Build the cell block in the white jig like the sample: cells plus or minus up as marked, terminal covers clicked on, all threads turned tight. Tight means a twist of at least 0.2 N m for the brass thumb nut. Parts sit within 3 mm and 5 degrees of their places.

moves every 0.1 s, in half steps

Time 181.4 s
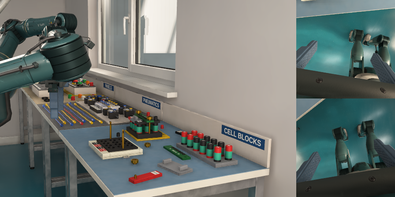C509 R434551503500600499511500401110e456506433 L427538568500600499512499401110e365491611

hold
R503500498500502500500
R506500495500504500500
R520502487500510500500
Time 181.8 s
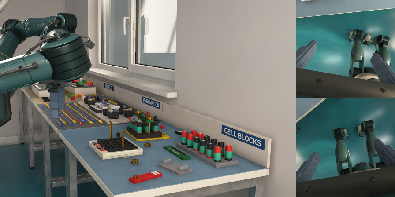C509 R435551502500600500508500400110e456507432 L427538568500600499512499401110e365491611

R536502477500518500460
R553502467500526500460
R565504460500532500460
R570506456500534500460
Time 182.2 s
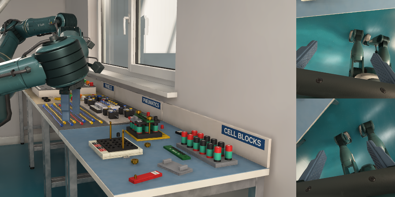C509 R447552494500600500487500401079e457508423 L427538568500600499512499401110e365491611

R572506456502536499460
R574506455500536500463
R573506453500536500500
R573506453500536500500
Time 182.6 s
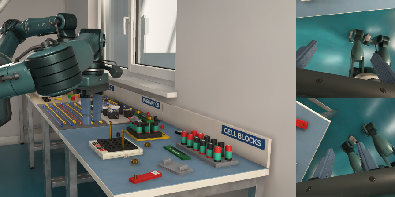C509 R463554484500600500461500408043e456511412 L427538568500600499512499401110e365491611

R573508453500536500500
R571510455499536498500
R571510455499536498500
R573510453500536500500e493502478
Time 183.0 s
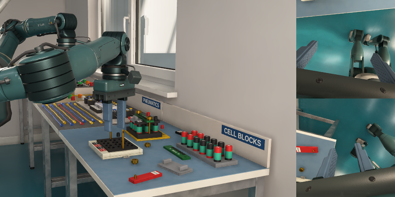C509 R479556474500600500437500423037e454513405 L427538568500600499512499401110e365491611

R571512455500536500500
R572514456499536498500
R572518456499536498500
R571520455500536500500
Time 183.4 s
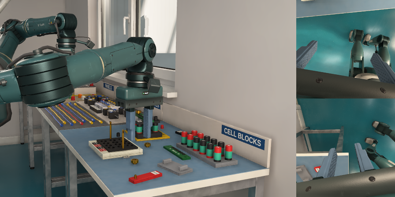C509 R495559464499600500418499443037e454515403 L427538568500600499512499401110e365491611

R570524456502536499500
R559528464502530499500
R545532473499522498500
R528526483499514498500
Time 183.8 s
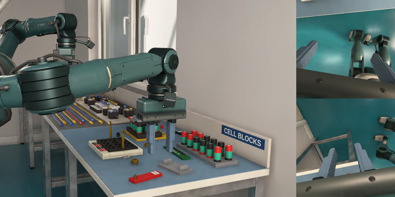C509 R507565456500600500408500462037e454518403 L427538568500600499512499401110e365491611

R512518493500508500500
R502510499
hold
hold
hold
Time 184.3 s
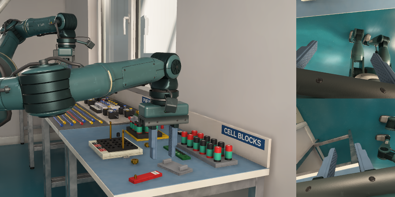C509 R507567456500600500407500464037e455519403 L427538568500600499512499401110e365491611

B501501501
B503504502
B506508504
B509511506
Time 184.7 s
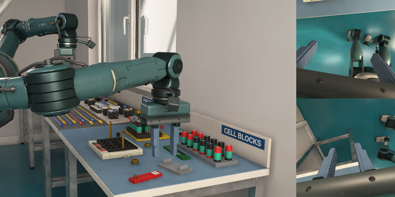C509 R509567460500600500407500463037e456519406 L428538571500600499512499401110e365491612

B512515509
B514519511
B516522512
B519525514
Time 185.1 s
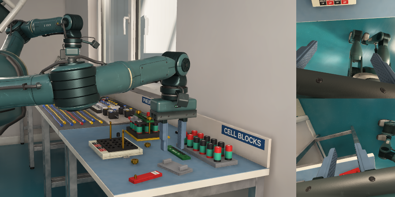C509 R514567472500600500408500460037e464519417 L430538581500600499515499401110e366491621

B521528516
B523530517
B525532518
B526535519
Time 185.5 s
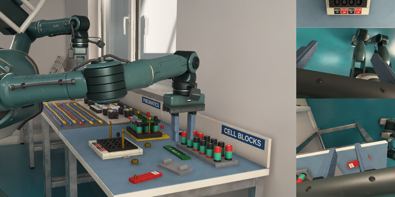C509 R525567497500600500411500455037e476519437 L434538601500600499521499402110e368491635

B527536520
B528537521
B529538522
R502500499 B529539521
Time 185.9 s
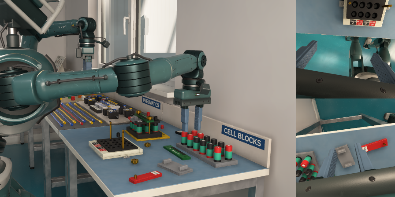C509 R534567526500600500414500449037e489519462 L436538623500600499528499404110e368491653

B529539521
B528538521
B527537521
B527536521
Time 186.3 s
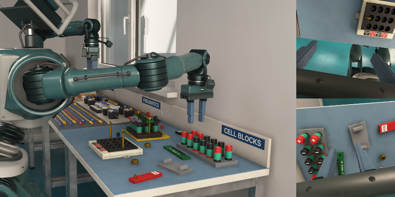C509 R541567555500600500418500443037e500519489 L437538646500600499534499406110e368491672

B526535520
B525533518
B523530517
B521528516
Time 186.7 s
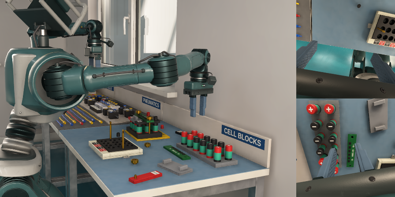C509 R546567581500600500421500439037e509519513 L437538665500600499539499408110e366491688

B519525514
B517522512
B515519511
B512516509
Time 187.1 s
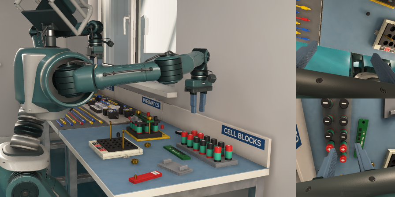C509 R548567597500600500423500436037e514519530 L436538678500600499542499409110e365491698

B509512507
B506508505
B503504503
hold
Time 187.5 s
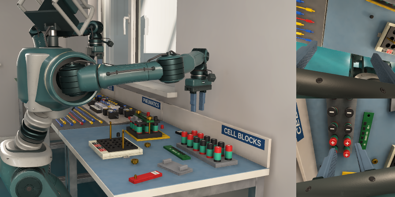C509 R549567603500600500424500435037e516519536 L436538683500600499544499410110e364491703

hold
R500508497500504500500
R499520496500508500500
R498546491500518500500
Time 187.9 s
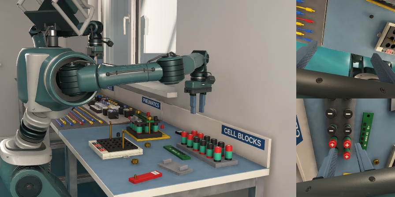C509 R549570602500600500421500439037e516520535 L436538682500600499544499410110e364491703

R499568488500526500500
R498578491500528500500
R499574493500528500500
R499550496500518500500
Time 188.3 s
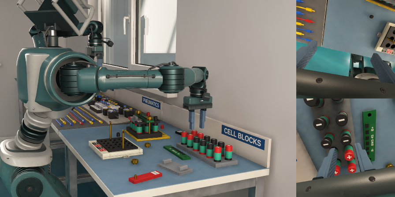C509 R548586600500600500410500456037e517527533 L436538682500600499544499410110e364491703

R499524498
R500510500
hold
hold
hold
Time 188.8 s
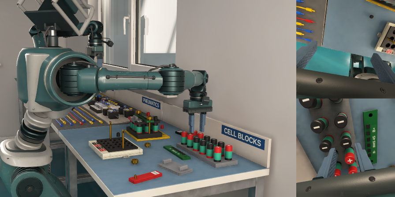C509 R549588600500600500410500457037e517529533 L436538682500600499544499410110e364491703

R499508498
R499520496
R501534494
R500540497
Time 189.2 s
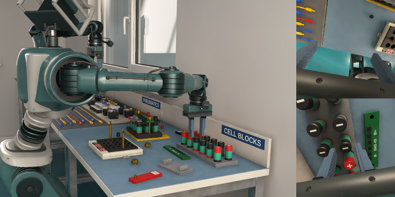C509 R548594599500600500410500457037e517531532 L436538682500600499544499410110e364491703

R500536500
R500524500
R500512500
hold
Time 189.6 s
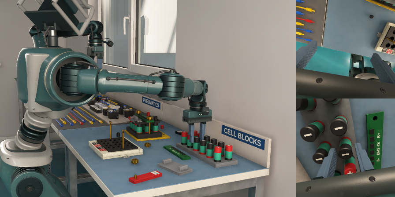C509 R548598599500600500410500457037e517533533 L436538682500600499544499410110e364491703

hold
R500500500500502500480
hold
hold
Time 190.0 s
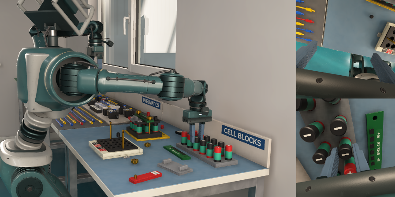C509 R548598599500600500409500458026e516533532 L436538682500600499544499410110e364491703

hold
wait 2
R500498500
R500494500500500500490
R500486500
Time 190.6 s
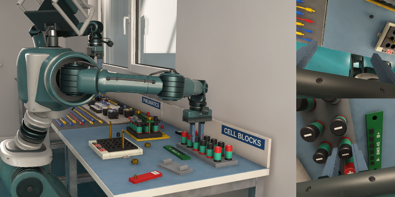C509 R548598599500600500409500458025e517533532 L436538682500600499544499410110e364491703

R500468500
R500452500
R500440500
R497438500
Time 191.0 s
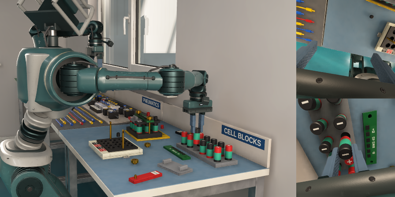C509 R548587599500600500409500458025e517529532 L436538682500600499544499410110e364491703

R488446501
R474458505
R447472511
R423482512
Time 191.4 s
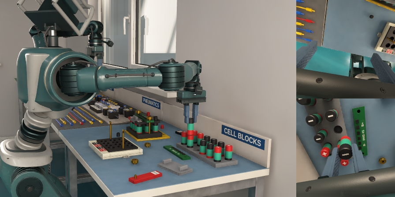C509 R540579601500600500409500458025e516525530 L436538682500600499544499410110e364491703

R405492515e498486491
R395496518
R391498519
R391502519
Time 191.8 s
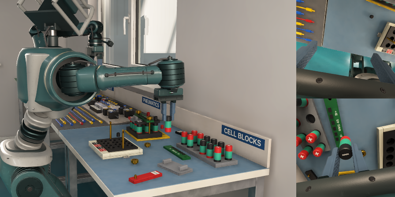C509 R516578605500600500409500458025e516523530 L436538682500600499544499410110e364491703

R391504519
R391506519
R391506519
R391508519
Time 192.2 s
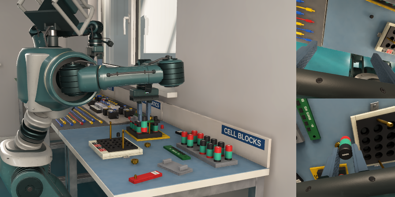C509 R492579609500600500409500458025e516523537 L436538682500600499544499410110e364491703

R391510519
R391512519e495498568
R392514518e489494574
R395516518
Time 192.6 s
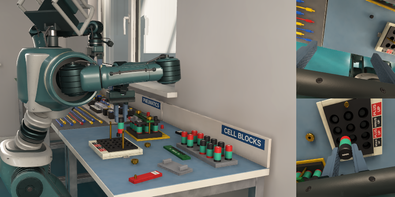C509 R468582613500600500409500458025e515522552 L436538682500600499544499410110e364491703

R405520515
R421522513
R446524509
R471524505
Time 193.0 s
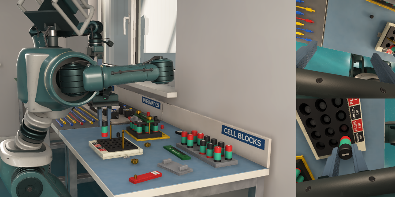C509 R453587616500600500409500458025e510524567 L436538682500600499544499410110e364491703

R488518501
R498510501
R500504500
hold
R500500500
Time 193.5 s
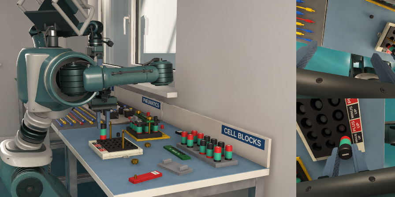C509 R452589616500600500409500458025e510526569 L436538682500600499544499410110e364491703

hold
R501500502
R502506506
R501512512
R500520510
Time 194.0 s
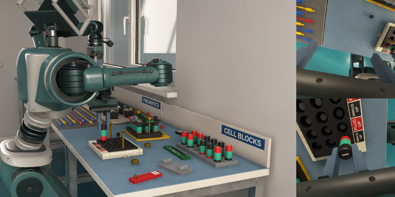C509 R453591617500600500409500458025e510527570 L436538682500600499544499410110e364491703

R501526504
R501524502
R500518500
R500510500
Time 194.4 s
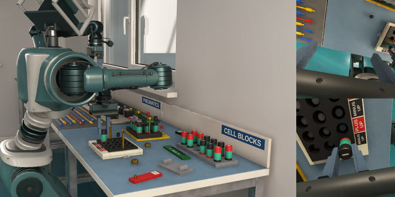C509 R453596618500600500409500458025e509530570 L436538682500600499544499410110e364491703

R500504500
hold
hold
R500502500500500500510
R500502500500500500505
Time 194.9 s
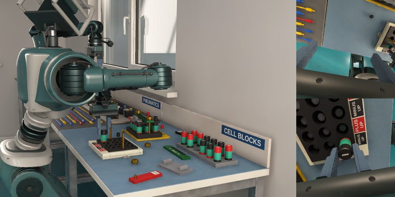C509 R453597618500600500409500458034e509530570 L436538682500600499544499410110e364491703

hold
hold
R500496500
R500492500
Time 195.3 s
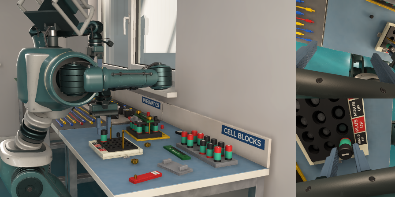C509 R453596618500600500409500458030e509530570 L436538682500600499544499410110e364491703

R500484500
R500476500
R509472498
R522474493
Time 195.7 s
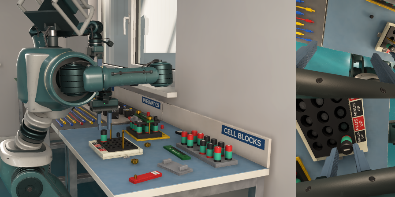C509 R454591617500600500409500458030e510527569 L436538682500600499544499410110e364491703

R543478487
R565482482
R583486476500500500507
R593488473
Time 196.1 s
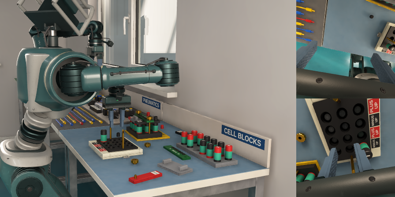C509 R469587613500600500409500458037e514525556 L436538682500600499544499410110e364491703

R599490471
R601492470499500498500
R602494471
R602496471
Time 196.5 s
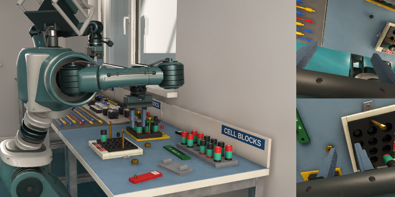C509 R492585606500600500409500458037e517524538 L436538682500600499544499410110e363491703

R601498470
R599498471
R601498470e495496461
R602500471e495496468
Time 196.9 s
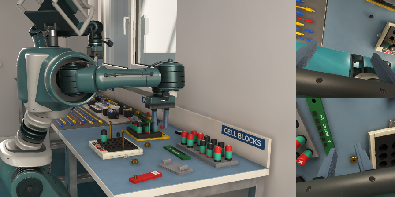C509 R514585600500600500409499458037e516525526 L436538682500600499544499410110e363491703

R602502471
R601504470
R601504470
R599506471
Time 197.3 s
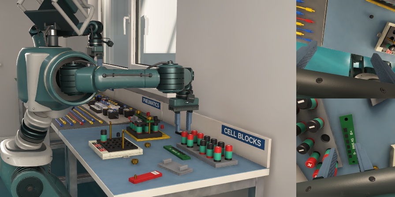C509 R536586593500600500409499458037e515526522 L436538682500600499544499410110e364491703

R592510474
R581512477
R560514483
R535518490
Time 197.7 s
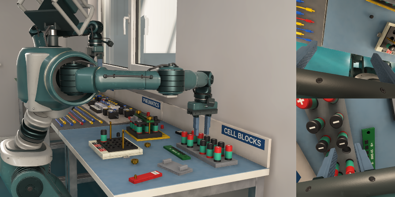C509 R552589588500600500409499458037e516528524 L436538682500600499544499410110e364491703

R518518496
R507514499500502500500
hold
R500502500
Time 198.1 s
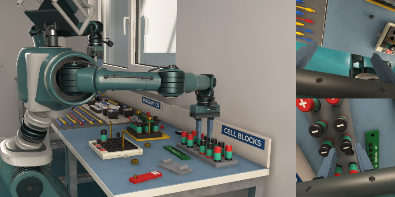C509 R554591588500600499409499458037e516529525 L436538682500600499544499410110e364491703

hold
hold
R498508501
R496516501
R496518501
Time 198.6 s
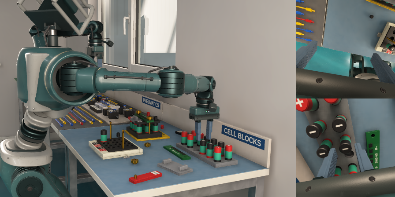C509 R553593588500600499409499458037e516530525 L436538682500600499544499410110e364491703

R500518500
R503522500
R500526500
R500518500
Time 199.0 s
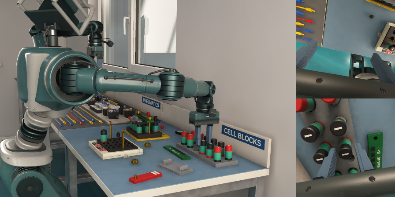C509 R553599588500600499409499458037e516532525 L436538682500600499544499410110e364491703

hold
hold
R498498501502500499480
hold
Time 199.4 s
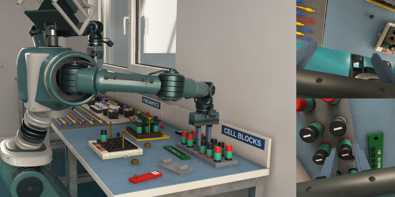C509 R553599588500600500409500458027e516532525 L436538682500600499544499410110e364491703

hold
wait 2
R500496500
R500490500
R500478500
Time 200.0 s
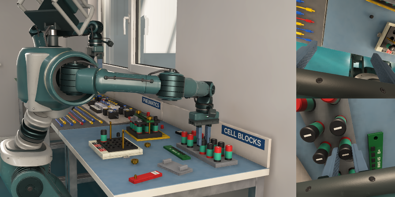C509 R553598588500600500409500458025e516532525 L436538682500600499544499410110e364491703

R494470502
R473470508
R452474517
R431476526
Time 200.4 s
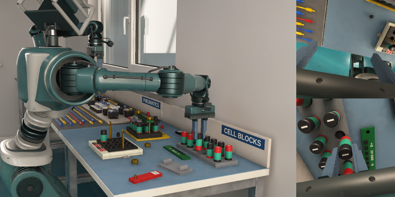C509 R548592590500600500409500459025e515529523 L436538682500600499544499410110e364491703

R415478531e500482500 Le499500498
R406482533498500501500e501482507
R403486535
R400488538
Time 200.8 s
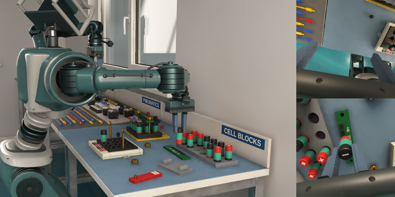C509 R528588597500600499409500459025e516526524 L436538682500600499544499410110e363491702

R400488538
R399490536
R400492535
R401494536
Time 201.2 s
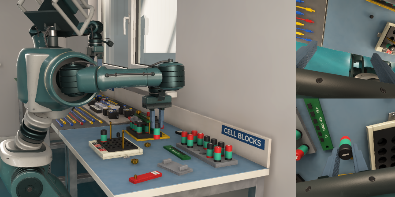C509 R505585606500600499409500459025e516525532 L436538682500600499544499410110e363491702

R401496536
R400498538
R400498538e494492573
R400502535e489490577
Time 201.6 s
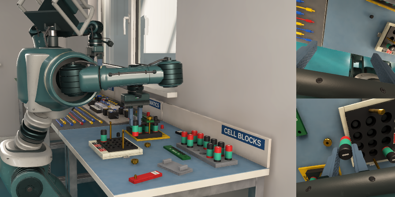C509 R483585614500600499409500458025e516524547 L436538682500600499544499410110e363491702

R406504533
R417508530
R431512526
R455516517
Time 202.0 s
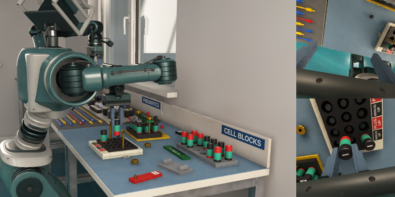C509 R465587620501600499409500459025e512524563 L436538682500600499544499410110e363491702

R476520508
R492518503
R498510501
R500504500
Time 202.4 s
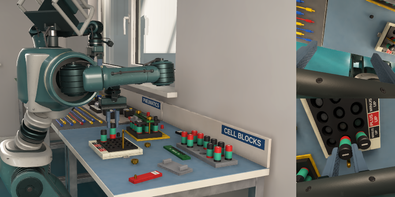C509 R462590622500600499409500459025e511526566 L436538682500600499544499410110e363491702

hold
hold
hold
R500506500
R498514501
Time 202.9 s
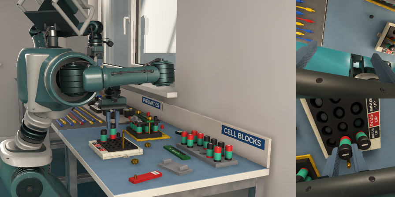C509 R462591621500600499409500459025e511526566 L436538682500600499544499410110e363491702

R498520501
R500522500
R500520500
R501514502
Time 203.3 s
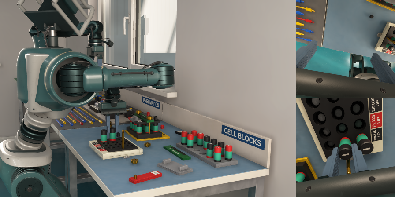C509 R462596622500600499409500458025e511529567 L436538682500600499544499410110e363491702

R500508500
hold
hold
hold
R500500500500500500510
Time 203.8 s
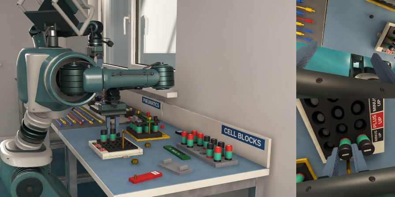C509 R462597622500600500409500458025e511529567 L436538682500600499544499410110e363491702

R500500500500500500505
hold
hold
hold
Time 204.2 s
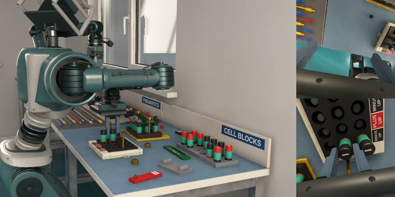C509 R462597622500600500409500458030e511529567 L436538682500600499544499410110e363491702

R500496500
R500488500
R502478499
R504472499
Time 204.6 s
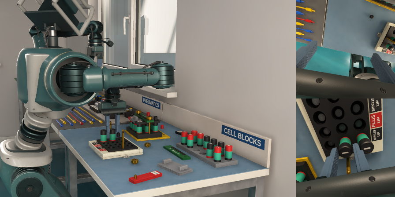C509 R462594621500600500409500459030e511528567 L436538682500600499544499410110e363491702

R519472498
R538474493
R563478489
R583484486500500500507
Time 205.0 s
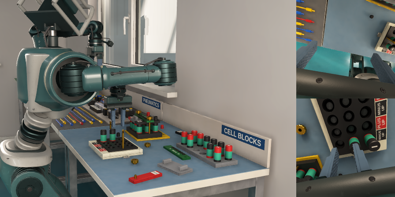C509 R470588620500600500409500458030e513525560 L436538682500600499544499410110e363491702

R598490482
R606490480
R606492480
R606494480
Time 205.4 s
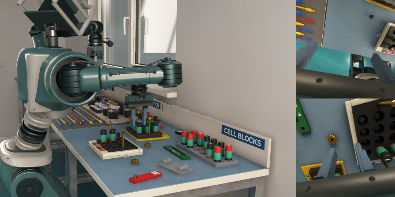C509 R493586616500600500409500459037e516524546 L436538682500600499544499410110e363491702

R608496482
R608498482
R606498480
R606498480
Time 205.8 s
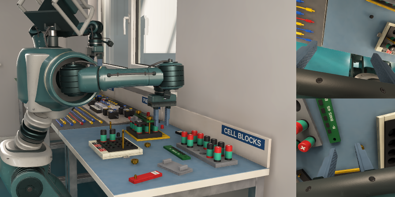C509 R516585612500600500409500459037e517525538 L436538682500600499544499410110e363491702

R608500482
R608504482e500500500
R608506482e499500506
R603506483
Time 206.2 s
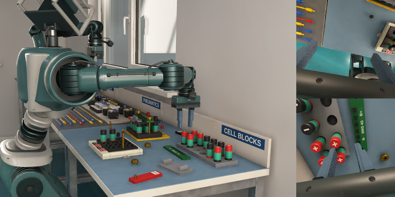C509 R540586608500600500409500459037e517526537 L436538682500600499544499410110e363491702

R593512483
R580514486
R557518491
R533520497
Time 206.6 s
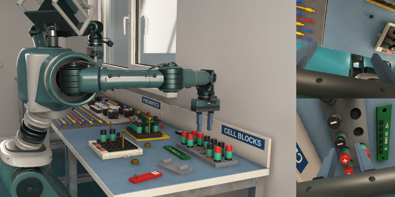C509 R558589604500600500409499459037e517528542 L436538682500600499544499410110e363491702

R514518499
R503512500
hold
hold
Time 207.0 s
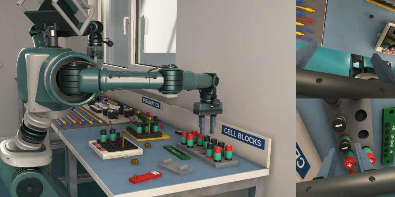C509 R560592604500600500409500459037e516530544 L436538682500600499544499410110e363491702

hold
R501508502
R502516503
R501518502
R500514500
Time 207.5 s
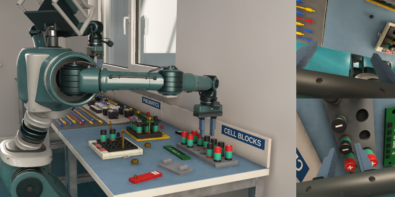C509 R560594604500600499409500458037e516531544 L436538682500600499544499410110e363491702

R500520500
R500526500
R500518500
hold
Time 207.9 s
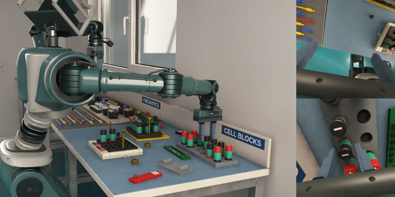C509 R560598604500600499409500459037e516533544 L436538682500600499544499410110e363491702

hold
R500498500500500500480
hold
hold
hold
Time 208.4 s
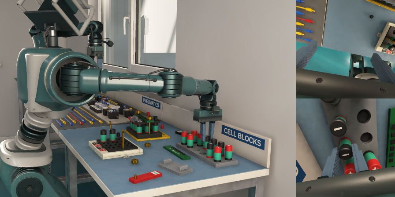C509 R560598604500600499409500458026e516533544 L436538682500600499544499410110e363491702

hold
hold
R500498500
R500492500500500500490
R500480500
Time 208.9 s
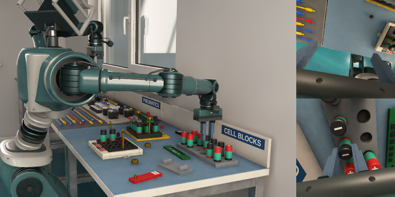C509 R560597604500600499409500458025e516533544 L436538682500600499544499410110e363491702

R500464500
R500448500
R500440500
R496440501
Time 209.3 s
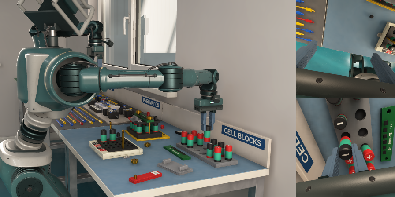C509 R560586604500600500409500459025e516528544 L436538682500600499544499410110e363491702

R487450503
R468464507
R444478513
R424488519
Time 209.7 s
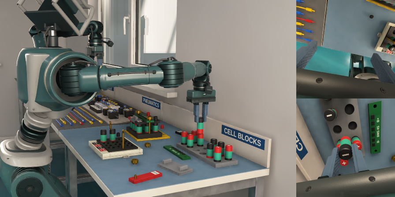C509 R551579607501600500409500459025e516524541 L436538682500600499544499410110e363491702

R408492521
R397496524
R397500524e499488498
R396504526
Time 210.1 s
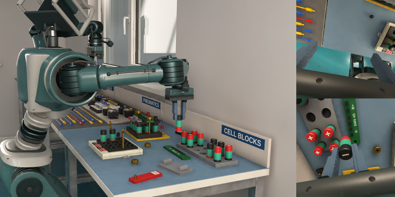C509 R531578611501600499409501459025e516522538 L436538682500600499544499410110e363491702

R394506527
R396506526
R397508524
R396510526
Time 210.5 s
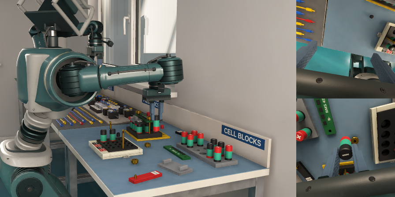C509 R505580617501600499409500459025e516521543 L436538682500600499544499410110e363491702

R396512526
R397514524
R399516523
R406520523
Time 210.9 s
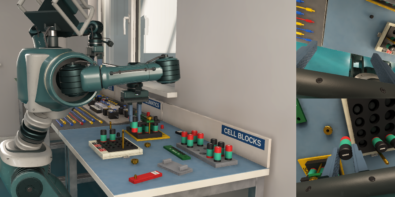C509 R483584623501600499409500459025e514522554 L436538682500600499544499410110e363491702

R418522518
R440522514
R463524508
R484522505
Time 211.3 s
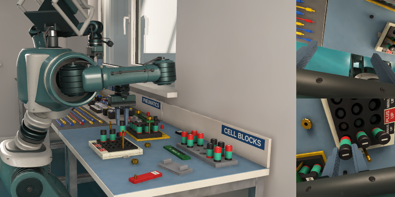C509 R471589625501600499409500459025e512524563 L436538682500600499544499410110e363491702

R496514501
R500508500
hold
hold
hold
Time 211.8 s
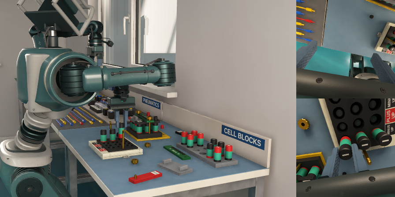C509 R471591625500600500409500459025e512526564 L436538682500600499544499410110e363491702

R501510502
R501522502
R500526500
R500524500
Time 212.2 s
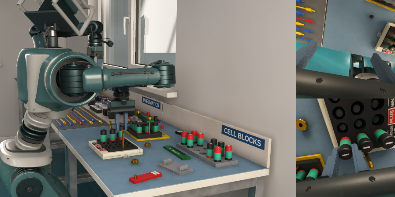C509 R471594626500600499409500459025e512528564 L436538682500600499544499410110e363491702

R500516500
hold
hold
R500500500500500500510
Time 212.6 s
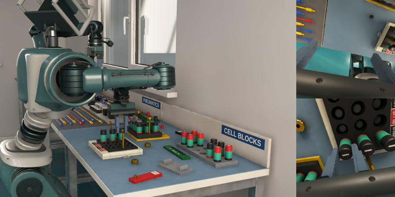C509 R471596626500600500409500459025e512529565 L436538682500600499544499410110e363491702

R500500500500500500505
R500498500
R500494500
R500490500
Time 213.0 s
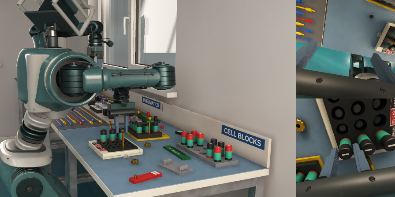C509 R471596626500600500409500459030e512529565 L436538682500600499544499410110e363491702

R500482500
R502474499
R514470499
R530472497
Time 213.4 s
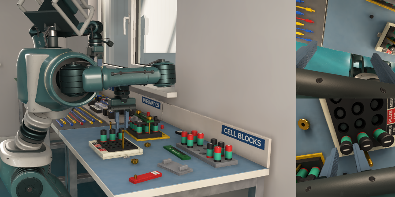C509 R471592626500600500409500458030e512526563 L436538682500600499544499410110e363491702

R553476497
R573482496500500500507
R588486492
R598490492e510488457
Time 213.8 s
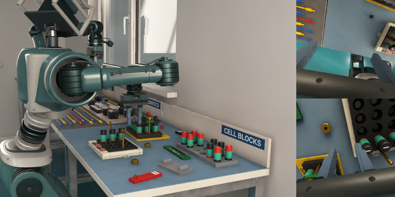C509 R487586624500600500409500459037e514524555 L436538682500600499544499410110e363491702

R602492491e507494464
R602494491e505498471
R601498492
R602500494
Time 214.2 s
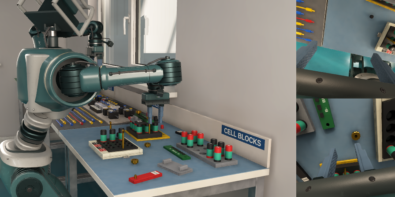C509 R510585623500600499409500459037e516524549 L436538682500600499544499410110e363491702

R601504492
R598508492
R586512494
R572516495
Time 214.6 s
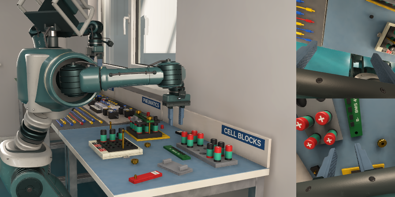C509 R529586621500600499409499459037e516526548 L436538682500600499544499410110e363491702

R548520496
R527522499
R513516500
R503510500
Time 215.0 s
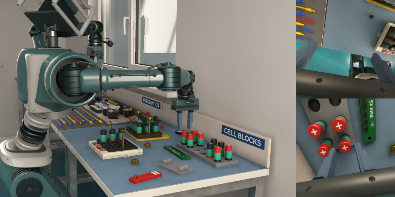C509 R539591620500600499409500458037e516528550 L436538682500600499544499410110e363491702

hold
hold
hold
R500500500
R500502500
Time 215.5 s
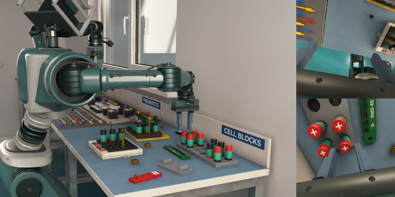C509 R538591620500600500409500458037e516529550 L436538682500600499544499410110e363491702

R501508502
R501516504
R501516504
R501516502
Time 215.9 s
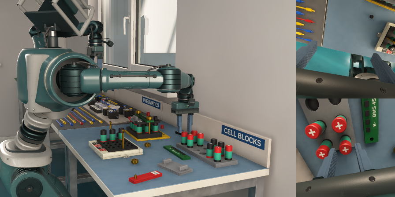C509 R539594621500600499409500458037e516530551 L436538682500600499544499410110e363491702

R502522499
R499526498
R500518500
hold
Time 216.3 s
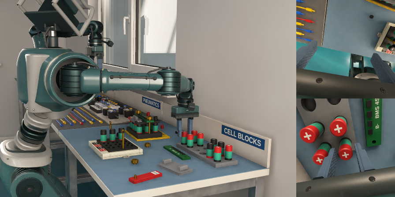C509 R539599621500600499409500458037e515532551 L436538682500600499544499410110e363491702

hold
R500500500500500500480
hold
hold
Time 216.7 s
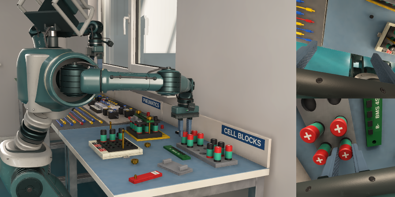C509 R539599621500600499409500458026e515532551 L436538682500600499544499410110e363491702

hold
R500498500
R500494500
R499488498
R497478500
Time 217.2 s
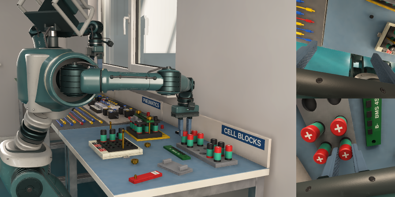C509 R539598621500600499409500458025e515532551 L436538682500600499544499410110e363491702

R492468499
R471464495
R447464493
R424466491
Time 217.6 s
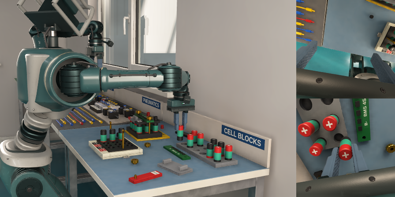C509 R532590620501600500409500459025e516528548 L436538682500600499544499410110e363491702

R409468487
R401470486
R396474487
R395476486e499480493
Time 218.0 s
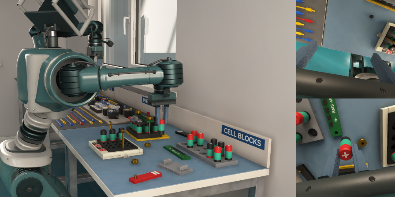C509 R511584617501600500409501458025e516524543 L436538682500600499544499410110e363491702

R394478484e498478501
R392480485e497478510
R393484487
R393486487
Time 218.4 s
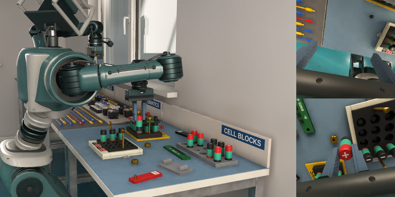C509 R487579614501600500409500459025e516519545 L436538682500600499544499410110e363491702

R395486486
R398490486
R402496488
R419504490
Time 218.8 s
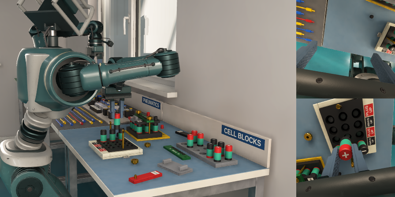C509 R465577611501600499409501459025e514516555 L436538682500600499544499410110e363491702

R438512492
R466528496
R489542499
R497546500
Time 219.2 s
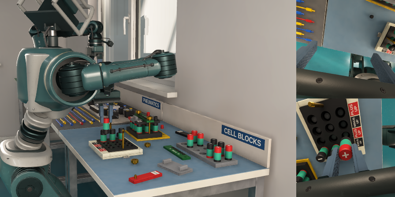C509 R456583610500600499409500459025e512519561 L436538682500600499544499410110e363491702

R500542500
R501530502
R501516502
hold
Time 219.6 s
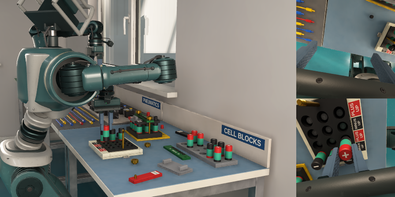C509 R456590610500600499409500459025e512523562 L436538682500600499544499410110e363491702

hold
R500500500
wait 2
R500506500
R500514500
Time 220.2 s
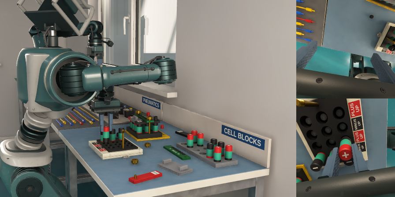C509 R456591610500600499409500459025e512524562 L436538682500600499544499410110e363491702

R503520500
R502522499
R500520500
R500516500
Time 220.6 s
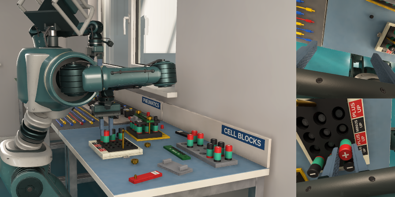C509 R456596610500600499409500459025e512526563 L436538682500600499544499410110e363491702

R500508500
R500502500
hold
hold
R500502500500500500510
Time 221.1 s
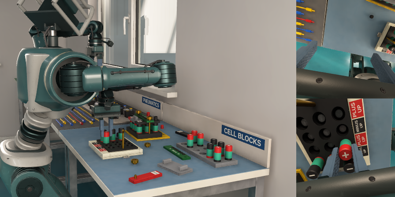C509 R456597610500600499409500459025e512527563 L436538682500600499544499410110e363491702

R500502500500500500505
hold
hold
R500496500
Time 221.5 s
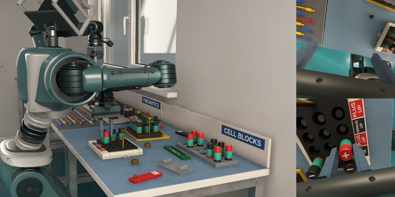C509 R456597610500600499409500459030e512527563 L436538682500600499544499410110e363491702

R500492500
R500484500
R500474500e500478497
R510470500
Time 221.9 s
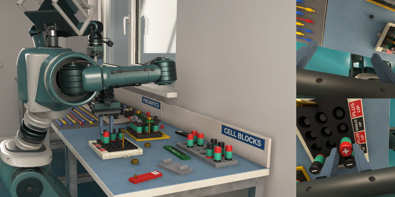C509 R457592610500600500409500458030e512524563 L436538682500600499544499410110e363491702

R528472501
R553476499
R576480499
R594486500502500499507
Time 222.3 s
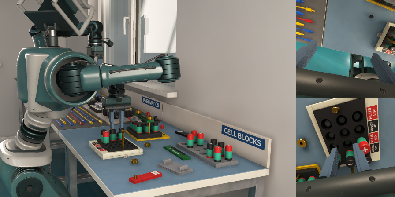C509 R470587610500600500409500459030e515521553 L436538682500600499544499410110e363491702

R604490500
R608490499
R610492501
R608496502
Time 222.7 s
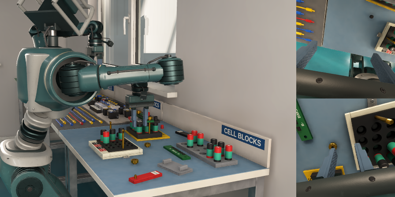C509 R494585610500600500409500459037e516522540 L436538682500600499544499410110e363491702

R610498501e500500474
R610498501e499496483
R610500501
R608502499
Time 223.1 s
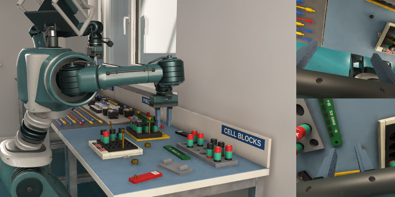C509 R518585610500600500409500459037e516522536 L436538682500600499544499410110e363491702

R607506500
R600508501
R590512501
R570518501
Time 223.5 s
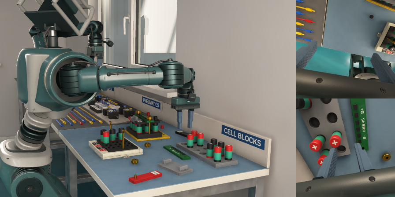C509 R539588610500600500409500459037e517525538 L436538682500600499544499410110e363491702

R545522503
R522520503
R508514501
hold
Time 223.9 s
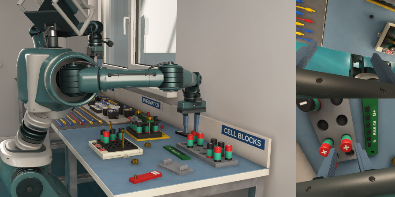C509 R544591610501600500409501458037e517527541 L436538682500600499544499410110e363491702

R500502500
hold
hold
hold
R498500501
hold
R498500501
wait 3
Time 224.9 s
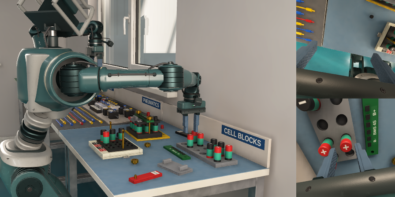C509 R544591610501600500409501458037e517527541 L436538682500600499544499410110e363491702

R500514500
R500528500
R499534498
R500530500
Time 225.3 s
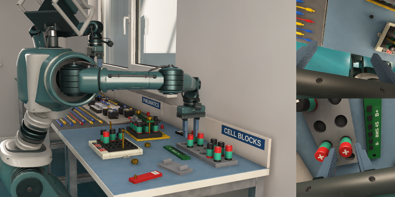C509 R544597610501600500409501458037e517530541 L436538682500600499544499410110e363491702

R500518500
hold
hold
R500500500500500500480
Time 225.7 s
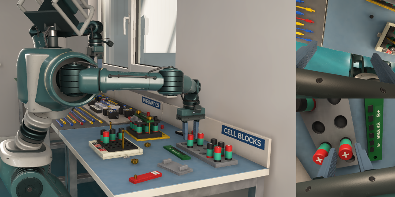C509 R544599610501600500409501458036e517531541 L436538682500600499544499410110e363491702

hold
hold
hold
R500498500
R500494500
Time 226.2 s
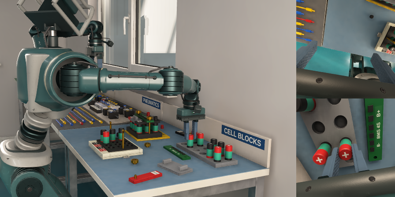C509 R544599610501600500409501458025e517531541 L436538682500600499544499410110e363491702

R500488500
R497478500
R492470499
R468466502
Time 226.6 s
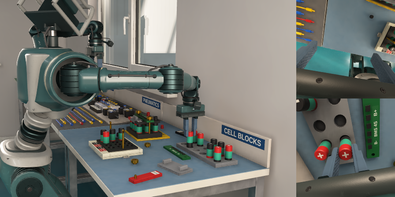C509 R543594610501600500409501458025e517529541 L436538682500600499544499410110e363491702

R442468504
R420472504
R404476504e499476486
R394482504
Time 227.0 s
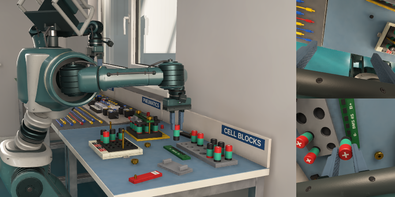C509 R526588611501600500409501458025e517524537 L436538682500600499544499410110e363491702

R392486505
R391490507
R391490507
R388492506
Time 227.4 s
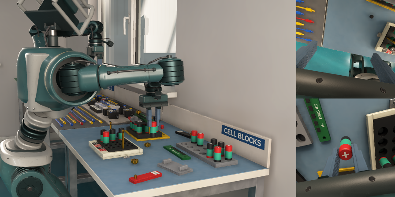C509 R502585612501600500409501458025e516522539 L436538682500600499544499410110e363491703

R391494507
R391498507e494488548
R395502506
R404508504
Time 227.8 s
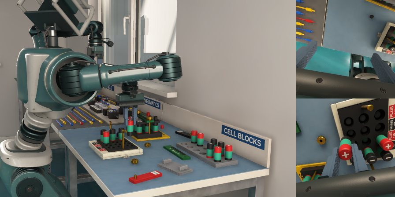C509 R478585613501600500409501458025e515520550 L436538682500600499544499410110e363491702

R420512504
R447518503
R471522502
R488518501
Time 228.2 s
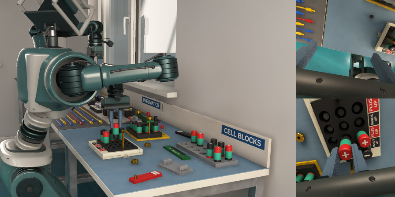C509 R465589614501600500409501459025e513522559 L436538682500600499544499410110e363491702

R498510501
R500504500
hold
hold
R502500499
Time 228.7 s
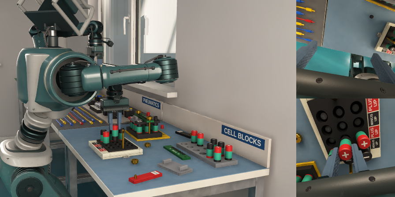C509 R465590614501600500409501458025e513522559 L436538682500600499544499410110e363491702

hold
R503508500
R503514500
R501520502
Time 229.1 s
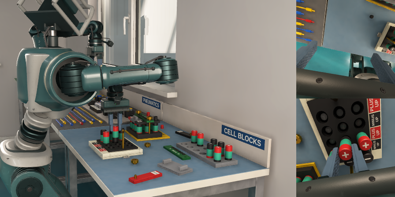C509 R465592614501600500409501458025e513523559 L436538682500600499544499410110e363491702

R500522500
R500520500
R500516500
hold
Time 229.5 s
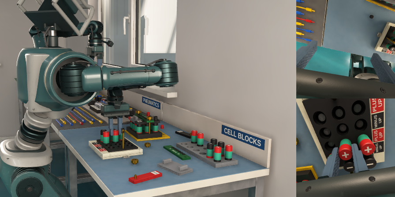C509 R465596614501600500409501458025e513526559 L436538682500600499544499410110e363491702

R500502500
hold
hold
R500500500500500500510
R500500500500500500505
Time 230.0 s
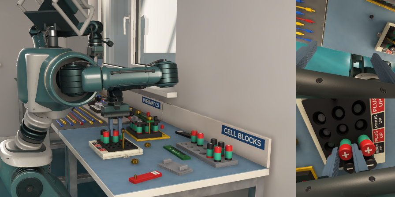C509 R465597614501600500409501458030e513526559 L436538682500600499544499410110e363491702

hold
hold
R500498500
R500494500
R500484500
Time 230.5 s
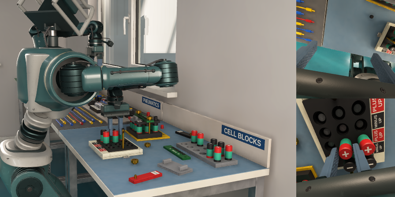C509 R465596614501600500409501458030e513526559 L436538682500600499544499410110e363491702

R500474500
R508470501
R525472503
R549476507
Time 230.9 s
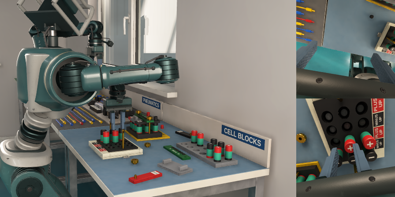C509 R469589615501600500409501458030e514523557 L436538682500600499544499410110e363491702

R571482510
R589486514500500500507
R601488515e506492465
R605490514
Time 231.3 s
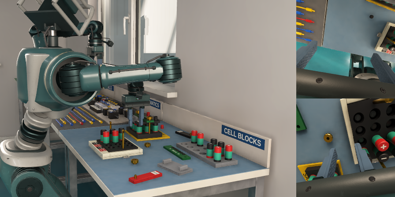C509 R489586618500600500409500458037e515521549 L436538682500600499544499410110e363491702

R605492514
R608496515
R608498515
R605498514
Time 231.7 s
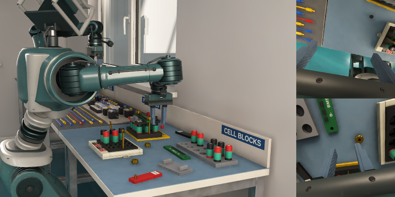C509 R513585621500600500409500459037e516522546 L436538682500600499544499410110e363491702

R605500517
R604504516
R604508516
R598510515
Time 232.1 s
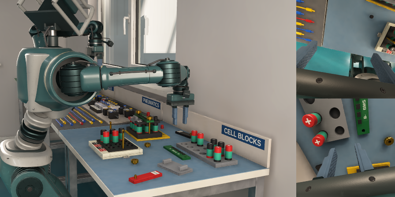C509 R534586624500600500409500459037e515525552 L436538682500600499544499410110e363491702

R587512514
R565518512
R542522508
R521520507
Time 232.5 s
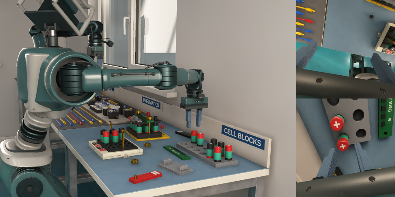C509 R549590626500600500409500458037e513528560 L436538682500600499544499410110e363491702

R508514504
R501508502
hold
hold
hold
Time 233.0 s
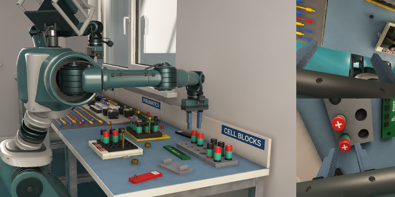C509 R550591626501600500409501458037e513529561 L436538682500600499544499410110e363491702

R502508499
R504516499
R503518500
R500516500
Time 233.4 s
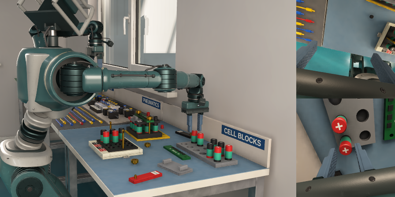C509 R550595626501600500409501458037e513531562 L436538682500600499544499410110e363491702

R500520500
R500524500
R500518500
hold
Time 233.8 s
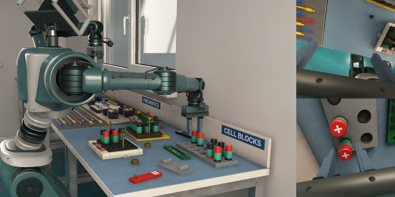C509 R550599626501600500409501458037e513533562 L436538682500600499544499410110e363491702

hold
R498498501500500500480
hold
hold
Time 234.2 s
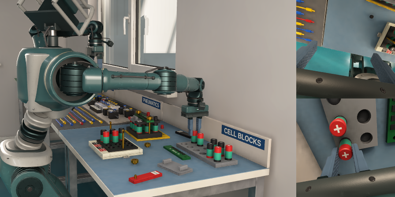C509 R550598626501600500409501458026e513533562 L436538682500600499544499410110e363491702

hold
hold
R500496500
R500488500
R497476500500500500490
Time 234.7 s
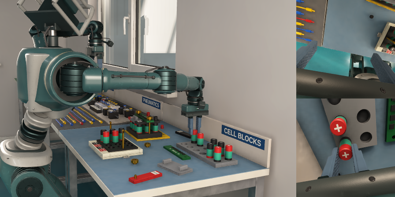C509 R550597626501600500409501458025e513532562 L436538682500600499544499410110e363491702

R489466499
R466462496
R442460494
R419462490
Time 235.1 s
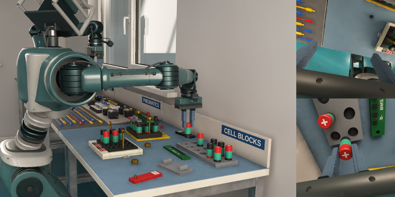C509 R540588625501600500409501458025e514528556 L436538682500600499544499410110e363491702

R403464489e507466457
R395470488
R392474488
R390476489
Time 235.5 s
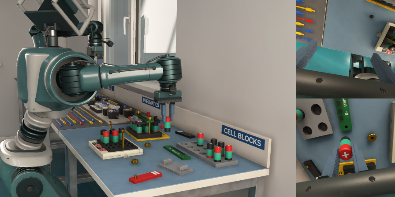C509 R517582623501600500409501458025e515521549 L436538682500600499544499410110e363491702

R389476488
R389480488
R389484491
R391488491
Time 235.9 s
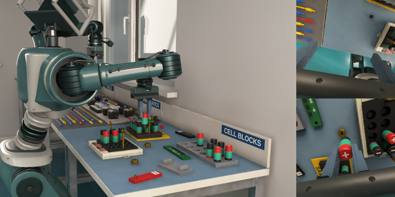C509 R493578620501600500409501458025e515518549 L436538682500600499544499410110e363491702

R396492490e493482526
R411498491e493484526
R431508493
R459526496
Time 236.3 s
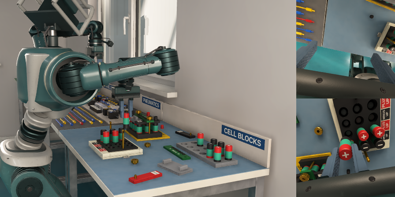C509 R475579618501600500409501458025e513515554 L436538682500600499544499410110e363491702

R484542500
R496548501
R500544500
R500532500
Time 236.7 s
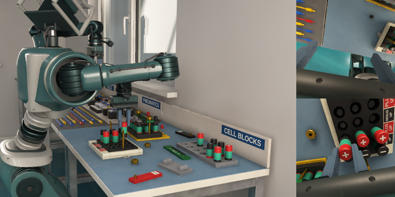C509 R474589618501600500409500458025e514520556 L436538682500600499544499410110e363491702

R500518500
hold
hold
hold
R501506502
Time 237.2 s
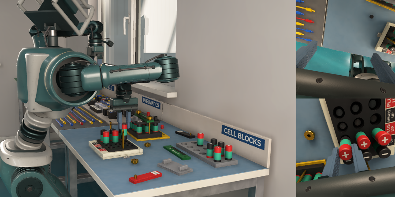C509 R474590618501600500409501458025e514522557 L436538682500600499544499410110e363491702

R501514502
R500520500
R500522500
R502522499
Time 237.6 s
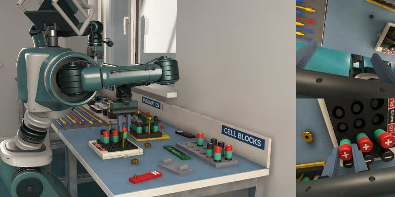C509 R474594618501600500409500458025e514524557 L436538682500600499544499410110e363491702

R502518499
R500508500
hold
hold
R500500500500500500510
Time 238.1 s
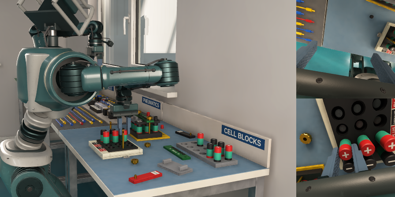C509 R474596618501600500409500458025e514525557 L436538682500600499544499410110e363491702

R500500500500500500505
hold
hold
R500498500
R500494500
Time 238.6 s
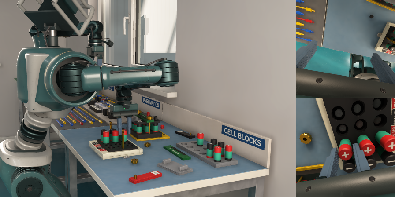C509 R474596618501600500409500458030e514525557 L436538682500600499544499410110e363491702

R500484500
R500476500
R508472497
R521472488
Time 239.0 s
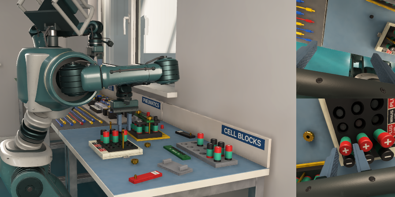C509 R475592618501600500409501458030e514523556 L436538682500600499544499410110e363491702

R541476481
R562480472
R580486463500500500507
R591490457
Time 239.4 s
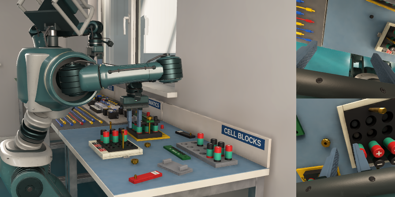C509 R488587612500600500409500458034e516521544 L436538682500600499544499410110e363491702

R594492455e501492426
R594492455
R594492455
R596496453
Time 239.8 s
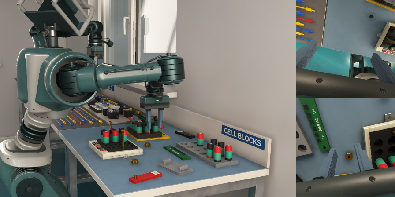C509 R508585602500600500409500458037e516520528 L436538682500600499544499410110e363491702

R597498455
R595500456
R594500455
R596502453
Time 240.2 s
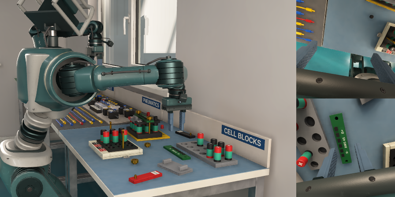C509 R527585593500600500409500458037e514522519 L436538682500600499544499410110e363491702

R597504455
R595506456
R585508459
R576512464e501500504
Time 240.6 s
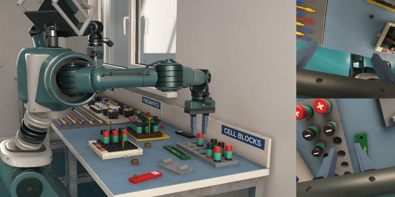C509 R550587582500600500409500458037e514524517 L436538682500600499544499410110e363491702

R559516472e503500510
R538520483e501508504
R518518494
R506512498
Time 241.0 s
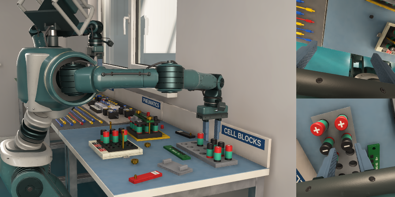C509 R559590578500600500409500458037e514525519 L436537682500600499544499410110e363490702

R500508500
hold
R500500500
hold
hold
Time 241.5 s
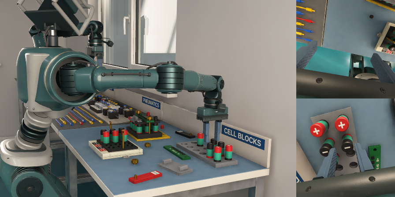C509 R559591577500600500409500458037e514526519 L436538682500600499544499410110e363491702

R497508500
R494516499
R494518499
R497516500
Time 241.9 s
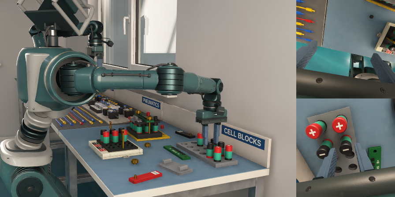C509 R558594577500600500409500458037e514527518 L436538682500600499544499410110e363491702

R500522500
R500526500
R500518500
hold
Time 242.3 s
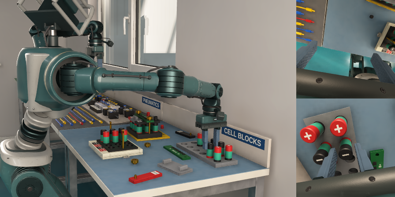C509 R558599577500600500409500458037e515529519 L436538682500600499544499410110e363491702

hold
R500500500500500500480
hold
hold
hold
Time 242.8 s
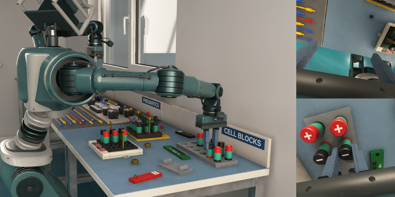C509 R558599577500600500409500458025e515529519 L436538682500600499544499410110e363491702

R500498500
R500494500
R500488500
R498474501
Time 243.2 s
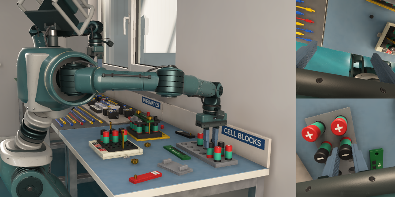C509 R558597577500600500409500458025e514528518 L436538682500600499544499410110e363491702

R491460502
R472448507
R451440513
R430442517
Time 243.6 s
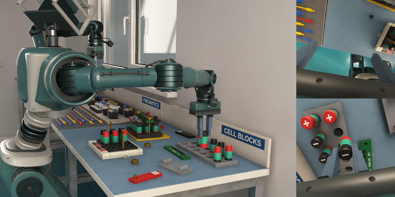C509 R551585579501600500409501458025e513524515 L436538682500600499544499410110e363491702

R415448521
R409454523
R406458525
R403464525e495472497
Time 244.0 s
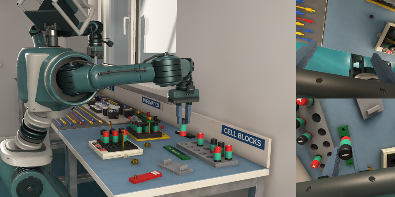C509 R530575585501600500409501458025e512519512 L436538682500600499544499410110e363491702

R400468525
R400474525
R398478526
R397480527
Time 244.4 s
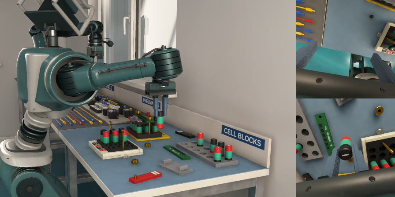C509 R508569590501600500409501459025e512514515 L436538682500600499544499410110e363491702

R397484527
R397492527
R396498526
R397506527e505476565
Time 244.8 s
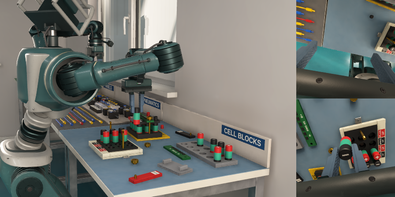C509 R485568596501600500409501458025e513510525 L436538682500600499544499410110e363491702

R398516526
R403530525
R412544523
R431560519
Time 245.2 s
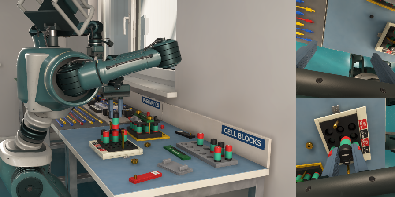C509 R467574601501600499409501458025e513508544 L436538682500600499544499410110e363491702

R450568514
R472564507
R488554501
R498534501
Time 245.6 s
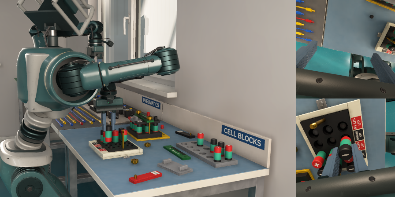C509 R459589602501600500409500458025e513515554 L436538682500600499544499410110e363491702

R500516500
hold
R500500500
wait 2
R503506500
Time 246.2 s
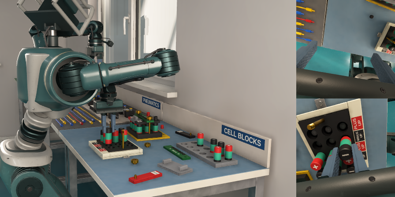C509 R459590602501600500409500458025e514516555 L436538682500600499544499410110e363491702

R503514500500500503500
R503514500
R500512500e498500504
R498518501
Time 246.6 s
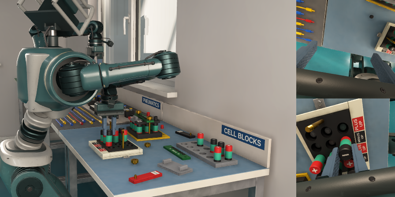C509 R460593602499600500409499459025e514518555 L436538682500600499544499410110e363491702

R500522500
R500514500
R500504500
hold
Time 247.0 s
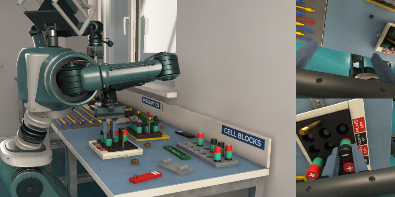C509 R460596602499600500409499458025e514519556 L436538682500600499544499410110e363491702

hold
R500500500500500500510
R500500500500500500505
hold
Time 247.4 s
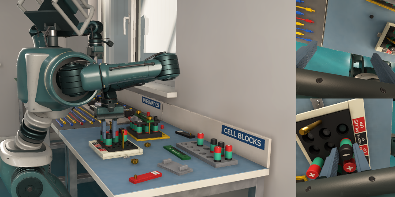C509 R460596602499600500409499458030e514519556 L436538682500600499544499410110e363491702

hold
R500498500
R500492500
R500480500
R502468499
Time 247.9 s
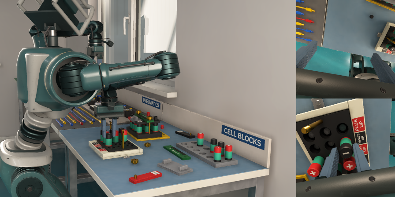C509 R460594603499600500409499458030e514518555 L436538682500600499544499410110e363491702

R514460499
R536458497
R562460495500500500507
R585468492
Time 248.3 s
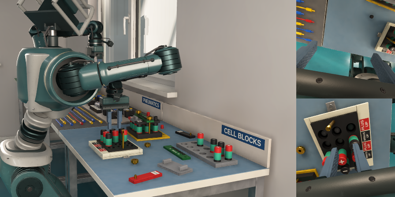C509 R468585602499600500409499458033e515513546 L436538682500600499544499410110e363491702

R599476491
R609482491
R612488491e498502438
R611494489e496502452
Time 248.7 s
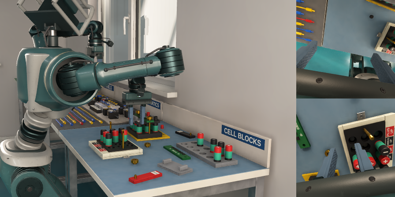C509 R491581600499600500409499459037e515514530 L436538682500600499544499410110e363491702

R612496491
R612498491
R611502489
R612504491
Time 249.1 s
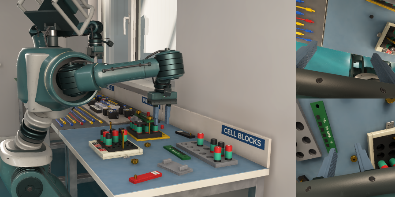C509 R516581598499600500409499459037e514516524 L436538682500600499544499410110e363491702

R609506491
R611508492
R611510492e504508522
R608514492e505508529
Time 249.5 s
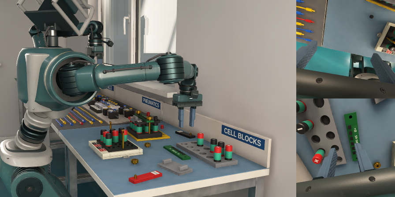C509 R540582595498600500409498459037e515519526 L436538682500600499544499410110e363491702

R603518493
R596522493
R576528497
R550530499
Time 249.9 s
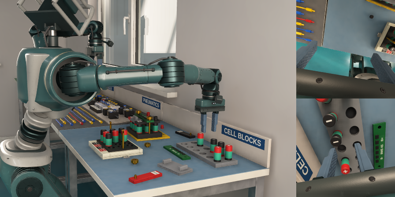C509 R561587593498600499409498459037e516523535 L436538682500600499544499410110e363491702

R527526502
R510518503
R501510502
hold
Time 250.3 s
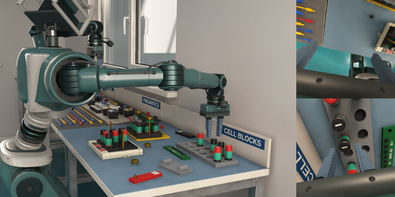C509 R564591593499600500409499458037e517526537 L436538682500600499544499410110e363491702

hold
hold
R503508500
R506516501
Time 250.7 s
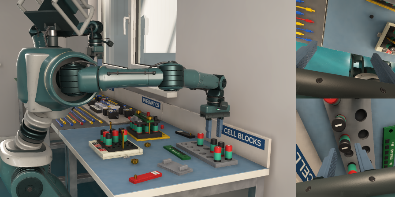C509 R565592593499600500409499458037e517526537 L436538682500600499544499410110e363491702

R503518500
R501516502
R500520500
R500526500
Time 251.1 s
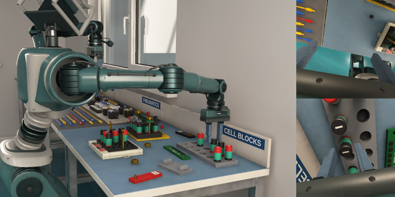C509 R565597593499600499409499458037e517528538 L436538682500600499544499410110e363491702

R500518500
hold
hold
R500500500500500500480
hold
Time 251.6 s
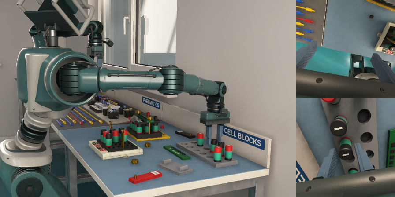C509 R565599593499600500409499458035e517530539 L436538682500600499544499410110e363491702

hold
hold
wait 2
R500498500500500500490
R500492500
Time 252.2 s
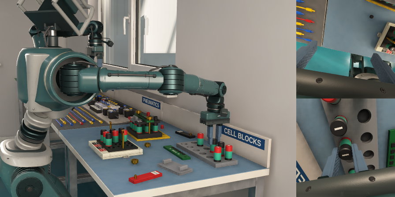C509 R565599594499600499409499458025e517530539 L436538682500600499544499410110e363491702

R499484498
R497474500
R484470502
R462470507
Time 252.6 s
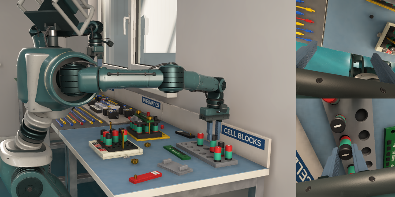C509 R563594594499600500409499458025e517527537 L436538682500600499544499410110e363491702

R438472508
R417476511
R406480513
R399484513e496480475
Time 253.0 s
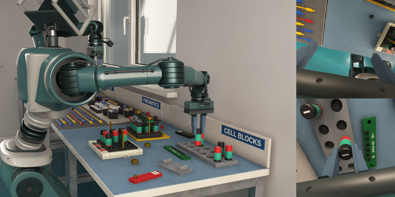C509 R546589596500600500409500458025e516523529 L436538682500600499544499410110e363491702

R397486514e495478481
R394488514
R393490515
R394492514
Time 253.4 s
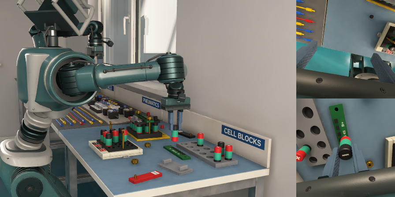C509 R526586599500600500409500458025e515519526 L436538682500600499544499410110e363491702

R394494514
R395496516
R395496516e500484533
R394498514
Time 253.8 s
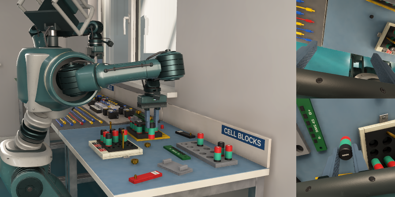C509 R500585602500600500409500458025e515516531 L436538682500600499544499410110e363491702

R394500514
R397502514
R407506514
R417512511
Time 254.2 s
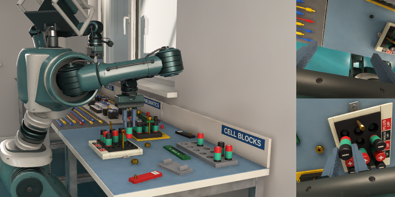C509 R478585605500600500409500458025e515515543 L436538682500600499544499410110e363491702

R439516510
R465518504
R486518501
R496514501
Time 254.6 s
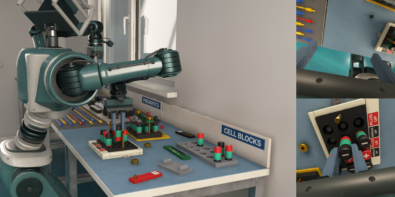C509 R469589607500600500409499458025e515517550 L436538682500600499544499410110e363491702

R498508501
R500502500
hold
hold
hold
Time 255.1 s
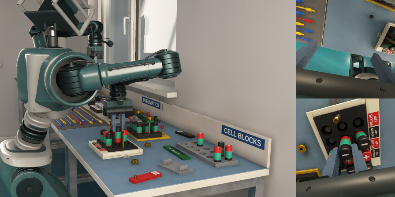C509 R469590607499600500409499458025e515517550 L436538682500600499544499410110e363491702

R501506502
R503514500
R503520500
R501522502
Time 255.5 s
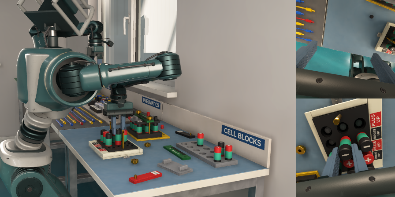C509 R469593607499600500409499458025e515519551 L436538682500600499544499410110e363491702

R500522500
R500516500
R500508500
hold
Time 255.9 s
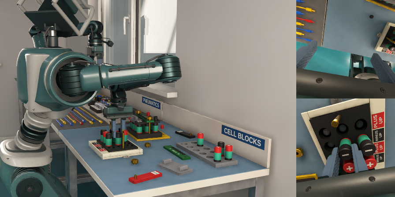C509 R469597607499600500409499458025e515521551 L436538682500600499544499410110e363491702

hold
R500500500500500500510
R500500500500500500505
hold
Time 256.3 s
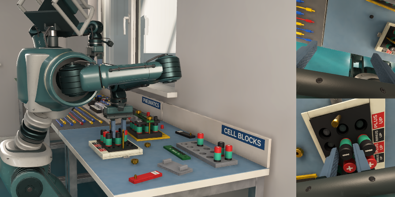C509 R469597607499600500409499458030e515521551 L436538682500600499544499410110e363491702

R500494500
R500488500
R500474500e499480496
R504462499e497472492
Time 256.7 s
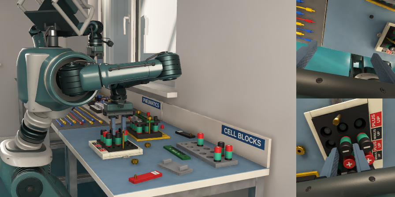C509 R469593607499600500409499458030e515519551 L436538682500600499544499410110e363491702

R523456494e499470473
R544454488500500500507
R570460483
R592470479
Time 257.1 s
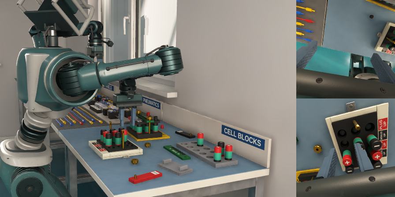C509 R478584604499600500409499458037e515514541 L436538682500600499544499410110e363491702

R603478476
R606484473
R609490473
R609496473
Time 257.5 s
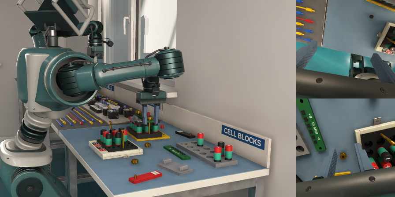C509 R505580598499600500409499458037e515515526 L436538682500600499544499410110e363491702

R609498473
R609500473e496506475
R607504475e497502487
R608506476
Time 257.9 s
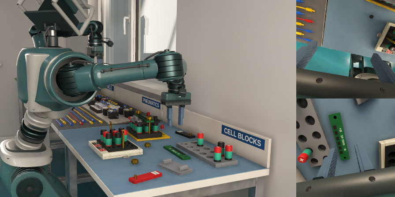C509 R529580592499600500409499458037e514517520 L436538682500600499544499410110e363491702

R608508476
R607510475
R606512476
R604518477
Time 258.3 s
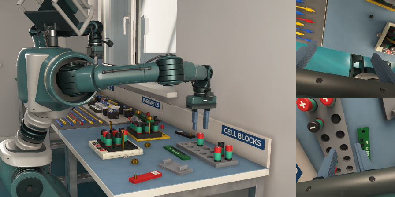C509 R553583586499600500409499459037e515520522 L436538682500600499544499410110e363491702

R598522479
R585526482
R559530487
R533530494
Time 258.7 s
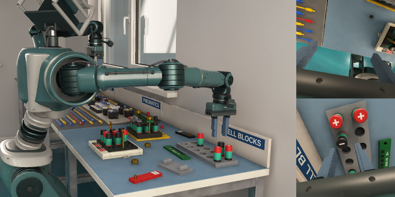C509 R569589582499600500409499458037e516525530 L436538682500600499544499410110e363491702

R517524499
R505514503
hold
hold
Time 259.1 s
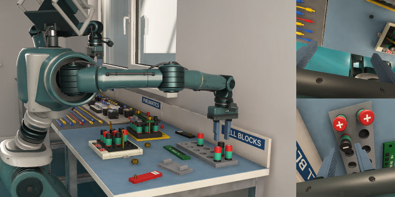C509 R570591583499600500409499458037e517527532 L436538682500600499544499410110e363491702

R500500500
hold
R500502500
R499514498
R499528498
R500532500
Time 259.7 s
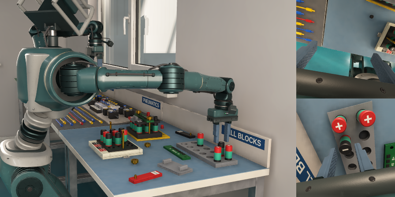C509 R570595582499600500409499458037e517528532 L436538682500600499544499410110e363491702

R500528500
R500518500
hold
hold
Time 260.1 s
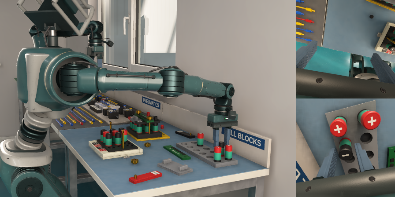C509 R570599582499600500409499458037e517530532 L436538682500600499544499410110e363491702

R500500500500500500480
hold
hold
hold
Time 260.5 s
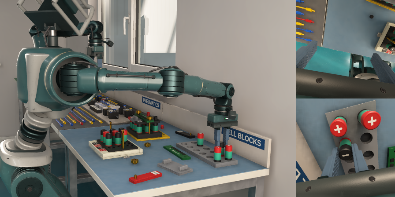C509 R570599582499600500409499458025e517530532 L436538682500600499544499410110e363491702

R500498500
R500494500
R500488500
R498480501
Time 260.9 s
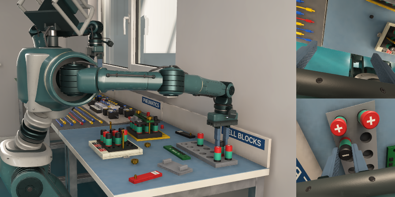C509 R570597582499600500409499458025e517530532 L436538682500600499544499410110e363491702

R494472502
R475468507
R453472514
R430476521e496472472
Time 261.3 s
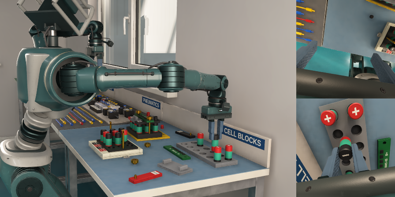C509 R562591585500600500409500458025e516526528 L436538682500600499544499410110e363491702

R414478526e494476469
R405480528e493482472
R401484529e496482485
R399488530
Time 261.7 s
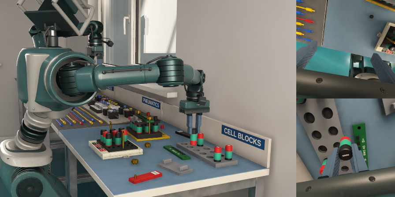C509 R544587590500600500409500458025e515521523 L436538682500600499544499410110e363491702

R401490532
R401492532
R399492533
R398494532
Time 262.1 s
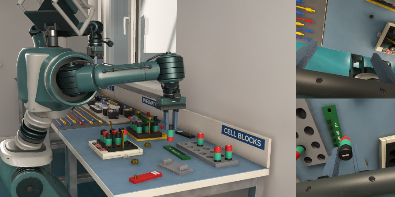C509 R522585597500600500409500458025e515519524 L436538682500600499544499410110e363491702

R399496530
R398498532
R399498533e503488549
R402502531e500488558
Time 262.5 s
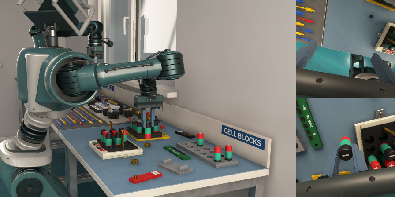C509 R497585605500600500409500458025e516517533 L436538682500600499544499410110e363491702

R405504528e500492558
R416508525e499498557
R430512521e498502550
R455518514
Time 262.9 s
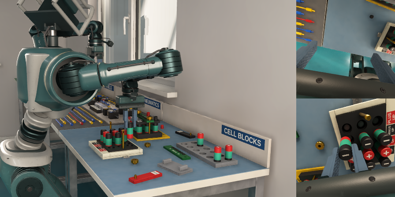C509 R480587610500600500409500458025e515516545 L436538682500600499544499410110e363491702

R478520507
R491516502
R498510501
hold
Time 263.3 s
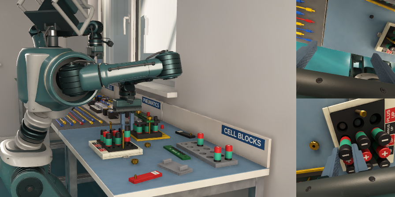C509 R478590611499600500409499458025e515518548 L436538682500600499544499410110e363491702

hold
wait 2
R502506499
R502514499
R500520500
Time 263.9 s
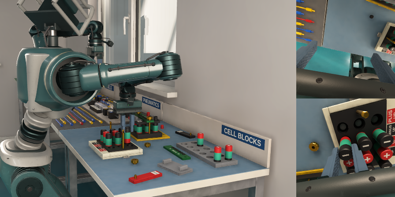C509 R478592611499600500409499458025e515519548 L436538682500600499544499410110e363491702

R499522498
R500520500
R500516500
R500508500
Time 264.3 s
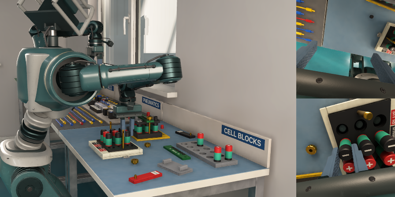C509 R478596611499600500409499458025e515521549 L436538682500600499544499410110e363491702

R500502500
hold
hold
R500500500500500500510
R500500500500500500505
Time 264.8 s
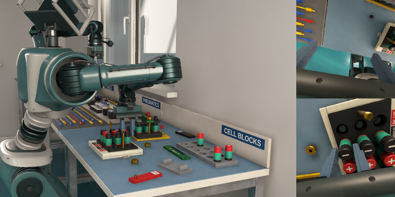C509 R478597611499600500409499458034e515521549 L436538682500600499544499410110e363491702

hold
hold
R500498500
R500492500
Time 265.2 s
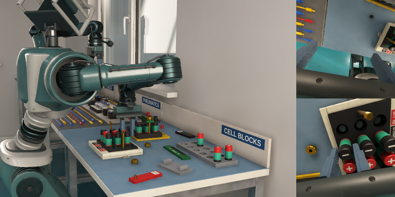C509 R478596611499600500409499458030e515521549 L436538682500600499544499410110e363491702

R500484500
R500474500
R510468500
R530470502
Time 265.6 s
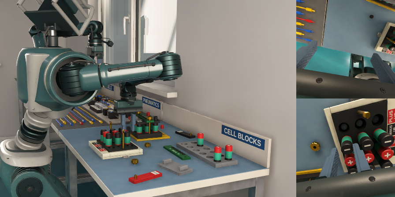C509 R480590611499600500409499458030e515519548 L436538682500600499544499410110e363491702

R554476504
R579482504
R595484505500500500507
R603488506e500494474
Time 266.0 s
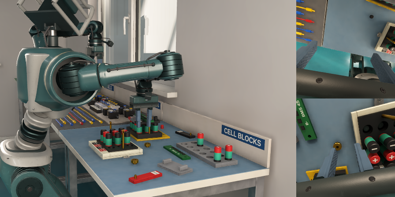C509 R497586612499600500409499458037e516518541 L436538682500600499544499410110e363491702

R609492506
R612494507
R609498506
R609500506
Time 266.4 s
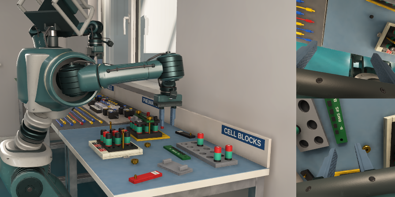C509 R522585613499600500409499458037e516519539 L436538682500600499544499410110e363491702

R608502505
R609504506
R603508508
R590514508
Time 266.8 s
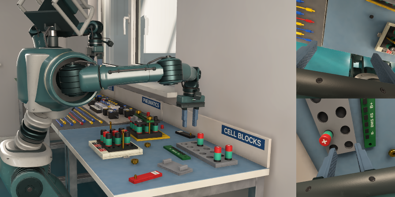C509 R545587614498600499409498458037e516522545 L436538682500600499544499410110e363491702

R571518506
R546522504
R525522503
R508516501
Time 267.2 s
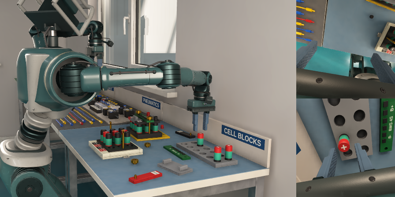C509 R554591615499600500409499458037e515526552 L436538682500600499544499410110e363491702

R501508502
hold
hold
hold
R501508502
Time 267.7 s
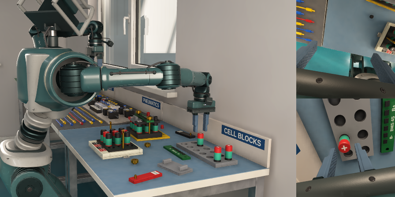C509 R554592615499600500409499458037e515527552 L436538682500600499544499410110e363491702

R502516503
R502518503
R501516502
R500520500
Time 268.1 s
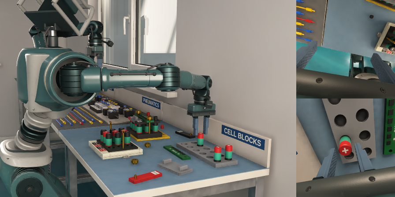C509 R555595615499600500409499458037e515529553 L436538682500600499544499410110e363491702

R502526499
R502518499
hold
hold
R500500500500500500480
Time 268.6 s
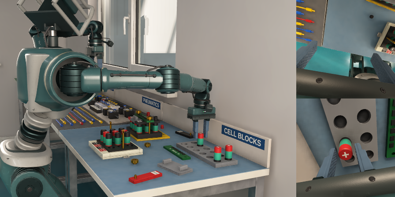C509 R555598615499600500409499458037e515531554 L436538682500600499544499410110e363491702

R500500500
hold
hold
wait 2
R500498500
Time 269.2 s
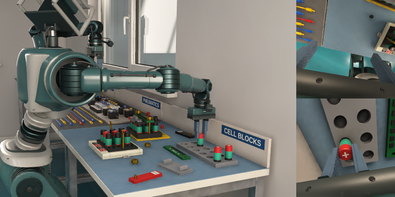C509 R555599615499600500409499458025e515531554 L436538682500600499544499410110e363491702

R500492500
R497480500
R494470499
R481462495
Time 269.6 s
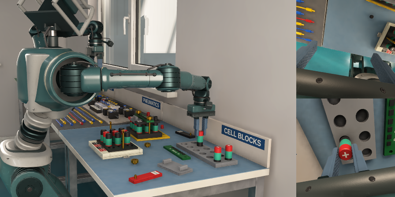C509 R554595615499600500409499458025e515529553 L436538682500600499544499410110e363491702

R456456489
R432456485e504458446
R414458481
R402460478
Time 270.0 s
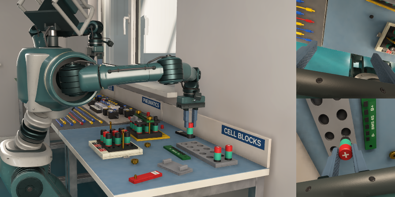C509 R541585612500600500409500458025e516521542 L436538682500600499544499410110e363491702

R397464479
R396468477
R395470476
R393472477
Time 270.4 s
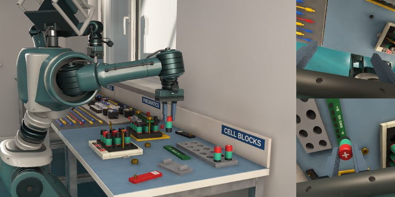C509 R521579608500600500409500458025e515515533 L436538682500600499544499410110e363491702

R393474477
R393476477e494476489
R392478475e493472498
R392482478e493472508
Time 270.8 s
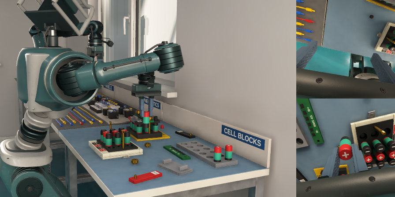C509 R494573602500600500409500458025e514510530 L436538682500600499544499410110e363491702

R392486478
R396492477
R400498479
R418510483
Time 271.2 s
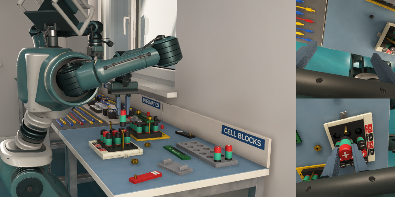C509 R471571597500600500409500458025e513505535 L436538682500600499544499410110e363491702

R442524487
R467540493
R486558498e507520522
R497562502
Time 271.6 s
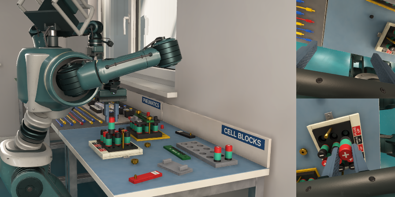C509 R463580595499600500409499458025e513507542 L436538682500600499544499410110e363491702

R501560502
R500546500
R500526500
R500510500
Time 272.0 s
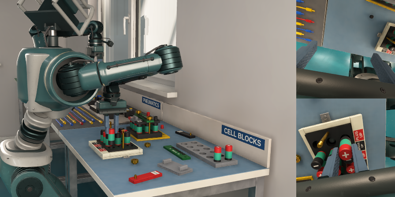C509 R463589595499600500409499458025e515513545 L436538682500600499544499410110e363491702

hold
R500500500
hold
hold
R500506500
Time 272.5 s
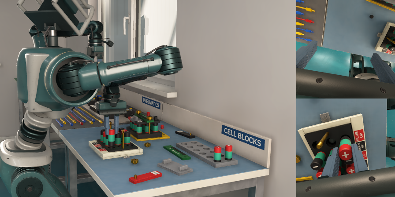C509 R463590595499600500409499458025e515514545 L436538682500600499544499410110e363491702

R500514500
R500520500
R500522500502500499500
R500520500
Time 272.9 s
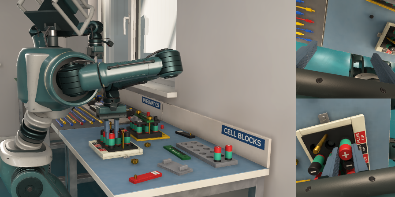C509 R463594595500600500409500458025e515516546 L436538682500600499544499410110e363491702

R500516500
R500508500
R500502500
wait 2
R500500500500500500510
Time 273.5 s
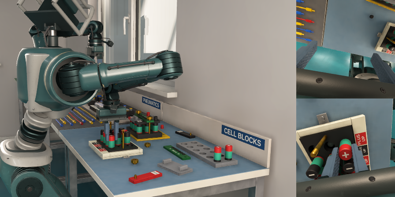C509 R463596595500600500409500458025e515518547 L436538682500600499544499410110e363491702

R500500500500500500505
hold
hold
R500498500
R500494500
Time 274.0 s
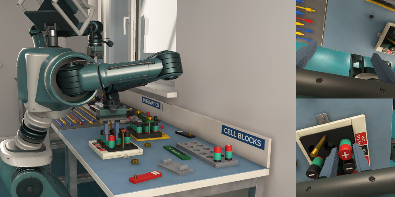C509 R463596595500600500409500458030e515518547 L436538682500600499544499410110e363491702

R500482500
R500470500
R500460500
R500456500
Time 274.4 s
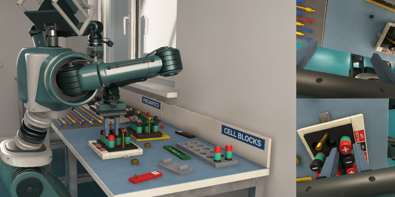C509 R463591595500600500409500458030e515514545 L436538682500600499544499410110e363491702

R508460497
R522468493
R543478487
R565486482e497494428
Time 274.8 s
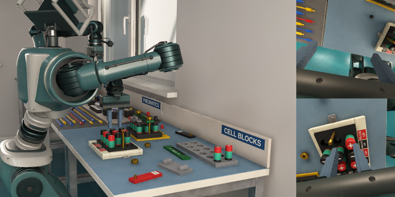C509 R468583593500600500409500458030e514511537 L436538682500600499544499410110e363491702

R582492479500500500507
R594496475
R602498471
R603498470499500498500
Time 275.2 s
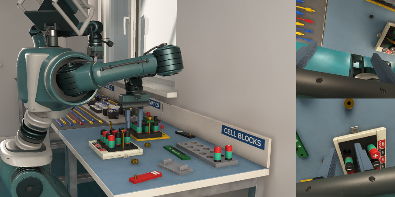C509 R488582588499600501409499458037e513513518 L436538682500600499544499410110e363491702

R600500472
R600502472
R602504471e487506464
R602504471
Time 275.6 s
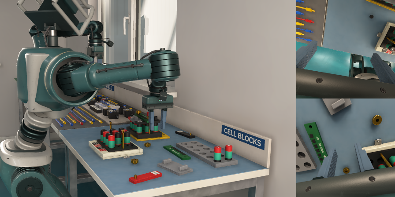C509 R511582582499600500409499458037e510516508 L436538682500600499544499410110e363491702

R600504472
R600506472
R600508472
R600508472
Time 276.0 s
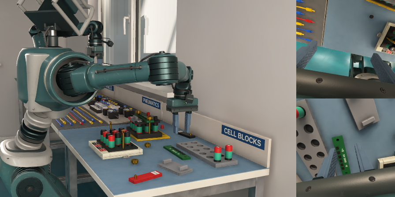C509 R533583575499600500409499458037e509518505 L436538682500600499544499410110e363491702

R599510474
R599512474
R593516476
R581518480e513508530
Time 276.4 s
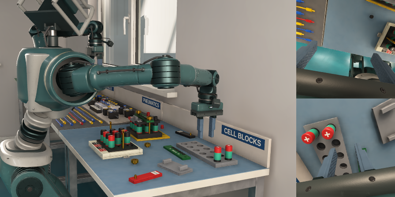C509 R555586569499600500409499458037e511521509 L436538682500600499544499410110e363491702

R560520486e511508527
R539520492e506510518
R520520497e504508512
R507512499
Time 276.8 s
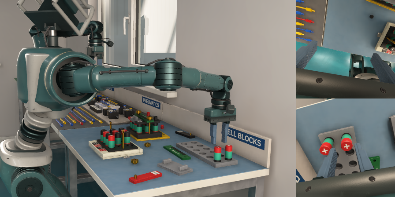C509 R564591567499600500409500458037e513523514 L436538682500600499544499410110e363491702

R500506500
hold
hold
hold
R496508501
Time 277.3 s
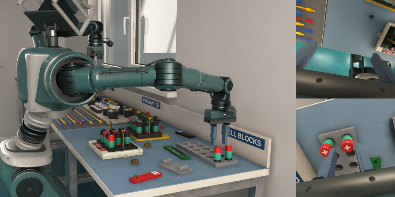C509 R564591566500600500409500458037e513523514 L436538682500600499544499410110e363491702

R493516501
R494518499
R500516500
R500522500
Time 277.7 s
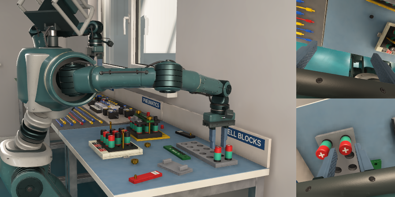C509 R563595566500600500409500458037e513524514 L436538682500600499544499410110e363491702

R500526500
R500518500
hold
hold
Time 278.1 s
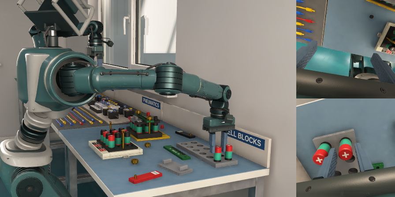C509 R563599566500600500409500458037e513526514 L436538682500600499544499410110e363491702

R500500500500500500480
hold
hold
hold
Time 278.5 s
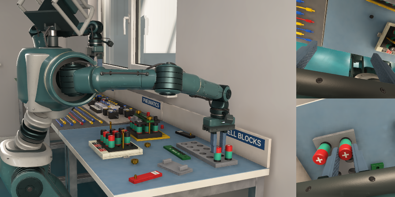C509 R563599566500600500409500458025e513526514 L436538682500600499544499410110e363491702

hold
R500496500
R500488500
R498476501
R492468503
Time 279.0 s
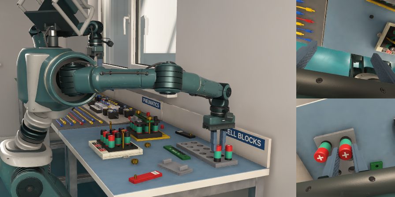C509 R563596567500600500409500458025e513525514 L436538682500600499544499410110e363491702

R475464510
R452462517
R432460523
R418462528500500500490
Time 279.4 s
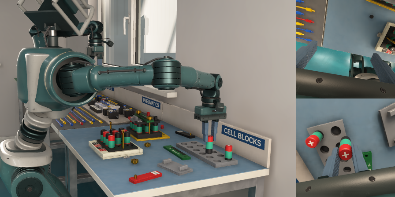C509 R553588570500600500409500458025e511521509 L436538682500600499544499410110e363491702

R409464533
R405466534e493478491
R403470535e495476497
R402472534500500503500
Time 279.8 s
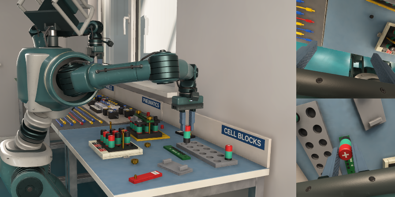C509 R533580577501600500409501458025e509516507 L436538682500600499544499410110e363491702

R402474534
R403474535
R401476536
R401480536
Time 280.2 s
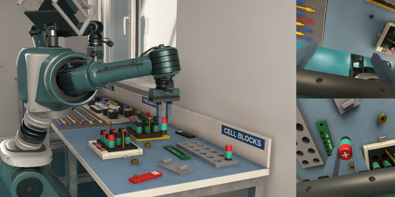C509 R511575585500600500409500458025e510512511 L436538682500600499544499410110e363491702

R401482536e507472545
R403482535e506468553
R400486535e507472561
R405492534e505474568
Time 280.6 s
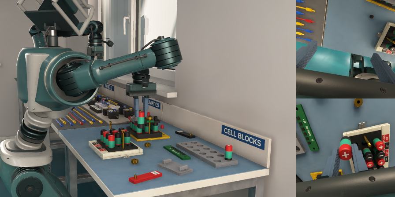C509 R489571593500600500409500458025e512506522 L436538682500600499544499410110e363491702

R413498532
R425504528
R448520518
R472538509
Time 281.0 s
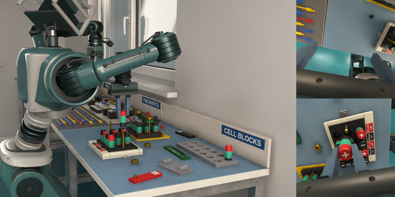C509 R473573599500600500409500458025e512503537 L436538682500600499544499410110e363491702

R488552504
R497562502
R501560502
R503550500
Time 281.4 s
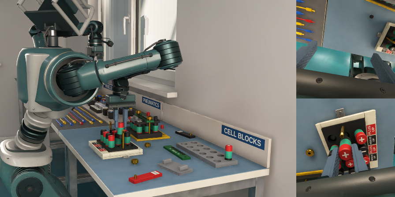C509 R472585599500600500409499458025e514510541 L436538682500600499544499410110e363491702

R502532499
R500516500
R500506500
hold
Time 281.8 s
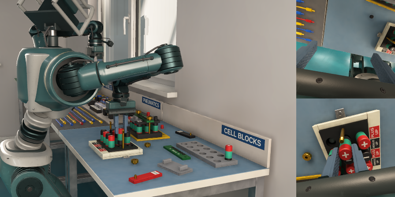C509 R472590599500600500409500458025e515513542 L436538682500600499544499410110e363491702

hold
hold
R500506500e498496504
R501514502
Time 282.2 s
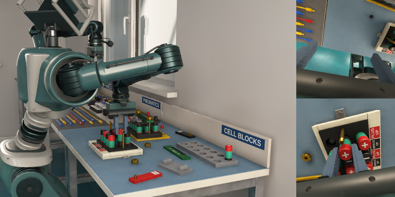C509 R472591599500600500409500458025e515512542 L436538682500600499544499410110e363491702

R501518502
R500522500
R500520500
R500514500
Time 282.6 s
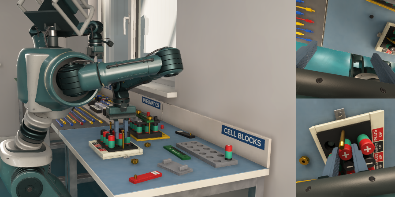C509 R472596599500600500409500458025e515515544 L436538682500600499544499410110e363491702

R500508500
hold
hold
hold
R500500500500500500510
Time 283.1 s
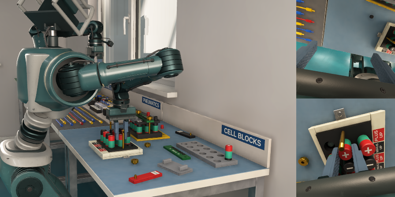C509 R472596599500600500409500458025e515515544 L436538682500600499544499410110e363491702

R500500500500500500505
hold
hold
R500498500
R500492500
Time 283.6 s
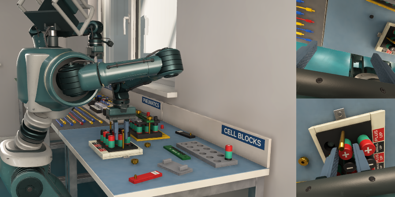C509 R472596599500600500409500458030e515515544 L436538682500600499544499410110e363491702

R500482500
R499470498
R500460500
R500456500
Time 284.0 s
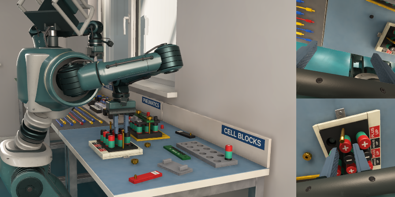C509 R472589599500600500409500458030e515512542 L436538682500600499544499410110e363491702

R508460497
R522468496
R544478488
R566486481
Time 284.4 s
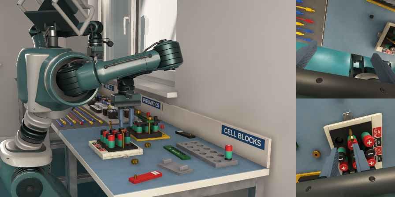C509 R479582597500600500409500458030e514509535 L436538682500600499544499410110e363491702

R584492478500500500507e495502435
R596496476
R602498474
R602500471
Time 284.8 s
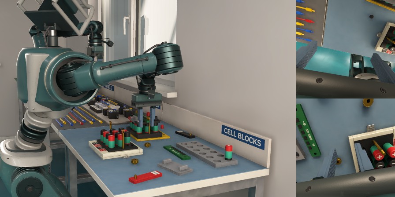C509 R500582592499600500409499458037e513511521 L436538682500600499544499410110e363491702

R602500471
R603502473499500498500
R603504473
R603504473e496504485
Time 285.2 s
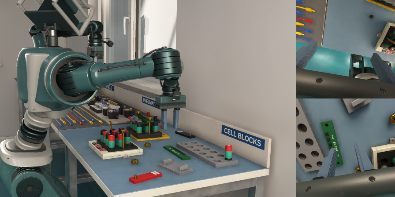C509 R523582586499600500409499458037e512515513 L436538682500600499544499410110e363491702

R602504471
R602504474
R602508474
R602510474
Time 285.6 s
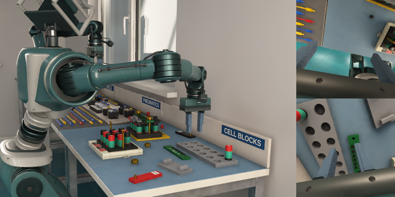C509 R546584579499600500409499458037e512517513 L436538682500600499544499410110e363491702

R600512475
R600512475
R591514477
R581518480
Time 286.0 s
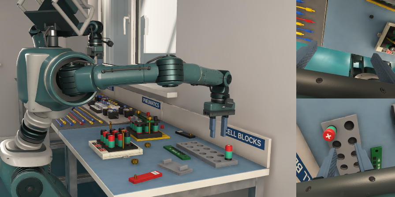C509 R567587573499600500409499458037e514521520 L436538682500600499544499410110e363491702

R563520486
R539522492
R520520497
R508512501
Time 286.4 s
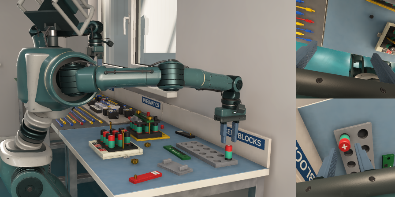C509 R575591571500600500409499458037e516524527 L436538682500600499544499410110e363491702

R501506502
hold
hold
hold
R502516499
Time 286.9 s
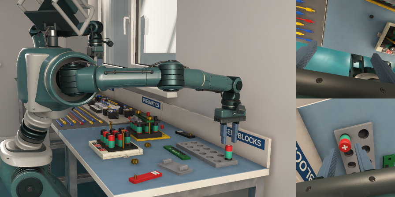C509 R574591572500600500409500458037e516525527 L436538682500600499544499410110e363491702

R503530500
R503534500
R500528500
R500516500
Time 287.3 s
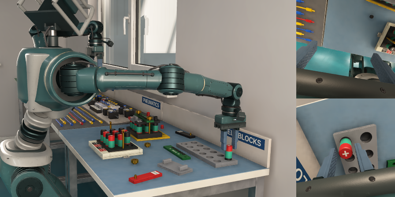C509 R575598571500600500409500458037e516528528 L436538682500600499544499410110e363491702

R500506500
hold
R500500500500502500480
hold
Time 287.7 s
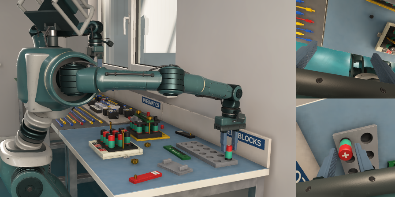C509 R575599571500600500409500459033e516528528 L436538682500600499544499410110e363491702

hold
hold
hold
R498496501
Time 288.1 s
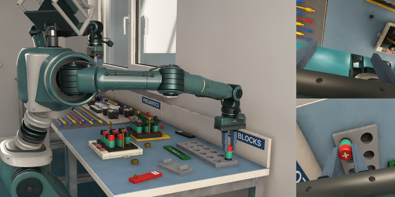C509 R575599572500600500409500459025e516528528 L436538682500600499544499410110e363491702

R498488501
R500478500
R494470502
R473468508e495470481
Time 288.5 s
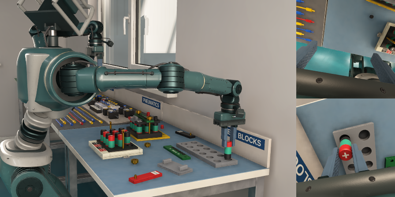C509 R573594572500600500409500459025e516526527 L436538682500600499544499410110e363491702

R450472517e495472471
R427476524e490474462
R413478528
R405482531
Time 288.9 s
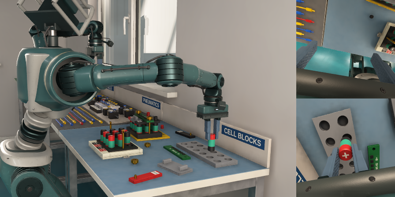C509 R557589578500600500409500459025e514520519 L436538682500600499544499410110e363491702

R400484535
R397488534
R397488534
R397490534
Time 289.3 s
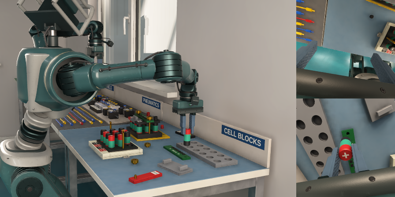C509 R537586584500600500409500459025e513517515 L436538682500600499544499410110e363491702

R399492536
R399496536e503486520
R397496534e504482528
R397496534e506486536
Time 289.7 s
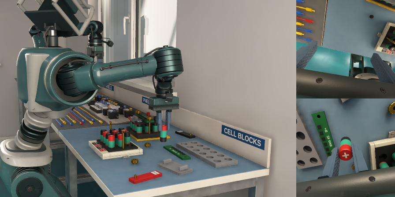C509 R512585593500600500409500459025e513514519 L436538682500600499544499410110e363491702

R399500536e507490545
R399502536e508492552
R402504534e506490559
R415508528e503492559
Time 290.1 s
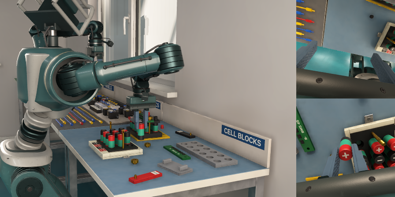C509 R490585600500600500409500459025e514511531 L436538682500600499544499410110e363491702

R429512523e502498554
R452516517e502504539
R476520508501498502500e502508522
R492518503
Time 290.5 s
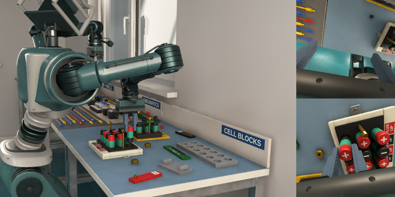C509 R481589603500600500409500458025e515512540 L436538682500600499544499410110e363491702

R498510501
R500504500
hold
hold
R502506499
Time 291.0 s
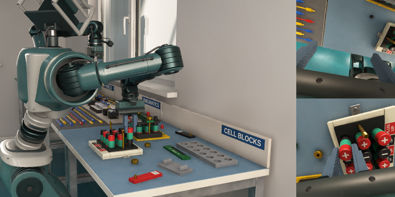C509 R481590603500600500409500458025e515513540 L436538682500600499544499410110e363491702

R503514500
R503520500
R502522499
R500522500
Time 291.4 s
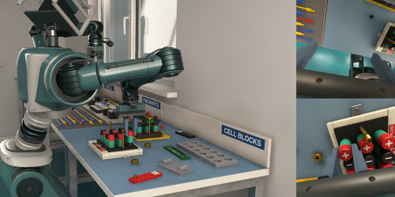C509 R481594603500600500409500458025e515515541 L436538682500600499544499410110e363491702

R500518500
hold
hold
R500500500500500500510
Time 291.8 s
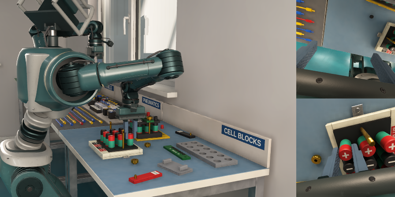C509 R481597603500600500409500458025e516516541 L436538682500600499544499410110e363491702

R500500500500500500505
hold
hold
hold
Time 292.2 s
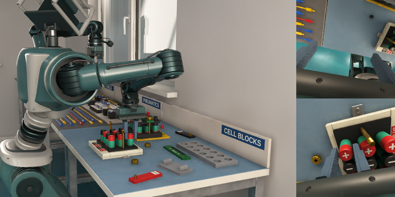C509 R481597603500600500409500458030e516516541 L436538682500600499544499410110e363491702

R500496500
R500488500
R500474500
R500460497
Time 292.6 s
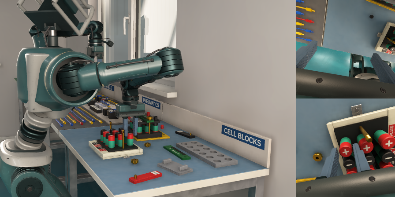C509 R481592603500600500409500458030e515515541 L436538682500600499544499410110e363491702

R509446485
R519436472
R533436451
R544442436e482476405
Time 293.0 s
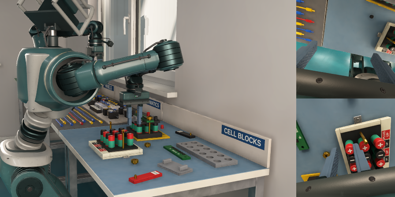C509 R487579595500600500409500458030e514509529 L436538682500600499544499410110e363491702

R551450425
R556458418
R558466414
R558472414497500500500
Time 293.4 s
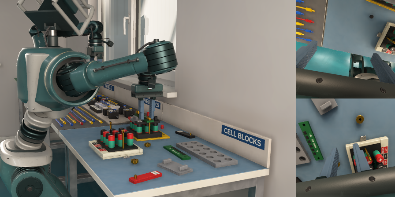C509 R499570577499600501409499458030e507509505 L436538682500600499544499410110e363491703

R556482418
R554492423e459522431
R542504437e465520446
R530512457e477516467
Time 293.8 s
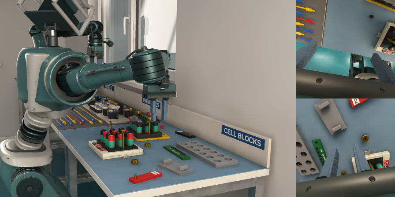C509 R508569563499600500409499458030e498514489 L436538682500600499544499410110e363491702

R517514476
R507510492
R502506499
hold
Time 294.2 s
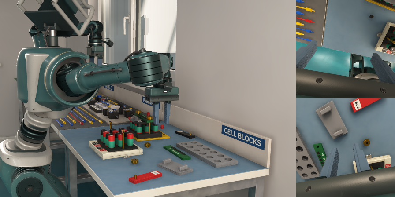C509 R510571560499600500409499458030e497516487 L436538682500600499544499410110e363491702

hold
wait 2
L502500503498496497500
L503500508493492495500
L505500509491490492500e487518505
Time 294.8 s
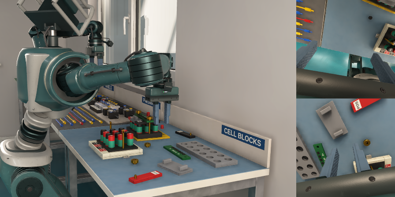C509 R510571560499600500409499458030e497516487 L436538683502600497546496411110e363493703

L507500512489488489500e481522505
L510500513485484487500e479530506
L512502516482482484500e478538507
L516502518479480483500e480544510
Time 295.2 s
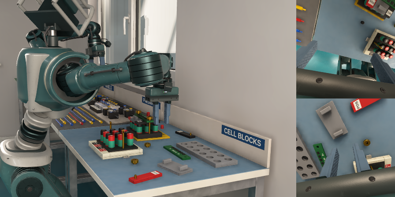C509 R510571560499600500409499458030e497516487 L438538686513598487555482418110e358499704

R500500500 L521502517476480483500e485550514
L525504516472480481500e488558514
L531506517471478479500e492566516
L537506514470480481500e501566517
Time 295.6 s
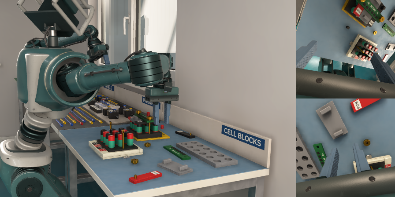C509 R510571560499600500409499458030e497516487 L443539689528592473562461432110e355512708

L546506510468484482500e513568520
L552508505464486483500e522568521
L559508497465488484500e530566519
Re499498498 L567506488466490486500e543562520
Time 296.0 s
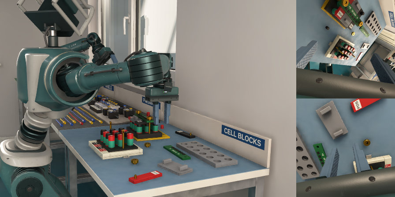C509 R510571560499600500409499458030e497516487 L453540691544577455562437454110e360527712

L576506481467494490500e557556521
L582506472469498493500e570548519
L584514462474500500500e584538516
L587524452481504508500e591528513
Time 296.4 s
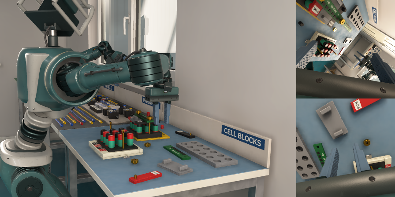C509 R510571560499600500409499458030e497516487 L473543685550560438560424474110e376538716

L588536444491508515500e607520508
L583550438499510521500e614512500
L572560436510510525500e612502491
L562564436518512526500e609494483
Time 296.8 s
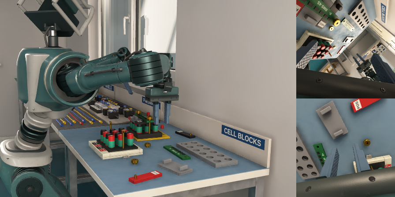C509 R510571560499600500409499458030e497516487 L491553671536566434569434471110e401541716

L553566441524512527500e604486477
L546562449531510527500e599478471
L540556456534508524500e588474467
L533550461536506520500e586472461
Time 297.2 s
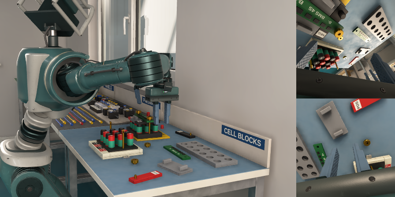C509 R510571560499600500409499458030e497516487 L502567659515584448577457453110e423536710

L529542469538504516500e573472461
L528534478538504513500e566468458
L525526486536504510500e558468460
L521520491533502507500e547472463
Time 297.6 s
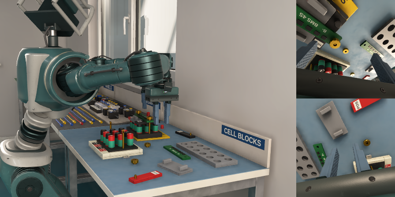C509 R510571560499600500409499458030e497516487 L508575654503596473579481441110e438530701

Re500502500 L519514495531500504500e539472465
L516508498528500503500e529472469
L513504500522500503500
L511500501517500499500
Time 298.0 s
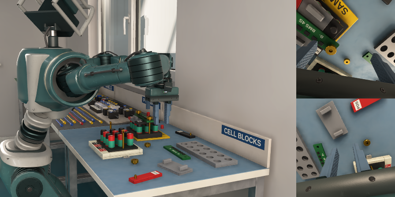C509 R510571560499600500409499458030e497516487 L511577653500600494579496438110e446524694

L506502501513500500500
L503502500
hold
hold
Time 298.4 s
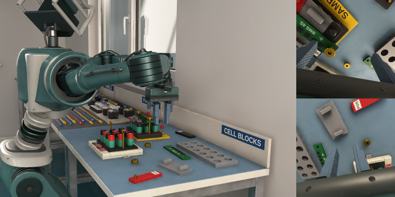C509 R510571560499600500409499458030e497516487 L512577653500600500579500438110e448523692

L502500499
L504498502502500499500
L509496505505500496500
L525498513509500493500
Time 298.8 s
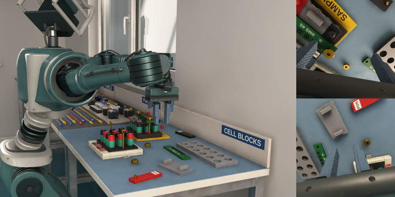C509 R510571560499600500409499458030e497516487 L514577654502600502579500438110e448523691

L543504522516500488460
L563516532524500482460
L578526538528500478460
L584540543530500474460
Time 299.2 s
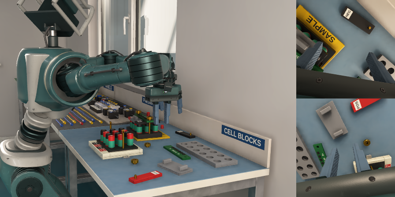C509 R510571560499600500409499458030e497516487 L529581662516597521579500438086e452523686

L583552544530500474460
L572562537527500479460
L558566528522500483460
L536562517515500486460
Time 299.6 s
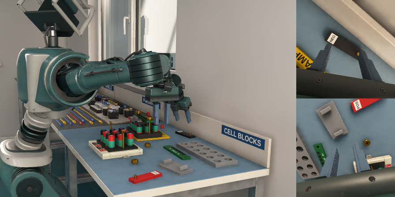C509 R510571560499600500409499458030e497516487 L542593669528589537579501439054e458530677

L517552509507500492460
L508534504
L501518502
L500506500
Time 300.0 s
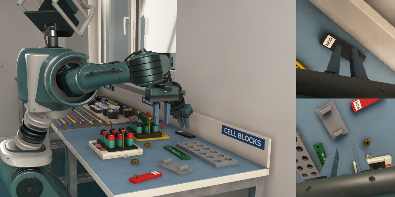C509 R510571560499600500409499458030e497516487 L544601670531587539579500439018e459534675

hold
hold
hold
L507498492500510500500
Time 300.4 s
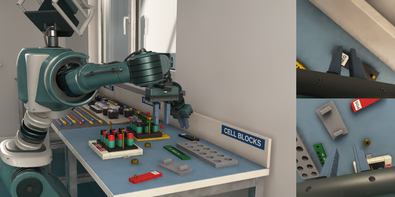C509 R510571560499600500409499458030e497516487 L545601670531587539578500438014e459535675

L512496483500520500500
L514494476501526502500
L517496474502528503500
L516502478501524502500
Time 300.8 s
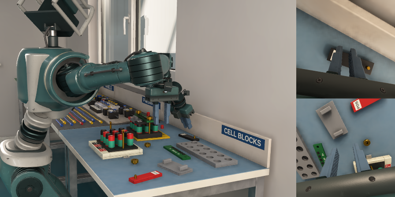C509 R510571560499600500409499458030e497516487 L548600665537587533565501424014e460534674

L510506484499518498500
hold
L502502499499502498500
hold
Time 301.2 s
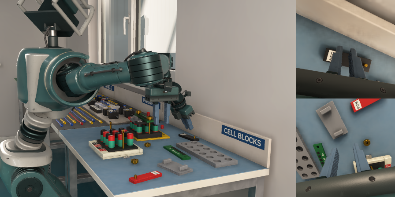C509 R510571560499600500409499458030e497516487 L549601663540587530560500420014e459535674

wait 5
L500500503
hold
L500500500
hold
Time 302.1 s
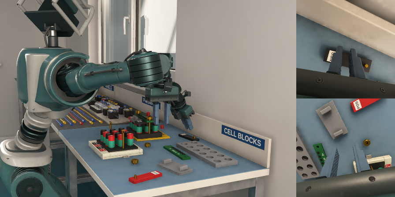C509 R510571560499600500409499458030e497516487 L549601664540587530560500420014e459535675

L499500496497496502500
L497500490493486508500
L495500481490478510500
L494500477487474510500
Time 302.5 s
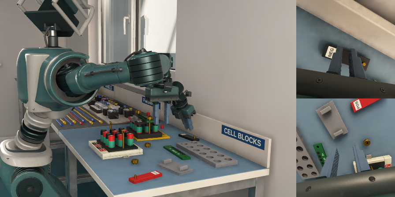C509 R510571560499600500409499458030e497516487 L548601661533590529567499426014e461535670

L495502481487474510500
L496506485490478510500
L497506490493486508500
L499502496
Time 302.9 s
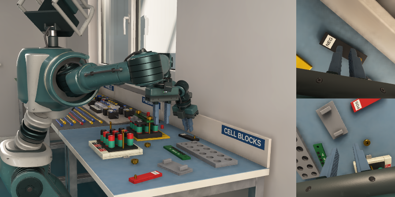C509 R510571560499600500409499458030e497516487 L547602658522594527578499438014e464537663

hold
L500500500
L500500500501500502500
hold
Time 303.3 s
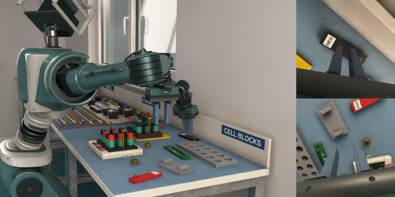C509 R510571560499600500409499458030e497516487 L547602658521594527579500438014e464537662

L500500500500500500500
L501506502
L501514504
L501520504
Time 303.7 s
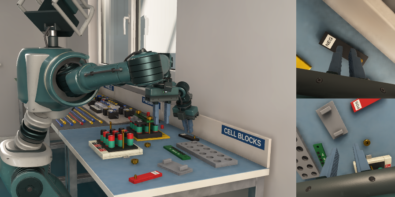C509 R510571560499600500409499458030e497516487 L547604658521594527579500438014e464538661

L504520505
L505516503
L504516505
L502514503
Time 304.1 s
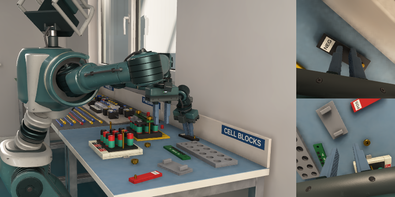C509 R510571560499600500409499458030e497516487 L548608659521594527579500438014e464540659

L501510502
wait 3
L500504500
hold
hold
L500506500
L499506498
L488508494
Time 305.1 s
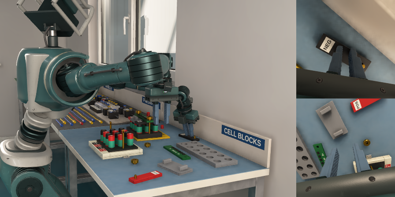C509 R510571560499600500409499458030e497516487 L548608659522594527579500438014e464541658

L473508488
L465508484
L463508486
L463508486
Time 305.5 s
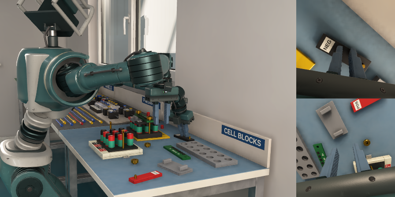C509 R510571560499600500409499458030e497516487 L541608656522594527579499438014e462539667

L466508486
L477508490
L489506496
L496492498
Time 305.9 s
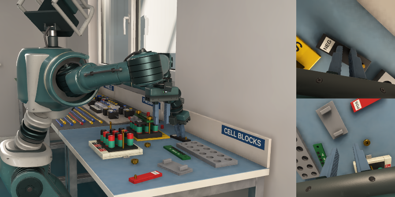C509 R510571560499600500409499458030e497516487 L538608654522594527579500438014e460538672

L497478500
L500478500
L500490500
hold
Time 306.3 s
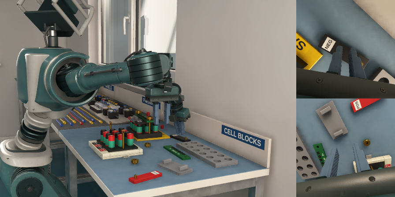C509 R510571560499600500409499458030e497516487 L538605654521594527579500438014e460536672

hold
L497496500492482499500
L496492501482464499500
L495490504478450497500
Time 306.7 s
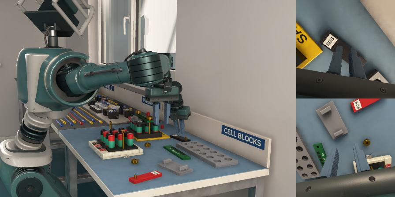C509 R510571560499600500409499458030e497516487 L537604654517596522589495454014e460536672

L494492505478438494529
L492494506479434496500
L492496509479432499500
L492498509479432499500
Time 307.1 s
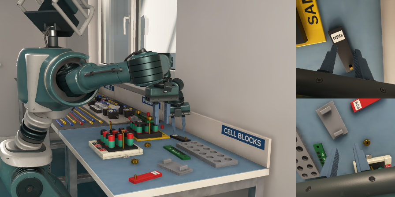C509 R510571560499600500409499458030e497516487 L535602656510599513599489505037e460537673

L492500506482432499500
L492506506484432502500
L494510505485438504500
L496512501487460505500
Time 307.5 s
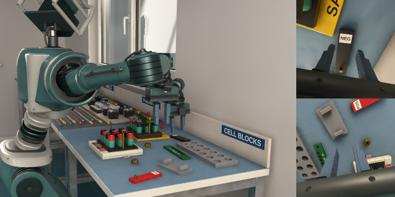C509 R510571560499600500409499458030e497516487 L534604657504600505586495551043e459539673

L498512497488484507500
L499508498492496506500
L500502500
hold
hold
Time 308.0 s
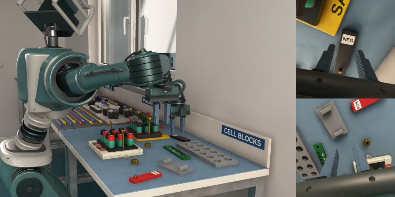C509 R510571560499600500409499458030e497516487 L534605657500600500584500555043e460540671

L502510499
L503520500
L501524502
L500522500
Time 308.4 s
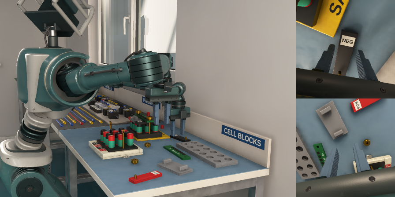C509 R510571560499600500409499458030e497516487 L534609657500600500584500555043e461542670

hold
hold
L500500500500500500479
hold
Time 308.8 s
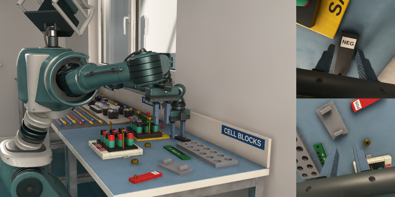C509 R510571560499600500409499458030e497516487 L534610657500600500584500555040e461543669

hold
hold
hold
hold
L500494500
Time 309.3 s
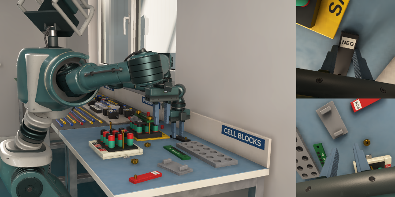C509 R510571560499600500409499458030e497516487 L534610657500600500584500555031e461543669

L500486500500502500500
L500468500500506500500
L496448498500514500500
L486428495500522500500
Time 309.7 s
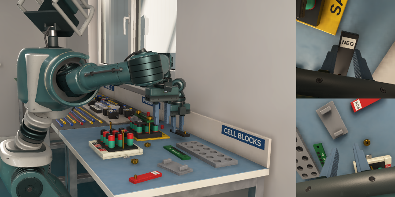C509 R510571560499600500409499458030e497516487 L533601656500600500588500548031e460539671

L477414490500528500500
L461412482501536502500
L448416475501544502500
L434426468500548500500
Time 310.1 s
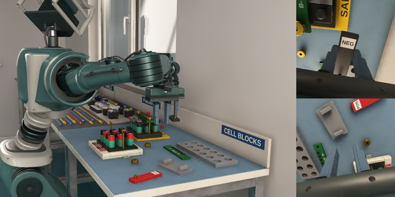C509 R510571560499600500409499458030e497516487 L524582652501600501598499520031e456530681

L423438463500552503500
L415452460500556503500
L410464456500558503500
L407478456500560503500
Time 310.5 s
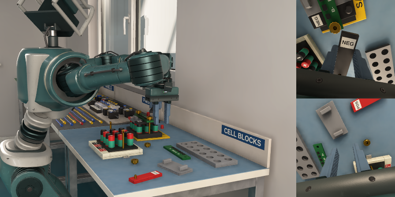C509 R510571560499600500409499458030e497516487 L505572643501600500597499477031e449525691

L406486454500562503500
L405498453500562503500
L405508453500562503500
L407518453500562503500
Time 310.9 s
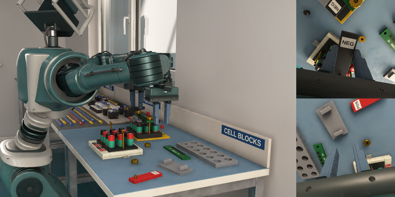C509 R510571560499600500409499458030e497516487 L484572633501600500576500435031e444525696

L412528455500560503500
L421542460500554503500
L433552466500546503500
L457552478498532501500
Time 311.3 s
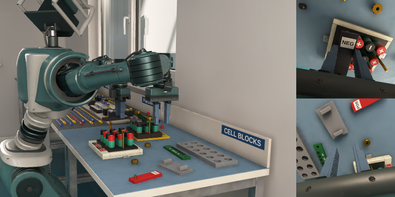C509 R510571560499600500409499458030e497516487 L468581625500600500546500411031e444530696

L481546489498518501500
L495532497500508500500
L499516498
hold
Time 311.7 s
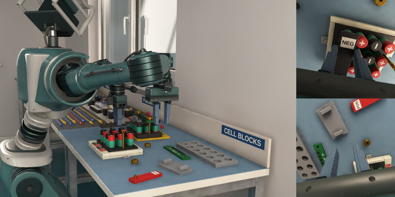C509 R510571560499600500409499458030e497516487 L467587624501600500541500409031e444534696

L500502500
hold
L500500500
hold
L497504500498498501500
L496510498
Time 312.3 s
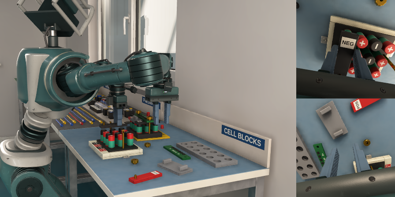C509 R510571560499600500409499458030e497516487 L467587624500600500542500409031e444534696

L497510500500498503500
L498508501
L500512500e500500500
L500516500
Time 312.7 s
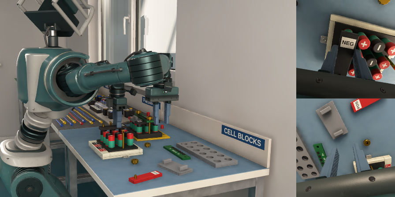C509 R510571560499600500409499458030e497516487 L466590624499600499543500410031e444535696

L500512500
L500508500
hold
hold
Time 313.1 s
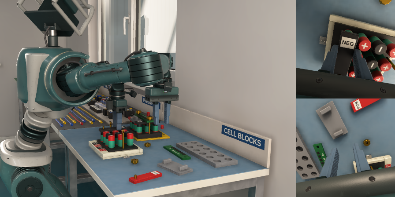C509 R510571560499600500409499458030e497516487 L466592624499600500543500410031e444536696

R499502496500506500500 L498502501500500500510
R498506491500514500500 L498500501500500500507
R492512481500526500500 L500496500
R488520469500540500514 L501488502
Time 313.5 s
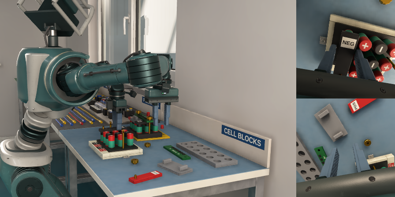C509 R510572558499600500405499469030e495517485 L466591624499600499543500410038e443536696

R487528457500554500500 L500474503
R485534451500564500500 L498460507500496500500
R483542450500568500500 L492452529500490500500
R483548450499570498500 L486448554500486500500
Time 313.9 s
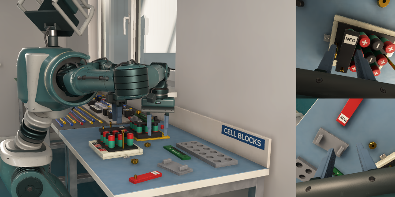C509 R506580547499600500401499514044e486524476 L465583627499600499546500411038e441532698

R482552451499570498500 L481452576500482500500
R484558454500570500500 L478458588500478500500
R486566460500566500500 L477464597500476500500
R489568470500558500500 L476470602501476502500
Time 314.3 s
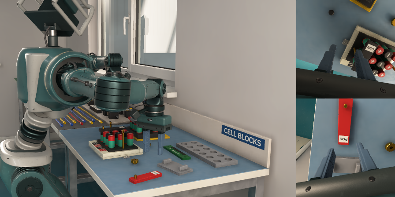C509 R503593537500600500422500562044e475530468 L461574646500600499559499420038e423527711

R494560482500544500500 L476476602501476502500
R498546491500528500500 L476480602501476502500
R500530497500514500500 L476486600500476500500
R500514500 L479492593500478500500e412498511
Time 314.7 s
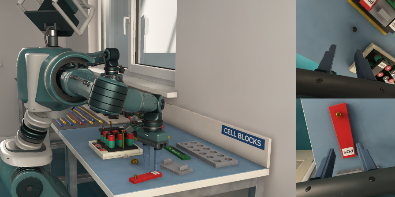C509 R502604535499600500439500579044e474531468 L455569669500600499573499432038e399527717

R500504500 L482502575501482502500e431498506
L487510555501488502500
L493512531501492502500
L497510512
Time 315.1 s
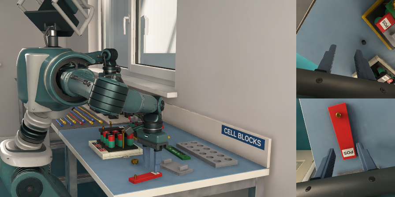C509 R502604535499600500439500579044e474532468 L452571681499600499580500440038e388527718

hold
hold
hold
hold
R498506501
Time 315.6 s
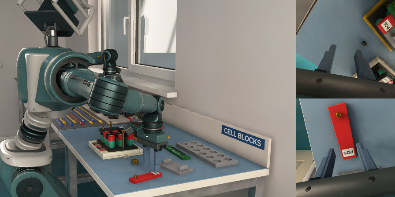C509 R502604535499600500439500579044e474531468 L452571682499600499580501440038e388528718

R497512502
R497512502
R498510501
R500514500
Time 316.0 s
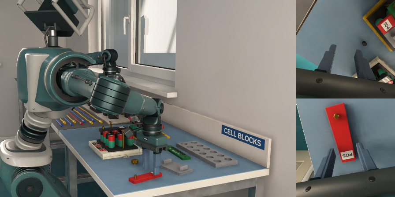C509 R501607535499600500439500579044e475531468 L452571682499600499580501440038e388528718

R500516500
R500512500
hold
hold
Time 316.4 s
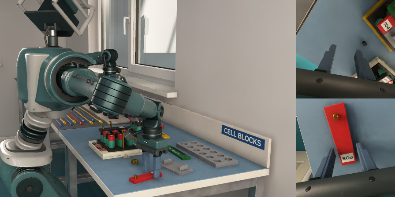C509 R501609535499600500439500579044e476531469 L452571682499600499580501440038e388528718

R499498498500502500479
hold
R500500500500500500500
hold
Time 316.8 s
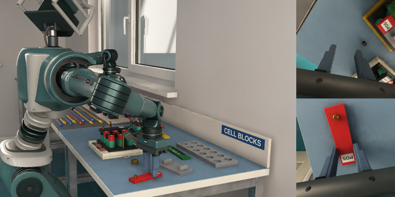C509 R501609535499600500440500580032e476531469 L452571682499600499580501440038e388528718

hold
hold
R500496500
R501488502
R499472508
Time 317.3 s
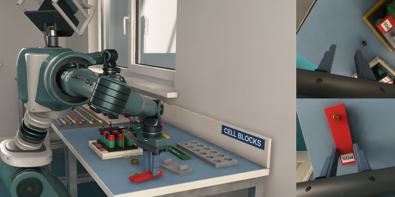C509 R501608535499600500439500580031e475531468 L452571682499600499580501440038e388528718

R496458518500502500500
R495448542500506500500
R492446567500506500500
R488450583500506500500
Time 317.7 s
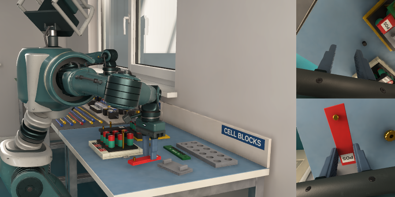C509 R500596546500600500443500582031e483529473 L452571682499600500580501440038e388528718

R485454591500508500500e587462572
R478458596501510502500e586456588
R474462597501508502500e577456592
R468468596501508502500
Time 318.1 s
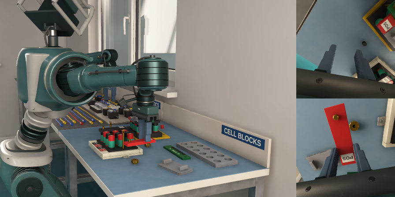C509 R495587567499600499448500585031e501520491 L452571682499600500580501440038e388527718

R464470594500510500500
R457474594500510500500
R451480594501508502500
R449486588501508502500e525476617
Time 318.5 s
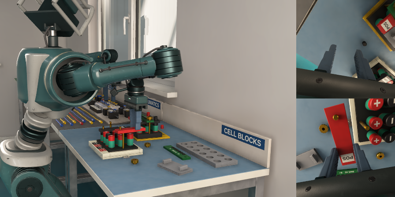C509 R485581588499600499454501589031e512514517 L452571682499600500580501440038e388528718

R452494581501508502500e515478607
R458504566503508500500
R467516549
R481526528500502500500
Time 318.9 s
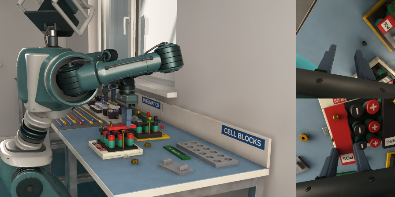C509 R477583601500600500458500591031e515511537 L452571682499600500580501440038e388528718

R495530509500502500500
R500522500
R499514498
R500506500
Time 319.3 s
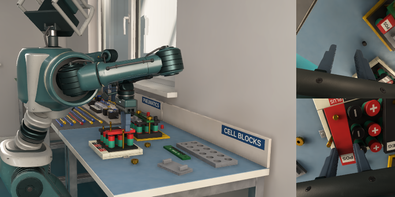C509 R477588601500600500459500591031e515514540 L452571682499600499580501440038e388528718

hold
hold
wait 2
R502506499500498500500
R503514498
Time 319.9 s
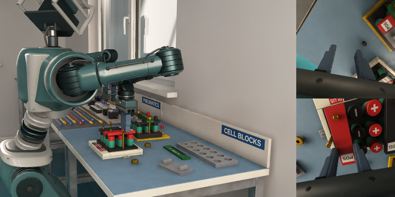C509 R477588601500600500458500591031e515514540 L452571682499600499580501440038e388528718

R502518499
R500516500
R500512500
R502506499
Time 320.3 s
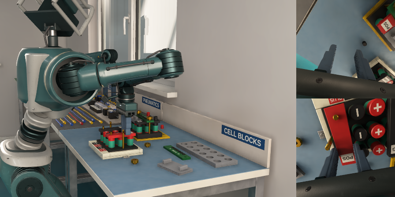C509 R477591601500600500458500591031e516516540 L452571682499600499580501440038e388528718

hold
hold
R500500500
hold
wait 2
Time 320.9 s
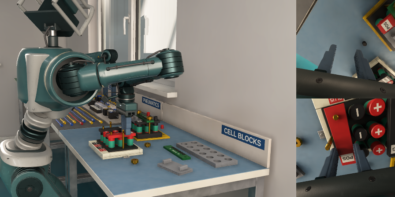C509 R477591601500600500458500591031e516516540 L452571682499600499580501440038e388528718

R500500500500500500510
R500500500500500500507
hold
hold
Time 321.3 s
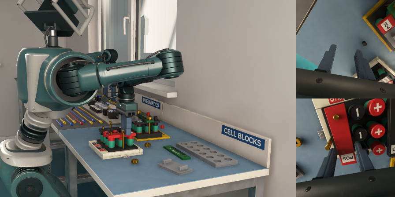C509 R477591601500600500458500591038e516516540 L452571682499600499580501440038e388528718

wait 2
R502494499
R506484495500498500500
R515480486
R528482471500496500500
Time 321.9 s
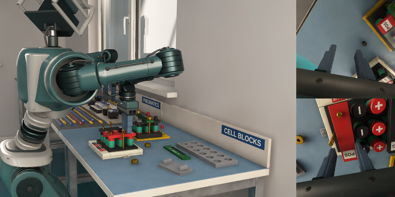C509 R479588600500600500457500590038e515515537 L452571682499600499580501440038e388528718

R546488454500492500540
R560494440500492500540
R568500431500490500540
R573504428499490498540e474506398
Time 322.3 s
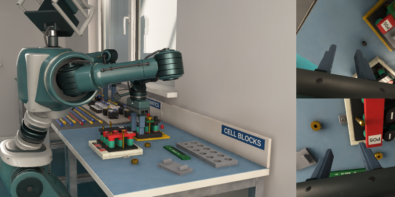C509 R491587587499600500452499587058e513516517 L452571682499600499580501440038e388528718

R573508425499490498540
R575510427499490498540
R575514427499488498532
R573518428500488500500
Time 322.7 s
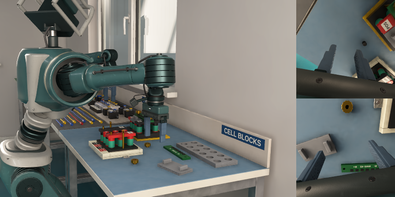C509 R507589571500600500445500583094e505520498 L452571682499600499580501440038e388528718

R568522431500490500500
R562528436499492498500
R549532449499492498500e482508476
R533534467
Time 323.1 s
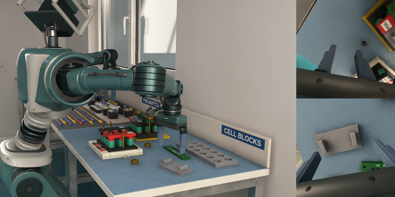C509 R519594558499600500440499580108e499524488 L452571682499600499580501440038e388528718

R519530485499498498500
R506520495
R502510499500498500500
R498504501
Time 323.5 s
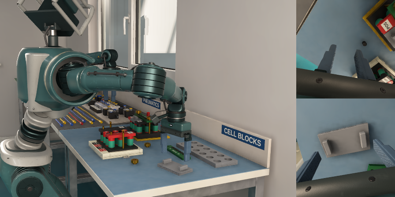C509 R523600555500600500438500578108e499525488 L452571682499600499580501440038e388527718

hold
hold
hold
R498506497
R498516494
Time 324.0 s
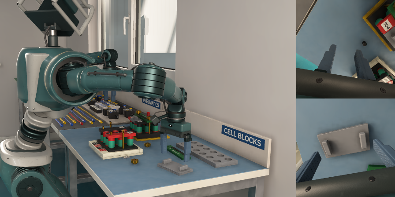C509 R522600555500600500438500578108e499525487 L452571682499600499580501440038e388527718

R499526496500502500500
R499530498
R500526500
R500520500
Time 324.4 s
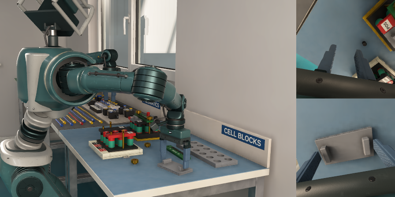C509 R522606554499600500438500579108e499527488 L452571682499600499580501440038e388527718

R500510500
hold
hold
R500500500500500500479
hold
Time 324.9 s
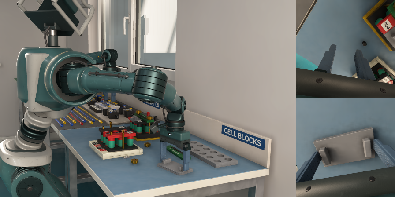C509 R522608554500600500438500579108e499527488 L452571682499600499580501440038e388527718

hold
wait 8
R502500499
hold
hold
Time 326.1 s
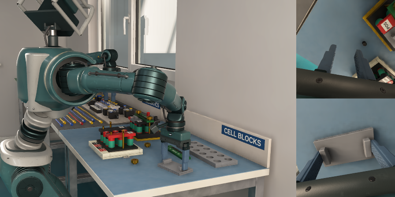C509 R522608554500600500438500579095e499527488 L452571682499600499580501440038e388527718

hold
R500494500
R498486501500498500500
R494466505500494500500
R487450513500486500500
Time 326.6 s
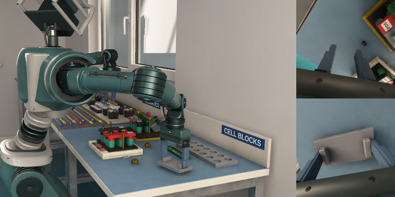C509 R522604555500600500437500577095e499526487 L452571682499600499580501440038e388527718

R472438529500476500500
R454434546500466500500
R440438560500458500500e524470537
R433446567500454500500e531466549
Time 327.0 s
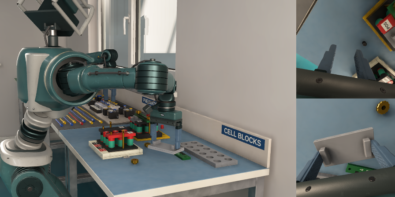C509 R513590564500600500420500560095e502521492 L452571682499600499580501440038e388527718

R430456570500454500500e534464563
R427462572501452502500
R427468575500450503500
R425472576501452502500
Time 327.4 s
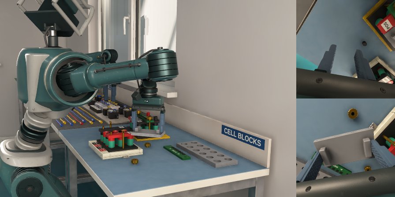C509 R499582578500600500405500531095e509514508 L452571682499600500580501440038e388528718

R423478578501450502500
R423482578500450500500
R425490576501450502500e512480613
R427498575501452502500
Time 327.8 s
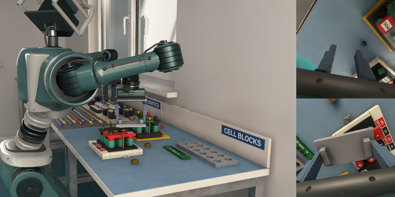C509 R480578597500600499401500488095e514509532 L452571682499600500580501440038e388528718

R432508569501456502500
R442520558501462502500
R463530537503474500500
R482534519502486499500
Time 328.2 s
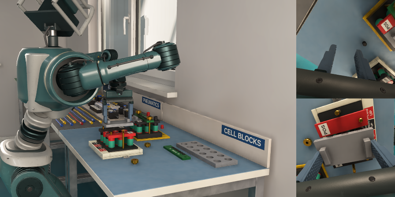C509 R468582609500600500408500460095e513511552 L452571682499600499580501440038e388528718

R495526507500494500500
R500514503
R500506500
hold
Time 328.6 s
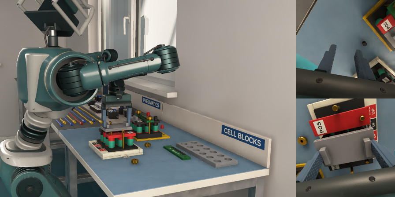C509 R467585610500600500409500458095e513513554 L452571682499600499580501440038e388528718

hold
hold
R503502498
R505506496500502500500
hold
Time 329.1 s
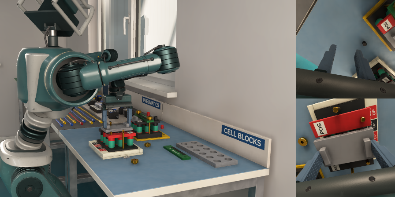C509 R468586610500600500409500459095e513514553 L452571682499600499580501440038e388528718

hold
hold
R499506498
R499514498
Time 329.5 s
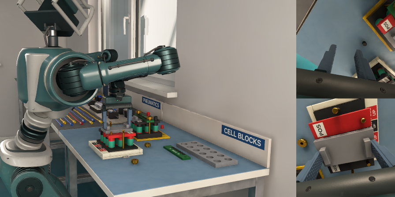C509 R467587610500600500409499459095e513514553 L452571682499600499580501440038e388528718

R499516498
R500514500
R500508500
hold
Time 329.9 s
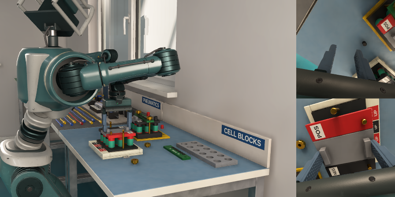C509 R467590610500600500409500459095e514516554 L452571682499600499580501440038e388528718

hold
R500502500500500500510
R500500500500500500507
R500496500
R500490500
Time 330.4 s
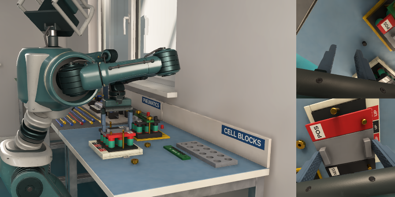C509 R467590610500600500409500459102e514516554 L452571682499600499580501440038e388528718

R500480500
R504474499
R523474497
R546480497500500500460
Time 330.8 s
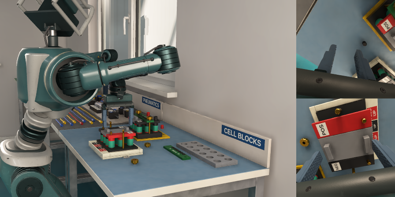C509 R468585609500600500409500459102e514513551 L452571682499600499580501440038e388528718

R569490497500502500460e506494455
R585498495500502500460
R596506493500502500460
R601514492500502500463
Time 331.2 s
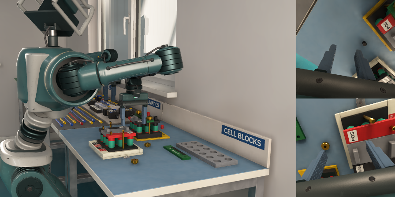C509 R487584608499600500408499460076e515514540 L452571682499600499580501440038e388528718

R600520495
R600526495
R598530495
R593536493500502497500
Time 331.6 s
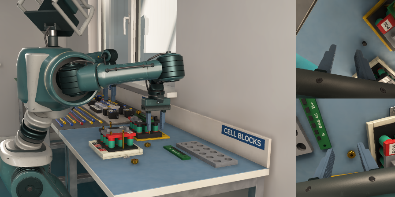C509 R509589607499600500408499460048e516519534 L452571682499600499580501440038e388528718

R583544496e502520496
R570550496
R546548497
R524544499500502500500
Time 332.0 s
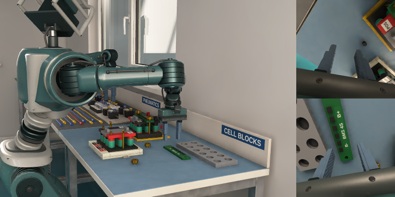C509 R525600606500600500408500461048e517525534 L452571682499600499580501440038e388528718

R508530501
R501516502
hold
hold
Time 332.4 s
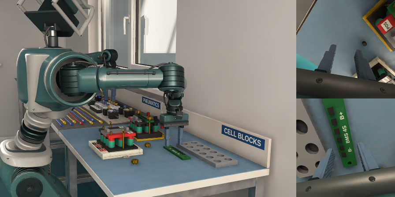C509 R526604606500600500408499462048e517527535 L452571682499600499580501440038e388528718

hold
R502506499
R503514498
R503516498
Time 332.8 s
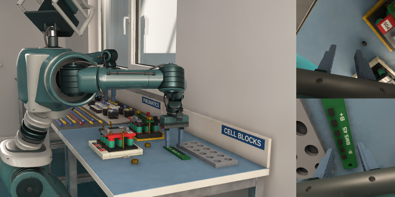C509 R526606606500600500408500462048e517528535 L452571682499600499580501440038e388528718

R502514499
R500520500
R498524501
R500516500
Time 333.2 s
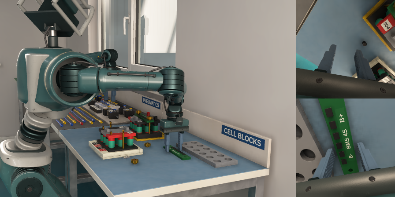C509 R526610606500600499408499462048e517530536 L452571682499600499580501440038e388528718

hold
hold
R500500500500500500479
hold
hold
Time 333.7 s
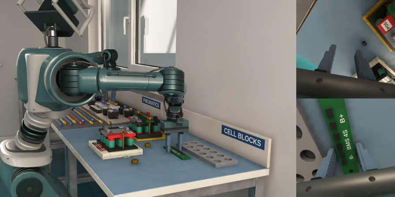C509 R526611605500600500408500462037e517530536 L452571682499600499580501440038e388528718

hold
hold
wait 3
R500494500
R498486501
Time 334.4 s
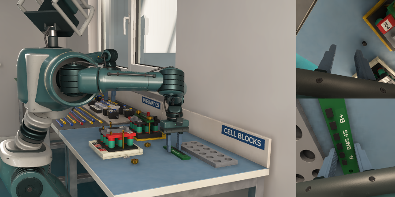C509 R526610605500600500408499462035e517530536 L452571682499600499580501440038e388528718

R493470501
R482454504
R459442506500498500500
R439438510
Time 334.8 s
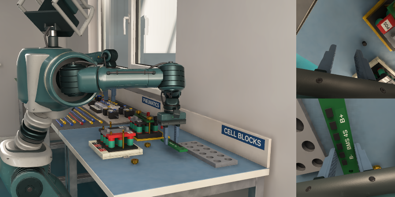C509 R521601606500600500408500461035e517526535 L452571682499600499580501440038e388528718

R423442512e497462510
R411446513500498500500e496462518
R404452517e496468524
R404458517e495472532
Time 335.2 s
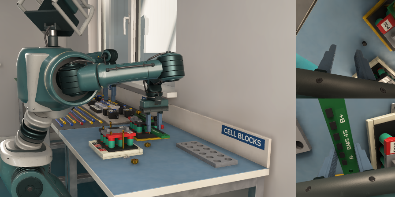C509 R503589609500600500408501460035e516518538 L452571682499600499580501440038e388528718

R403462515498498501500
R401466516
R400472518
R403476515501498502500
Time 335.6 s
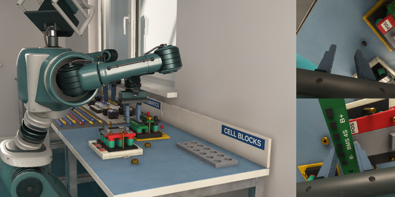C509 R481581613500600500409500460035e514512548 L452571682499600499580501440038e388528718

R416486512
R430496511498498501500
R453508509
R478516504
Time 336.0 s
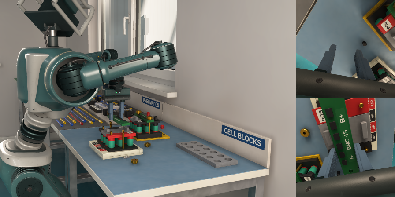C509 R466580616500600499409500458035e511510559 L452571682499600499580501440038e388528718

R493516501
R498510501
R500506500
hold
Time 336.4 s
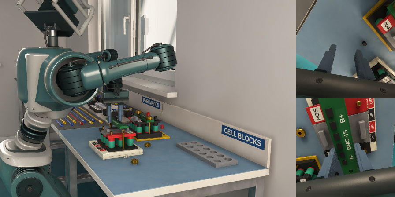C509 R465583616500600499409500458035e511512560 L452571682499600499580501440038e388528718

hold
hold
R500500500
R501504502
R501508502
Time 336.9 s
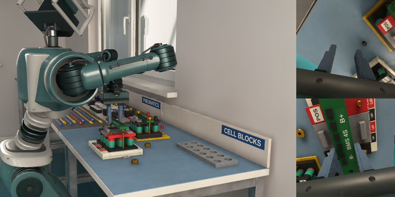C509 R465584616500600499409500458035e511512560 L452571682499600499580501440038e388528718

R500510500
R500510500
R500508500
R500508500
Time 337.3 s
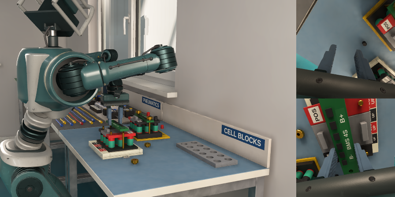C509 R465586616500600499409500458035e511513560 L452571682499600499580501440038e388528718

R500510500
R500510500
R500510500e498498504
R500510500
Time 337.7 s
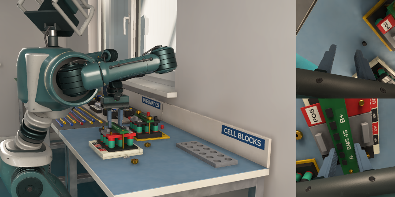C509 R465588616500600499409500458035e511514561 L452571682499600499580501440038e388528718

R500508500
R500510500
R500508500
R500506500
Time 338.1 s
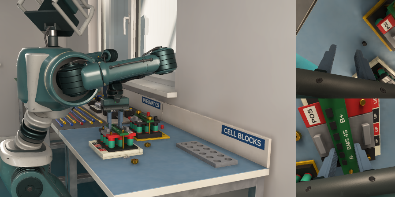C509 R465590616500600499409500458035e511515561 L452571682499600499580501440038e388528718

hold
hold
R500500500500500500510
R500500500500500500507
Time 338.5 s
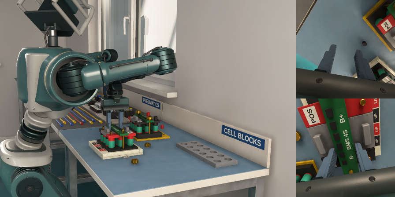C509 R465590616500600500409500458039e512515561 L452571682499600499580501440038e388528718

hold
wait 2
R500496500 L503502498500502500500
R500488500 L505506493499506498500
R503476495 L511514481500512500500
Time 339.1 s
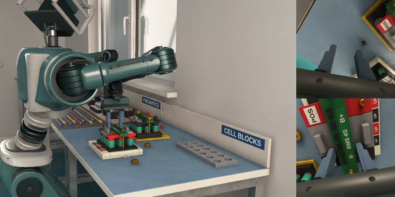C509 R465589616500600500409500458042e511514561 L453572681499600499579500439038e388528718

R510466484 L518524471500518500490
R526460465 L525534460500524500500
R539460446 L529544452500530500500
R550462431 L530556451500532500500
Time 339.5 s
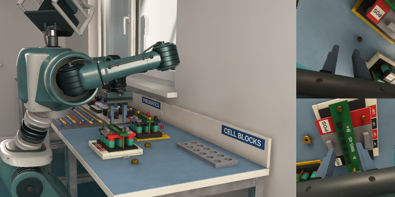C509 R470581609500600500409500458042e513510550 L458579673499600499567500426028e398530718

R556466418 L530564454500532500500
R559472416e495492377 L525568460499530498500
R560476415 L519570470499526498500
R561476412499500498500 L512562483500520500500
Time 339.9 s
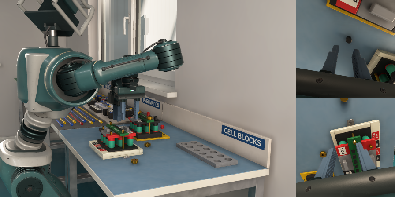C509 R483574590499600500409500458042e513509522 L463594664499600499548500412028e408537715

R561478412 L505548493500512500500
R561482412 L500528497499506498500
R562486414 L500514500
R564488412e445524406
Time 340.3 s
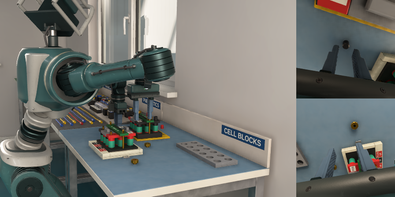C509 R496570571500600500409500458042e503515496 L464602663499600499542499409028e409540715

R564488412e442526416
R560492415e443528427
R557498420
R546504436
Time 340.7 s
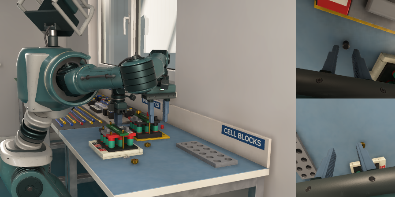C509 R509568552499600501409500458042e491521480 L464602663499600499543499410028e409540715

R533510454
R520510474 L500500500
R509508488
hold
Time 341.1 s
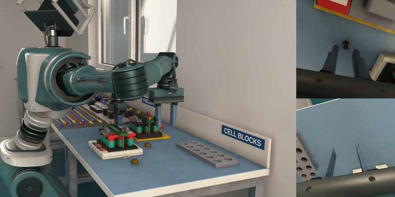C509 R514570545500600500409500458042e487523476 L464602663499600499543499410028e409540715

hold
hold
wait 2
L500500497
hold
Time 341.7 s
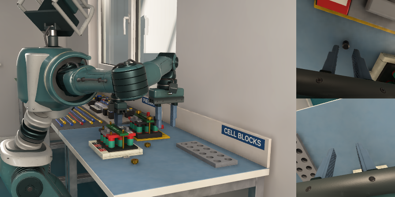C509 R514570545500600500409500458042e487523476 L464602663499600499543499410028e409540715

hold
hold
L500508500
L498516501
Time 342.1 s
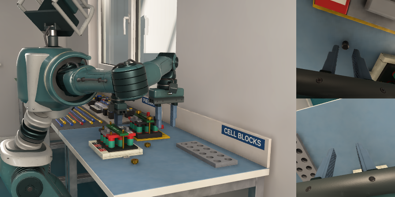C509 R514570545500600500409500458042e487523476 L464603663499600499543499410028e410541715

L498526501
L500532500
L502528499
L500520500e506498498
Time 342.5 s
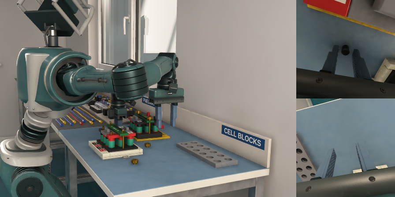C509 R514570545500600500409500458042e487523476 L464609663499600499543499410028e410543714

Le504494499
hold
L500500500
L500500500500500500472
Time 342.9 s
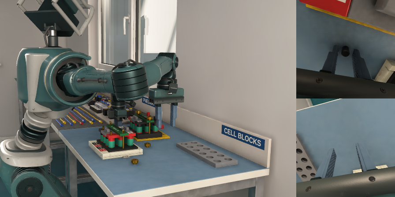C509 R514570545500600500409500458042e487524476 L464610663499600499543499410027e410543714

hold
hold
hold
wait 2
L500496500
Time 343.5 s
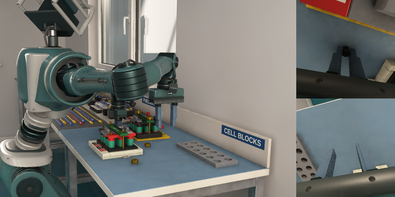C509 R514570545500600500409500458042e487524476 L464609663499600499543499410015e410543714

L500486500500496500500
L498470497500482500500
L497458490500464500500
L496450478501446502500
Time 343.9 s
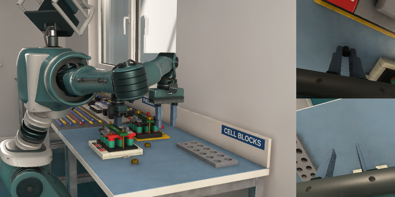C509 R514570545500600500409500458042e487524476 L464603662500600499555499417015e410541714

L491448466501432502500
L489454460500426500500
L489460460500424500500
L488464459500422500500
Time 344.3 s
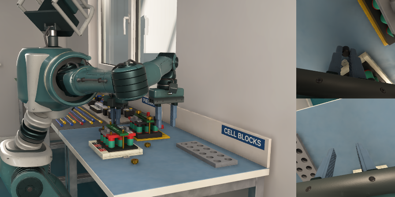C509 R514570545500600500409500458042e487524476 L461593654499600499591500457015e415539713

L490468457500424500500
L488470456500424500500
L488472456500422500500
L490474457500422500500e538488483
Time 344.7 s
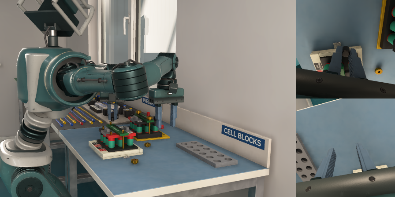C509 R514570545500600500409500458042e487524476 L459586644499600499599501515015e423538710

L490476457500424500500e541484478
L488478456500424500500
L488480456500422500500
L488480456500422500500
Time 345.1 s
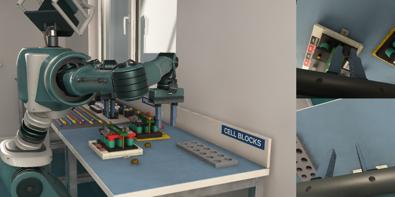C509 R514570545500600500409500458042e487524476 L456581634499600499575501567015e432535705

L488482456500422500500
L488484456500422500500
L488486456500424500500
L488492456500426500500
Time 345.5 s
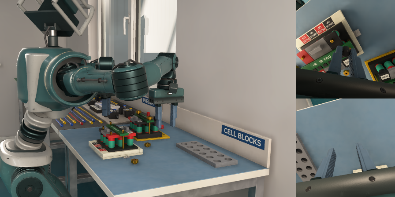C509 R514570545500600500409500458042e487524476 L454577624499600499525501597015e442532698

L491498459500430500500
L494508469500446500500
L495516481500464500500
L497516492500482500500
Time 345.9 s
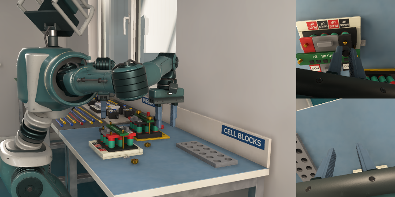C509 R514570545500600500409500458042e487524476 L452578617499600500487500599015e448532692

L499512498
hold
hold
hold
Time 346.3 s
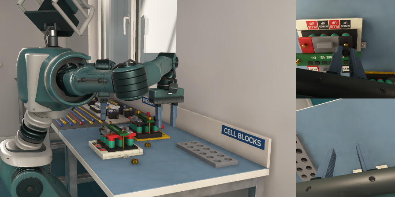C509 R514570545500600500409500458042e487524476 L452580617499600499482500598015e448533692

L501508502
L501518502
L501522502499500498500
L500524500
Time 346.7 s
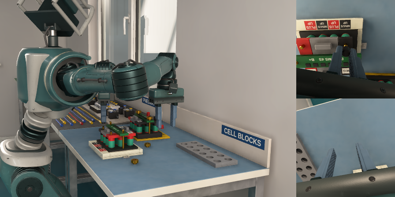C509 R514570545500600500409500458042e487524476 L452583617499600499482501598015e447535692

L500524500
L500518500e498504501
L500510500
hold
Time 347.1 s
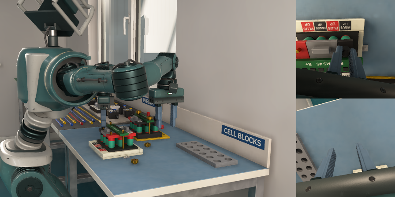C509 R514570545500600500409500458042e487524476 L452587617500600499482501598015e447537693

hold
hold
L501504502
L501510502
L500514500
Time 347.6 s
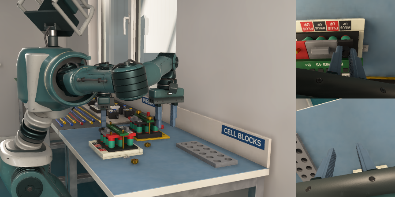C509 R514570545500600500409500458042e487524476 L452588617500600499482501598015e446537693

L500514500
L500518500
R501502502 L500522500
hold
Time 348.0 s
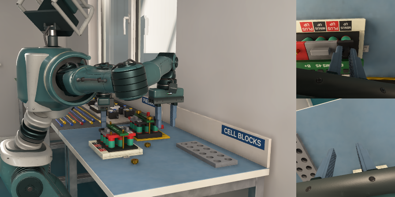C509 R513570545500600500409500458042e487523476 L452589617500600499482501598015e446538693

hold
hold
L498510501
L498504501
L500502500
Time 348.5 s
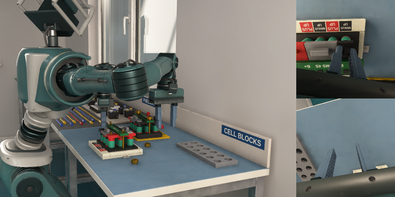C509 R514570545500600500409500458042e487524476 L452589617500600499482501598015e446538693

L500502500501500502510
L500502500501500502509
L500502500500500500500
hold
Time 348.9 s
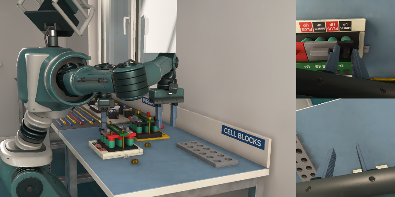C509 R514570546500600500409500458042e487524476 L452589617499600499482501598024e447538692

hold
L500494500
L500488500
L501476502
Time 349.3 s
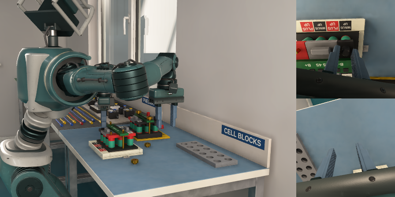C509 R514570546500600500409500458042e487523476 L452587617499600499482501598024e447537693

L502466506500504500500
L516460523500510500500
L530462542500518500504
L546466563500526500500
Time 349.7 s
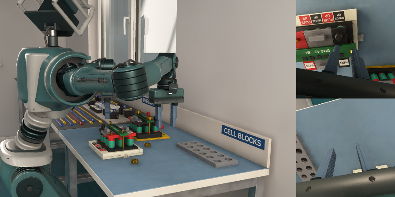C509 R514570546500600500409500458042e487523476 L457579624500600499493501600027e443533697

L558472574500532500500
L564478582500536500500
L565484586501536502500
L566488588500536500500
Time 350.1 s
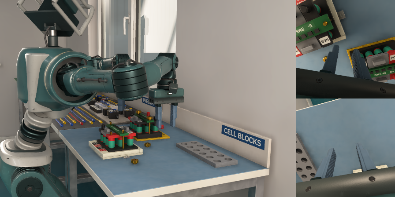C509 R514570546500600500409500458042e487524476 L471575643499600499519501598028e433531705

L565492586500536500500
L566496588502538499500
L566498588502538499500
L566502588500538500500
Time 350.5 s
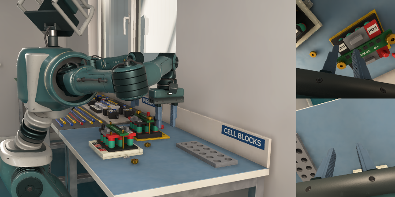C509 R514570546500600500409500458042e487524476 L486574662499600499545502589028e428531708

L568506587500538500500
L568512587502536499500
L566516585502536499500
L565524584500536497500
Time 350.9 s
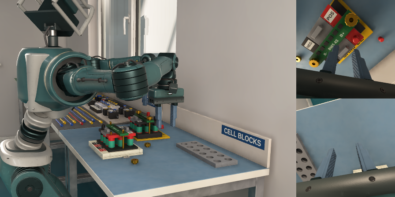C509 R514570546500600500409500458042e487524476 L500577682499600499568502574028e430531707

L565530584500536497500
L566540581502536499500
L561552574502534499500
L552566563502530499500
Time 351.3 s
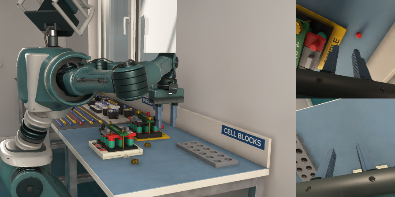C509 R514570546500600500409500458042e487523476 L513587700499600498584502554028e437533702

L543574548502526499500
L528570529502520499500
L514560512502514499500
L507540502
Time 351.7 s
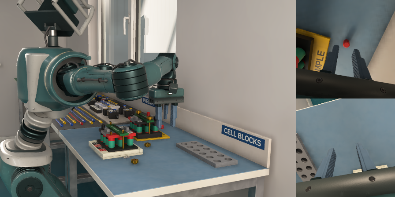C509 R514570546500600500409500458042e487523476 L518601705499600499590502543028e444539695

L504520499
L502508499
hold
hold
hold
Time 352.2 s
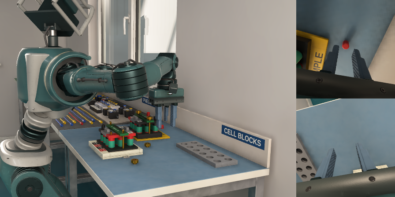C509 R514570546500600500409500458042e487523476 L518602705499600499590501543028e444540694

L500508500
L500516500
L502526499
L502532499
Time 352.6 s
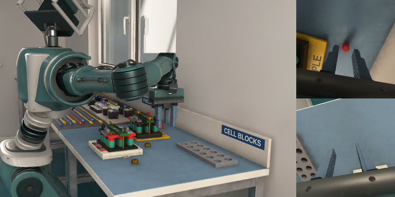C509 R514570546500600500409500458042e487523476 L518607705499600499590501543028e445542694

L500528500
L500520500
hold
hold
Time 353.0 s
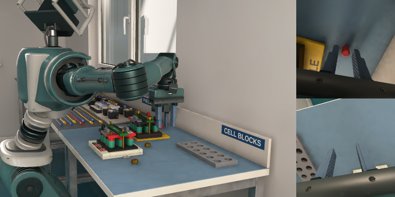C509 R514570546500600500409500458042e487523476 L518610705499600499590501543028e445544693

L500500500500500500472
hold
hold
hold
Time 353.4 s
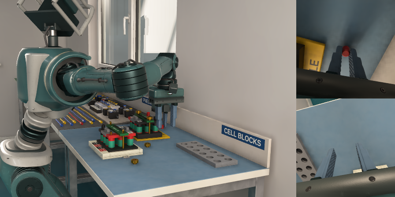C509 R514570546500600500409500458042e487523476 L518610705499600499590501543015e445544693

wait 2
L500494500
L499486498
L499468498500498500500
L496450495500494500500
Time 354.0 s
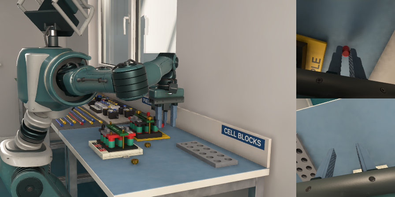C509 R514570546500600500409500458042e487524476 L518608705499600499590501543015e445542694

L490432485500488500500
L485420471500484500500
L477416454500482500500
L469422441498478501500
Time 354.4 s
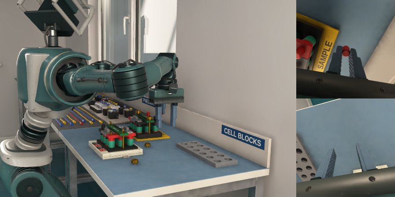C509 R514570546500600500409500458042e487523476 L515590699500600500585500553015e440535699

L463432430498476501500
L461442424498474501500
L456452418500472500500
L455460413500472500500e489482509
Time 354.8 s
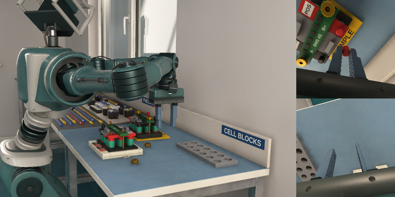C509 R514570546500600500409500458042e487524476 L506576682500600500573500569015e435531704

Re498494501 L455466410498470501500e497482502
L454474409498470501500
L453480407498470501500
L453480404498470501500
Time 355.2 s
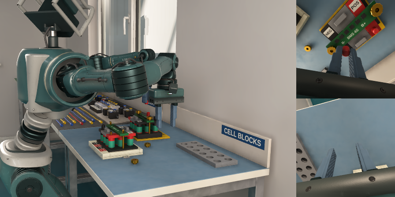C509 R514570546500600500409500458042e487523476 L496570663500600500555500583015e435528704

L453486404498470501500
L453490404498470501500e522470480
L453494407498470501500e524468479
L453496407500468500500e532478470
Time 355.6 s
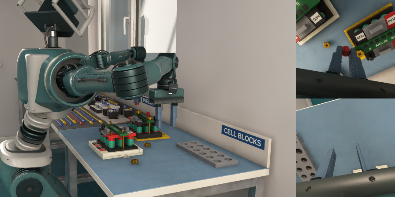C509 R514570546500600500409500458042e487523476 L487567644500600500538500593015e439523700

L455500406500468500500
L453504404498470501500
L453508407498470501500
L453512407500470500500
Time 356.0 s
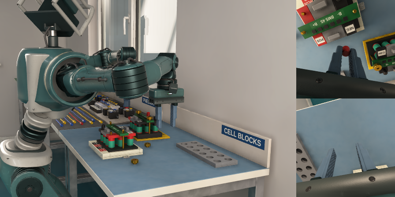C509 R514570546500600500409500458042e487523476 L477567623499600499516501599015e448521690

L454516409500470500500
L455522410500470500500
L461530421499472498500
L468534433497476500500
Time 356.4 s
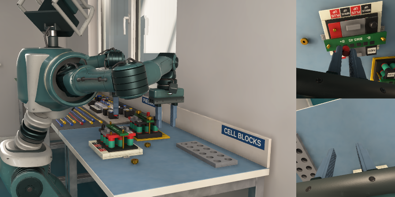C509 R514570546500600500409500458042e487523476 L466572601500600500491500600015e458520676

L478538456498484501500
L490536477500492500500
L497526492500496500500
L499514498
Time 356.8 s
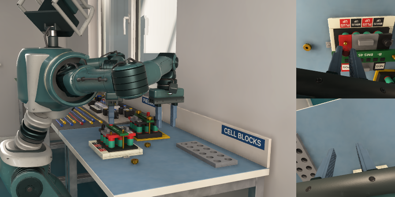C509 R514570546500600500409500458042e487523476 L463579595499600500483500598015e461523670

L500506500
hold
hold
L500508500
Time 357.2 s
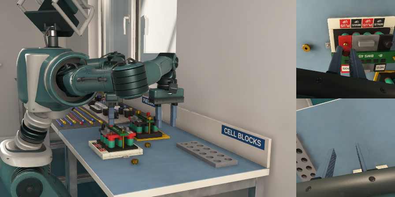C509 R514570546500600500409500458042e487523476 L462580595499600500482500598015e461523670

L502516499
L500522500
L500524500499500498500
L500522500
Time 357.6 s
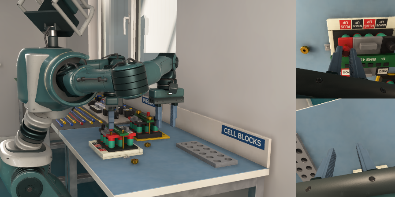C509 R514570546500600500409500458042e487523476 L463585594500600499482501598015e461526670

L500518500
L500510500
hold
hold
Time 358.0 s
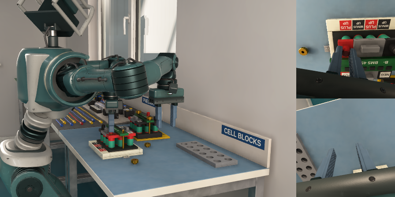C509 R514570546500600500409500458042e487523476 L463587594500600499482501598015e461527670

L500504500
L500510500
L500514500
L501514502
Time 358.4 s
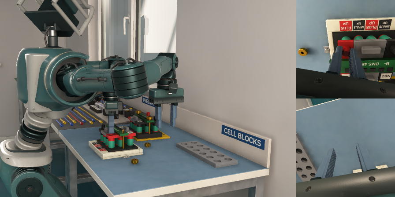C509 R514570546500600500409500458042e487523476 L463588594500600499482501598015e461528670

L501520502
L501522502
L501522502
hold
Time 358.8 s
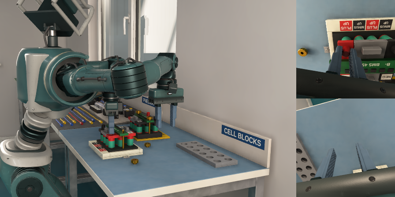C509 R513570546500600500409500458042e487523476 L463589594500600499482501598015e461528670

hold
hold
R502492499 L500510503
R502482499 L500504503
R501478489 L500502500
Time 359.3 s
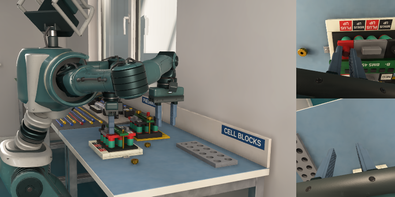C509 R514569545500600500409500458042e487522476 L463589594500600499482501598015e461528670

R500482474 L500502500501500502510
R501500456 L500502500501500502509
R501518446 L500500500500500500500
R499524460 L500496500
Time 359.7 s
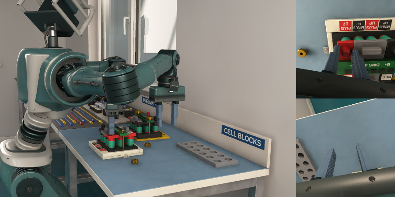C509 R514567538500600500409500458042e480526471 L463589594499600499482501598024e461528670

R501520482 L501490502
R502512496 L501478502
L502470503
L512468519
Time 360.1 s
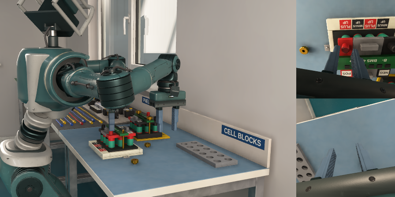C509 R514571534500600500409500458042e478528470 L463585595499600499482501598024e461526671

L526468540500500500516
L541472559
L551476572
L558480581
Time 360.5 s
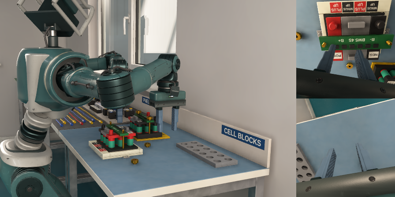C509 R514571534500600500409500458042e478528470 L471578607499600499482501598040e456523681

L562484586500498500500
L562488586
L562492586
L561494587
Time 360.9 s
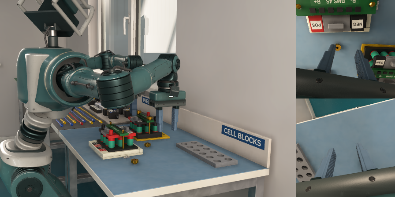C509 R514571534500600500409500458042e478528470 L485576626499600498482501598040e447523692

L561496587
L560502583
L556506578
L545510561
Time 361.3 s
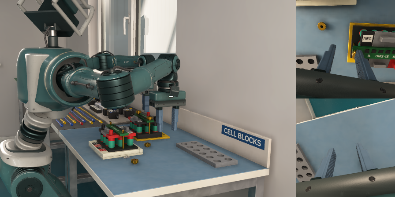C509 R514571534500600500409500458042e478528470 L497576643499600499482501598040e443524697

L533514545
L518514526
L507510509
L503506500
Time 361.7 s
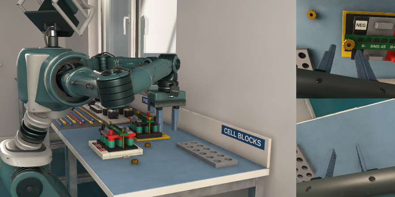C509 R514571534500600500409500458042e478528470 L503579652500600499482501598040e443526697

hold
L500500500
hold
hold
B497496500
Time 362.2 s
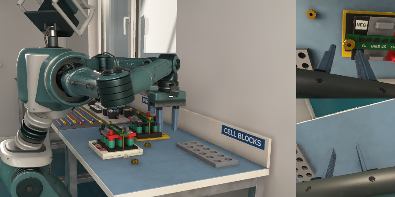C509 R514571534500600500409500458042e478528470 L503579651500600499482501598040e443526697

B492488499
B486480498
B481474498
B479471498
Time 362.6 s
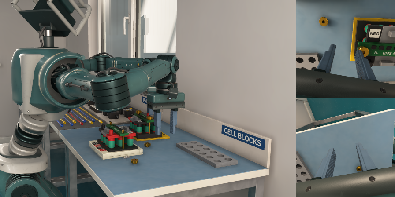C509 R512571523500600500409500459042e476528460 L501579640500600499482501598040e441526688

B478470498
B479471497
B482475498
B486480498
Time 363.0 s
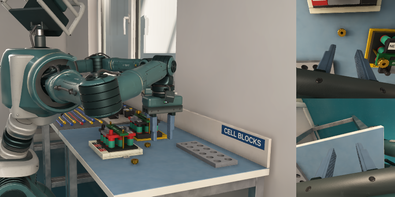C509 R508571507500600500409500459042e472528444 L499579624500600499483501598040e439526672

B491488499
hold
hold
hold
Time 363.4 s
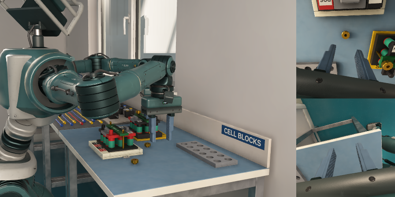C509 R508571505500600500409500459042e471528440 L498579622500600499483501599040e439526668

hold
hold
hold
hold
L500506500
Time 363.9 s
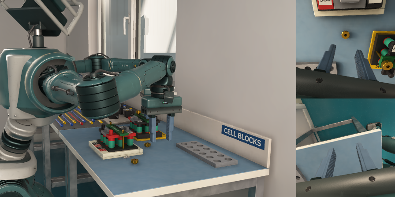C509 R508571505500600500409500459042e471528441 L499579622500600499483501599040e439526668

L500514500
L503530500
L503550500
L503568500
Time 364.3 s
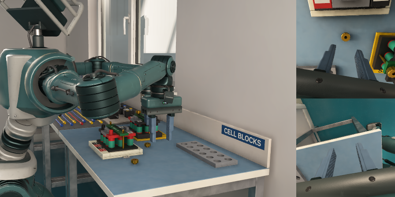C509 R508571505500600500409500459042e471528441 L499586622500600499483501599040e439529668

L503576500
L503570500500498500500
L503556500
L503534500500500500500
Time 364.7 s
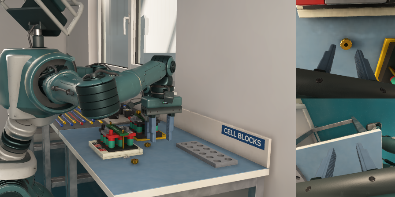C509 R508571505500600500409500459042e471528441 L499602622499600499482501598040e440537667

L500516500
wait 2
L500500500
hold
L500502500
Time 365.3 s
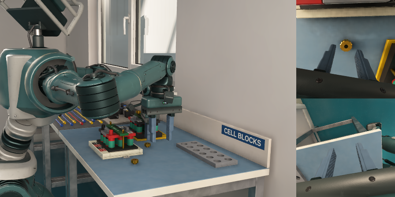C509 R508571505500600500409500459042e471528441 L499603622499600499482501598040e440538667

L498508501
L496516501
L497518500
L500518500
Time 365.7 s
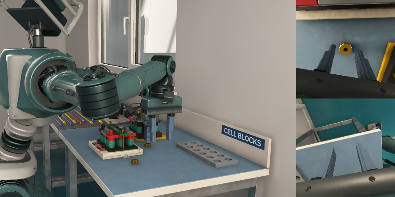C509 R508571505500600500409500459042e471528441 L499606622499600499482501598040e439539667

L500522500
L500526500
L500518500
hold
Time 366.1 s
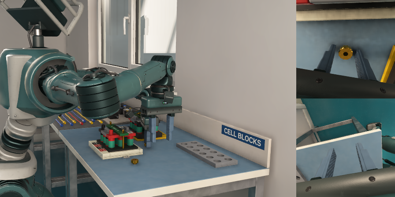C509 R508571505500600500409500459042e471528441 L499610622499600499482501598040e440541666

hold
L500500500500500500478
hold
hold
hold
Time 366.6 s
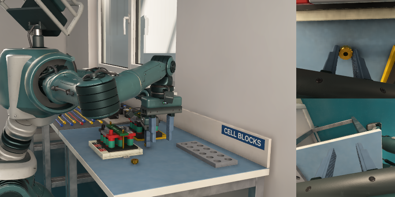C509 R508571505500600500409500459042e471528441 L499610622499600499482501598026e440541666

hold
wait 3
L500494500
L500486500500498500500
L496470501500490500500
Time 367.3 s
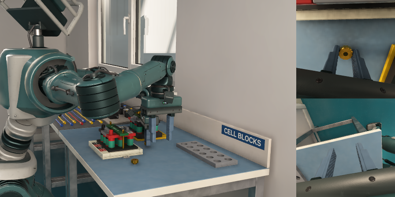C509 R508571505500600500409500459042e471528441 L499608622499600499481501598026e440541667

L488452501500482500500
L474434503500468500500
L458426505500454500500
L441424508498442501500
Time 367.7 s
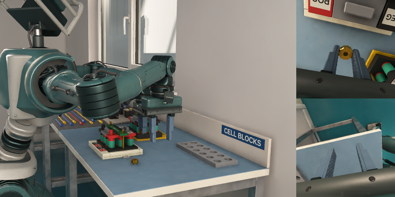C509 R508571505500600500409500459042e471528441 L493596622500600499459501591026e436535671

L429428510500434503500
Re500500500 L423434509501432502500e451464535
L419440510501430502500e447464533
L417448511498430501500
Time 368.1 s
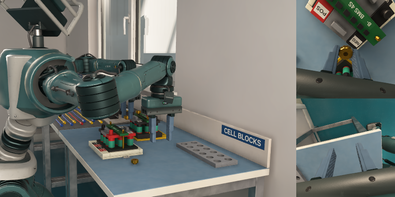C509 R508571505500600500409500459042e471528441 L475579625500600499415500553026e424527679

L419458510498432501500
L428470508500438503500
L439484507500450503500
L461502505500466503500
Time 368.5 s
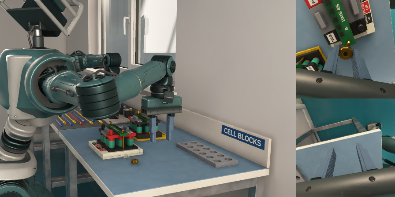C509 R508571505500600500409500459042e471528441 L460574627500600499401500514026e413524685

L481516502500482500500
L493516501500492500500
L497510500
L500506500
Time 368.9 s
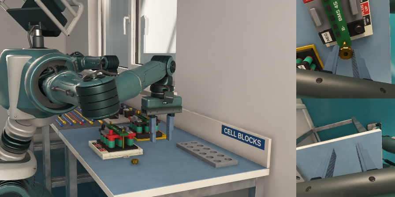C509 R508571505500600500409500459042e471528441 L458576627499600499400499508026e411525685

hold
hold
hold
L501506502
L502512506502500499500
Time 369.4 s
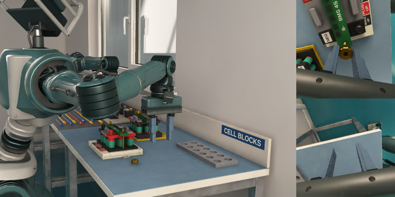C509 R508571505500600500409500459042e471528441 L459577627499600499400499508026e411526685

L502518506
L501522502
L500524500
L500524500
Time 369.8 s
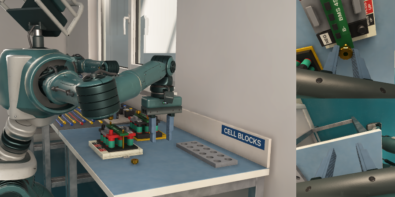C509 R508571505500600500409500459042e471528441 L459583628500600500400500508026e410528686

L500520500
L500514500
L500508500
hold
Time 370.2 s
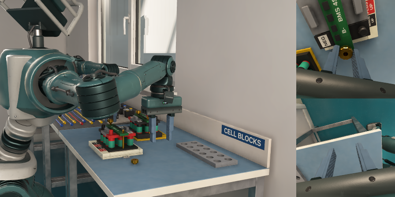C509 R508571505500600500409500459042e471528441 L459585628500600499400500508026e410530686

hold
hold
L500504500
L500510500
hold
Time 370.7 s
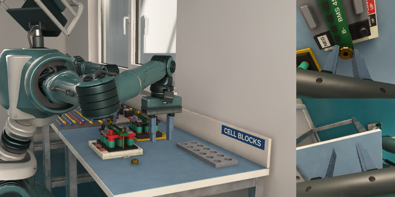C509 R508571505500600500409500459042e471528441 L459586628500600499400500508026e410530686

hold
L500506500500546500500e500496500
L500508500500592500500
L500508500500608500500
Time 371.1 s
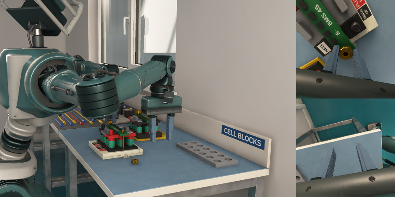C509 R508571505500600500409500459042e471528441 L459586628500600499413500549026e410529686

L500508500500608500500
L500508500500608500500
L500508500501608502500e503498500
L500508500501608502500e503496500
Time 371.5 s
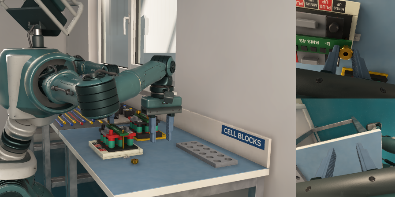C509 R508571505500600500409500459042e471528441 L459586628500600500477500597026e410530686

L500508500500610500500
L500508500498608501500
L498508501501608502500
L498508501500608500500e500498500
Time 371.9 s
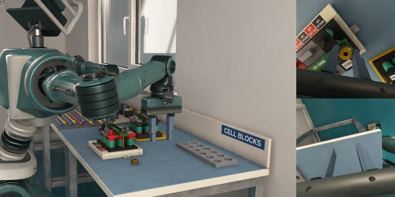C509 R508571505500600500409500459042e471528441 L459586628500600500546500589026e410530686

L500508500498610501500e501498502
L501508502501608502500e503502500
L501508502501610502500e501504502
L501508502500610500500
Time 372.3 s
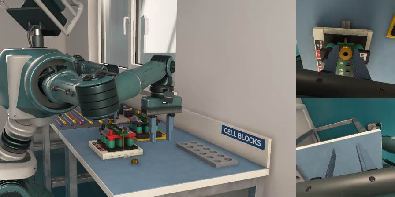C509 R508571505500600500409500459042e471528441 L459586628500600500596500526026e410529686

L501508502500608500500
L501508502500608500500e501500502
L501508502500608500500e499498498
L501508502501610502500e503500500
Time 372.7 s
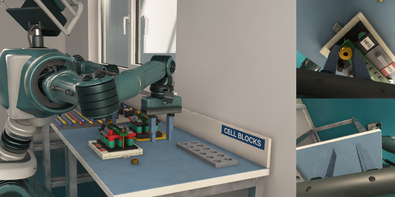C509 R508571505500600500409500459042e471528441 L459586628500600499580500440026e410529686

L501508502501608502500e503502498
L501508502500608500500
L501508502500608500500
L501508502500610500500
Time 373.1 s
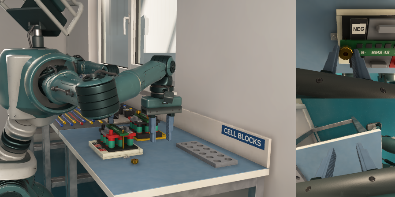C509 R508571505500600500409500459042e471528441 L459586628500600499510499401026e410529686

L501508502500610500500e500500497
L501508502500608500500e500498500
L501508502501600502500e503500500
L500508500500564500500e502502499
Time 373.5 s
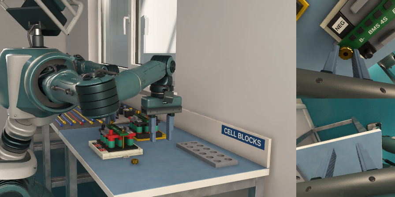C509 R508571505500600500409500459042e471528441 L459586628500600499440499420026e410529686

L500508500500524500500
hold
hold
L500506500500500500510
L500504500500492500509
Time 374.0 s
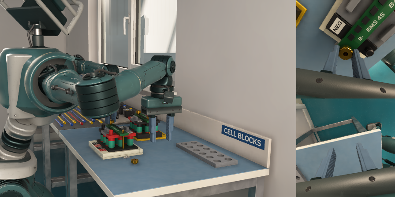C509 R508571505500600500409500459042e471527441 L459586628500600499436499423027e410529686

L500504500500454500500
L500500500500414500500
L500498500500398500500
L500498500500392500500e501496502
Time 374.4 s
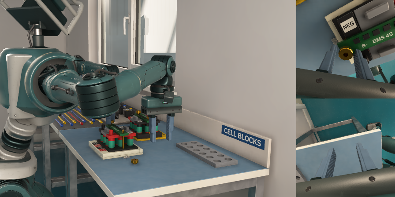C509 R508571505500600500409500459042e471527441 L459587628500600499485499401035e410530686

L500500500500392500500
L500500500500392500500
Re500502500 L500500500500392500500e500498500
L500500500500392500500
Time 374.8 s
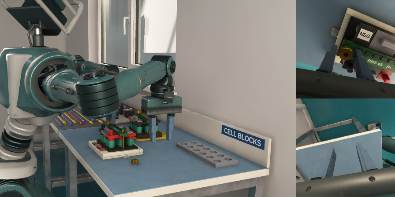C509 R508571505500600500409500459042e471527441 L459587628499600499562500422035e410529686

L500500500500392500500
L500500500500392500500
Re500502500 L500500500500392500500e500496500
L500500500502392499500
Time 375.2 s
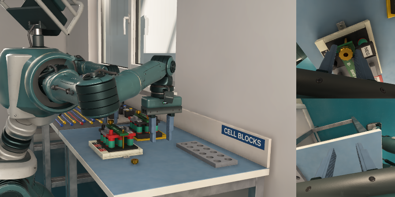C509 R508571505500600500409500459042e471528441 L459587628499600499600501493035e410529686

L500500500502392499500
L500500500499392498500
L500502500499392498500
L500502500500392500500e503498500
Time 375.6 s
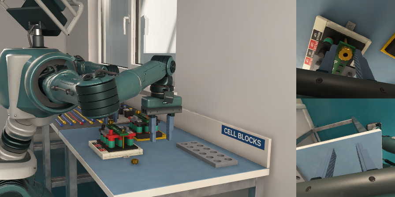C509 R508571505500600500409500459042e471528441 L459587628500600499573501568035e410530686

L502500499500392500500
L502498499500392500500
L500500500500392500500
Re500502500 L500500500500392500500e500496500
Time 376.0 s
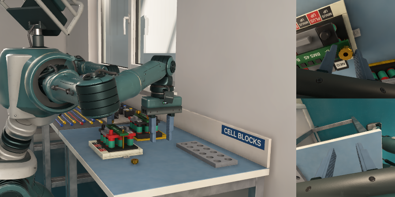C509 R508571505500600500409500459042e471527441 L459587628500600499500501600035e410530686

L500500500500392500500
L500500500500392500500
L498502501500392500500
L500500500500392500500e501498502
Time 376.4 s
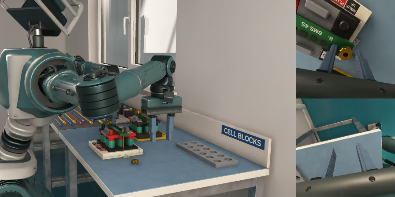C509 R508571505500600500409500459042e471528441 L459587628500600499426500567035e410530686

L500500500500394500500
L500500500500394500500
L500500500500392500500
L500500500500400500500e503496500
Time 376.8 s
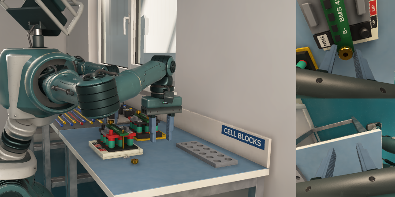C509 R508571505500600500409500459042e471528441 L459587628500600499400500492035e410530686

L500500500500438500500
L500500500500478500500
L500500500
hold
L500500500500500500482
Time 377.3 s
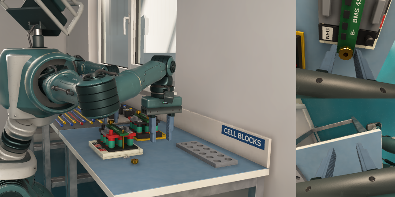C509 R508571505500600500409500459042e471528441 L459587628500600499406499465035e410529686

hold
hold
hold
L500500500500508500500
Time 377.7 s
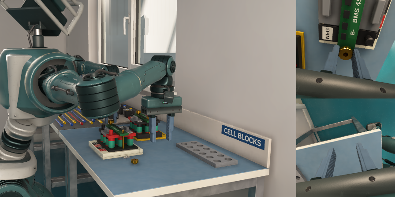C509 R508571505500600500409500459042e471528441 L459587628500600499406499465026e410529686

L500500500500546500500
L500500500500586500500
L500500500500604500500
L500500500500608500500e503498500
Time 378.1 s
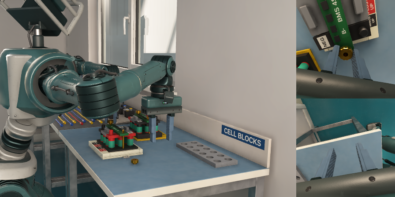C509 R508571505500600500409500459042e471528441 L459587628500600499402500518026e410530686

L500500500500608500500
L500500500500608500500
L500500500500608500500e503498500
L500500500500608500500
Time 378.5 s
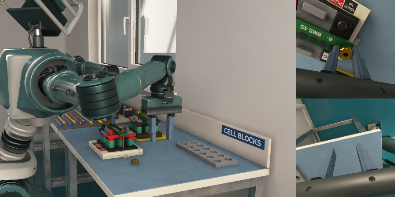C509 R508571505500600500409500459042e471528441 L459587628500600499447501584026e410530686

L500500500500610500500
L500500500500608500500e501498502
L500502500500608500500
L500502500500608500500
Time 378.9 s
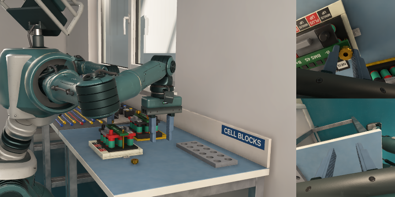C509 R508571505500600500409500459042e471528441 L459587628500600499526501597026e410529686

L500502500500608500500e501498502
L500502500500608500500
L500502500500608500500
L500502500500608500500
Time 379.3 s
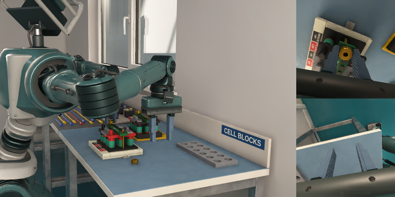C509 R508571505500600500409500459042e471528441 L459587628500600499588501547026e410529686

L501502502500608500500e501498502
L501502502500608500500
L501502502500608500500
L501502502500606500500
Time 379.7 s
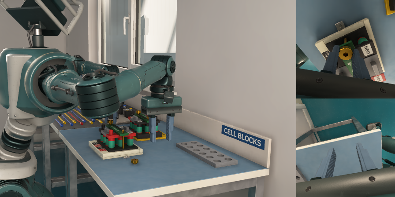C509 R508571505500600500409500459042e471528441 L459587628500600499594500467026e410529686

L501502502500608500500e501496502
L501502502500608500500
L501502502500608500500
L501502502500608500500
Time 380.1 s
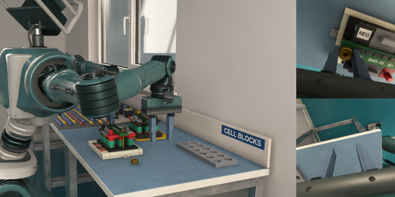C509 R508571505500600500409500459042e471527441 L459587628500600499540499408026e410529686

Re500502500 L501502502500608500500e500496500
L501502502500608500500
L501502502500608500500
L500502500500600500500
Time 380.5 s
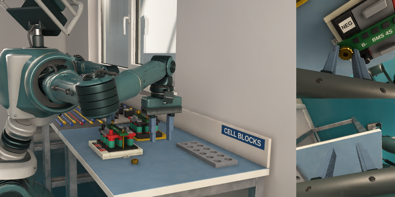C509 R508571505500600500409500459042e471528441 L459587628500600499470499405026e410529686

L500502500500562500500
L500502500500522500500
hold
hold
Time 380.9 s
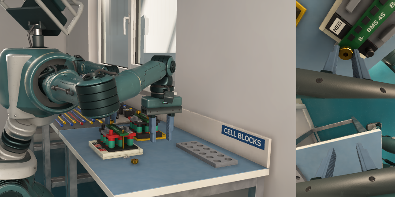C509 R508571505500600500409500459042e471528441 L459587628500600499436499423026e410529686

L500502500500500500510
L500502500500500500509
hold
hold
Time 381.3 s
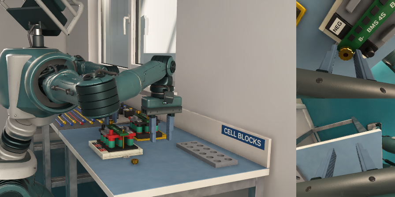C509 R508571505500600500409500459042e471528441 L459587628500600499436499423035e410529686

L500498500500492500500
L500498500500454500500
L500498500500412500500e500492497
L500500500500396500500
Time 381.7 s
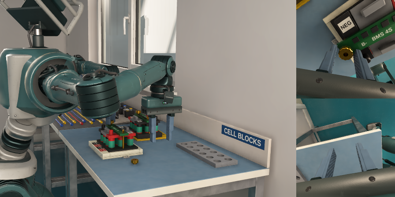C509 R508571505500600500409500459042e471528441 L459587628500600499476499403035e410529686

L500500500500392500500
L500500500500392500500
L501500502500392500500
L500500500500392500500e499496498
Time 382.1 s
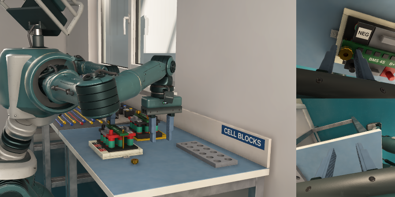C509 R508571505500600500409500459042e471528441 L459587628500600499555500416035e410529686

L500500500500392500500
L500500500500394500500
L500500500500392500500
L500500500500392500500
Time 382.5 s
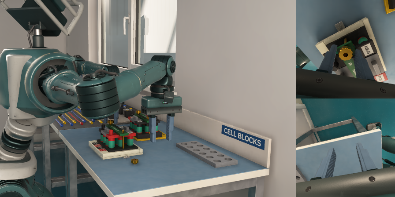C509 R508571505500600500409500459042e471528441 L459587628499600499599500483035e410529686

L500500500500392500500e500498500
L500500500502392499500
L500500500502392499500
L500502500500394500500e501500502
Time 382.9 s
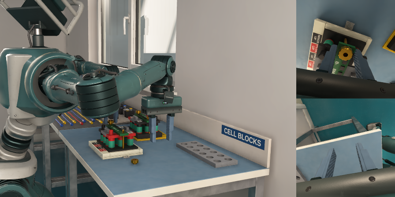C509 R508571505500600500409500459042e471527441 L459587628500600500580501560035e410530686

L500500500500392500500
L500500500500392500500
L500500500499392498500
L500500500499392498500e500496500
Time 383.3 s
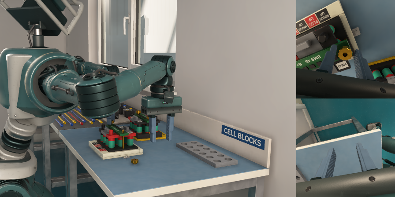C509 R508571505500600500409500459042e471528441 L459587628500600499510501600035e410530686

L500500500500392500500
L500500500500392500500
L500500500500392500500
L500500500500392500500e503498500
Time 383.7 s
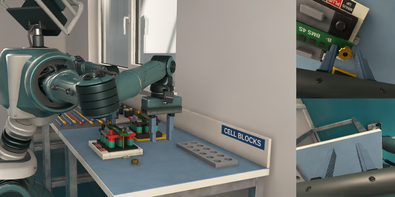C509 R508571505500600500409500459042e471527441 L459587628500600499434501575035e410530686

L500500500500392500500
L500500500500392500500
L500500500500392500500
L500500500500392500500e503496500
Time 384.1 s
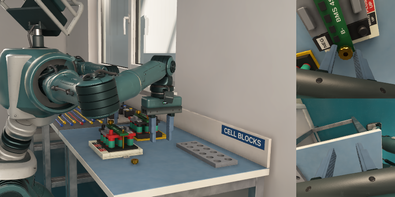C509 R508571505500600500409500459042e471528441 L459587628500600499400500502035e410530686

L500500500500398500500
L500500500500438500500
L500500500
L500500500500498500500
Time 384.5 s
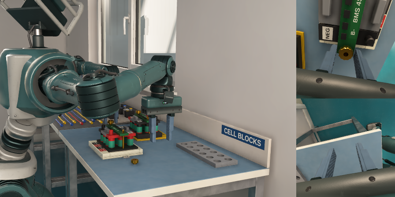C509 R508571505500600500409500459042e471528441 L459587628500600499406500465035e410530686

hold
L500500500500500500482
hold
hold
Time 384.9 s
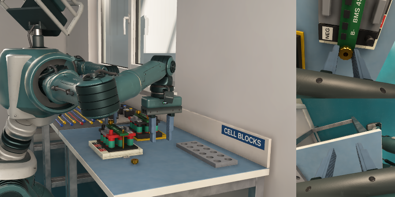C509 R508571505500600500409500459042e471528441 L459587628500600499406500465027e410530686

hold
L500500500500508500500
L500500500500546500500
L500500500500586500500
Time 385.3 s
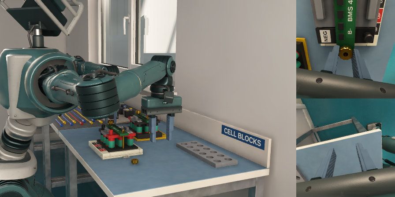C509 R508571505500600500409500459042e471528441 L459587628500600499401500488026e410530686

L500500500500604500500
L500500500500608500500e503496500
L500500500500608500500
L500500500500608500500
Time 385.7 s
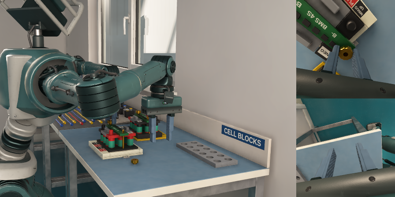C509 R508571505500600500409500459042e471528441 L459587628500600499423501564026e410530686

L500500500501608502500
L500500500501608502500e503496500
L500500500500608500500
L498500501500608500500
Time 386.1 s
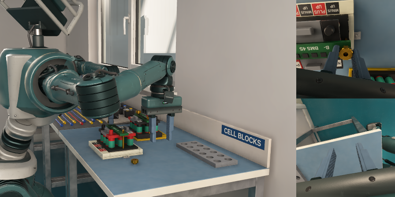C509 R508571505500600500409500459042e471528441 L459587628500600499495501600026e410530686

L498500501500608500500e501498502
L498500501500608500500
L498500501500608500500
L498500501500608500500e500498500
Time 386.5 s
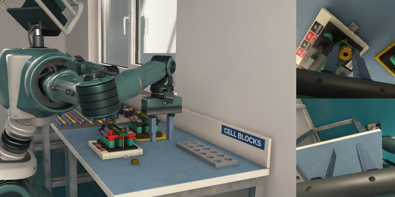C509 R508571505500600500409500459042e471528441 L459587628500600499570501571026e410530686

L498500501500608500500
L498500501500608500500
L500500503500608500500
L500500503500608500500e501496502
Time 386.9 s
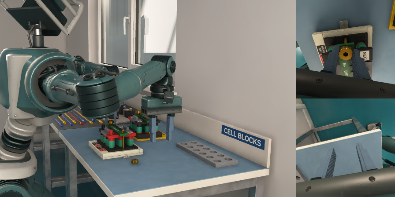C509 R508571505500600500409500459042e471528441 L459587628500600499600500497026e410530686

L500500503500608500500
L500500503500608500500
L501500502500608500500
Re500502500 L501500502500608500500e502494499
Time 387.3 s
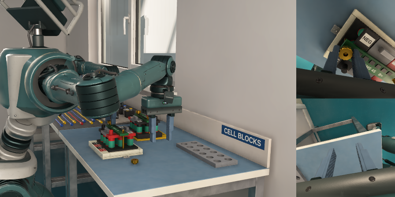C509 R508571505500600500409500459042e471527441 L459587628500600499566499425026e410530686

L501502502500608500500
L501502502500608500500
L501502502500608500500
L501502502500608500500e502498499
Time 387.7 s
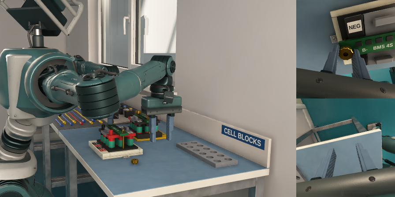C509 R508571505500600500409500459042e471528441 L459587628499600499490499401026e410529686

L501502502500608500500
L501502502500600500500
L502502499500562500500
L502502499500522500500
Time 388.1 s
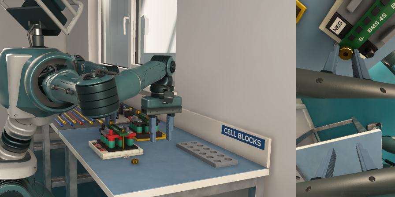C509 R508571505500600500409500459042e471527441 L459587628499600499437499423026e410529686

hold
hold
L500500500500500500500
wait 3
L500500500500500500510
L500500500500500500509
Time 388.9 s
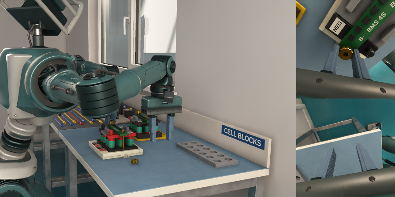C509 R508571505500600500409500459042e471527441 L459587628499600499436499423026e410529686

hold
L500500500500498500500
L500500500500496500500
L500500500500462500500
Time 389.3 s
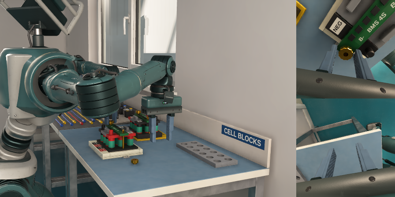C509 R508571505500600500409500459042e471527441 L459587628499600499437499422035e410529686

L500500500500420500500
L501500502500398500500
L500500500500392500500
L500500500500392500500e502496499
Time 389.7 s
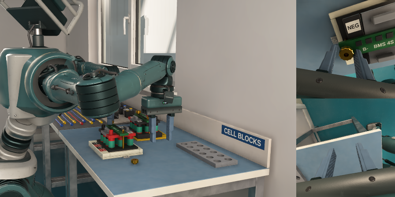C509 R508571505500600500409500459042e471527441 L459587628499600499502499400035e410530686

L502500499500392500500
L502500499500392500500
L500500500500392500500
L500500500502394499500
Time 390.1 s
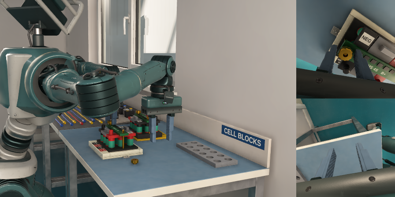C509 R508571505500600500409500459042e471527441 L459587628499600499575500434035e410530686

L500500500502392499500e501494502
L500500500500392500500
L500498500500392500500
L500500500500392500500
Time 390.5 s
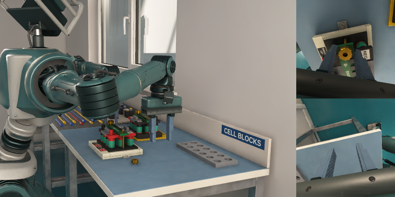C509 R508571505500600500409500459042e471528441 L459587628499600500600501510035e411530686

L500500500499392498500
L500500500499392498500
L500500500500392500500e502498499
L500500500500392500500
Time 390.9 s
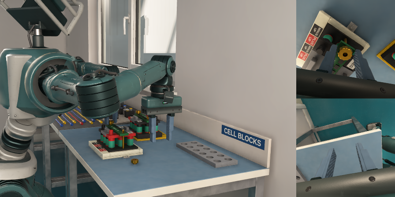C509 R508571505500600500409500459042e471527441 L459587628500600499560501580035e410531686

L500500500500394500500
L498502501500392500500
L500500500500392500500e502498499
L500500500500392500500
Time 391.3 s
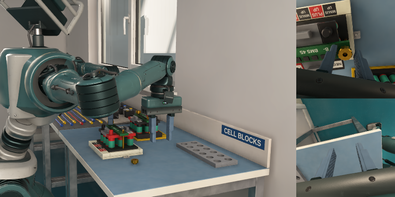C509 R508571505500600500409500459042e471527441 L459587628500600499493501600035e410531686

L500500500500392500500
L500500500500392500500
L500500500500392500500e503496498
L500500500500392500500
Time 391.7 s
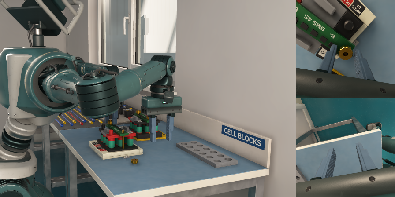C509 R508571505500600500409500459042e471527441 L459587628500600499422500563035e410531686

L500500500500392500500
L500500500500392500500
L500500500500394500500
L500500500500430500500
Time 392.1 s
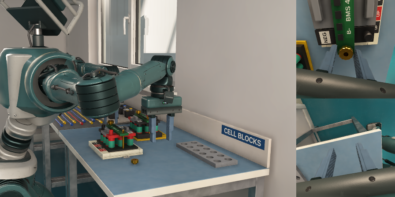C509 R508571505500600500409500459042e471527441 L459587628500600499403500476035e410532686

L500500500500474500500
hold
hold
L500500500500500500482
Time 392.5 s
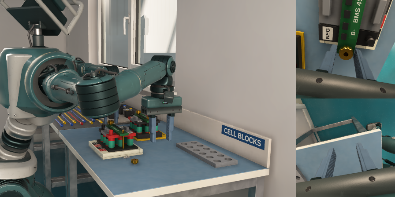C509 R508571505500600500409500459042e471527441 L459587628500600499406500465034e410532686

hold
hold
hold
L500500500500518500500
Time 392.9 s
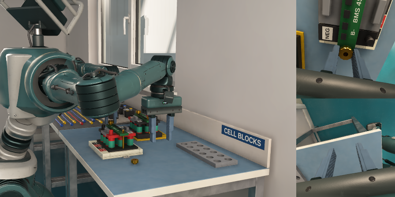C509 R508571505500600500409500459042e471527441 L459587628500600499406500466026e410532686

L500500500500560500500e503492498
L500500500500594500500
L500500500500604500500
L500500500500606500500
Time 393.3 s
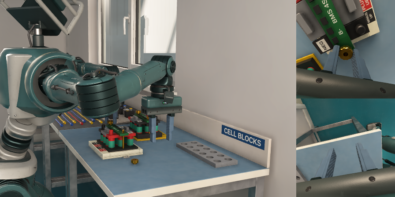C509 R508571505500600500409500459042e471527441 L459587628500600499406500534026e410531686

L500500500500608500500
L500500500500608500500e503496498
L500500500500608500500
L500500500500608500500
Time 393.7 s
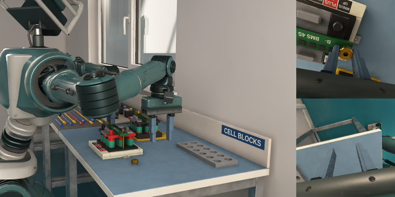C509 R508571505500600500409500459042e471527441 L459587628500600499452501588026e410531686

L498500501500608500500e500492500
L498500501500608500500
L498500501500608500500
L498500501500608500500
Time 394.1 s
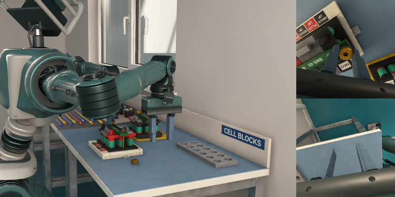C509 R508571505500600500409500459042e471528441 L459587628500600499541501591026e410531686

L498502501500608500500
L498502501500608500500e498494501
L500502503500608500500
L500502503500608500500
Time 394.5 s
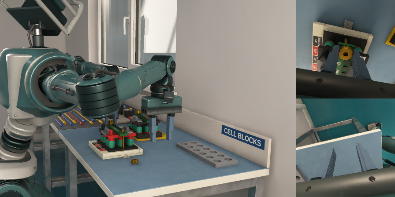C509 R508571505500600500409500459042e471527441 L459587628500600499591501542026e410530686

L500502503500608500500
L500502503500608500500
L500502503500608500500e498494501
L500502503500608500500
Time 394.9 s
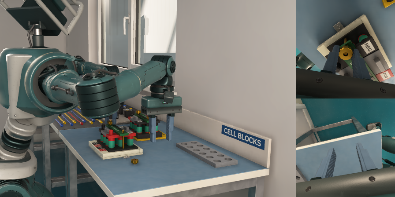C509 R508571505500600500409500459042e471527441 L459587628499600499588500452026e410530686

L501502502500606500500
L501502502500606500500
L501502502500608500500
L501502502500608500500e500496500
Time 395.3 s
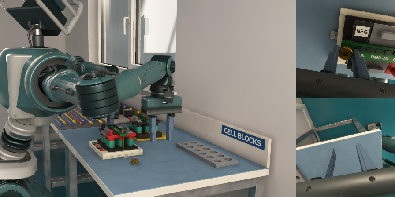C509 R508571505500600500409500459042e471527441 L459587628500600499525499403026e410530686

L501502502500608500500
L501502502500608500500
L501502502500608500500
L501502502500592500500
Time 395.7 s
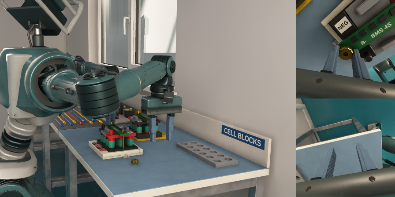C509 R508571505500600500409500459042e471527441 L459588628500600499447499415026e410530686

L501502502500550500500
hold
hold
L502502499500498500510
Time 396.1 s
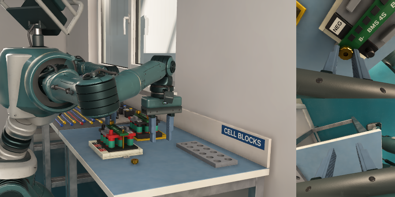C509 R508571505500600500409500459042e471527441 L459588628500600499436499423026e410530686

L502502499500498500509
L500500500500500500500
hold
L500500500500498500500
L500500500500468500500e501492502
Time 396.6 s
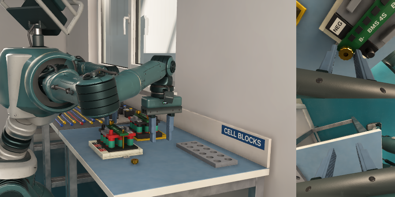C509 R508571505500600500409500459042e471527441 L459588628500600499437499422035e410530686

L500500500500432500500
L500498500500414500500
L500500500500408500500
L500500500500408500500
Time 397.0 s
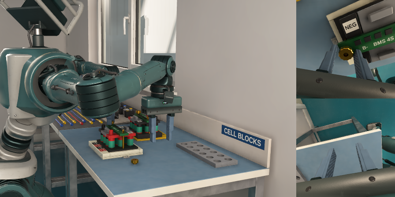C509 R508571505500600500409500459042e471527441 L459587628500600499483499401035e410530686

L500500500500408500500
L500500500500410500500e501494502
L500500500500410500500
L500500500500408500500
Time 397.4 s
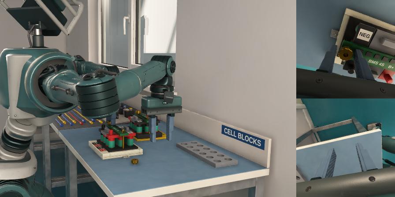C509 R508571505500600500409500459042e471528441 L459588628499600500558500418035e410529686

L500500500500408500500
L500500500500408500500
L500500500500412500500
L500500500500440500500
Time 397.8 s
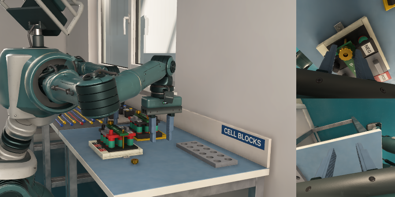C509 R508571505500600500409500459042e471528441 L459588628499600499596501474035e410530686

hold
L500500500500496500500
hold
L500500500500500500482
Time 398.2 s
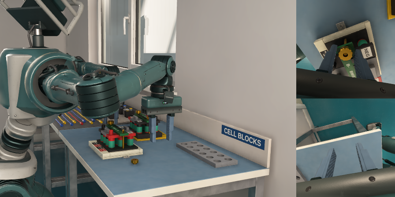C509 R508571505500600500409500459042e471528441 L459588628499600499599501484035e410531686

hold
hold
hold
L500500500500504500500
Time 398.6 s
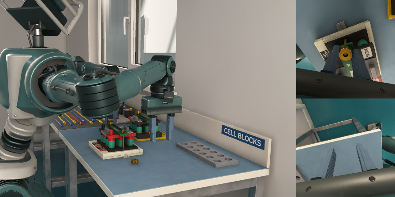C509 R508571505500600500409500459042e471528441 L459588628499600499599501484026e410531686

L500500500500538500500e500496500
L500500500500582500500
L500500500500604500500
L500502500500608500500e500494503
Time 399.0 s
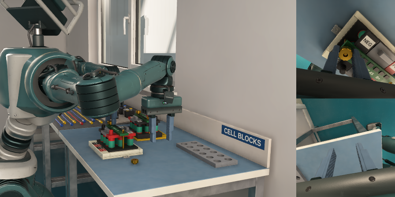C509 R508571505500600500409500459042e471527441 L459588628499600500571500430026e411530686

L500502500500608500500
L500502500500610500500
L498502501500610500500
L498502501500606500500
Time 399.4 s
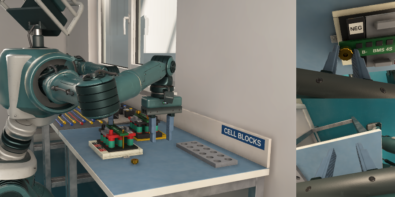C509 R508571505500600500409500459042e471528441 L459588628500600500496500400026e410530686

L498502501500572500500
L498502501500528500500
hold
hold
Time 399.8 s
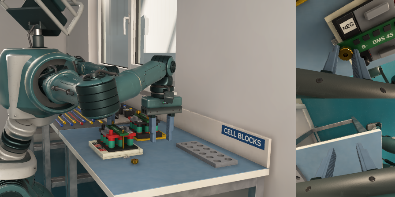C509 R508571505500600500409500459042e471528441 L459588628500600500474500403026e410530686

L498502501500500500510
hold
L500500500500498500500
L500500500
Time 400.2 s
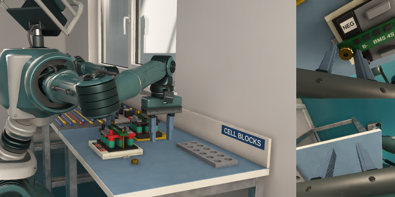C509 R508571505500600500409500459042e471528441 L459588628500600500474500403036e410530686

L500498500
L500494500
L502484499
L502474499500496500500e503480498
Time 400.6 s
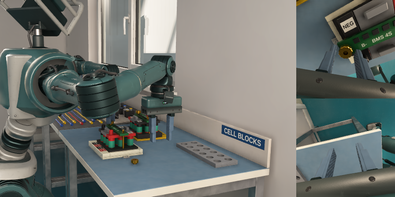C509 R508571505500600500409500459042e471528441 L459585628500600500475500403036e410530686

L505466491500486500500
L512464473500468500500
L523470454500450500504
L529480439500436500500
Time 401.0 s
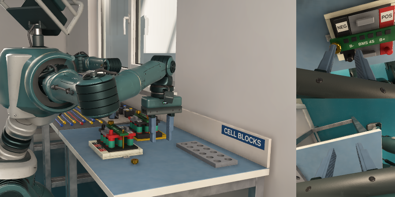C509 R508571505500600500409500459042e471527441 L463578621500600500504500400040e417525683

L533488431500430500500
L534496430500426500500e573484453
L536502429499424498500
L535506427499426498500
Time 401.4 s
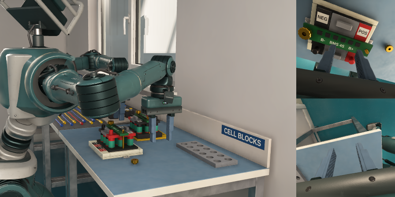C509 R508571505500600500409500459042e471527441 L470578605500600500557500418040e433522673

L533510429499426498500
L534514430499424498500
L536518429499424498500
L536524429499426498500
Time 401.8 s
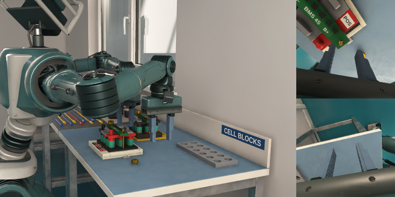C509 R508571505500600500409500459042e471527441 L478581589500600499592500461040e446523660

L534530430500426500500
L533538431500426500500
L531546433499428498500
L527556443499434498500
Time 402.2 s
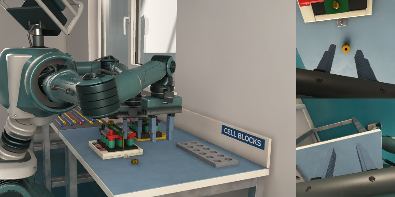C509 R508571505500600500409500459042e471527441 L485590574499600500599501516040e456527645

L522562457500442497500
L513558475500458497500
L506546488499476498500
L502528496499490498500
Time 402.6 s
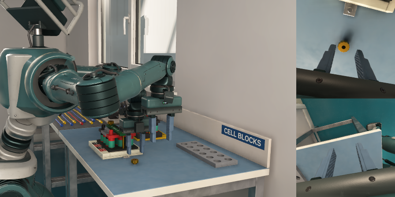C509 R508571505500600500409500459042e471527441 L487602569500600500591501542040e458534637

L500514500
L500504500500500500500
hold
hold
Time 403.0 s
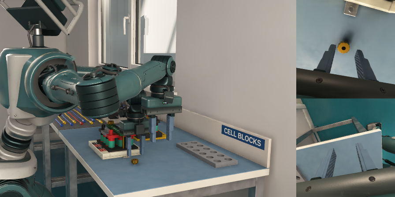C509 R508571505500600500409500459042e471527441 L487603568500600500591500542040e458535637

L498508497
L495516494
L496516495
L499512498
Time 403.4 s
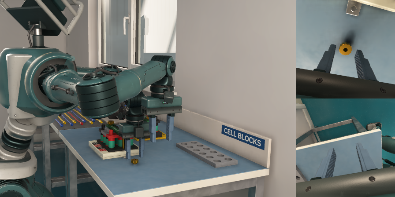C509 R508571505500600500409500459042e471527441 L487606568500600500591500542040e459536636

L500520500
L500526500
L500518500
L500506500
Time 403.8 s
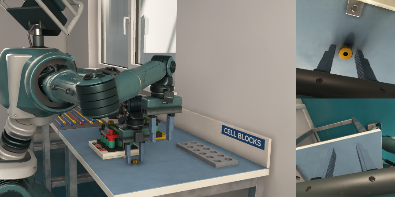C509 R508571505500600500409500459042e471527441 L487610568500600500591500542040e458539636

hold
L500500500500500500478
hold
hold
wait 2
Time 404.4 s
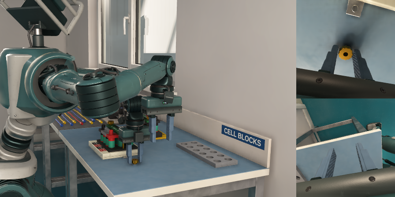C509 R508571505500600500409500459042e471527441 L487610568500600500591500542027e458539636

hold
hold
hold
hold
L500500500500500500490
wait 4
L500494500
L500486500500498500500
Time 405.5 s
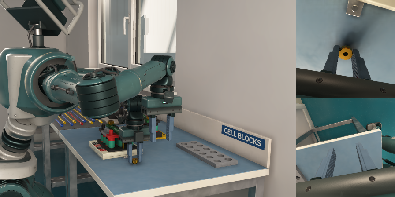C509 R508571505500600500409500459042e471527441 L487609568500600500591500542026e458539636

L500468503500486500500
L498450507500470500500
L491434517500452500500
L487424528500436500500
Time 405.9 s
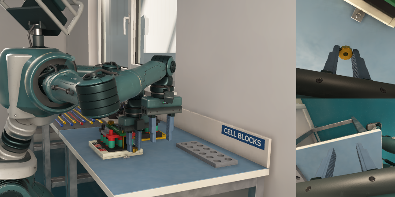C509 R508571505500600500409500459042e471527441 L486597570500600499575500566026e458533639

Re499500498 L483424536500430500500e484454541
L479430542500426500500e480458543
L479438544500424500500e478464543
L479444547500426500500e475468542
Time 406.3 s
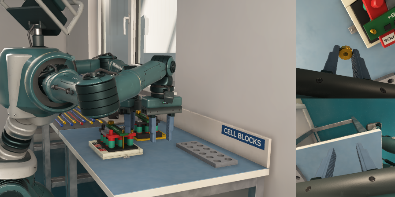C509 R508571505500600500409500459042e471527441 L481582580500600499528501596026e454524649

L479450547500426500500e470468546
L477458548500426500500
L479466547500430500500
L481478540498438501500
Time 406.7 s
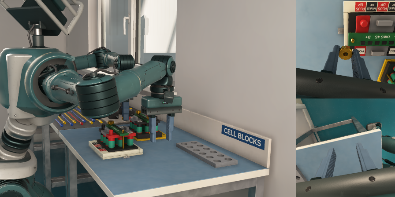C509 R508571505500600500409500459042e471527441 L477574589501600499480501598026e447518659

L487498528500456503500
L492512516501474502500
L498516507500488500500
L500512503500496500500
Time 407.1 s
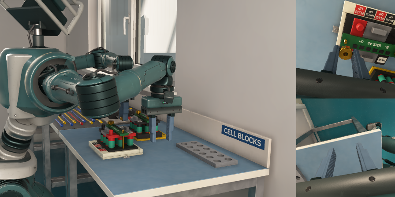C509 R508571505500600500409500459042e471527441 L475575594500600499458501591026e444519662

L500506500
hold
hold
hold
L499506498
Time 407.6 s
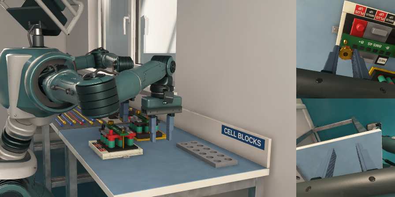C509 R508571505500600500409500459042e471527441 L475576593499600499458500591026e444519662

L498516497499500498500
L499522498
L500524500
L500524500
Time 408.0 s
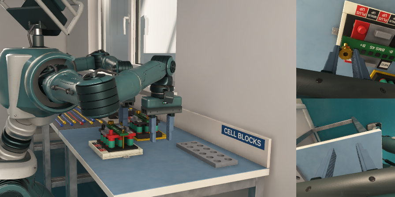C509 R508571505500600500409500459042e471527441 L475581593500600499457501591026e444521662

L499526498
L500522500
L500516500
L500510500
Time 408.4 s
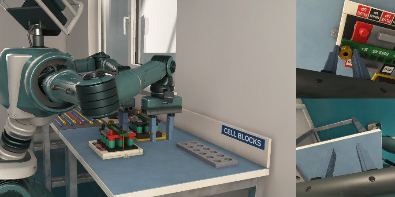C509 R508571505500600500409500459042e471527441 L475585593500600499457501591026e444524662

hold
hold
hold
L500504500
L500508500
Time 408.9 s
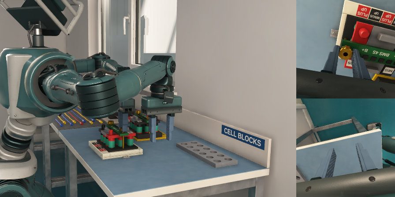C509 R508571505500600500409500459042e471527441 L475586593500600499458501591026e444524662

hold
L500506500
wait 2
L500506500500546500500
L500508500500592500500
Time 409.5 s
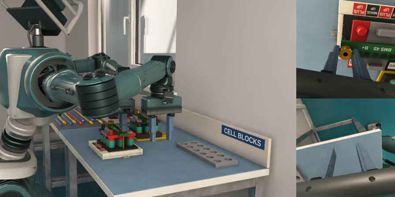C509 R508571505500600500409500459042e471527441 L475586593500600499480501598026e444525662

L500508500500608500500
L500508500500610500500e500502500
L501508502500610500500e498498501
L501508502500610500500
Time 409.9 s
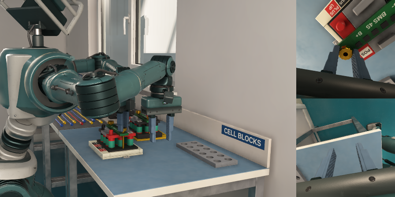C509 R508571505500600500409500459042e471528441 L475586593500600498558501581026e444524663

L501508502502610499500
L501508502502610499500
L501508502503612500500
L503508500503610500500
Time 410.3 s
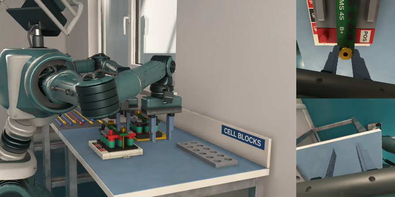C509 R508571505500600500409500459042e471528441 L475586593500600499599500512026e444525663

L503508500500610500500
L503508500500610500500
L503508500502610499500e502500499
L503508500502612499500e502498499
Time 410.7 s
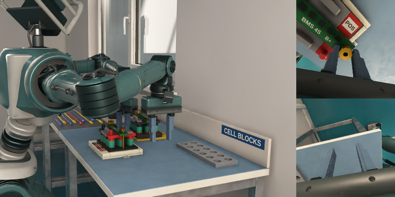C509 R508571505500600500409500459042e471527441 L475586593500600499582499443026e444526663

L503508500502612499500e502502499
L503508500500610500500e500502500
L502508499500610500500
L502508499502610499500
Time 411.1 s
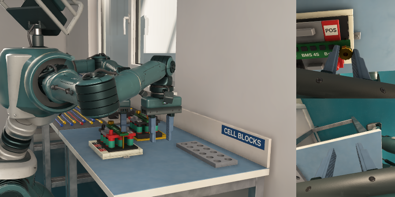C509 R508571505500600500409500459042e471527441 L475586593500600499503499400026e444525662

L502508499502610499500
L502508499500610500500
L502508499500610500500
L502508499502604499500
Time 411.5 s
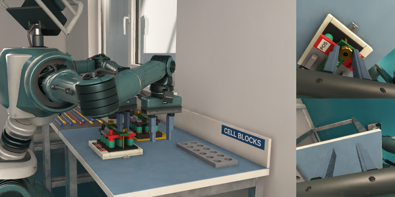C509 R508571505500600500409500459042e471527441 L475586593500600499436499423026e444526662

L502506499500564500500
L502506499500524500500
hold
hold
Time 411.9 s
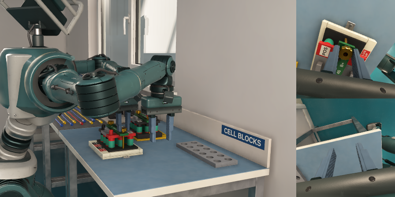C509 R508571505500600500409500459042e471527441 L475586593500600499417499445026e444526662

L500506500500500500510
L500504500500492500509
L501502502500454500500
L500498500500414500500
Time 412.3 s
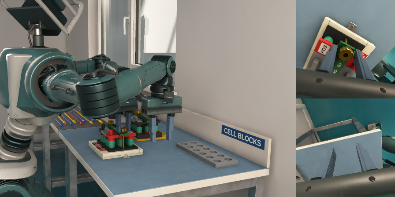C509 R508571505500600500409500459042e471527441 L475587593500600499433499426035e444527662

L500498500500396500500e500492500
L500500500500392500500
L500500500500392500500
L500500500500392500500
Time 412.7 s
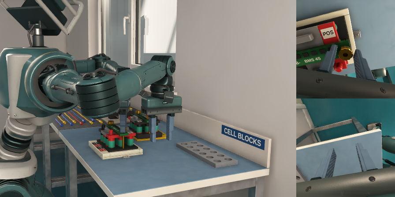C509 R508571505500600500409500459042e471527441 L475587593500600499508499400035e444526662

L500500500500392500500
L500500500499392498500
L500500500499392498500e498492501
L500500500498392501500
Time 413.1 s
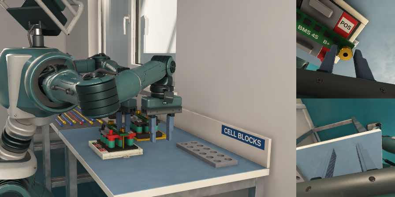C509 R508571505500600500409500459042e471527441 L475587593500600499578499438035e444525662

L500500500498392501500
L500500500500392500500
L500500500500392500500
L500500500499392498500
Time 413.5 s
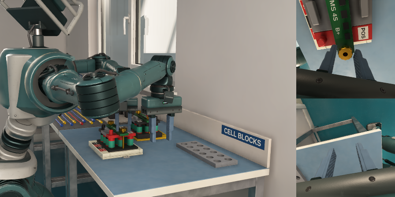C509 R508571505500600500409500459042e471528441 L475586593500600499599500515035e444525662

L500500500499392498500
L500500500500392500500
L500500500500394500500e500492500
L500500500500394500500
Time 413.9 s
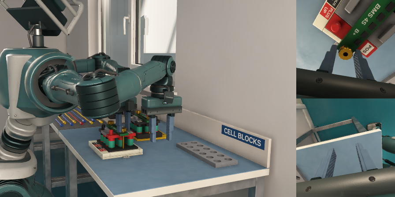C509 R508571505500600500409500459042e471528441 L475586593500600499556501583035e444524662

L500500500498392501500
L500500500498392501500
L500500500500392500500
L500500500500392500500
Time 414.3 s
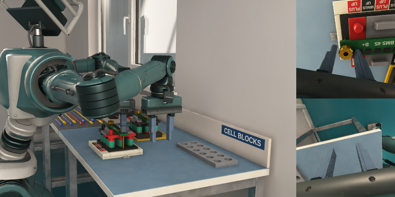C509 R508571505500600500409500459042e471528441 L475586593500600499488501599035e444524662

L500500500500392500500
L500500500500392500500
L500500500500392500500e500492500
L500500500500392500500
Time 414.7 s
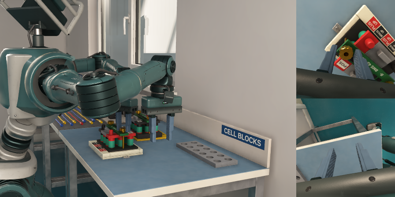C509 R508571505500600500409500459042e471527441 L475586593500600499413501550035e444524662

L500500500500392500500
L500500500500400500500
L500500500500438500500
L500500500500478500500
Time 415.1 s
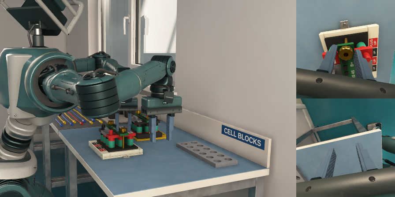C509 R508571505500600500409500459042e471527441 L475586593500600499400500494035e444523662

hold
hold
L500500500500502500482
hold
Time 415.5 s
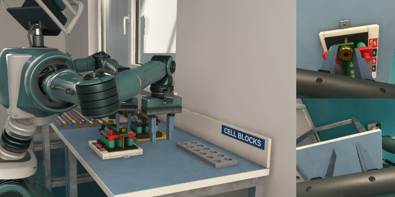C509 R508571505500600500409500459042e471527441 L475586593500600499400500494027e444523662

hold
hold
L500500500500506500500
L500500500500544500500
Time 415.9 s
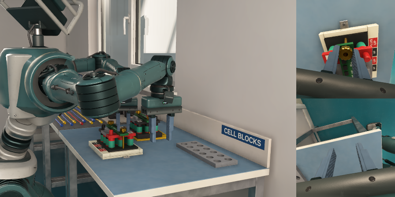C509 R508571505500600500409500459042e471527441 L475586593500600499400500500026e444523662

L500500500500586500500
L500500500500606500500
L500500500500608500500e498496501
L500500500500608500500
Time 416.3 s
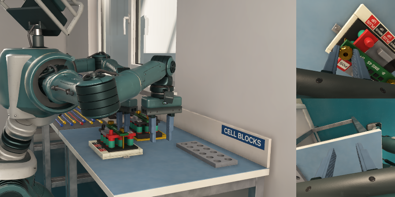C509 R508571505500600500409500459042e471528441 L475586593500600499429501571026e444524662

L500502500500608500500
L500502500500608500500
L500502500500608500500
L500502500500608500500
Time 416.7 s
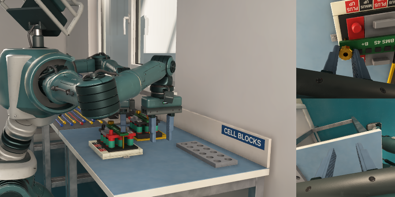C509 R508571505500600500409500459042e471528441 L475586593500600499493501600026e444524662

L500502500502608499500
L500502500502610499500e500494500
L500502500500608500500
L500502500502608499500
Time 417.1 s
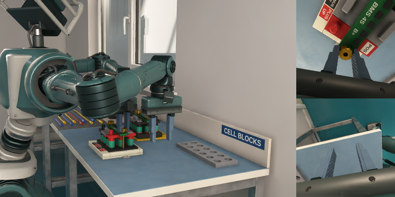C509 R508571505500600500409500459042e471528441 L475587593500600498576501565026e444524662

L500502500502608499500
L500502500503608500500
L500502500503608500500
L500502500500608500500
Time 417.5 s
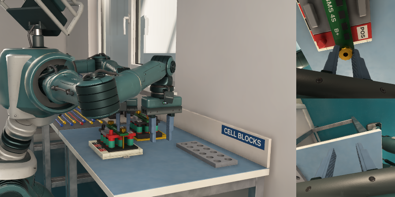C509 R508571505500600500409500459042e471528441 L475587593500600499599500489026e444525662

L500502500500608500500
L500502500500608500500
L500502500500608500500e500498500
L500502500502608499500
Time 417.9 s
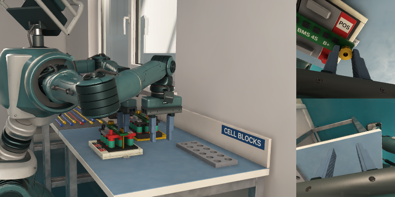C509 R508571505500600500409500459042e471527441 L475587593500600499567499426026e444526662

L500502500502608499500
L500502500500608500500
L500502500500608500500
L500502500500608500500
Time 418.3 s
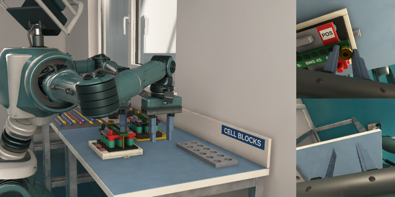C509 R508571505500600500409500459042e471527441 L475587593500600499492499400026e444526663

L500502500502608499500
L500502500502608499500
L500502500501602502500e502496499
L500502500501562502500
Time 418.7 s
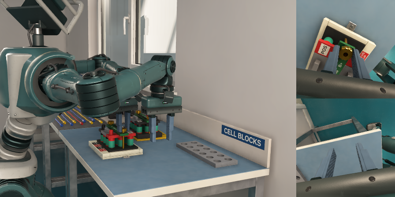C509 R508571505500600500409500459042e471527441 L475587593500600499419499441026e444526663

L500502500502522499500
hold
hold
L500502500500498500510
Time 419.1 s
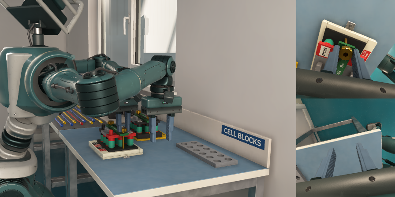C509 R508571505500600500409500459042e471527440 L475587593500600499417499445026e444526662

L500502500500498500509
hold
L500498500
L500498500500492500500
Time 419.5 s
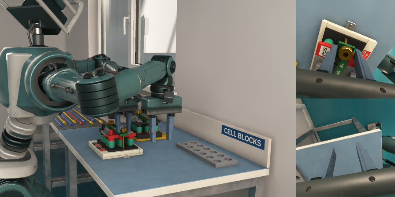C509 R508571505500600500409500459042e471527440 L475587593500600499417499444035e444526662

L500498500500454500500
L500500500500414500500
L500500500500396500500
L500500500500394500500
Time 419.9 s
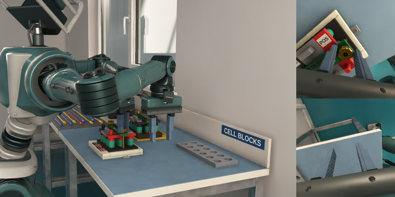C509 R508571505500600500409500459042e471527440 L475587593500600499467499406035e444526662

L500500500500394500500e500496500
L500500500500392500500
L500500500500390500500
L502500499499392498500
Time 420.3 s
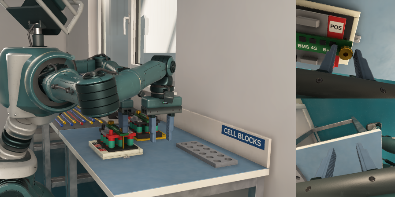C509 R508571505500600500409500459042e471527441 L475587593500600499547499412035e444526662

L500500500499392498500e498492501
L500500500498392501500
L500498500498394501500
L500500500500394500500
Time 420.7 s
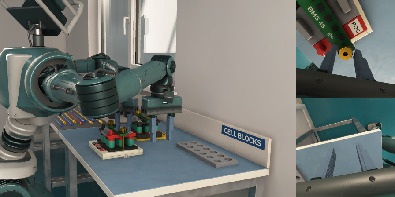C509 R508571505500600500409500459042e471527441 L475587593500600499593500464035e444525662

L500500500500392500500
L500500500500392500500
L501500502500392500500
L500500500499392498500
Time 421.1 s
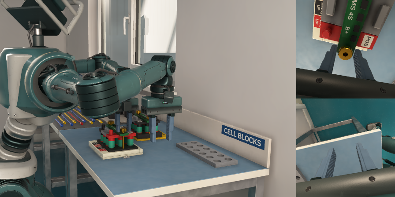C509 R508571505500600500409500459042e471527441 L475587593500600499584501553035e444525662

L500500500499392498500e498494501
L500500500500392500500
L500500500500392500500
L500500500500392500500
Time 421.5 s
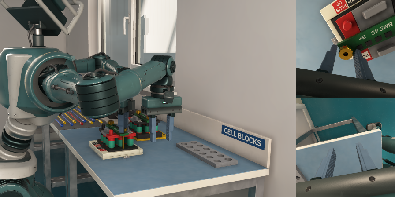C509 R508571505500600500409500459042e471527441 L475587593500600499518501598035e444524662

L500500500500392500500
L500500500498392501500
L500500500498392501500e498492501
L500500500500392500500
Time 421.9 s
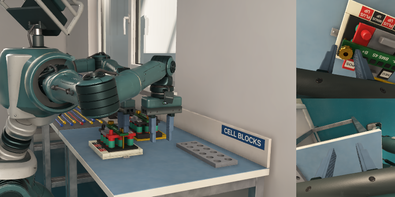C509 R508571505500600500409500459042e471528441 L475587593500600499440501580035e444524662

L500500500500392500500
L500500500500392500500
L500500500500392500500
L500500500500400500500
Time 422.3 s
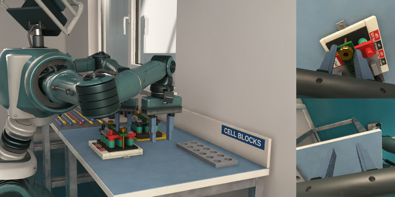C509 R508571505500600500409500459042e471528441 L475587593500600499401500512035e444523662

L500500500500438500500
L500500500500478500500
hold
hold
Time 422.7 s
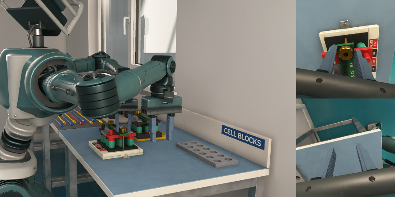C509 R508571505500600500409500459042e471528441 L475587593500600499400500493035e444523662

L500500500500502500482
hold
hold
hold
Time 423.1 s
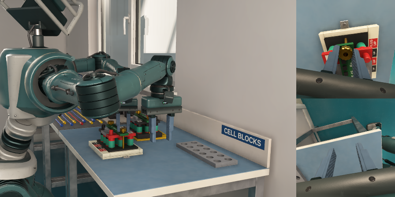C509 R508571505500600500409500459042e471528441 L475587593500600499400500493026e444523662

L500500500500508500500
L500500500500546500500
L500500500500586500500
L500500500500604500500
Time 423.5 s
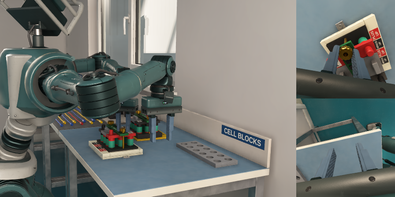C509 R508571505500600500409500459042e471528441 L475587593500600499407500537026e444524662

L500500500500608500500
L500500500500608500500e500498500
L500500500500606500500
L500500500500608500500
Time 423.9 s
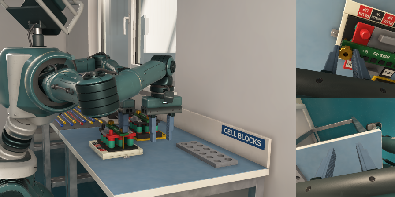C509 R508571505500600500409500459042e471527441 L475587593500600499463501593026e444524662

L500500500502608499500
L500500500502608499500
L500500500500608500500
L500500500501608502500
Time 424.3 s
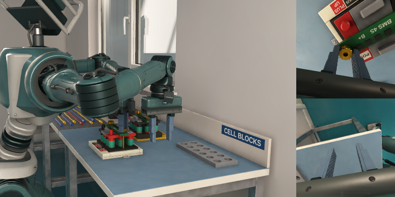C509 R508571505500600500409500459042e471527441 L475587593500600498543502590026e444525663

L500500500502608499500
L500500500502608499500e502494496
L500502500502608499500
L500502500502608499500
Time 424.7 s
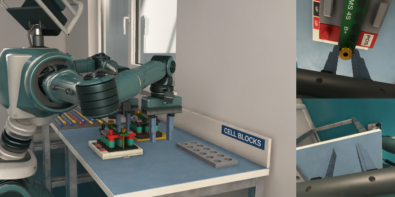C509 R508571505500600500409500459042e471527441 L475587593500600499596501529026e444525662

L500502500502608499500
L500502500502608499500
L500502500502608499500
L500502500500608500500
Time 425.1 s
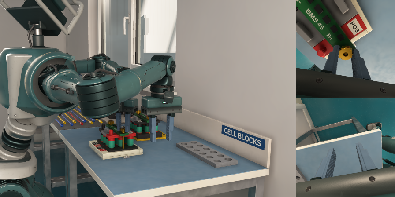C509 R508571505500600500409500459042e471527441 L475587593500600499587500450026e444526662

L500502500500610500500
L500502500500608500500e500498500
L500502500502608499500
L500502500502608499500
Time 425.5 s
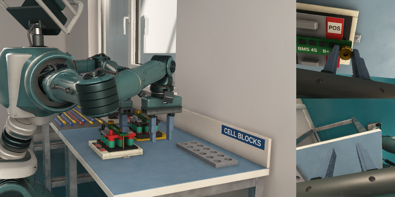C509 R508571505500600500409500459042e471527441 L475587593500600499522499402026e444525662

L500502500500608500500
L500502500500608500500
L500502500500608500500
L500502500503608500500
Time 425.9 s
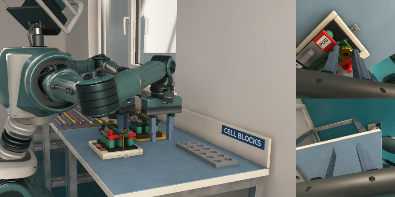C509 R508571505500600500409500459042e471527441 L475587593500600498443499418026e444526663

L500502500502600499500
L500502500500562500500
L500502500500522500500
hold
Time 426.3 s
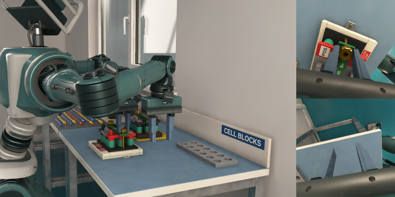C509 R508571505500600500409500459042e471527441 L475587593500600498417499444026e444527663

hold
L500502500500500500510
L500500500500500500509
hold
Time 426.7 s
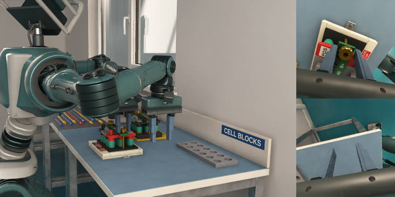C509 R508571505500600500409500459042e471527441 L475587593500600498417499445035e444527663

hold
L500500500500474500500
L500500500500432500500e502492496
L500500500500402500500
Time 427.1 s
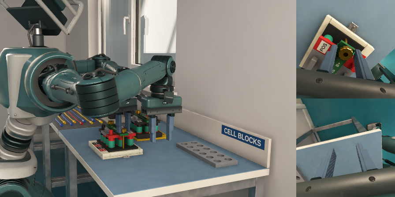C509 R508571505500600500409500459042e471527441 L475587593500600499432499426035e444526662

L500498500500392500500
L500500500500392500500
L502500499500392500500
L502500499500392500500
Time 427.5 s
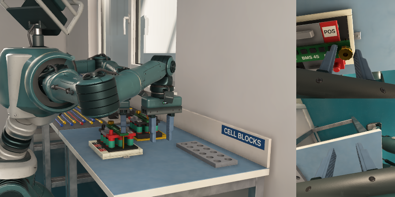C509 R508571505500600500409500459042e471527441 L475587593500600499518499402035e445526662

L500500500497392500500
L498500501497392500500e497494502
L498500501500392500500
L500500500500392500500
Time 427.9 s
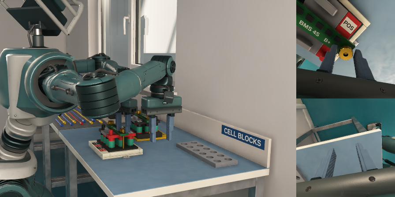C509 R508571505500600500409500459042e471528441 L475587593500600499584499447035e444525662

L500500500500392500500
L500500500500392500500
L502500499500392500500
L502500499499394498500
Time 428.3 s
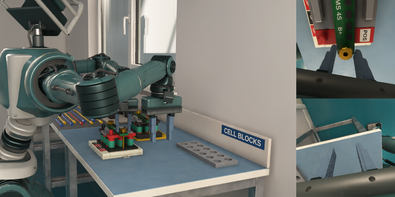C509 R508571505500600500409500459042e471527441 L475587593500600499597500525035e445525662

L500500500499394498500e498494501
L498500501498392501500
L500500500498392501500
L500500500500392500500
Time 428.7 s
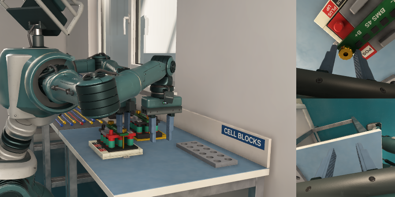C509 R508571505500600500409500459042e471528441 L475587593500600499547501588035e444525662

L500500500500392500500
L500500500500392500500
L500500500500392500500
L500500500500392500500e500492500
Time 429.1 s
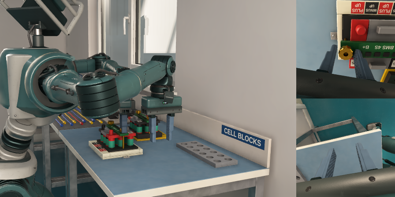C509 R508571505500600500409500459042e471528441 L475587593500600499467501595035e444525662

L500500500500392500500
L500500500500392500500
L500500500500392500500
L500500500500394500500
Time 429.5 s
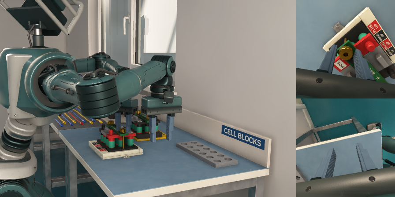C509 R508571505500600500409500459042e471527441 L475587593500600499409500541035e444524662

L500500500497392500500
L500500500497416500500
L500500500500462500500
hold
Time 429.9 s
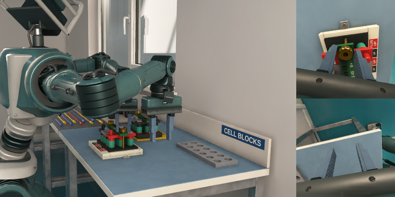C509 R508571505500600500409500459042e471527441 L475587593500600499400500494035e444524662

hold
L500500500500500500500
hold
hold
L500500500500500500482
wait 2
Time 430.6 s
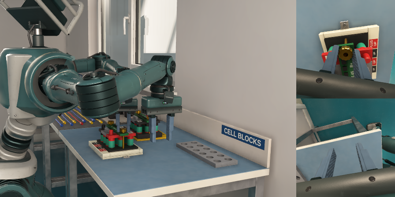C509 R508571505500600500409500459042e471527441 L475587593500600499400500493026e444524662

hold
hold
hold
L501500502500524500500
L501500502500568500500e498492501
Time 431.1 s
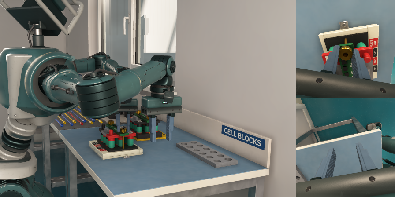C509 R508571505500600500409500459042e471527441 L475587593500600499400500501026e444524662

L501500502500598500500
L501500502500608500500
L501500502502608499500
L501502502502606499500
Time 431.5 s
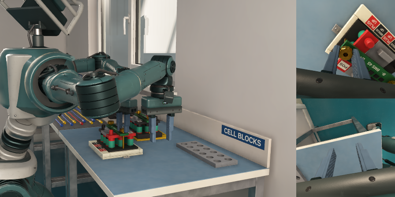C509 R508571505500600500409500459042e471528441 L475587593500600498422501563026e444524662

L501502502502608499500
L501502502502608499500
L501502502502608499500
L503502500502608499500
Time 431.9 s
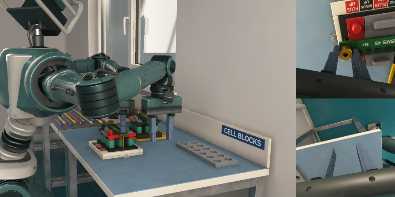C509 R508571505500600500409500459042e471527441 L475587593500600498504502600026e444525663

L502502499502608499500
L502502499502608499500e502496499
L502502499502608499500
L502502499502608499500
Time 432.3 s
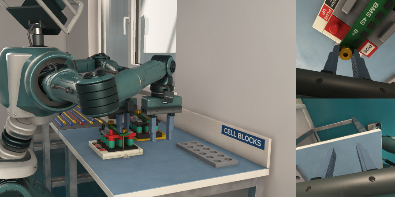C509 R508571505500600500409500459042e471527441 L475587593500600498576501565026e444525662

L502502499502608499500
L502502499502608499500
L502502499502608499500
L502502499500608500500
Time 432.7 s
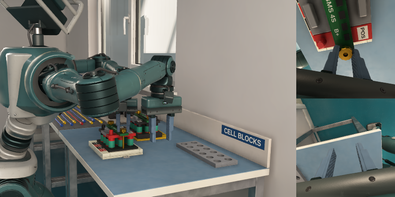C509 R508571505500600500409500459042e471527440 L475587593500600499600500500026e444525662

L502502499500608500500
L500502500500608500500
L500502500500608500500
L500502500500608500500
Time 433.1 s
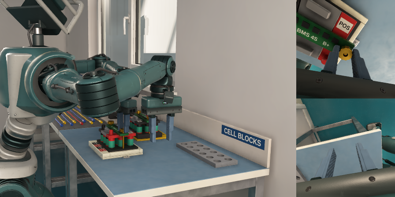C509 R508571505500600500409500459042e471527440 L475587593500600499568499427026e444526662

L500502500500608500500e502494496
L500502500502608499500
L500502500502610499500
L500502500500608500500
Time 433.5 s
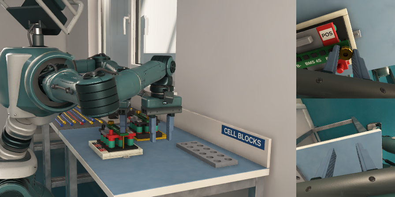C509 R508571505500600500409500459042e471527441 L475587593500600499482499402026e444525662

L500502500500608500500
L500502500502608499500
L500502500502584499500
L500502500500540500500
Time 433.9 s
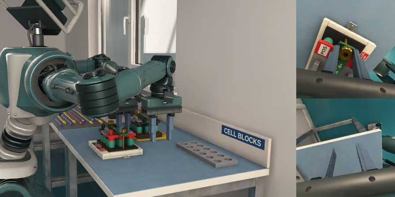C509 R508571505500600500409500459042e471527441 L475587593500600498420499441026e444526662

hold
hold
L500502500500500500510
L500502500500500500509
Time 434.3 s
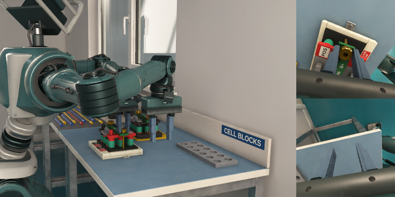C509 R508571505500600500409500459042e471527441 L475587593500600498417499444026e444526662

hold
hold
L500498500500492500500
L500498500500454500500
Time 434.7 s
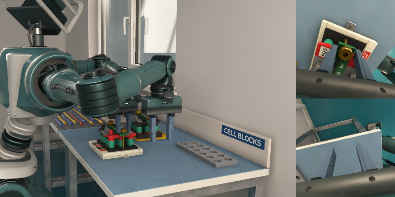C509 R508571505500600500409500459042e471527441 L475587593500600498418499442035e444526662

L500498500500414500500
L500500500500396500500e502494496
L500500500500392500500
L500500500500392500500
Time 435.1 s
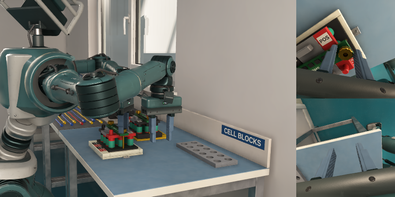C509 R508571505500600500409500459042e471527441 L475587593500600499477499403035e444526662

L500500500500392500500
L500500500500392500500
L500500500499392498500
L500500500499392498500
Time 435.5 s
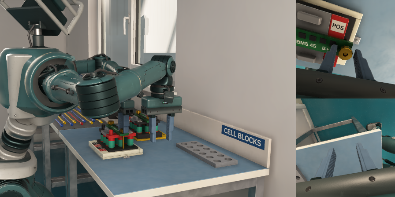C509 R508571505500600500409500459042e471527441 L475587593500600499556499417035e444526662

L500500500498392501500e500494500
L500500500498392501500
L500500500500392500500
L500502500500392500500
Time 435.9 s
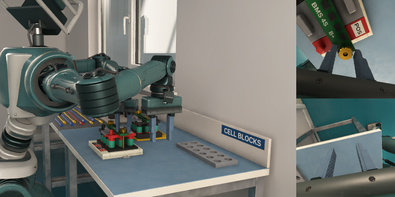C509 R508571505500600500409500459042e471527441 L475587593500600499599500485035e444525662

L500500500500392500500
L500500500500392500500
L500500500499392498500e498496501
L500500500499392498500
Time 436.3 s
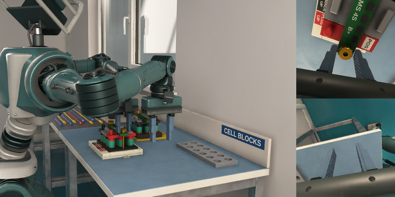C509 R508571505500600500409500459042e471527441 L475587593500600499578501562035e444525662

L498500501500392500500
L500500500500392500500
L500500500500392500500e500494500
L500500500498392501500
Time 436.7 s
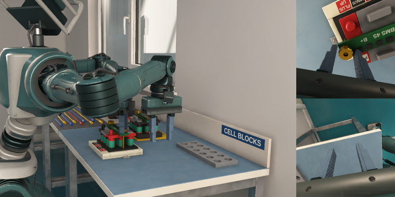C509 R508571505500600500409500459042e471527441 L475587593500600499507501600035e444525662

L500500500500392500500
L500500500500392500500
L500500500500394500500
L500500500500392500500
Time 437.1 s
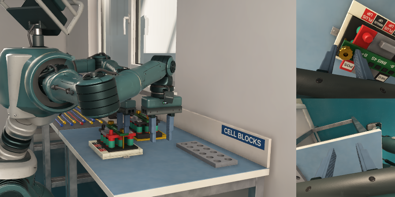C509 R508571505500600500409500459042e471527441 L475587593500600499432501574035e444525662

L500500500500392500500e500494500
L500500500499392498500
L500500500499400498500
L500500500500438500500
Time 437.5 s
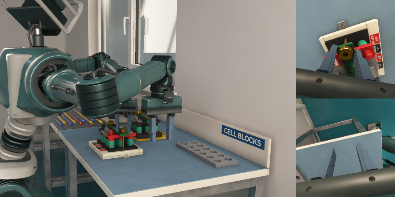C509 R508571505500600500409500459042e471527441 L475587593500600499400501503035e444524662

L500500500498478501500
hold
L500500500500500500500
hold
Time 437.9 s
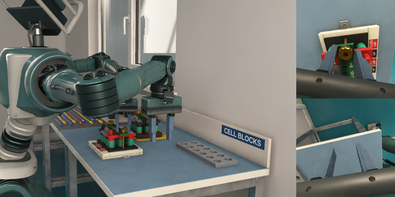C509 R508571505500600500409500459042e471527441 L475587593500600499400500493035e444524662

L500500500500500500482
hold
hold
hold
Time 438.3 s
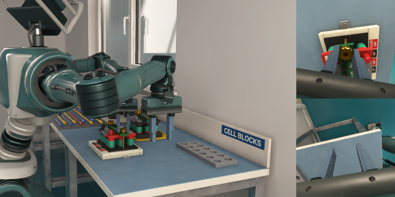C509 R508571505500600500409500459042e471527441 L475587593500600499400500493026e444524662

L500500500500508500500
L500500500500544500500
L500500500500582500500
L500500500502598499500
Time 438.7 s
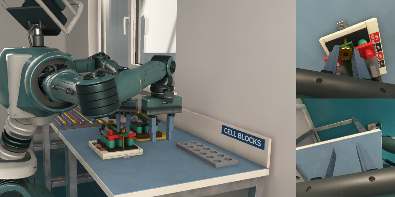C509 R508571505500600500409500459042e471527441 L475587593500600498403500525026e444524662

L500500500502602499500e502494496
L500500500502604499500
L500500500502602499500
L500500500500602500500
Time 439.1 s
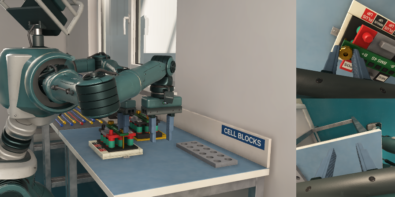C509 R508571505500600500409500459042e471527441 L475587593500600499448501586026e444524662

L500500500500602500500
L500500500502602499500
L500500500502604499500
L500500500500604500500
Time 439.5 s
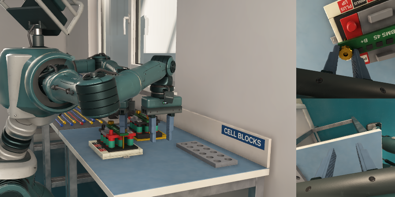C509 R508571505500600500409500459042e471527441 L475587593500600499523501597026e444525662

L500500500503600500500
L500500500502584499500
L500500500500568500500e500496500
L500500500500560500500
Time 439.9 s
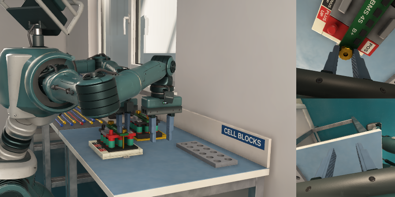C509 R508571505500600500409500459042e471527441 L475587593500600499578501563026e444525662

L500500500500558500500
L500500500502560499500
L500500500502560499500
L500500500500560500500
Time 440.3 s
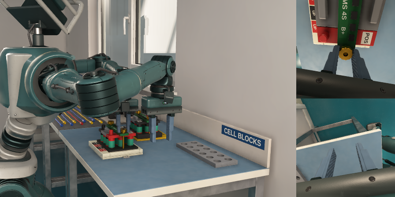C509 R508571505500600500409500459042e471527441 L475587593500600499597500523026e444525662

L500500500500560500500
L500500500502560499500
L500500500502560499500
L500500500500560500500
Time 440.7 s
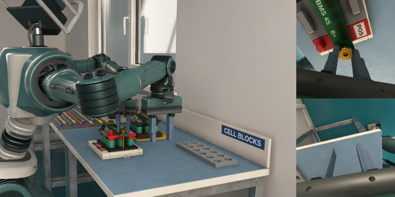C509 R508571505500600500409500459042e471527441 L475588593500600499597500477026e444526662

L500500500500560500500
L500500500500560500500
L500500500500558500500
L500500500500544500500
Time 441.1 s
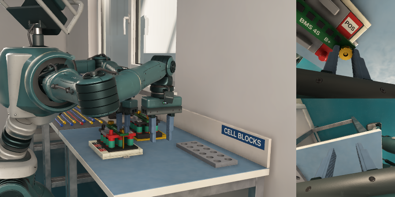C509 R508571505500600500409500459042e471527441 L475588593500600499579499438026e444526662

L500500500500478500500
hold
hold
hold
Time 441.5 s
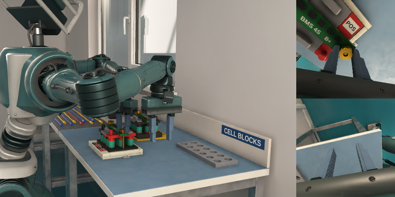C509 R508571505500600500409500459042e471527440 L475588593500600499584500445026e444526662

hold
L500500500500508500500
L500500500500518500500
hold
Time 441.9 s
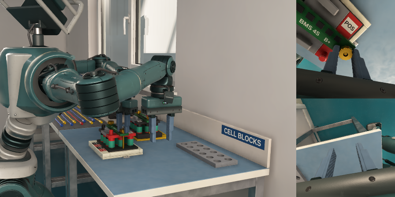C509 R508571505500600500409500459042e471527441 L475588593500600499580500440026e444526662

hold
L500500500500504500500
hold
hold
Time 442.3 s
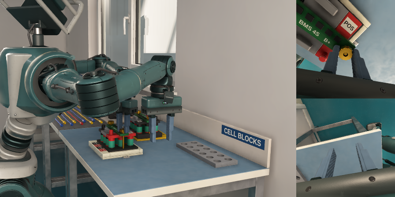C509 R508571505500600500409500459042e471527441 L475588593500600499579500439026e444526662

L500500500500502500510
hold
hold
hold
L500498500
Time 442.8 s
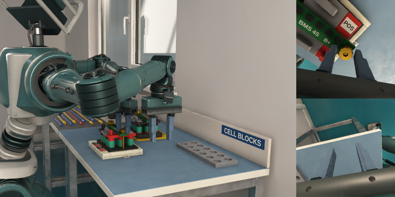C509 R508571505500600500409500459042e471527441 L475588593500600499579500439036e444526662

L500492500
L498482501500498500500
L498472504500492500500
L494468515500472500500
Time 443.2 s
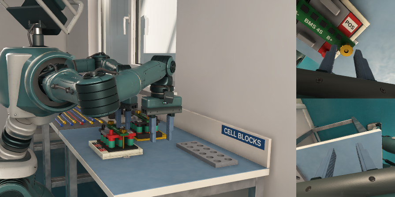C509 R508571505500600500409500459042e471527441 L474583594500600499582500443036e444524663

L486468531500442500500
L479474544500420500503
L473482554500408500500
L472486558500402500500e446484545
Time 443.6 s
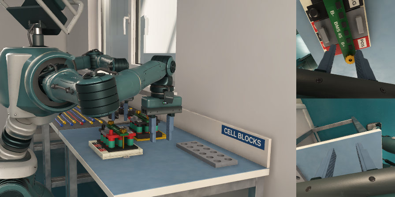C509 R508571505500600500409500459042e471527440 L470578604500600499600500502039e436521670

L472490558500400500500e445484540
L472494558500400500500e442492540
L473500559498400501500e440500537
L474504558498400501500e439500532
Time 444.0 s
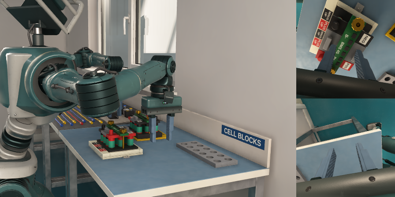C509 R508571505500600500409500459042e471527440 L463577617500600498571501571039e423519679

L473506557500402500500
L476512547500414500500
L483520536501432502500
L490522523501456502500
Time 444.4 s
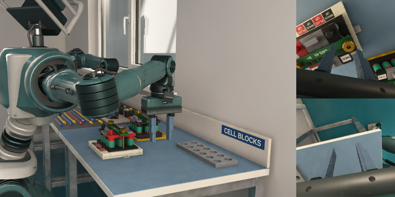C509 R508571505500600500409500459042e471527441 L459580627500600499519501598039e411521685

L496518508500480500500
L500510500
hold
hold
hold
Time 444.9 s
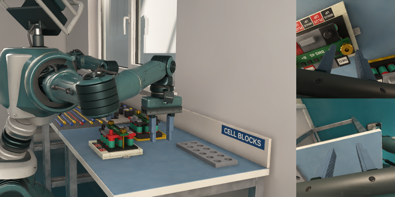C509 R508571505500600500409500459042e471527441 L459582627500600499514501599039e410522685

L502506503
L504512505
L502512503
L501510502
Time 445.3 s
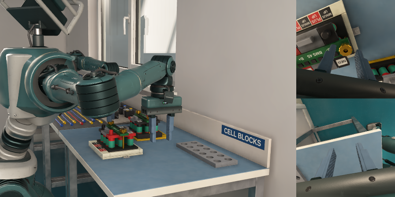C509 R508571505500600500409500459042e471527441 L459584628500600499515501599039e410523686

L500514500
L500518500
L500514500
hold
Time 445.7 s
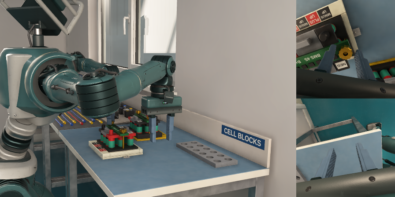C509 R508571505500600500409500459042e471527441 L459587628500600499515501599039e410525686

hold
hold
L500498500500500500478
hold
L500500500
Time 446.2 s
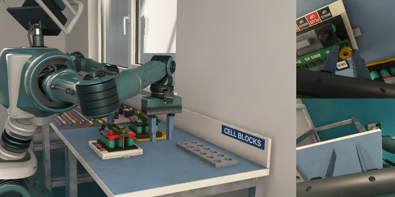C509 R508571505500600500409500459042e471527441 L459587628500600499515501599027e410525686

hold
hold
hold
L500500500500514500500
L500500500500538500500
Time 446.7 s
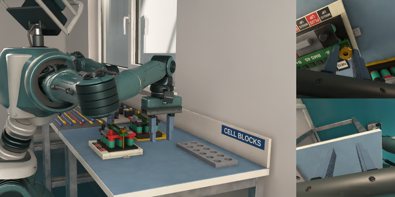C509 R508571505500600500409500459042e471527441 L459587628500600499518501598026e410525686

L500502500500556500500e502494499
L500502500502562499500
L500502500502552499500
L500502500500536500500
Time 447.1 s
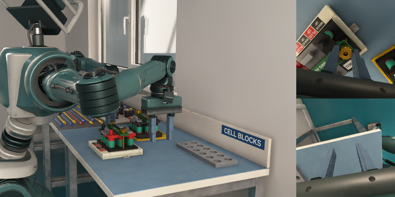C509 R508571505500600500409500459042e471527441 L459587628500600499556501583026e410524686

L500500500500496500500
hold
hold
hold
hold
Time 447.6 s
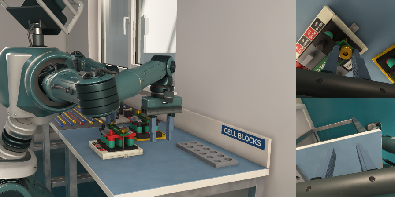C509 R508571505500600500409500459042e471527440 L459587628500600499555501584026e410524686

L500500500500508500500
L500500500500516500500
L500500500500514500500
hold
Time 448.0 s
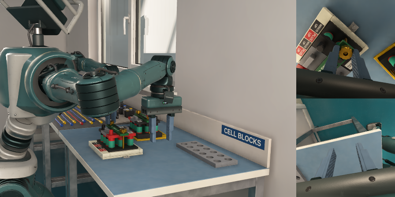C509 R508571505500600500409500459042e471527440 L459587628500600499560501580026e410524686

hold
L500500500500502500510
hold
hold
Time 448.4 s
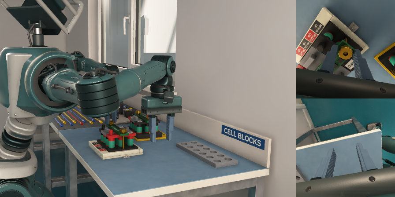C509 R508571505500600500409500459042e471527440 L459587628500600499561501580036e410524686

hold
hold
L500496500
L500488500
L498474501
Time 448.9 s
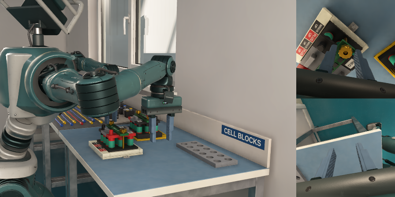C509 R508571505500600500409500459042e471527441 L459586628500600499561501579036e410524686

L497462505
L490450520
L484440538
L473442557
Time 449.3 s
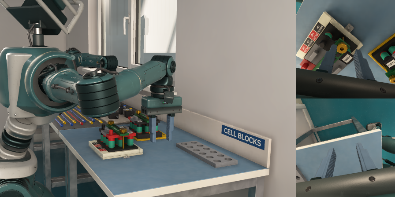C509 R508571505500600500409500459042e471527441 L457575632501600499561501579036e404520687

L466450570
L464464574e416494510
L467478571
L475496555
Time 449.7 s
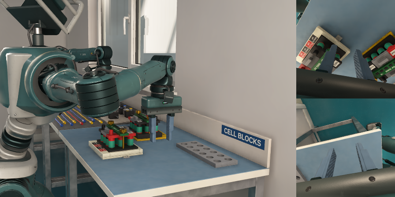C509 R508571505500600500409500459042e471527440 L449566648501600499561501579036e386519689

L484508538
L490512520
L495510507
hold
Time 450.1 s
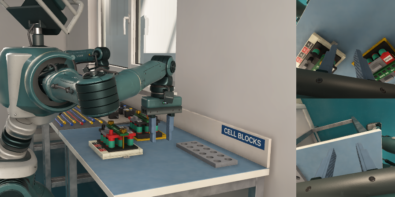C509 R508571505500600500409500459042e471527440 L447568654500600499561501579036e380521689

hold
hold
hold
hold
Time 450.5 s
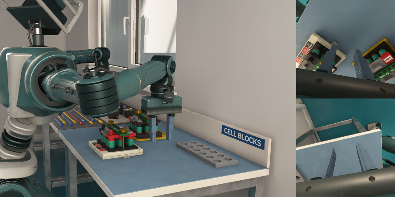C509 R508571505500600500409500459042e471527440 L447568653500600499561501579036e381521689

hold
hold
hold
hold
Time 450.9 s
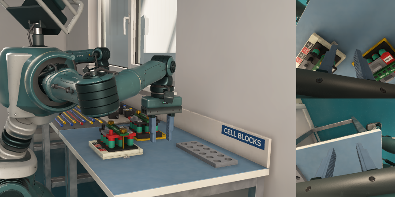C509 R508571505500600500409500459042e471527440 L447568653500600499561501579036e381521689

done
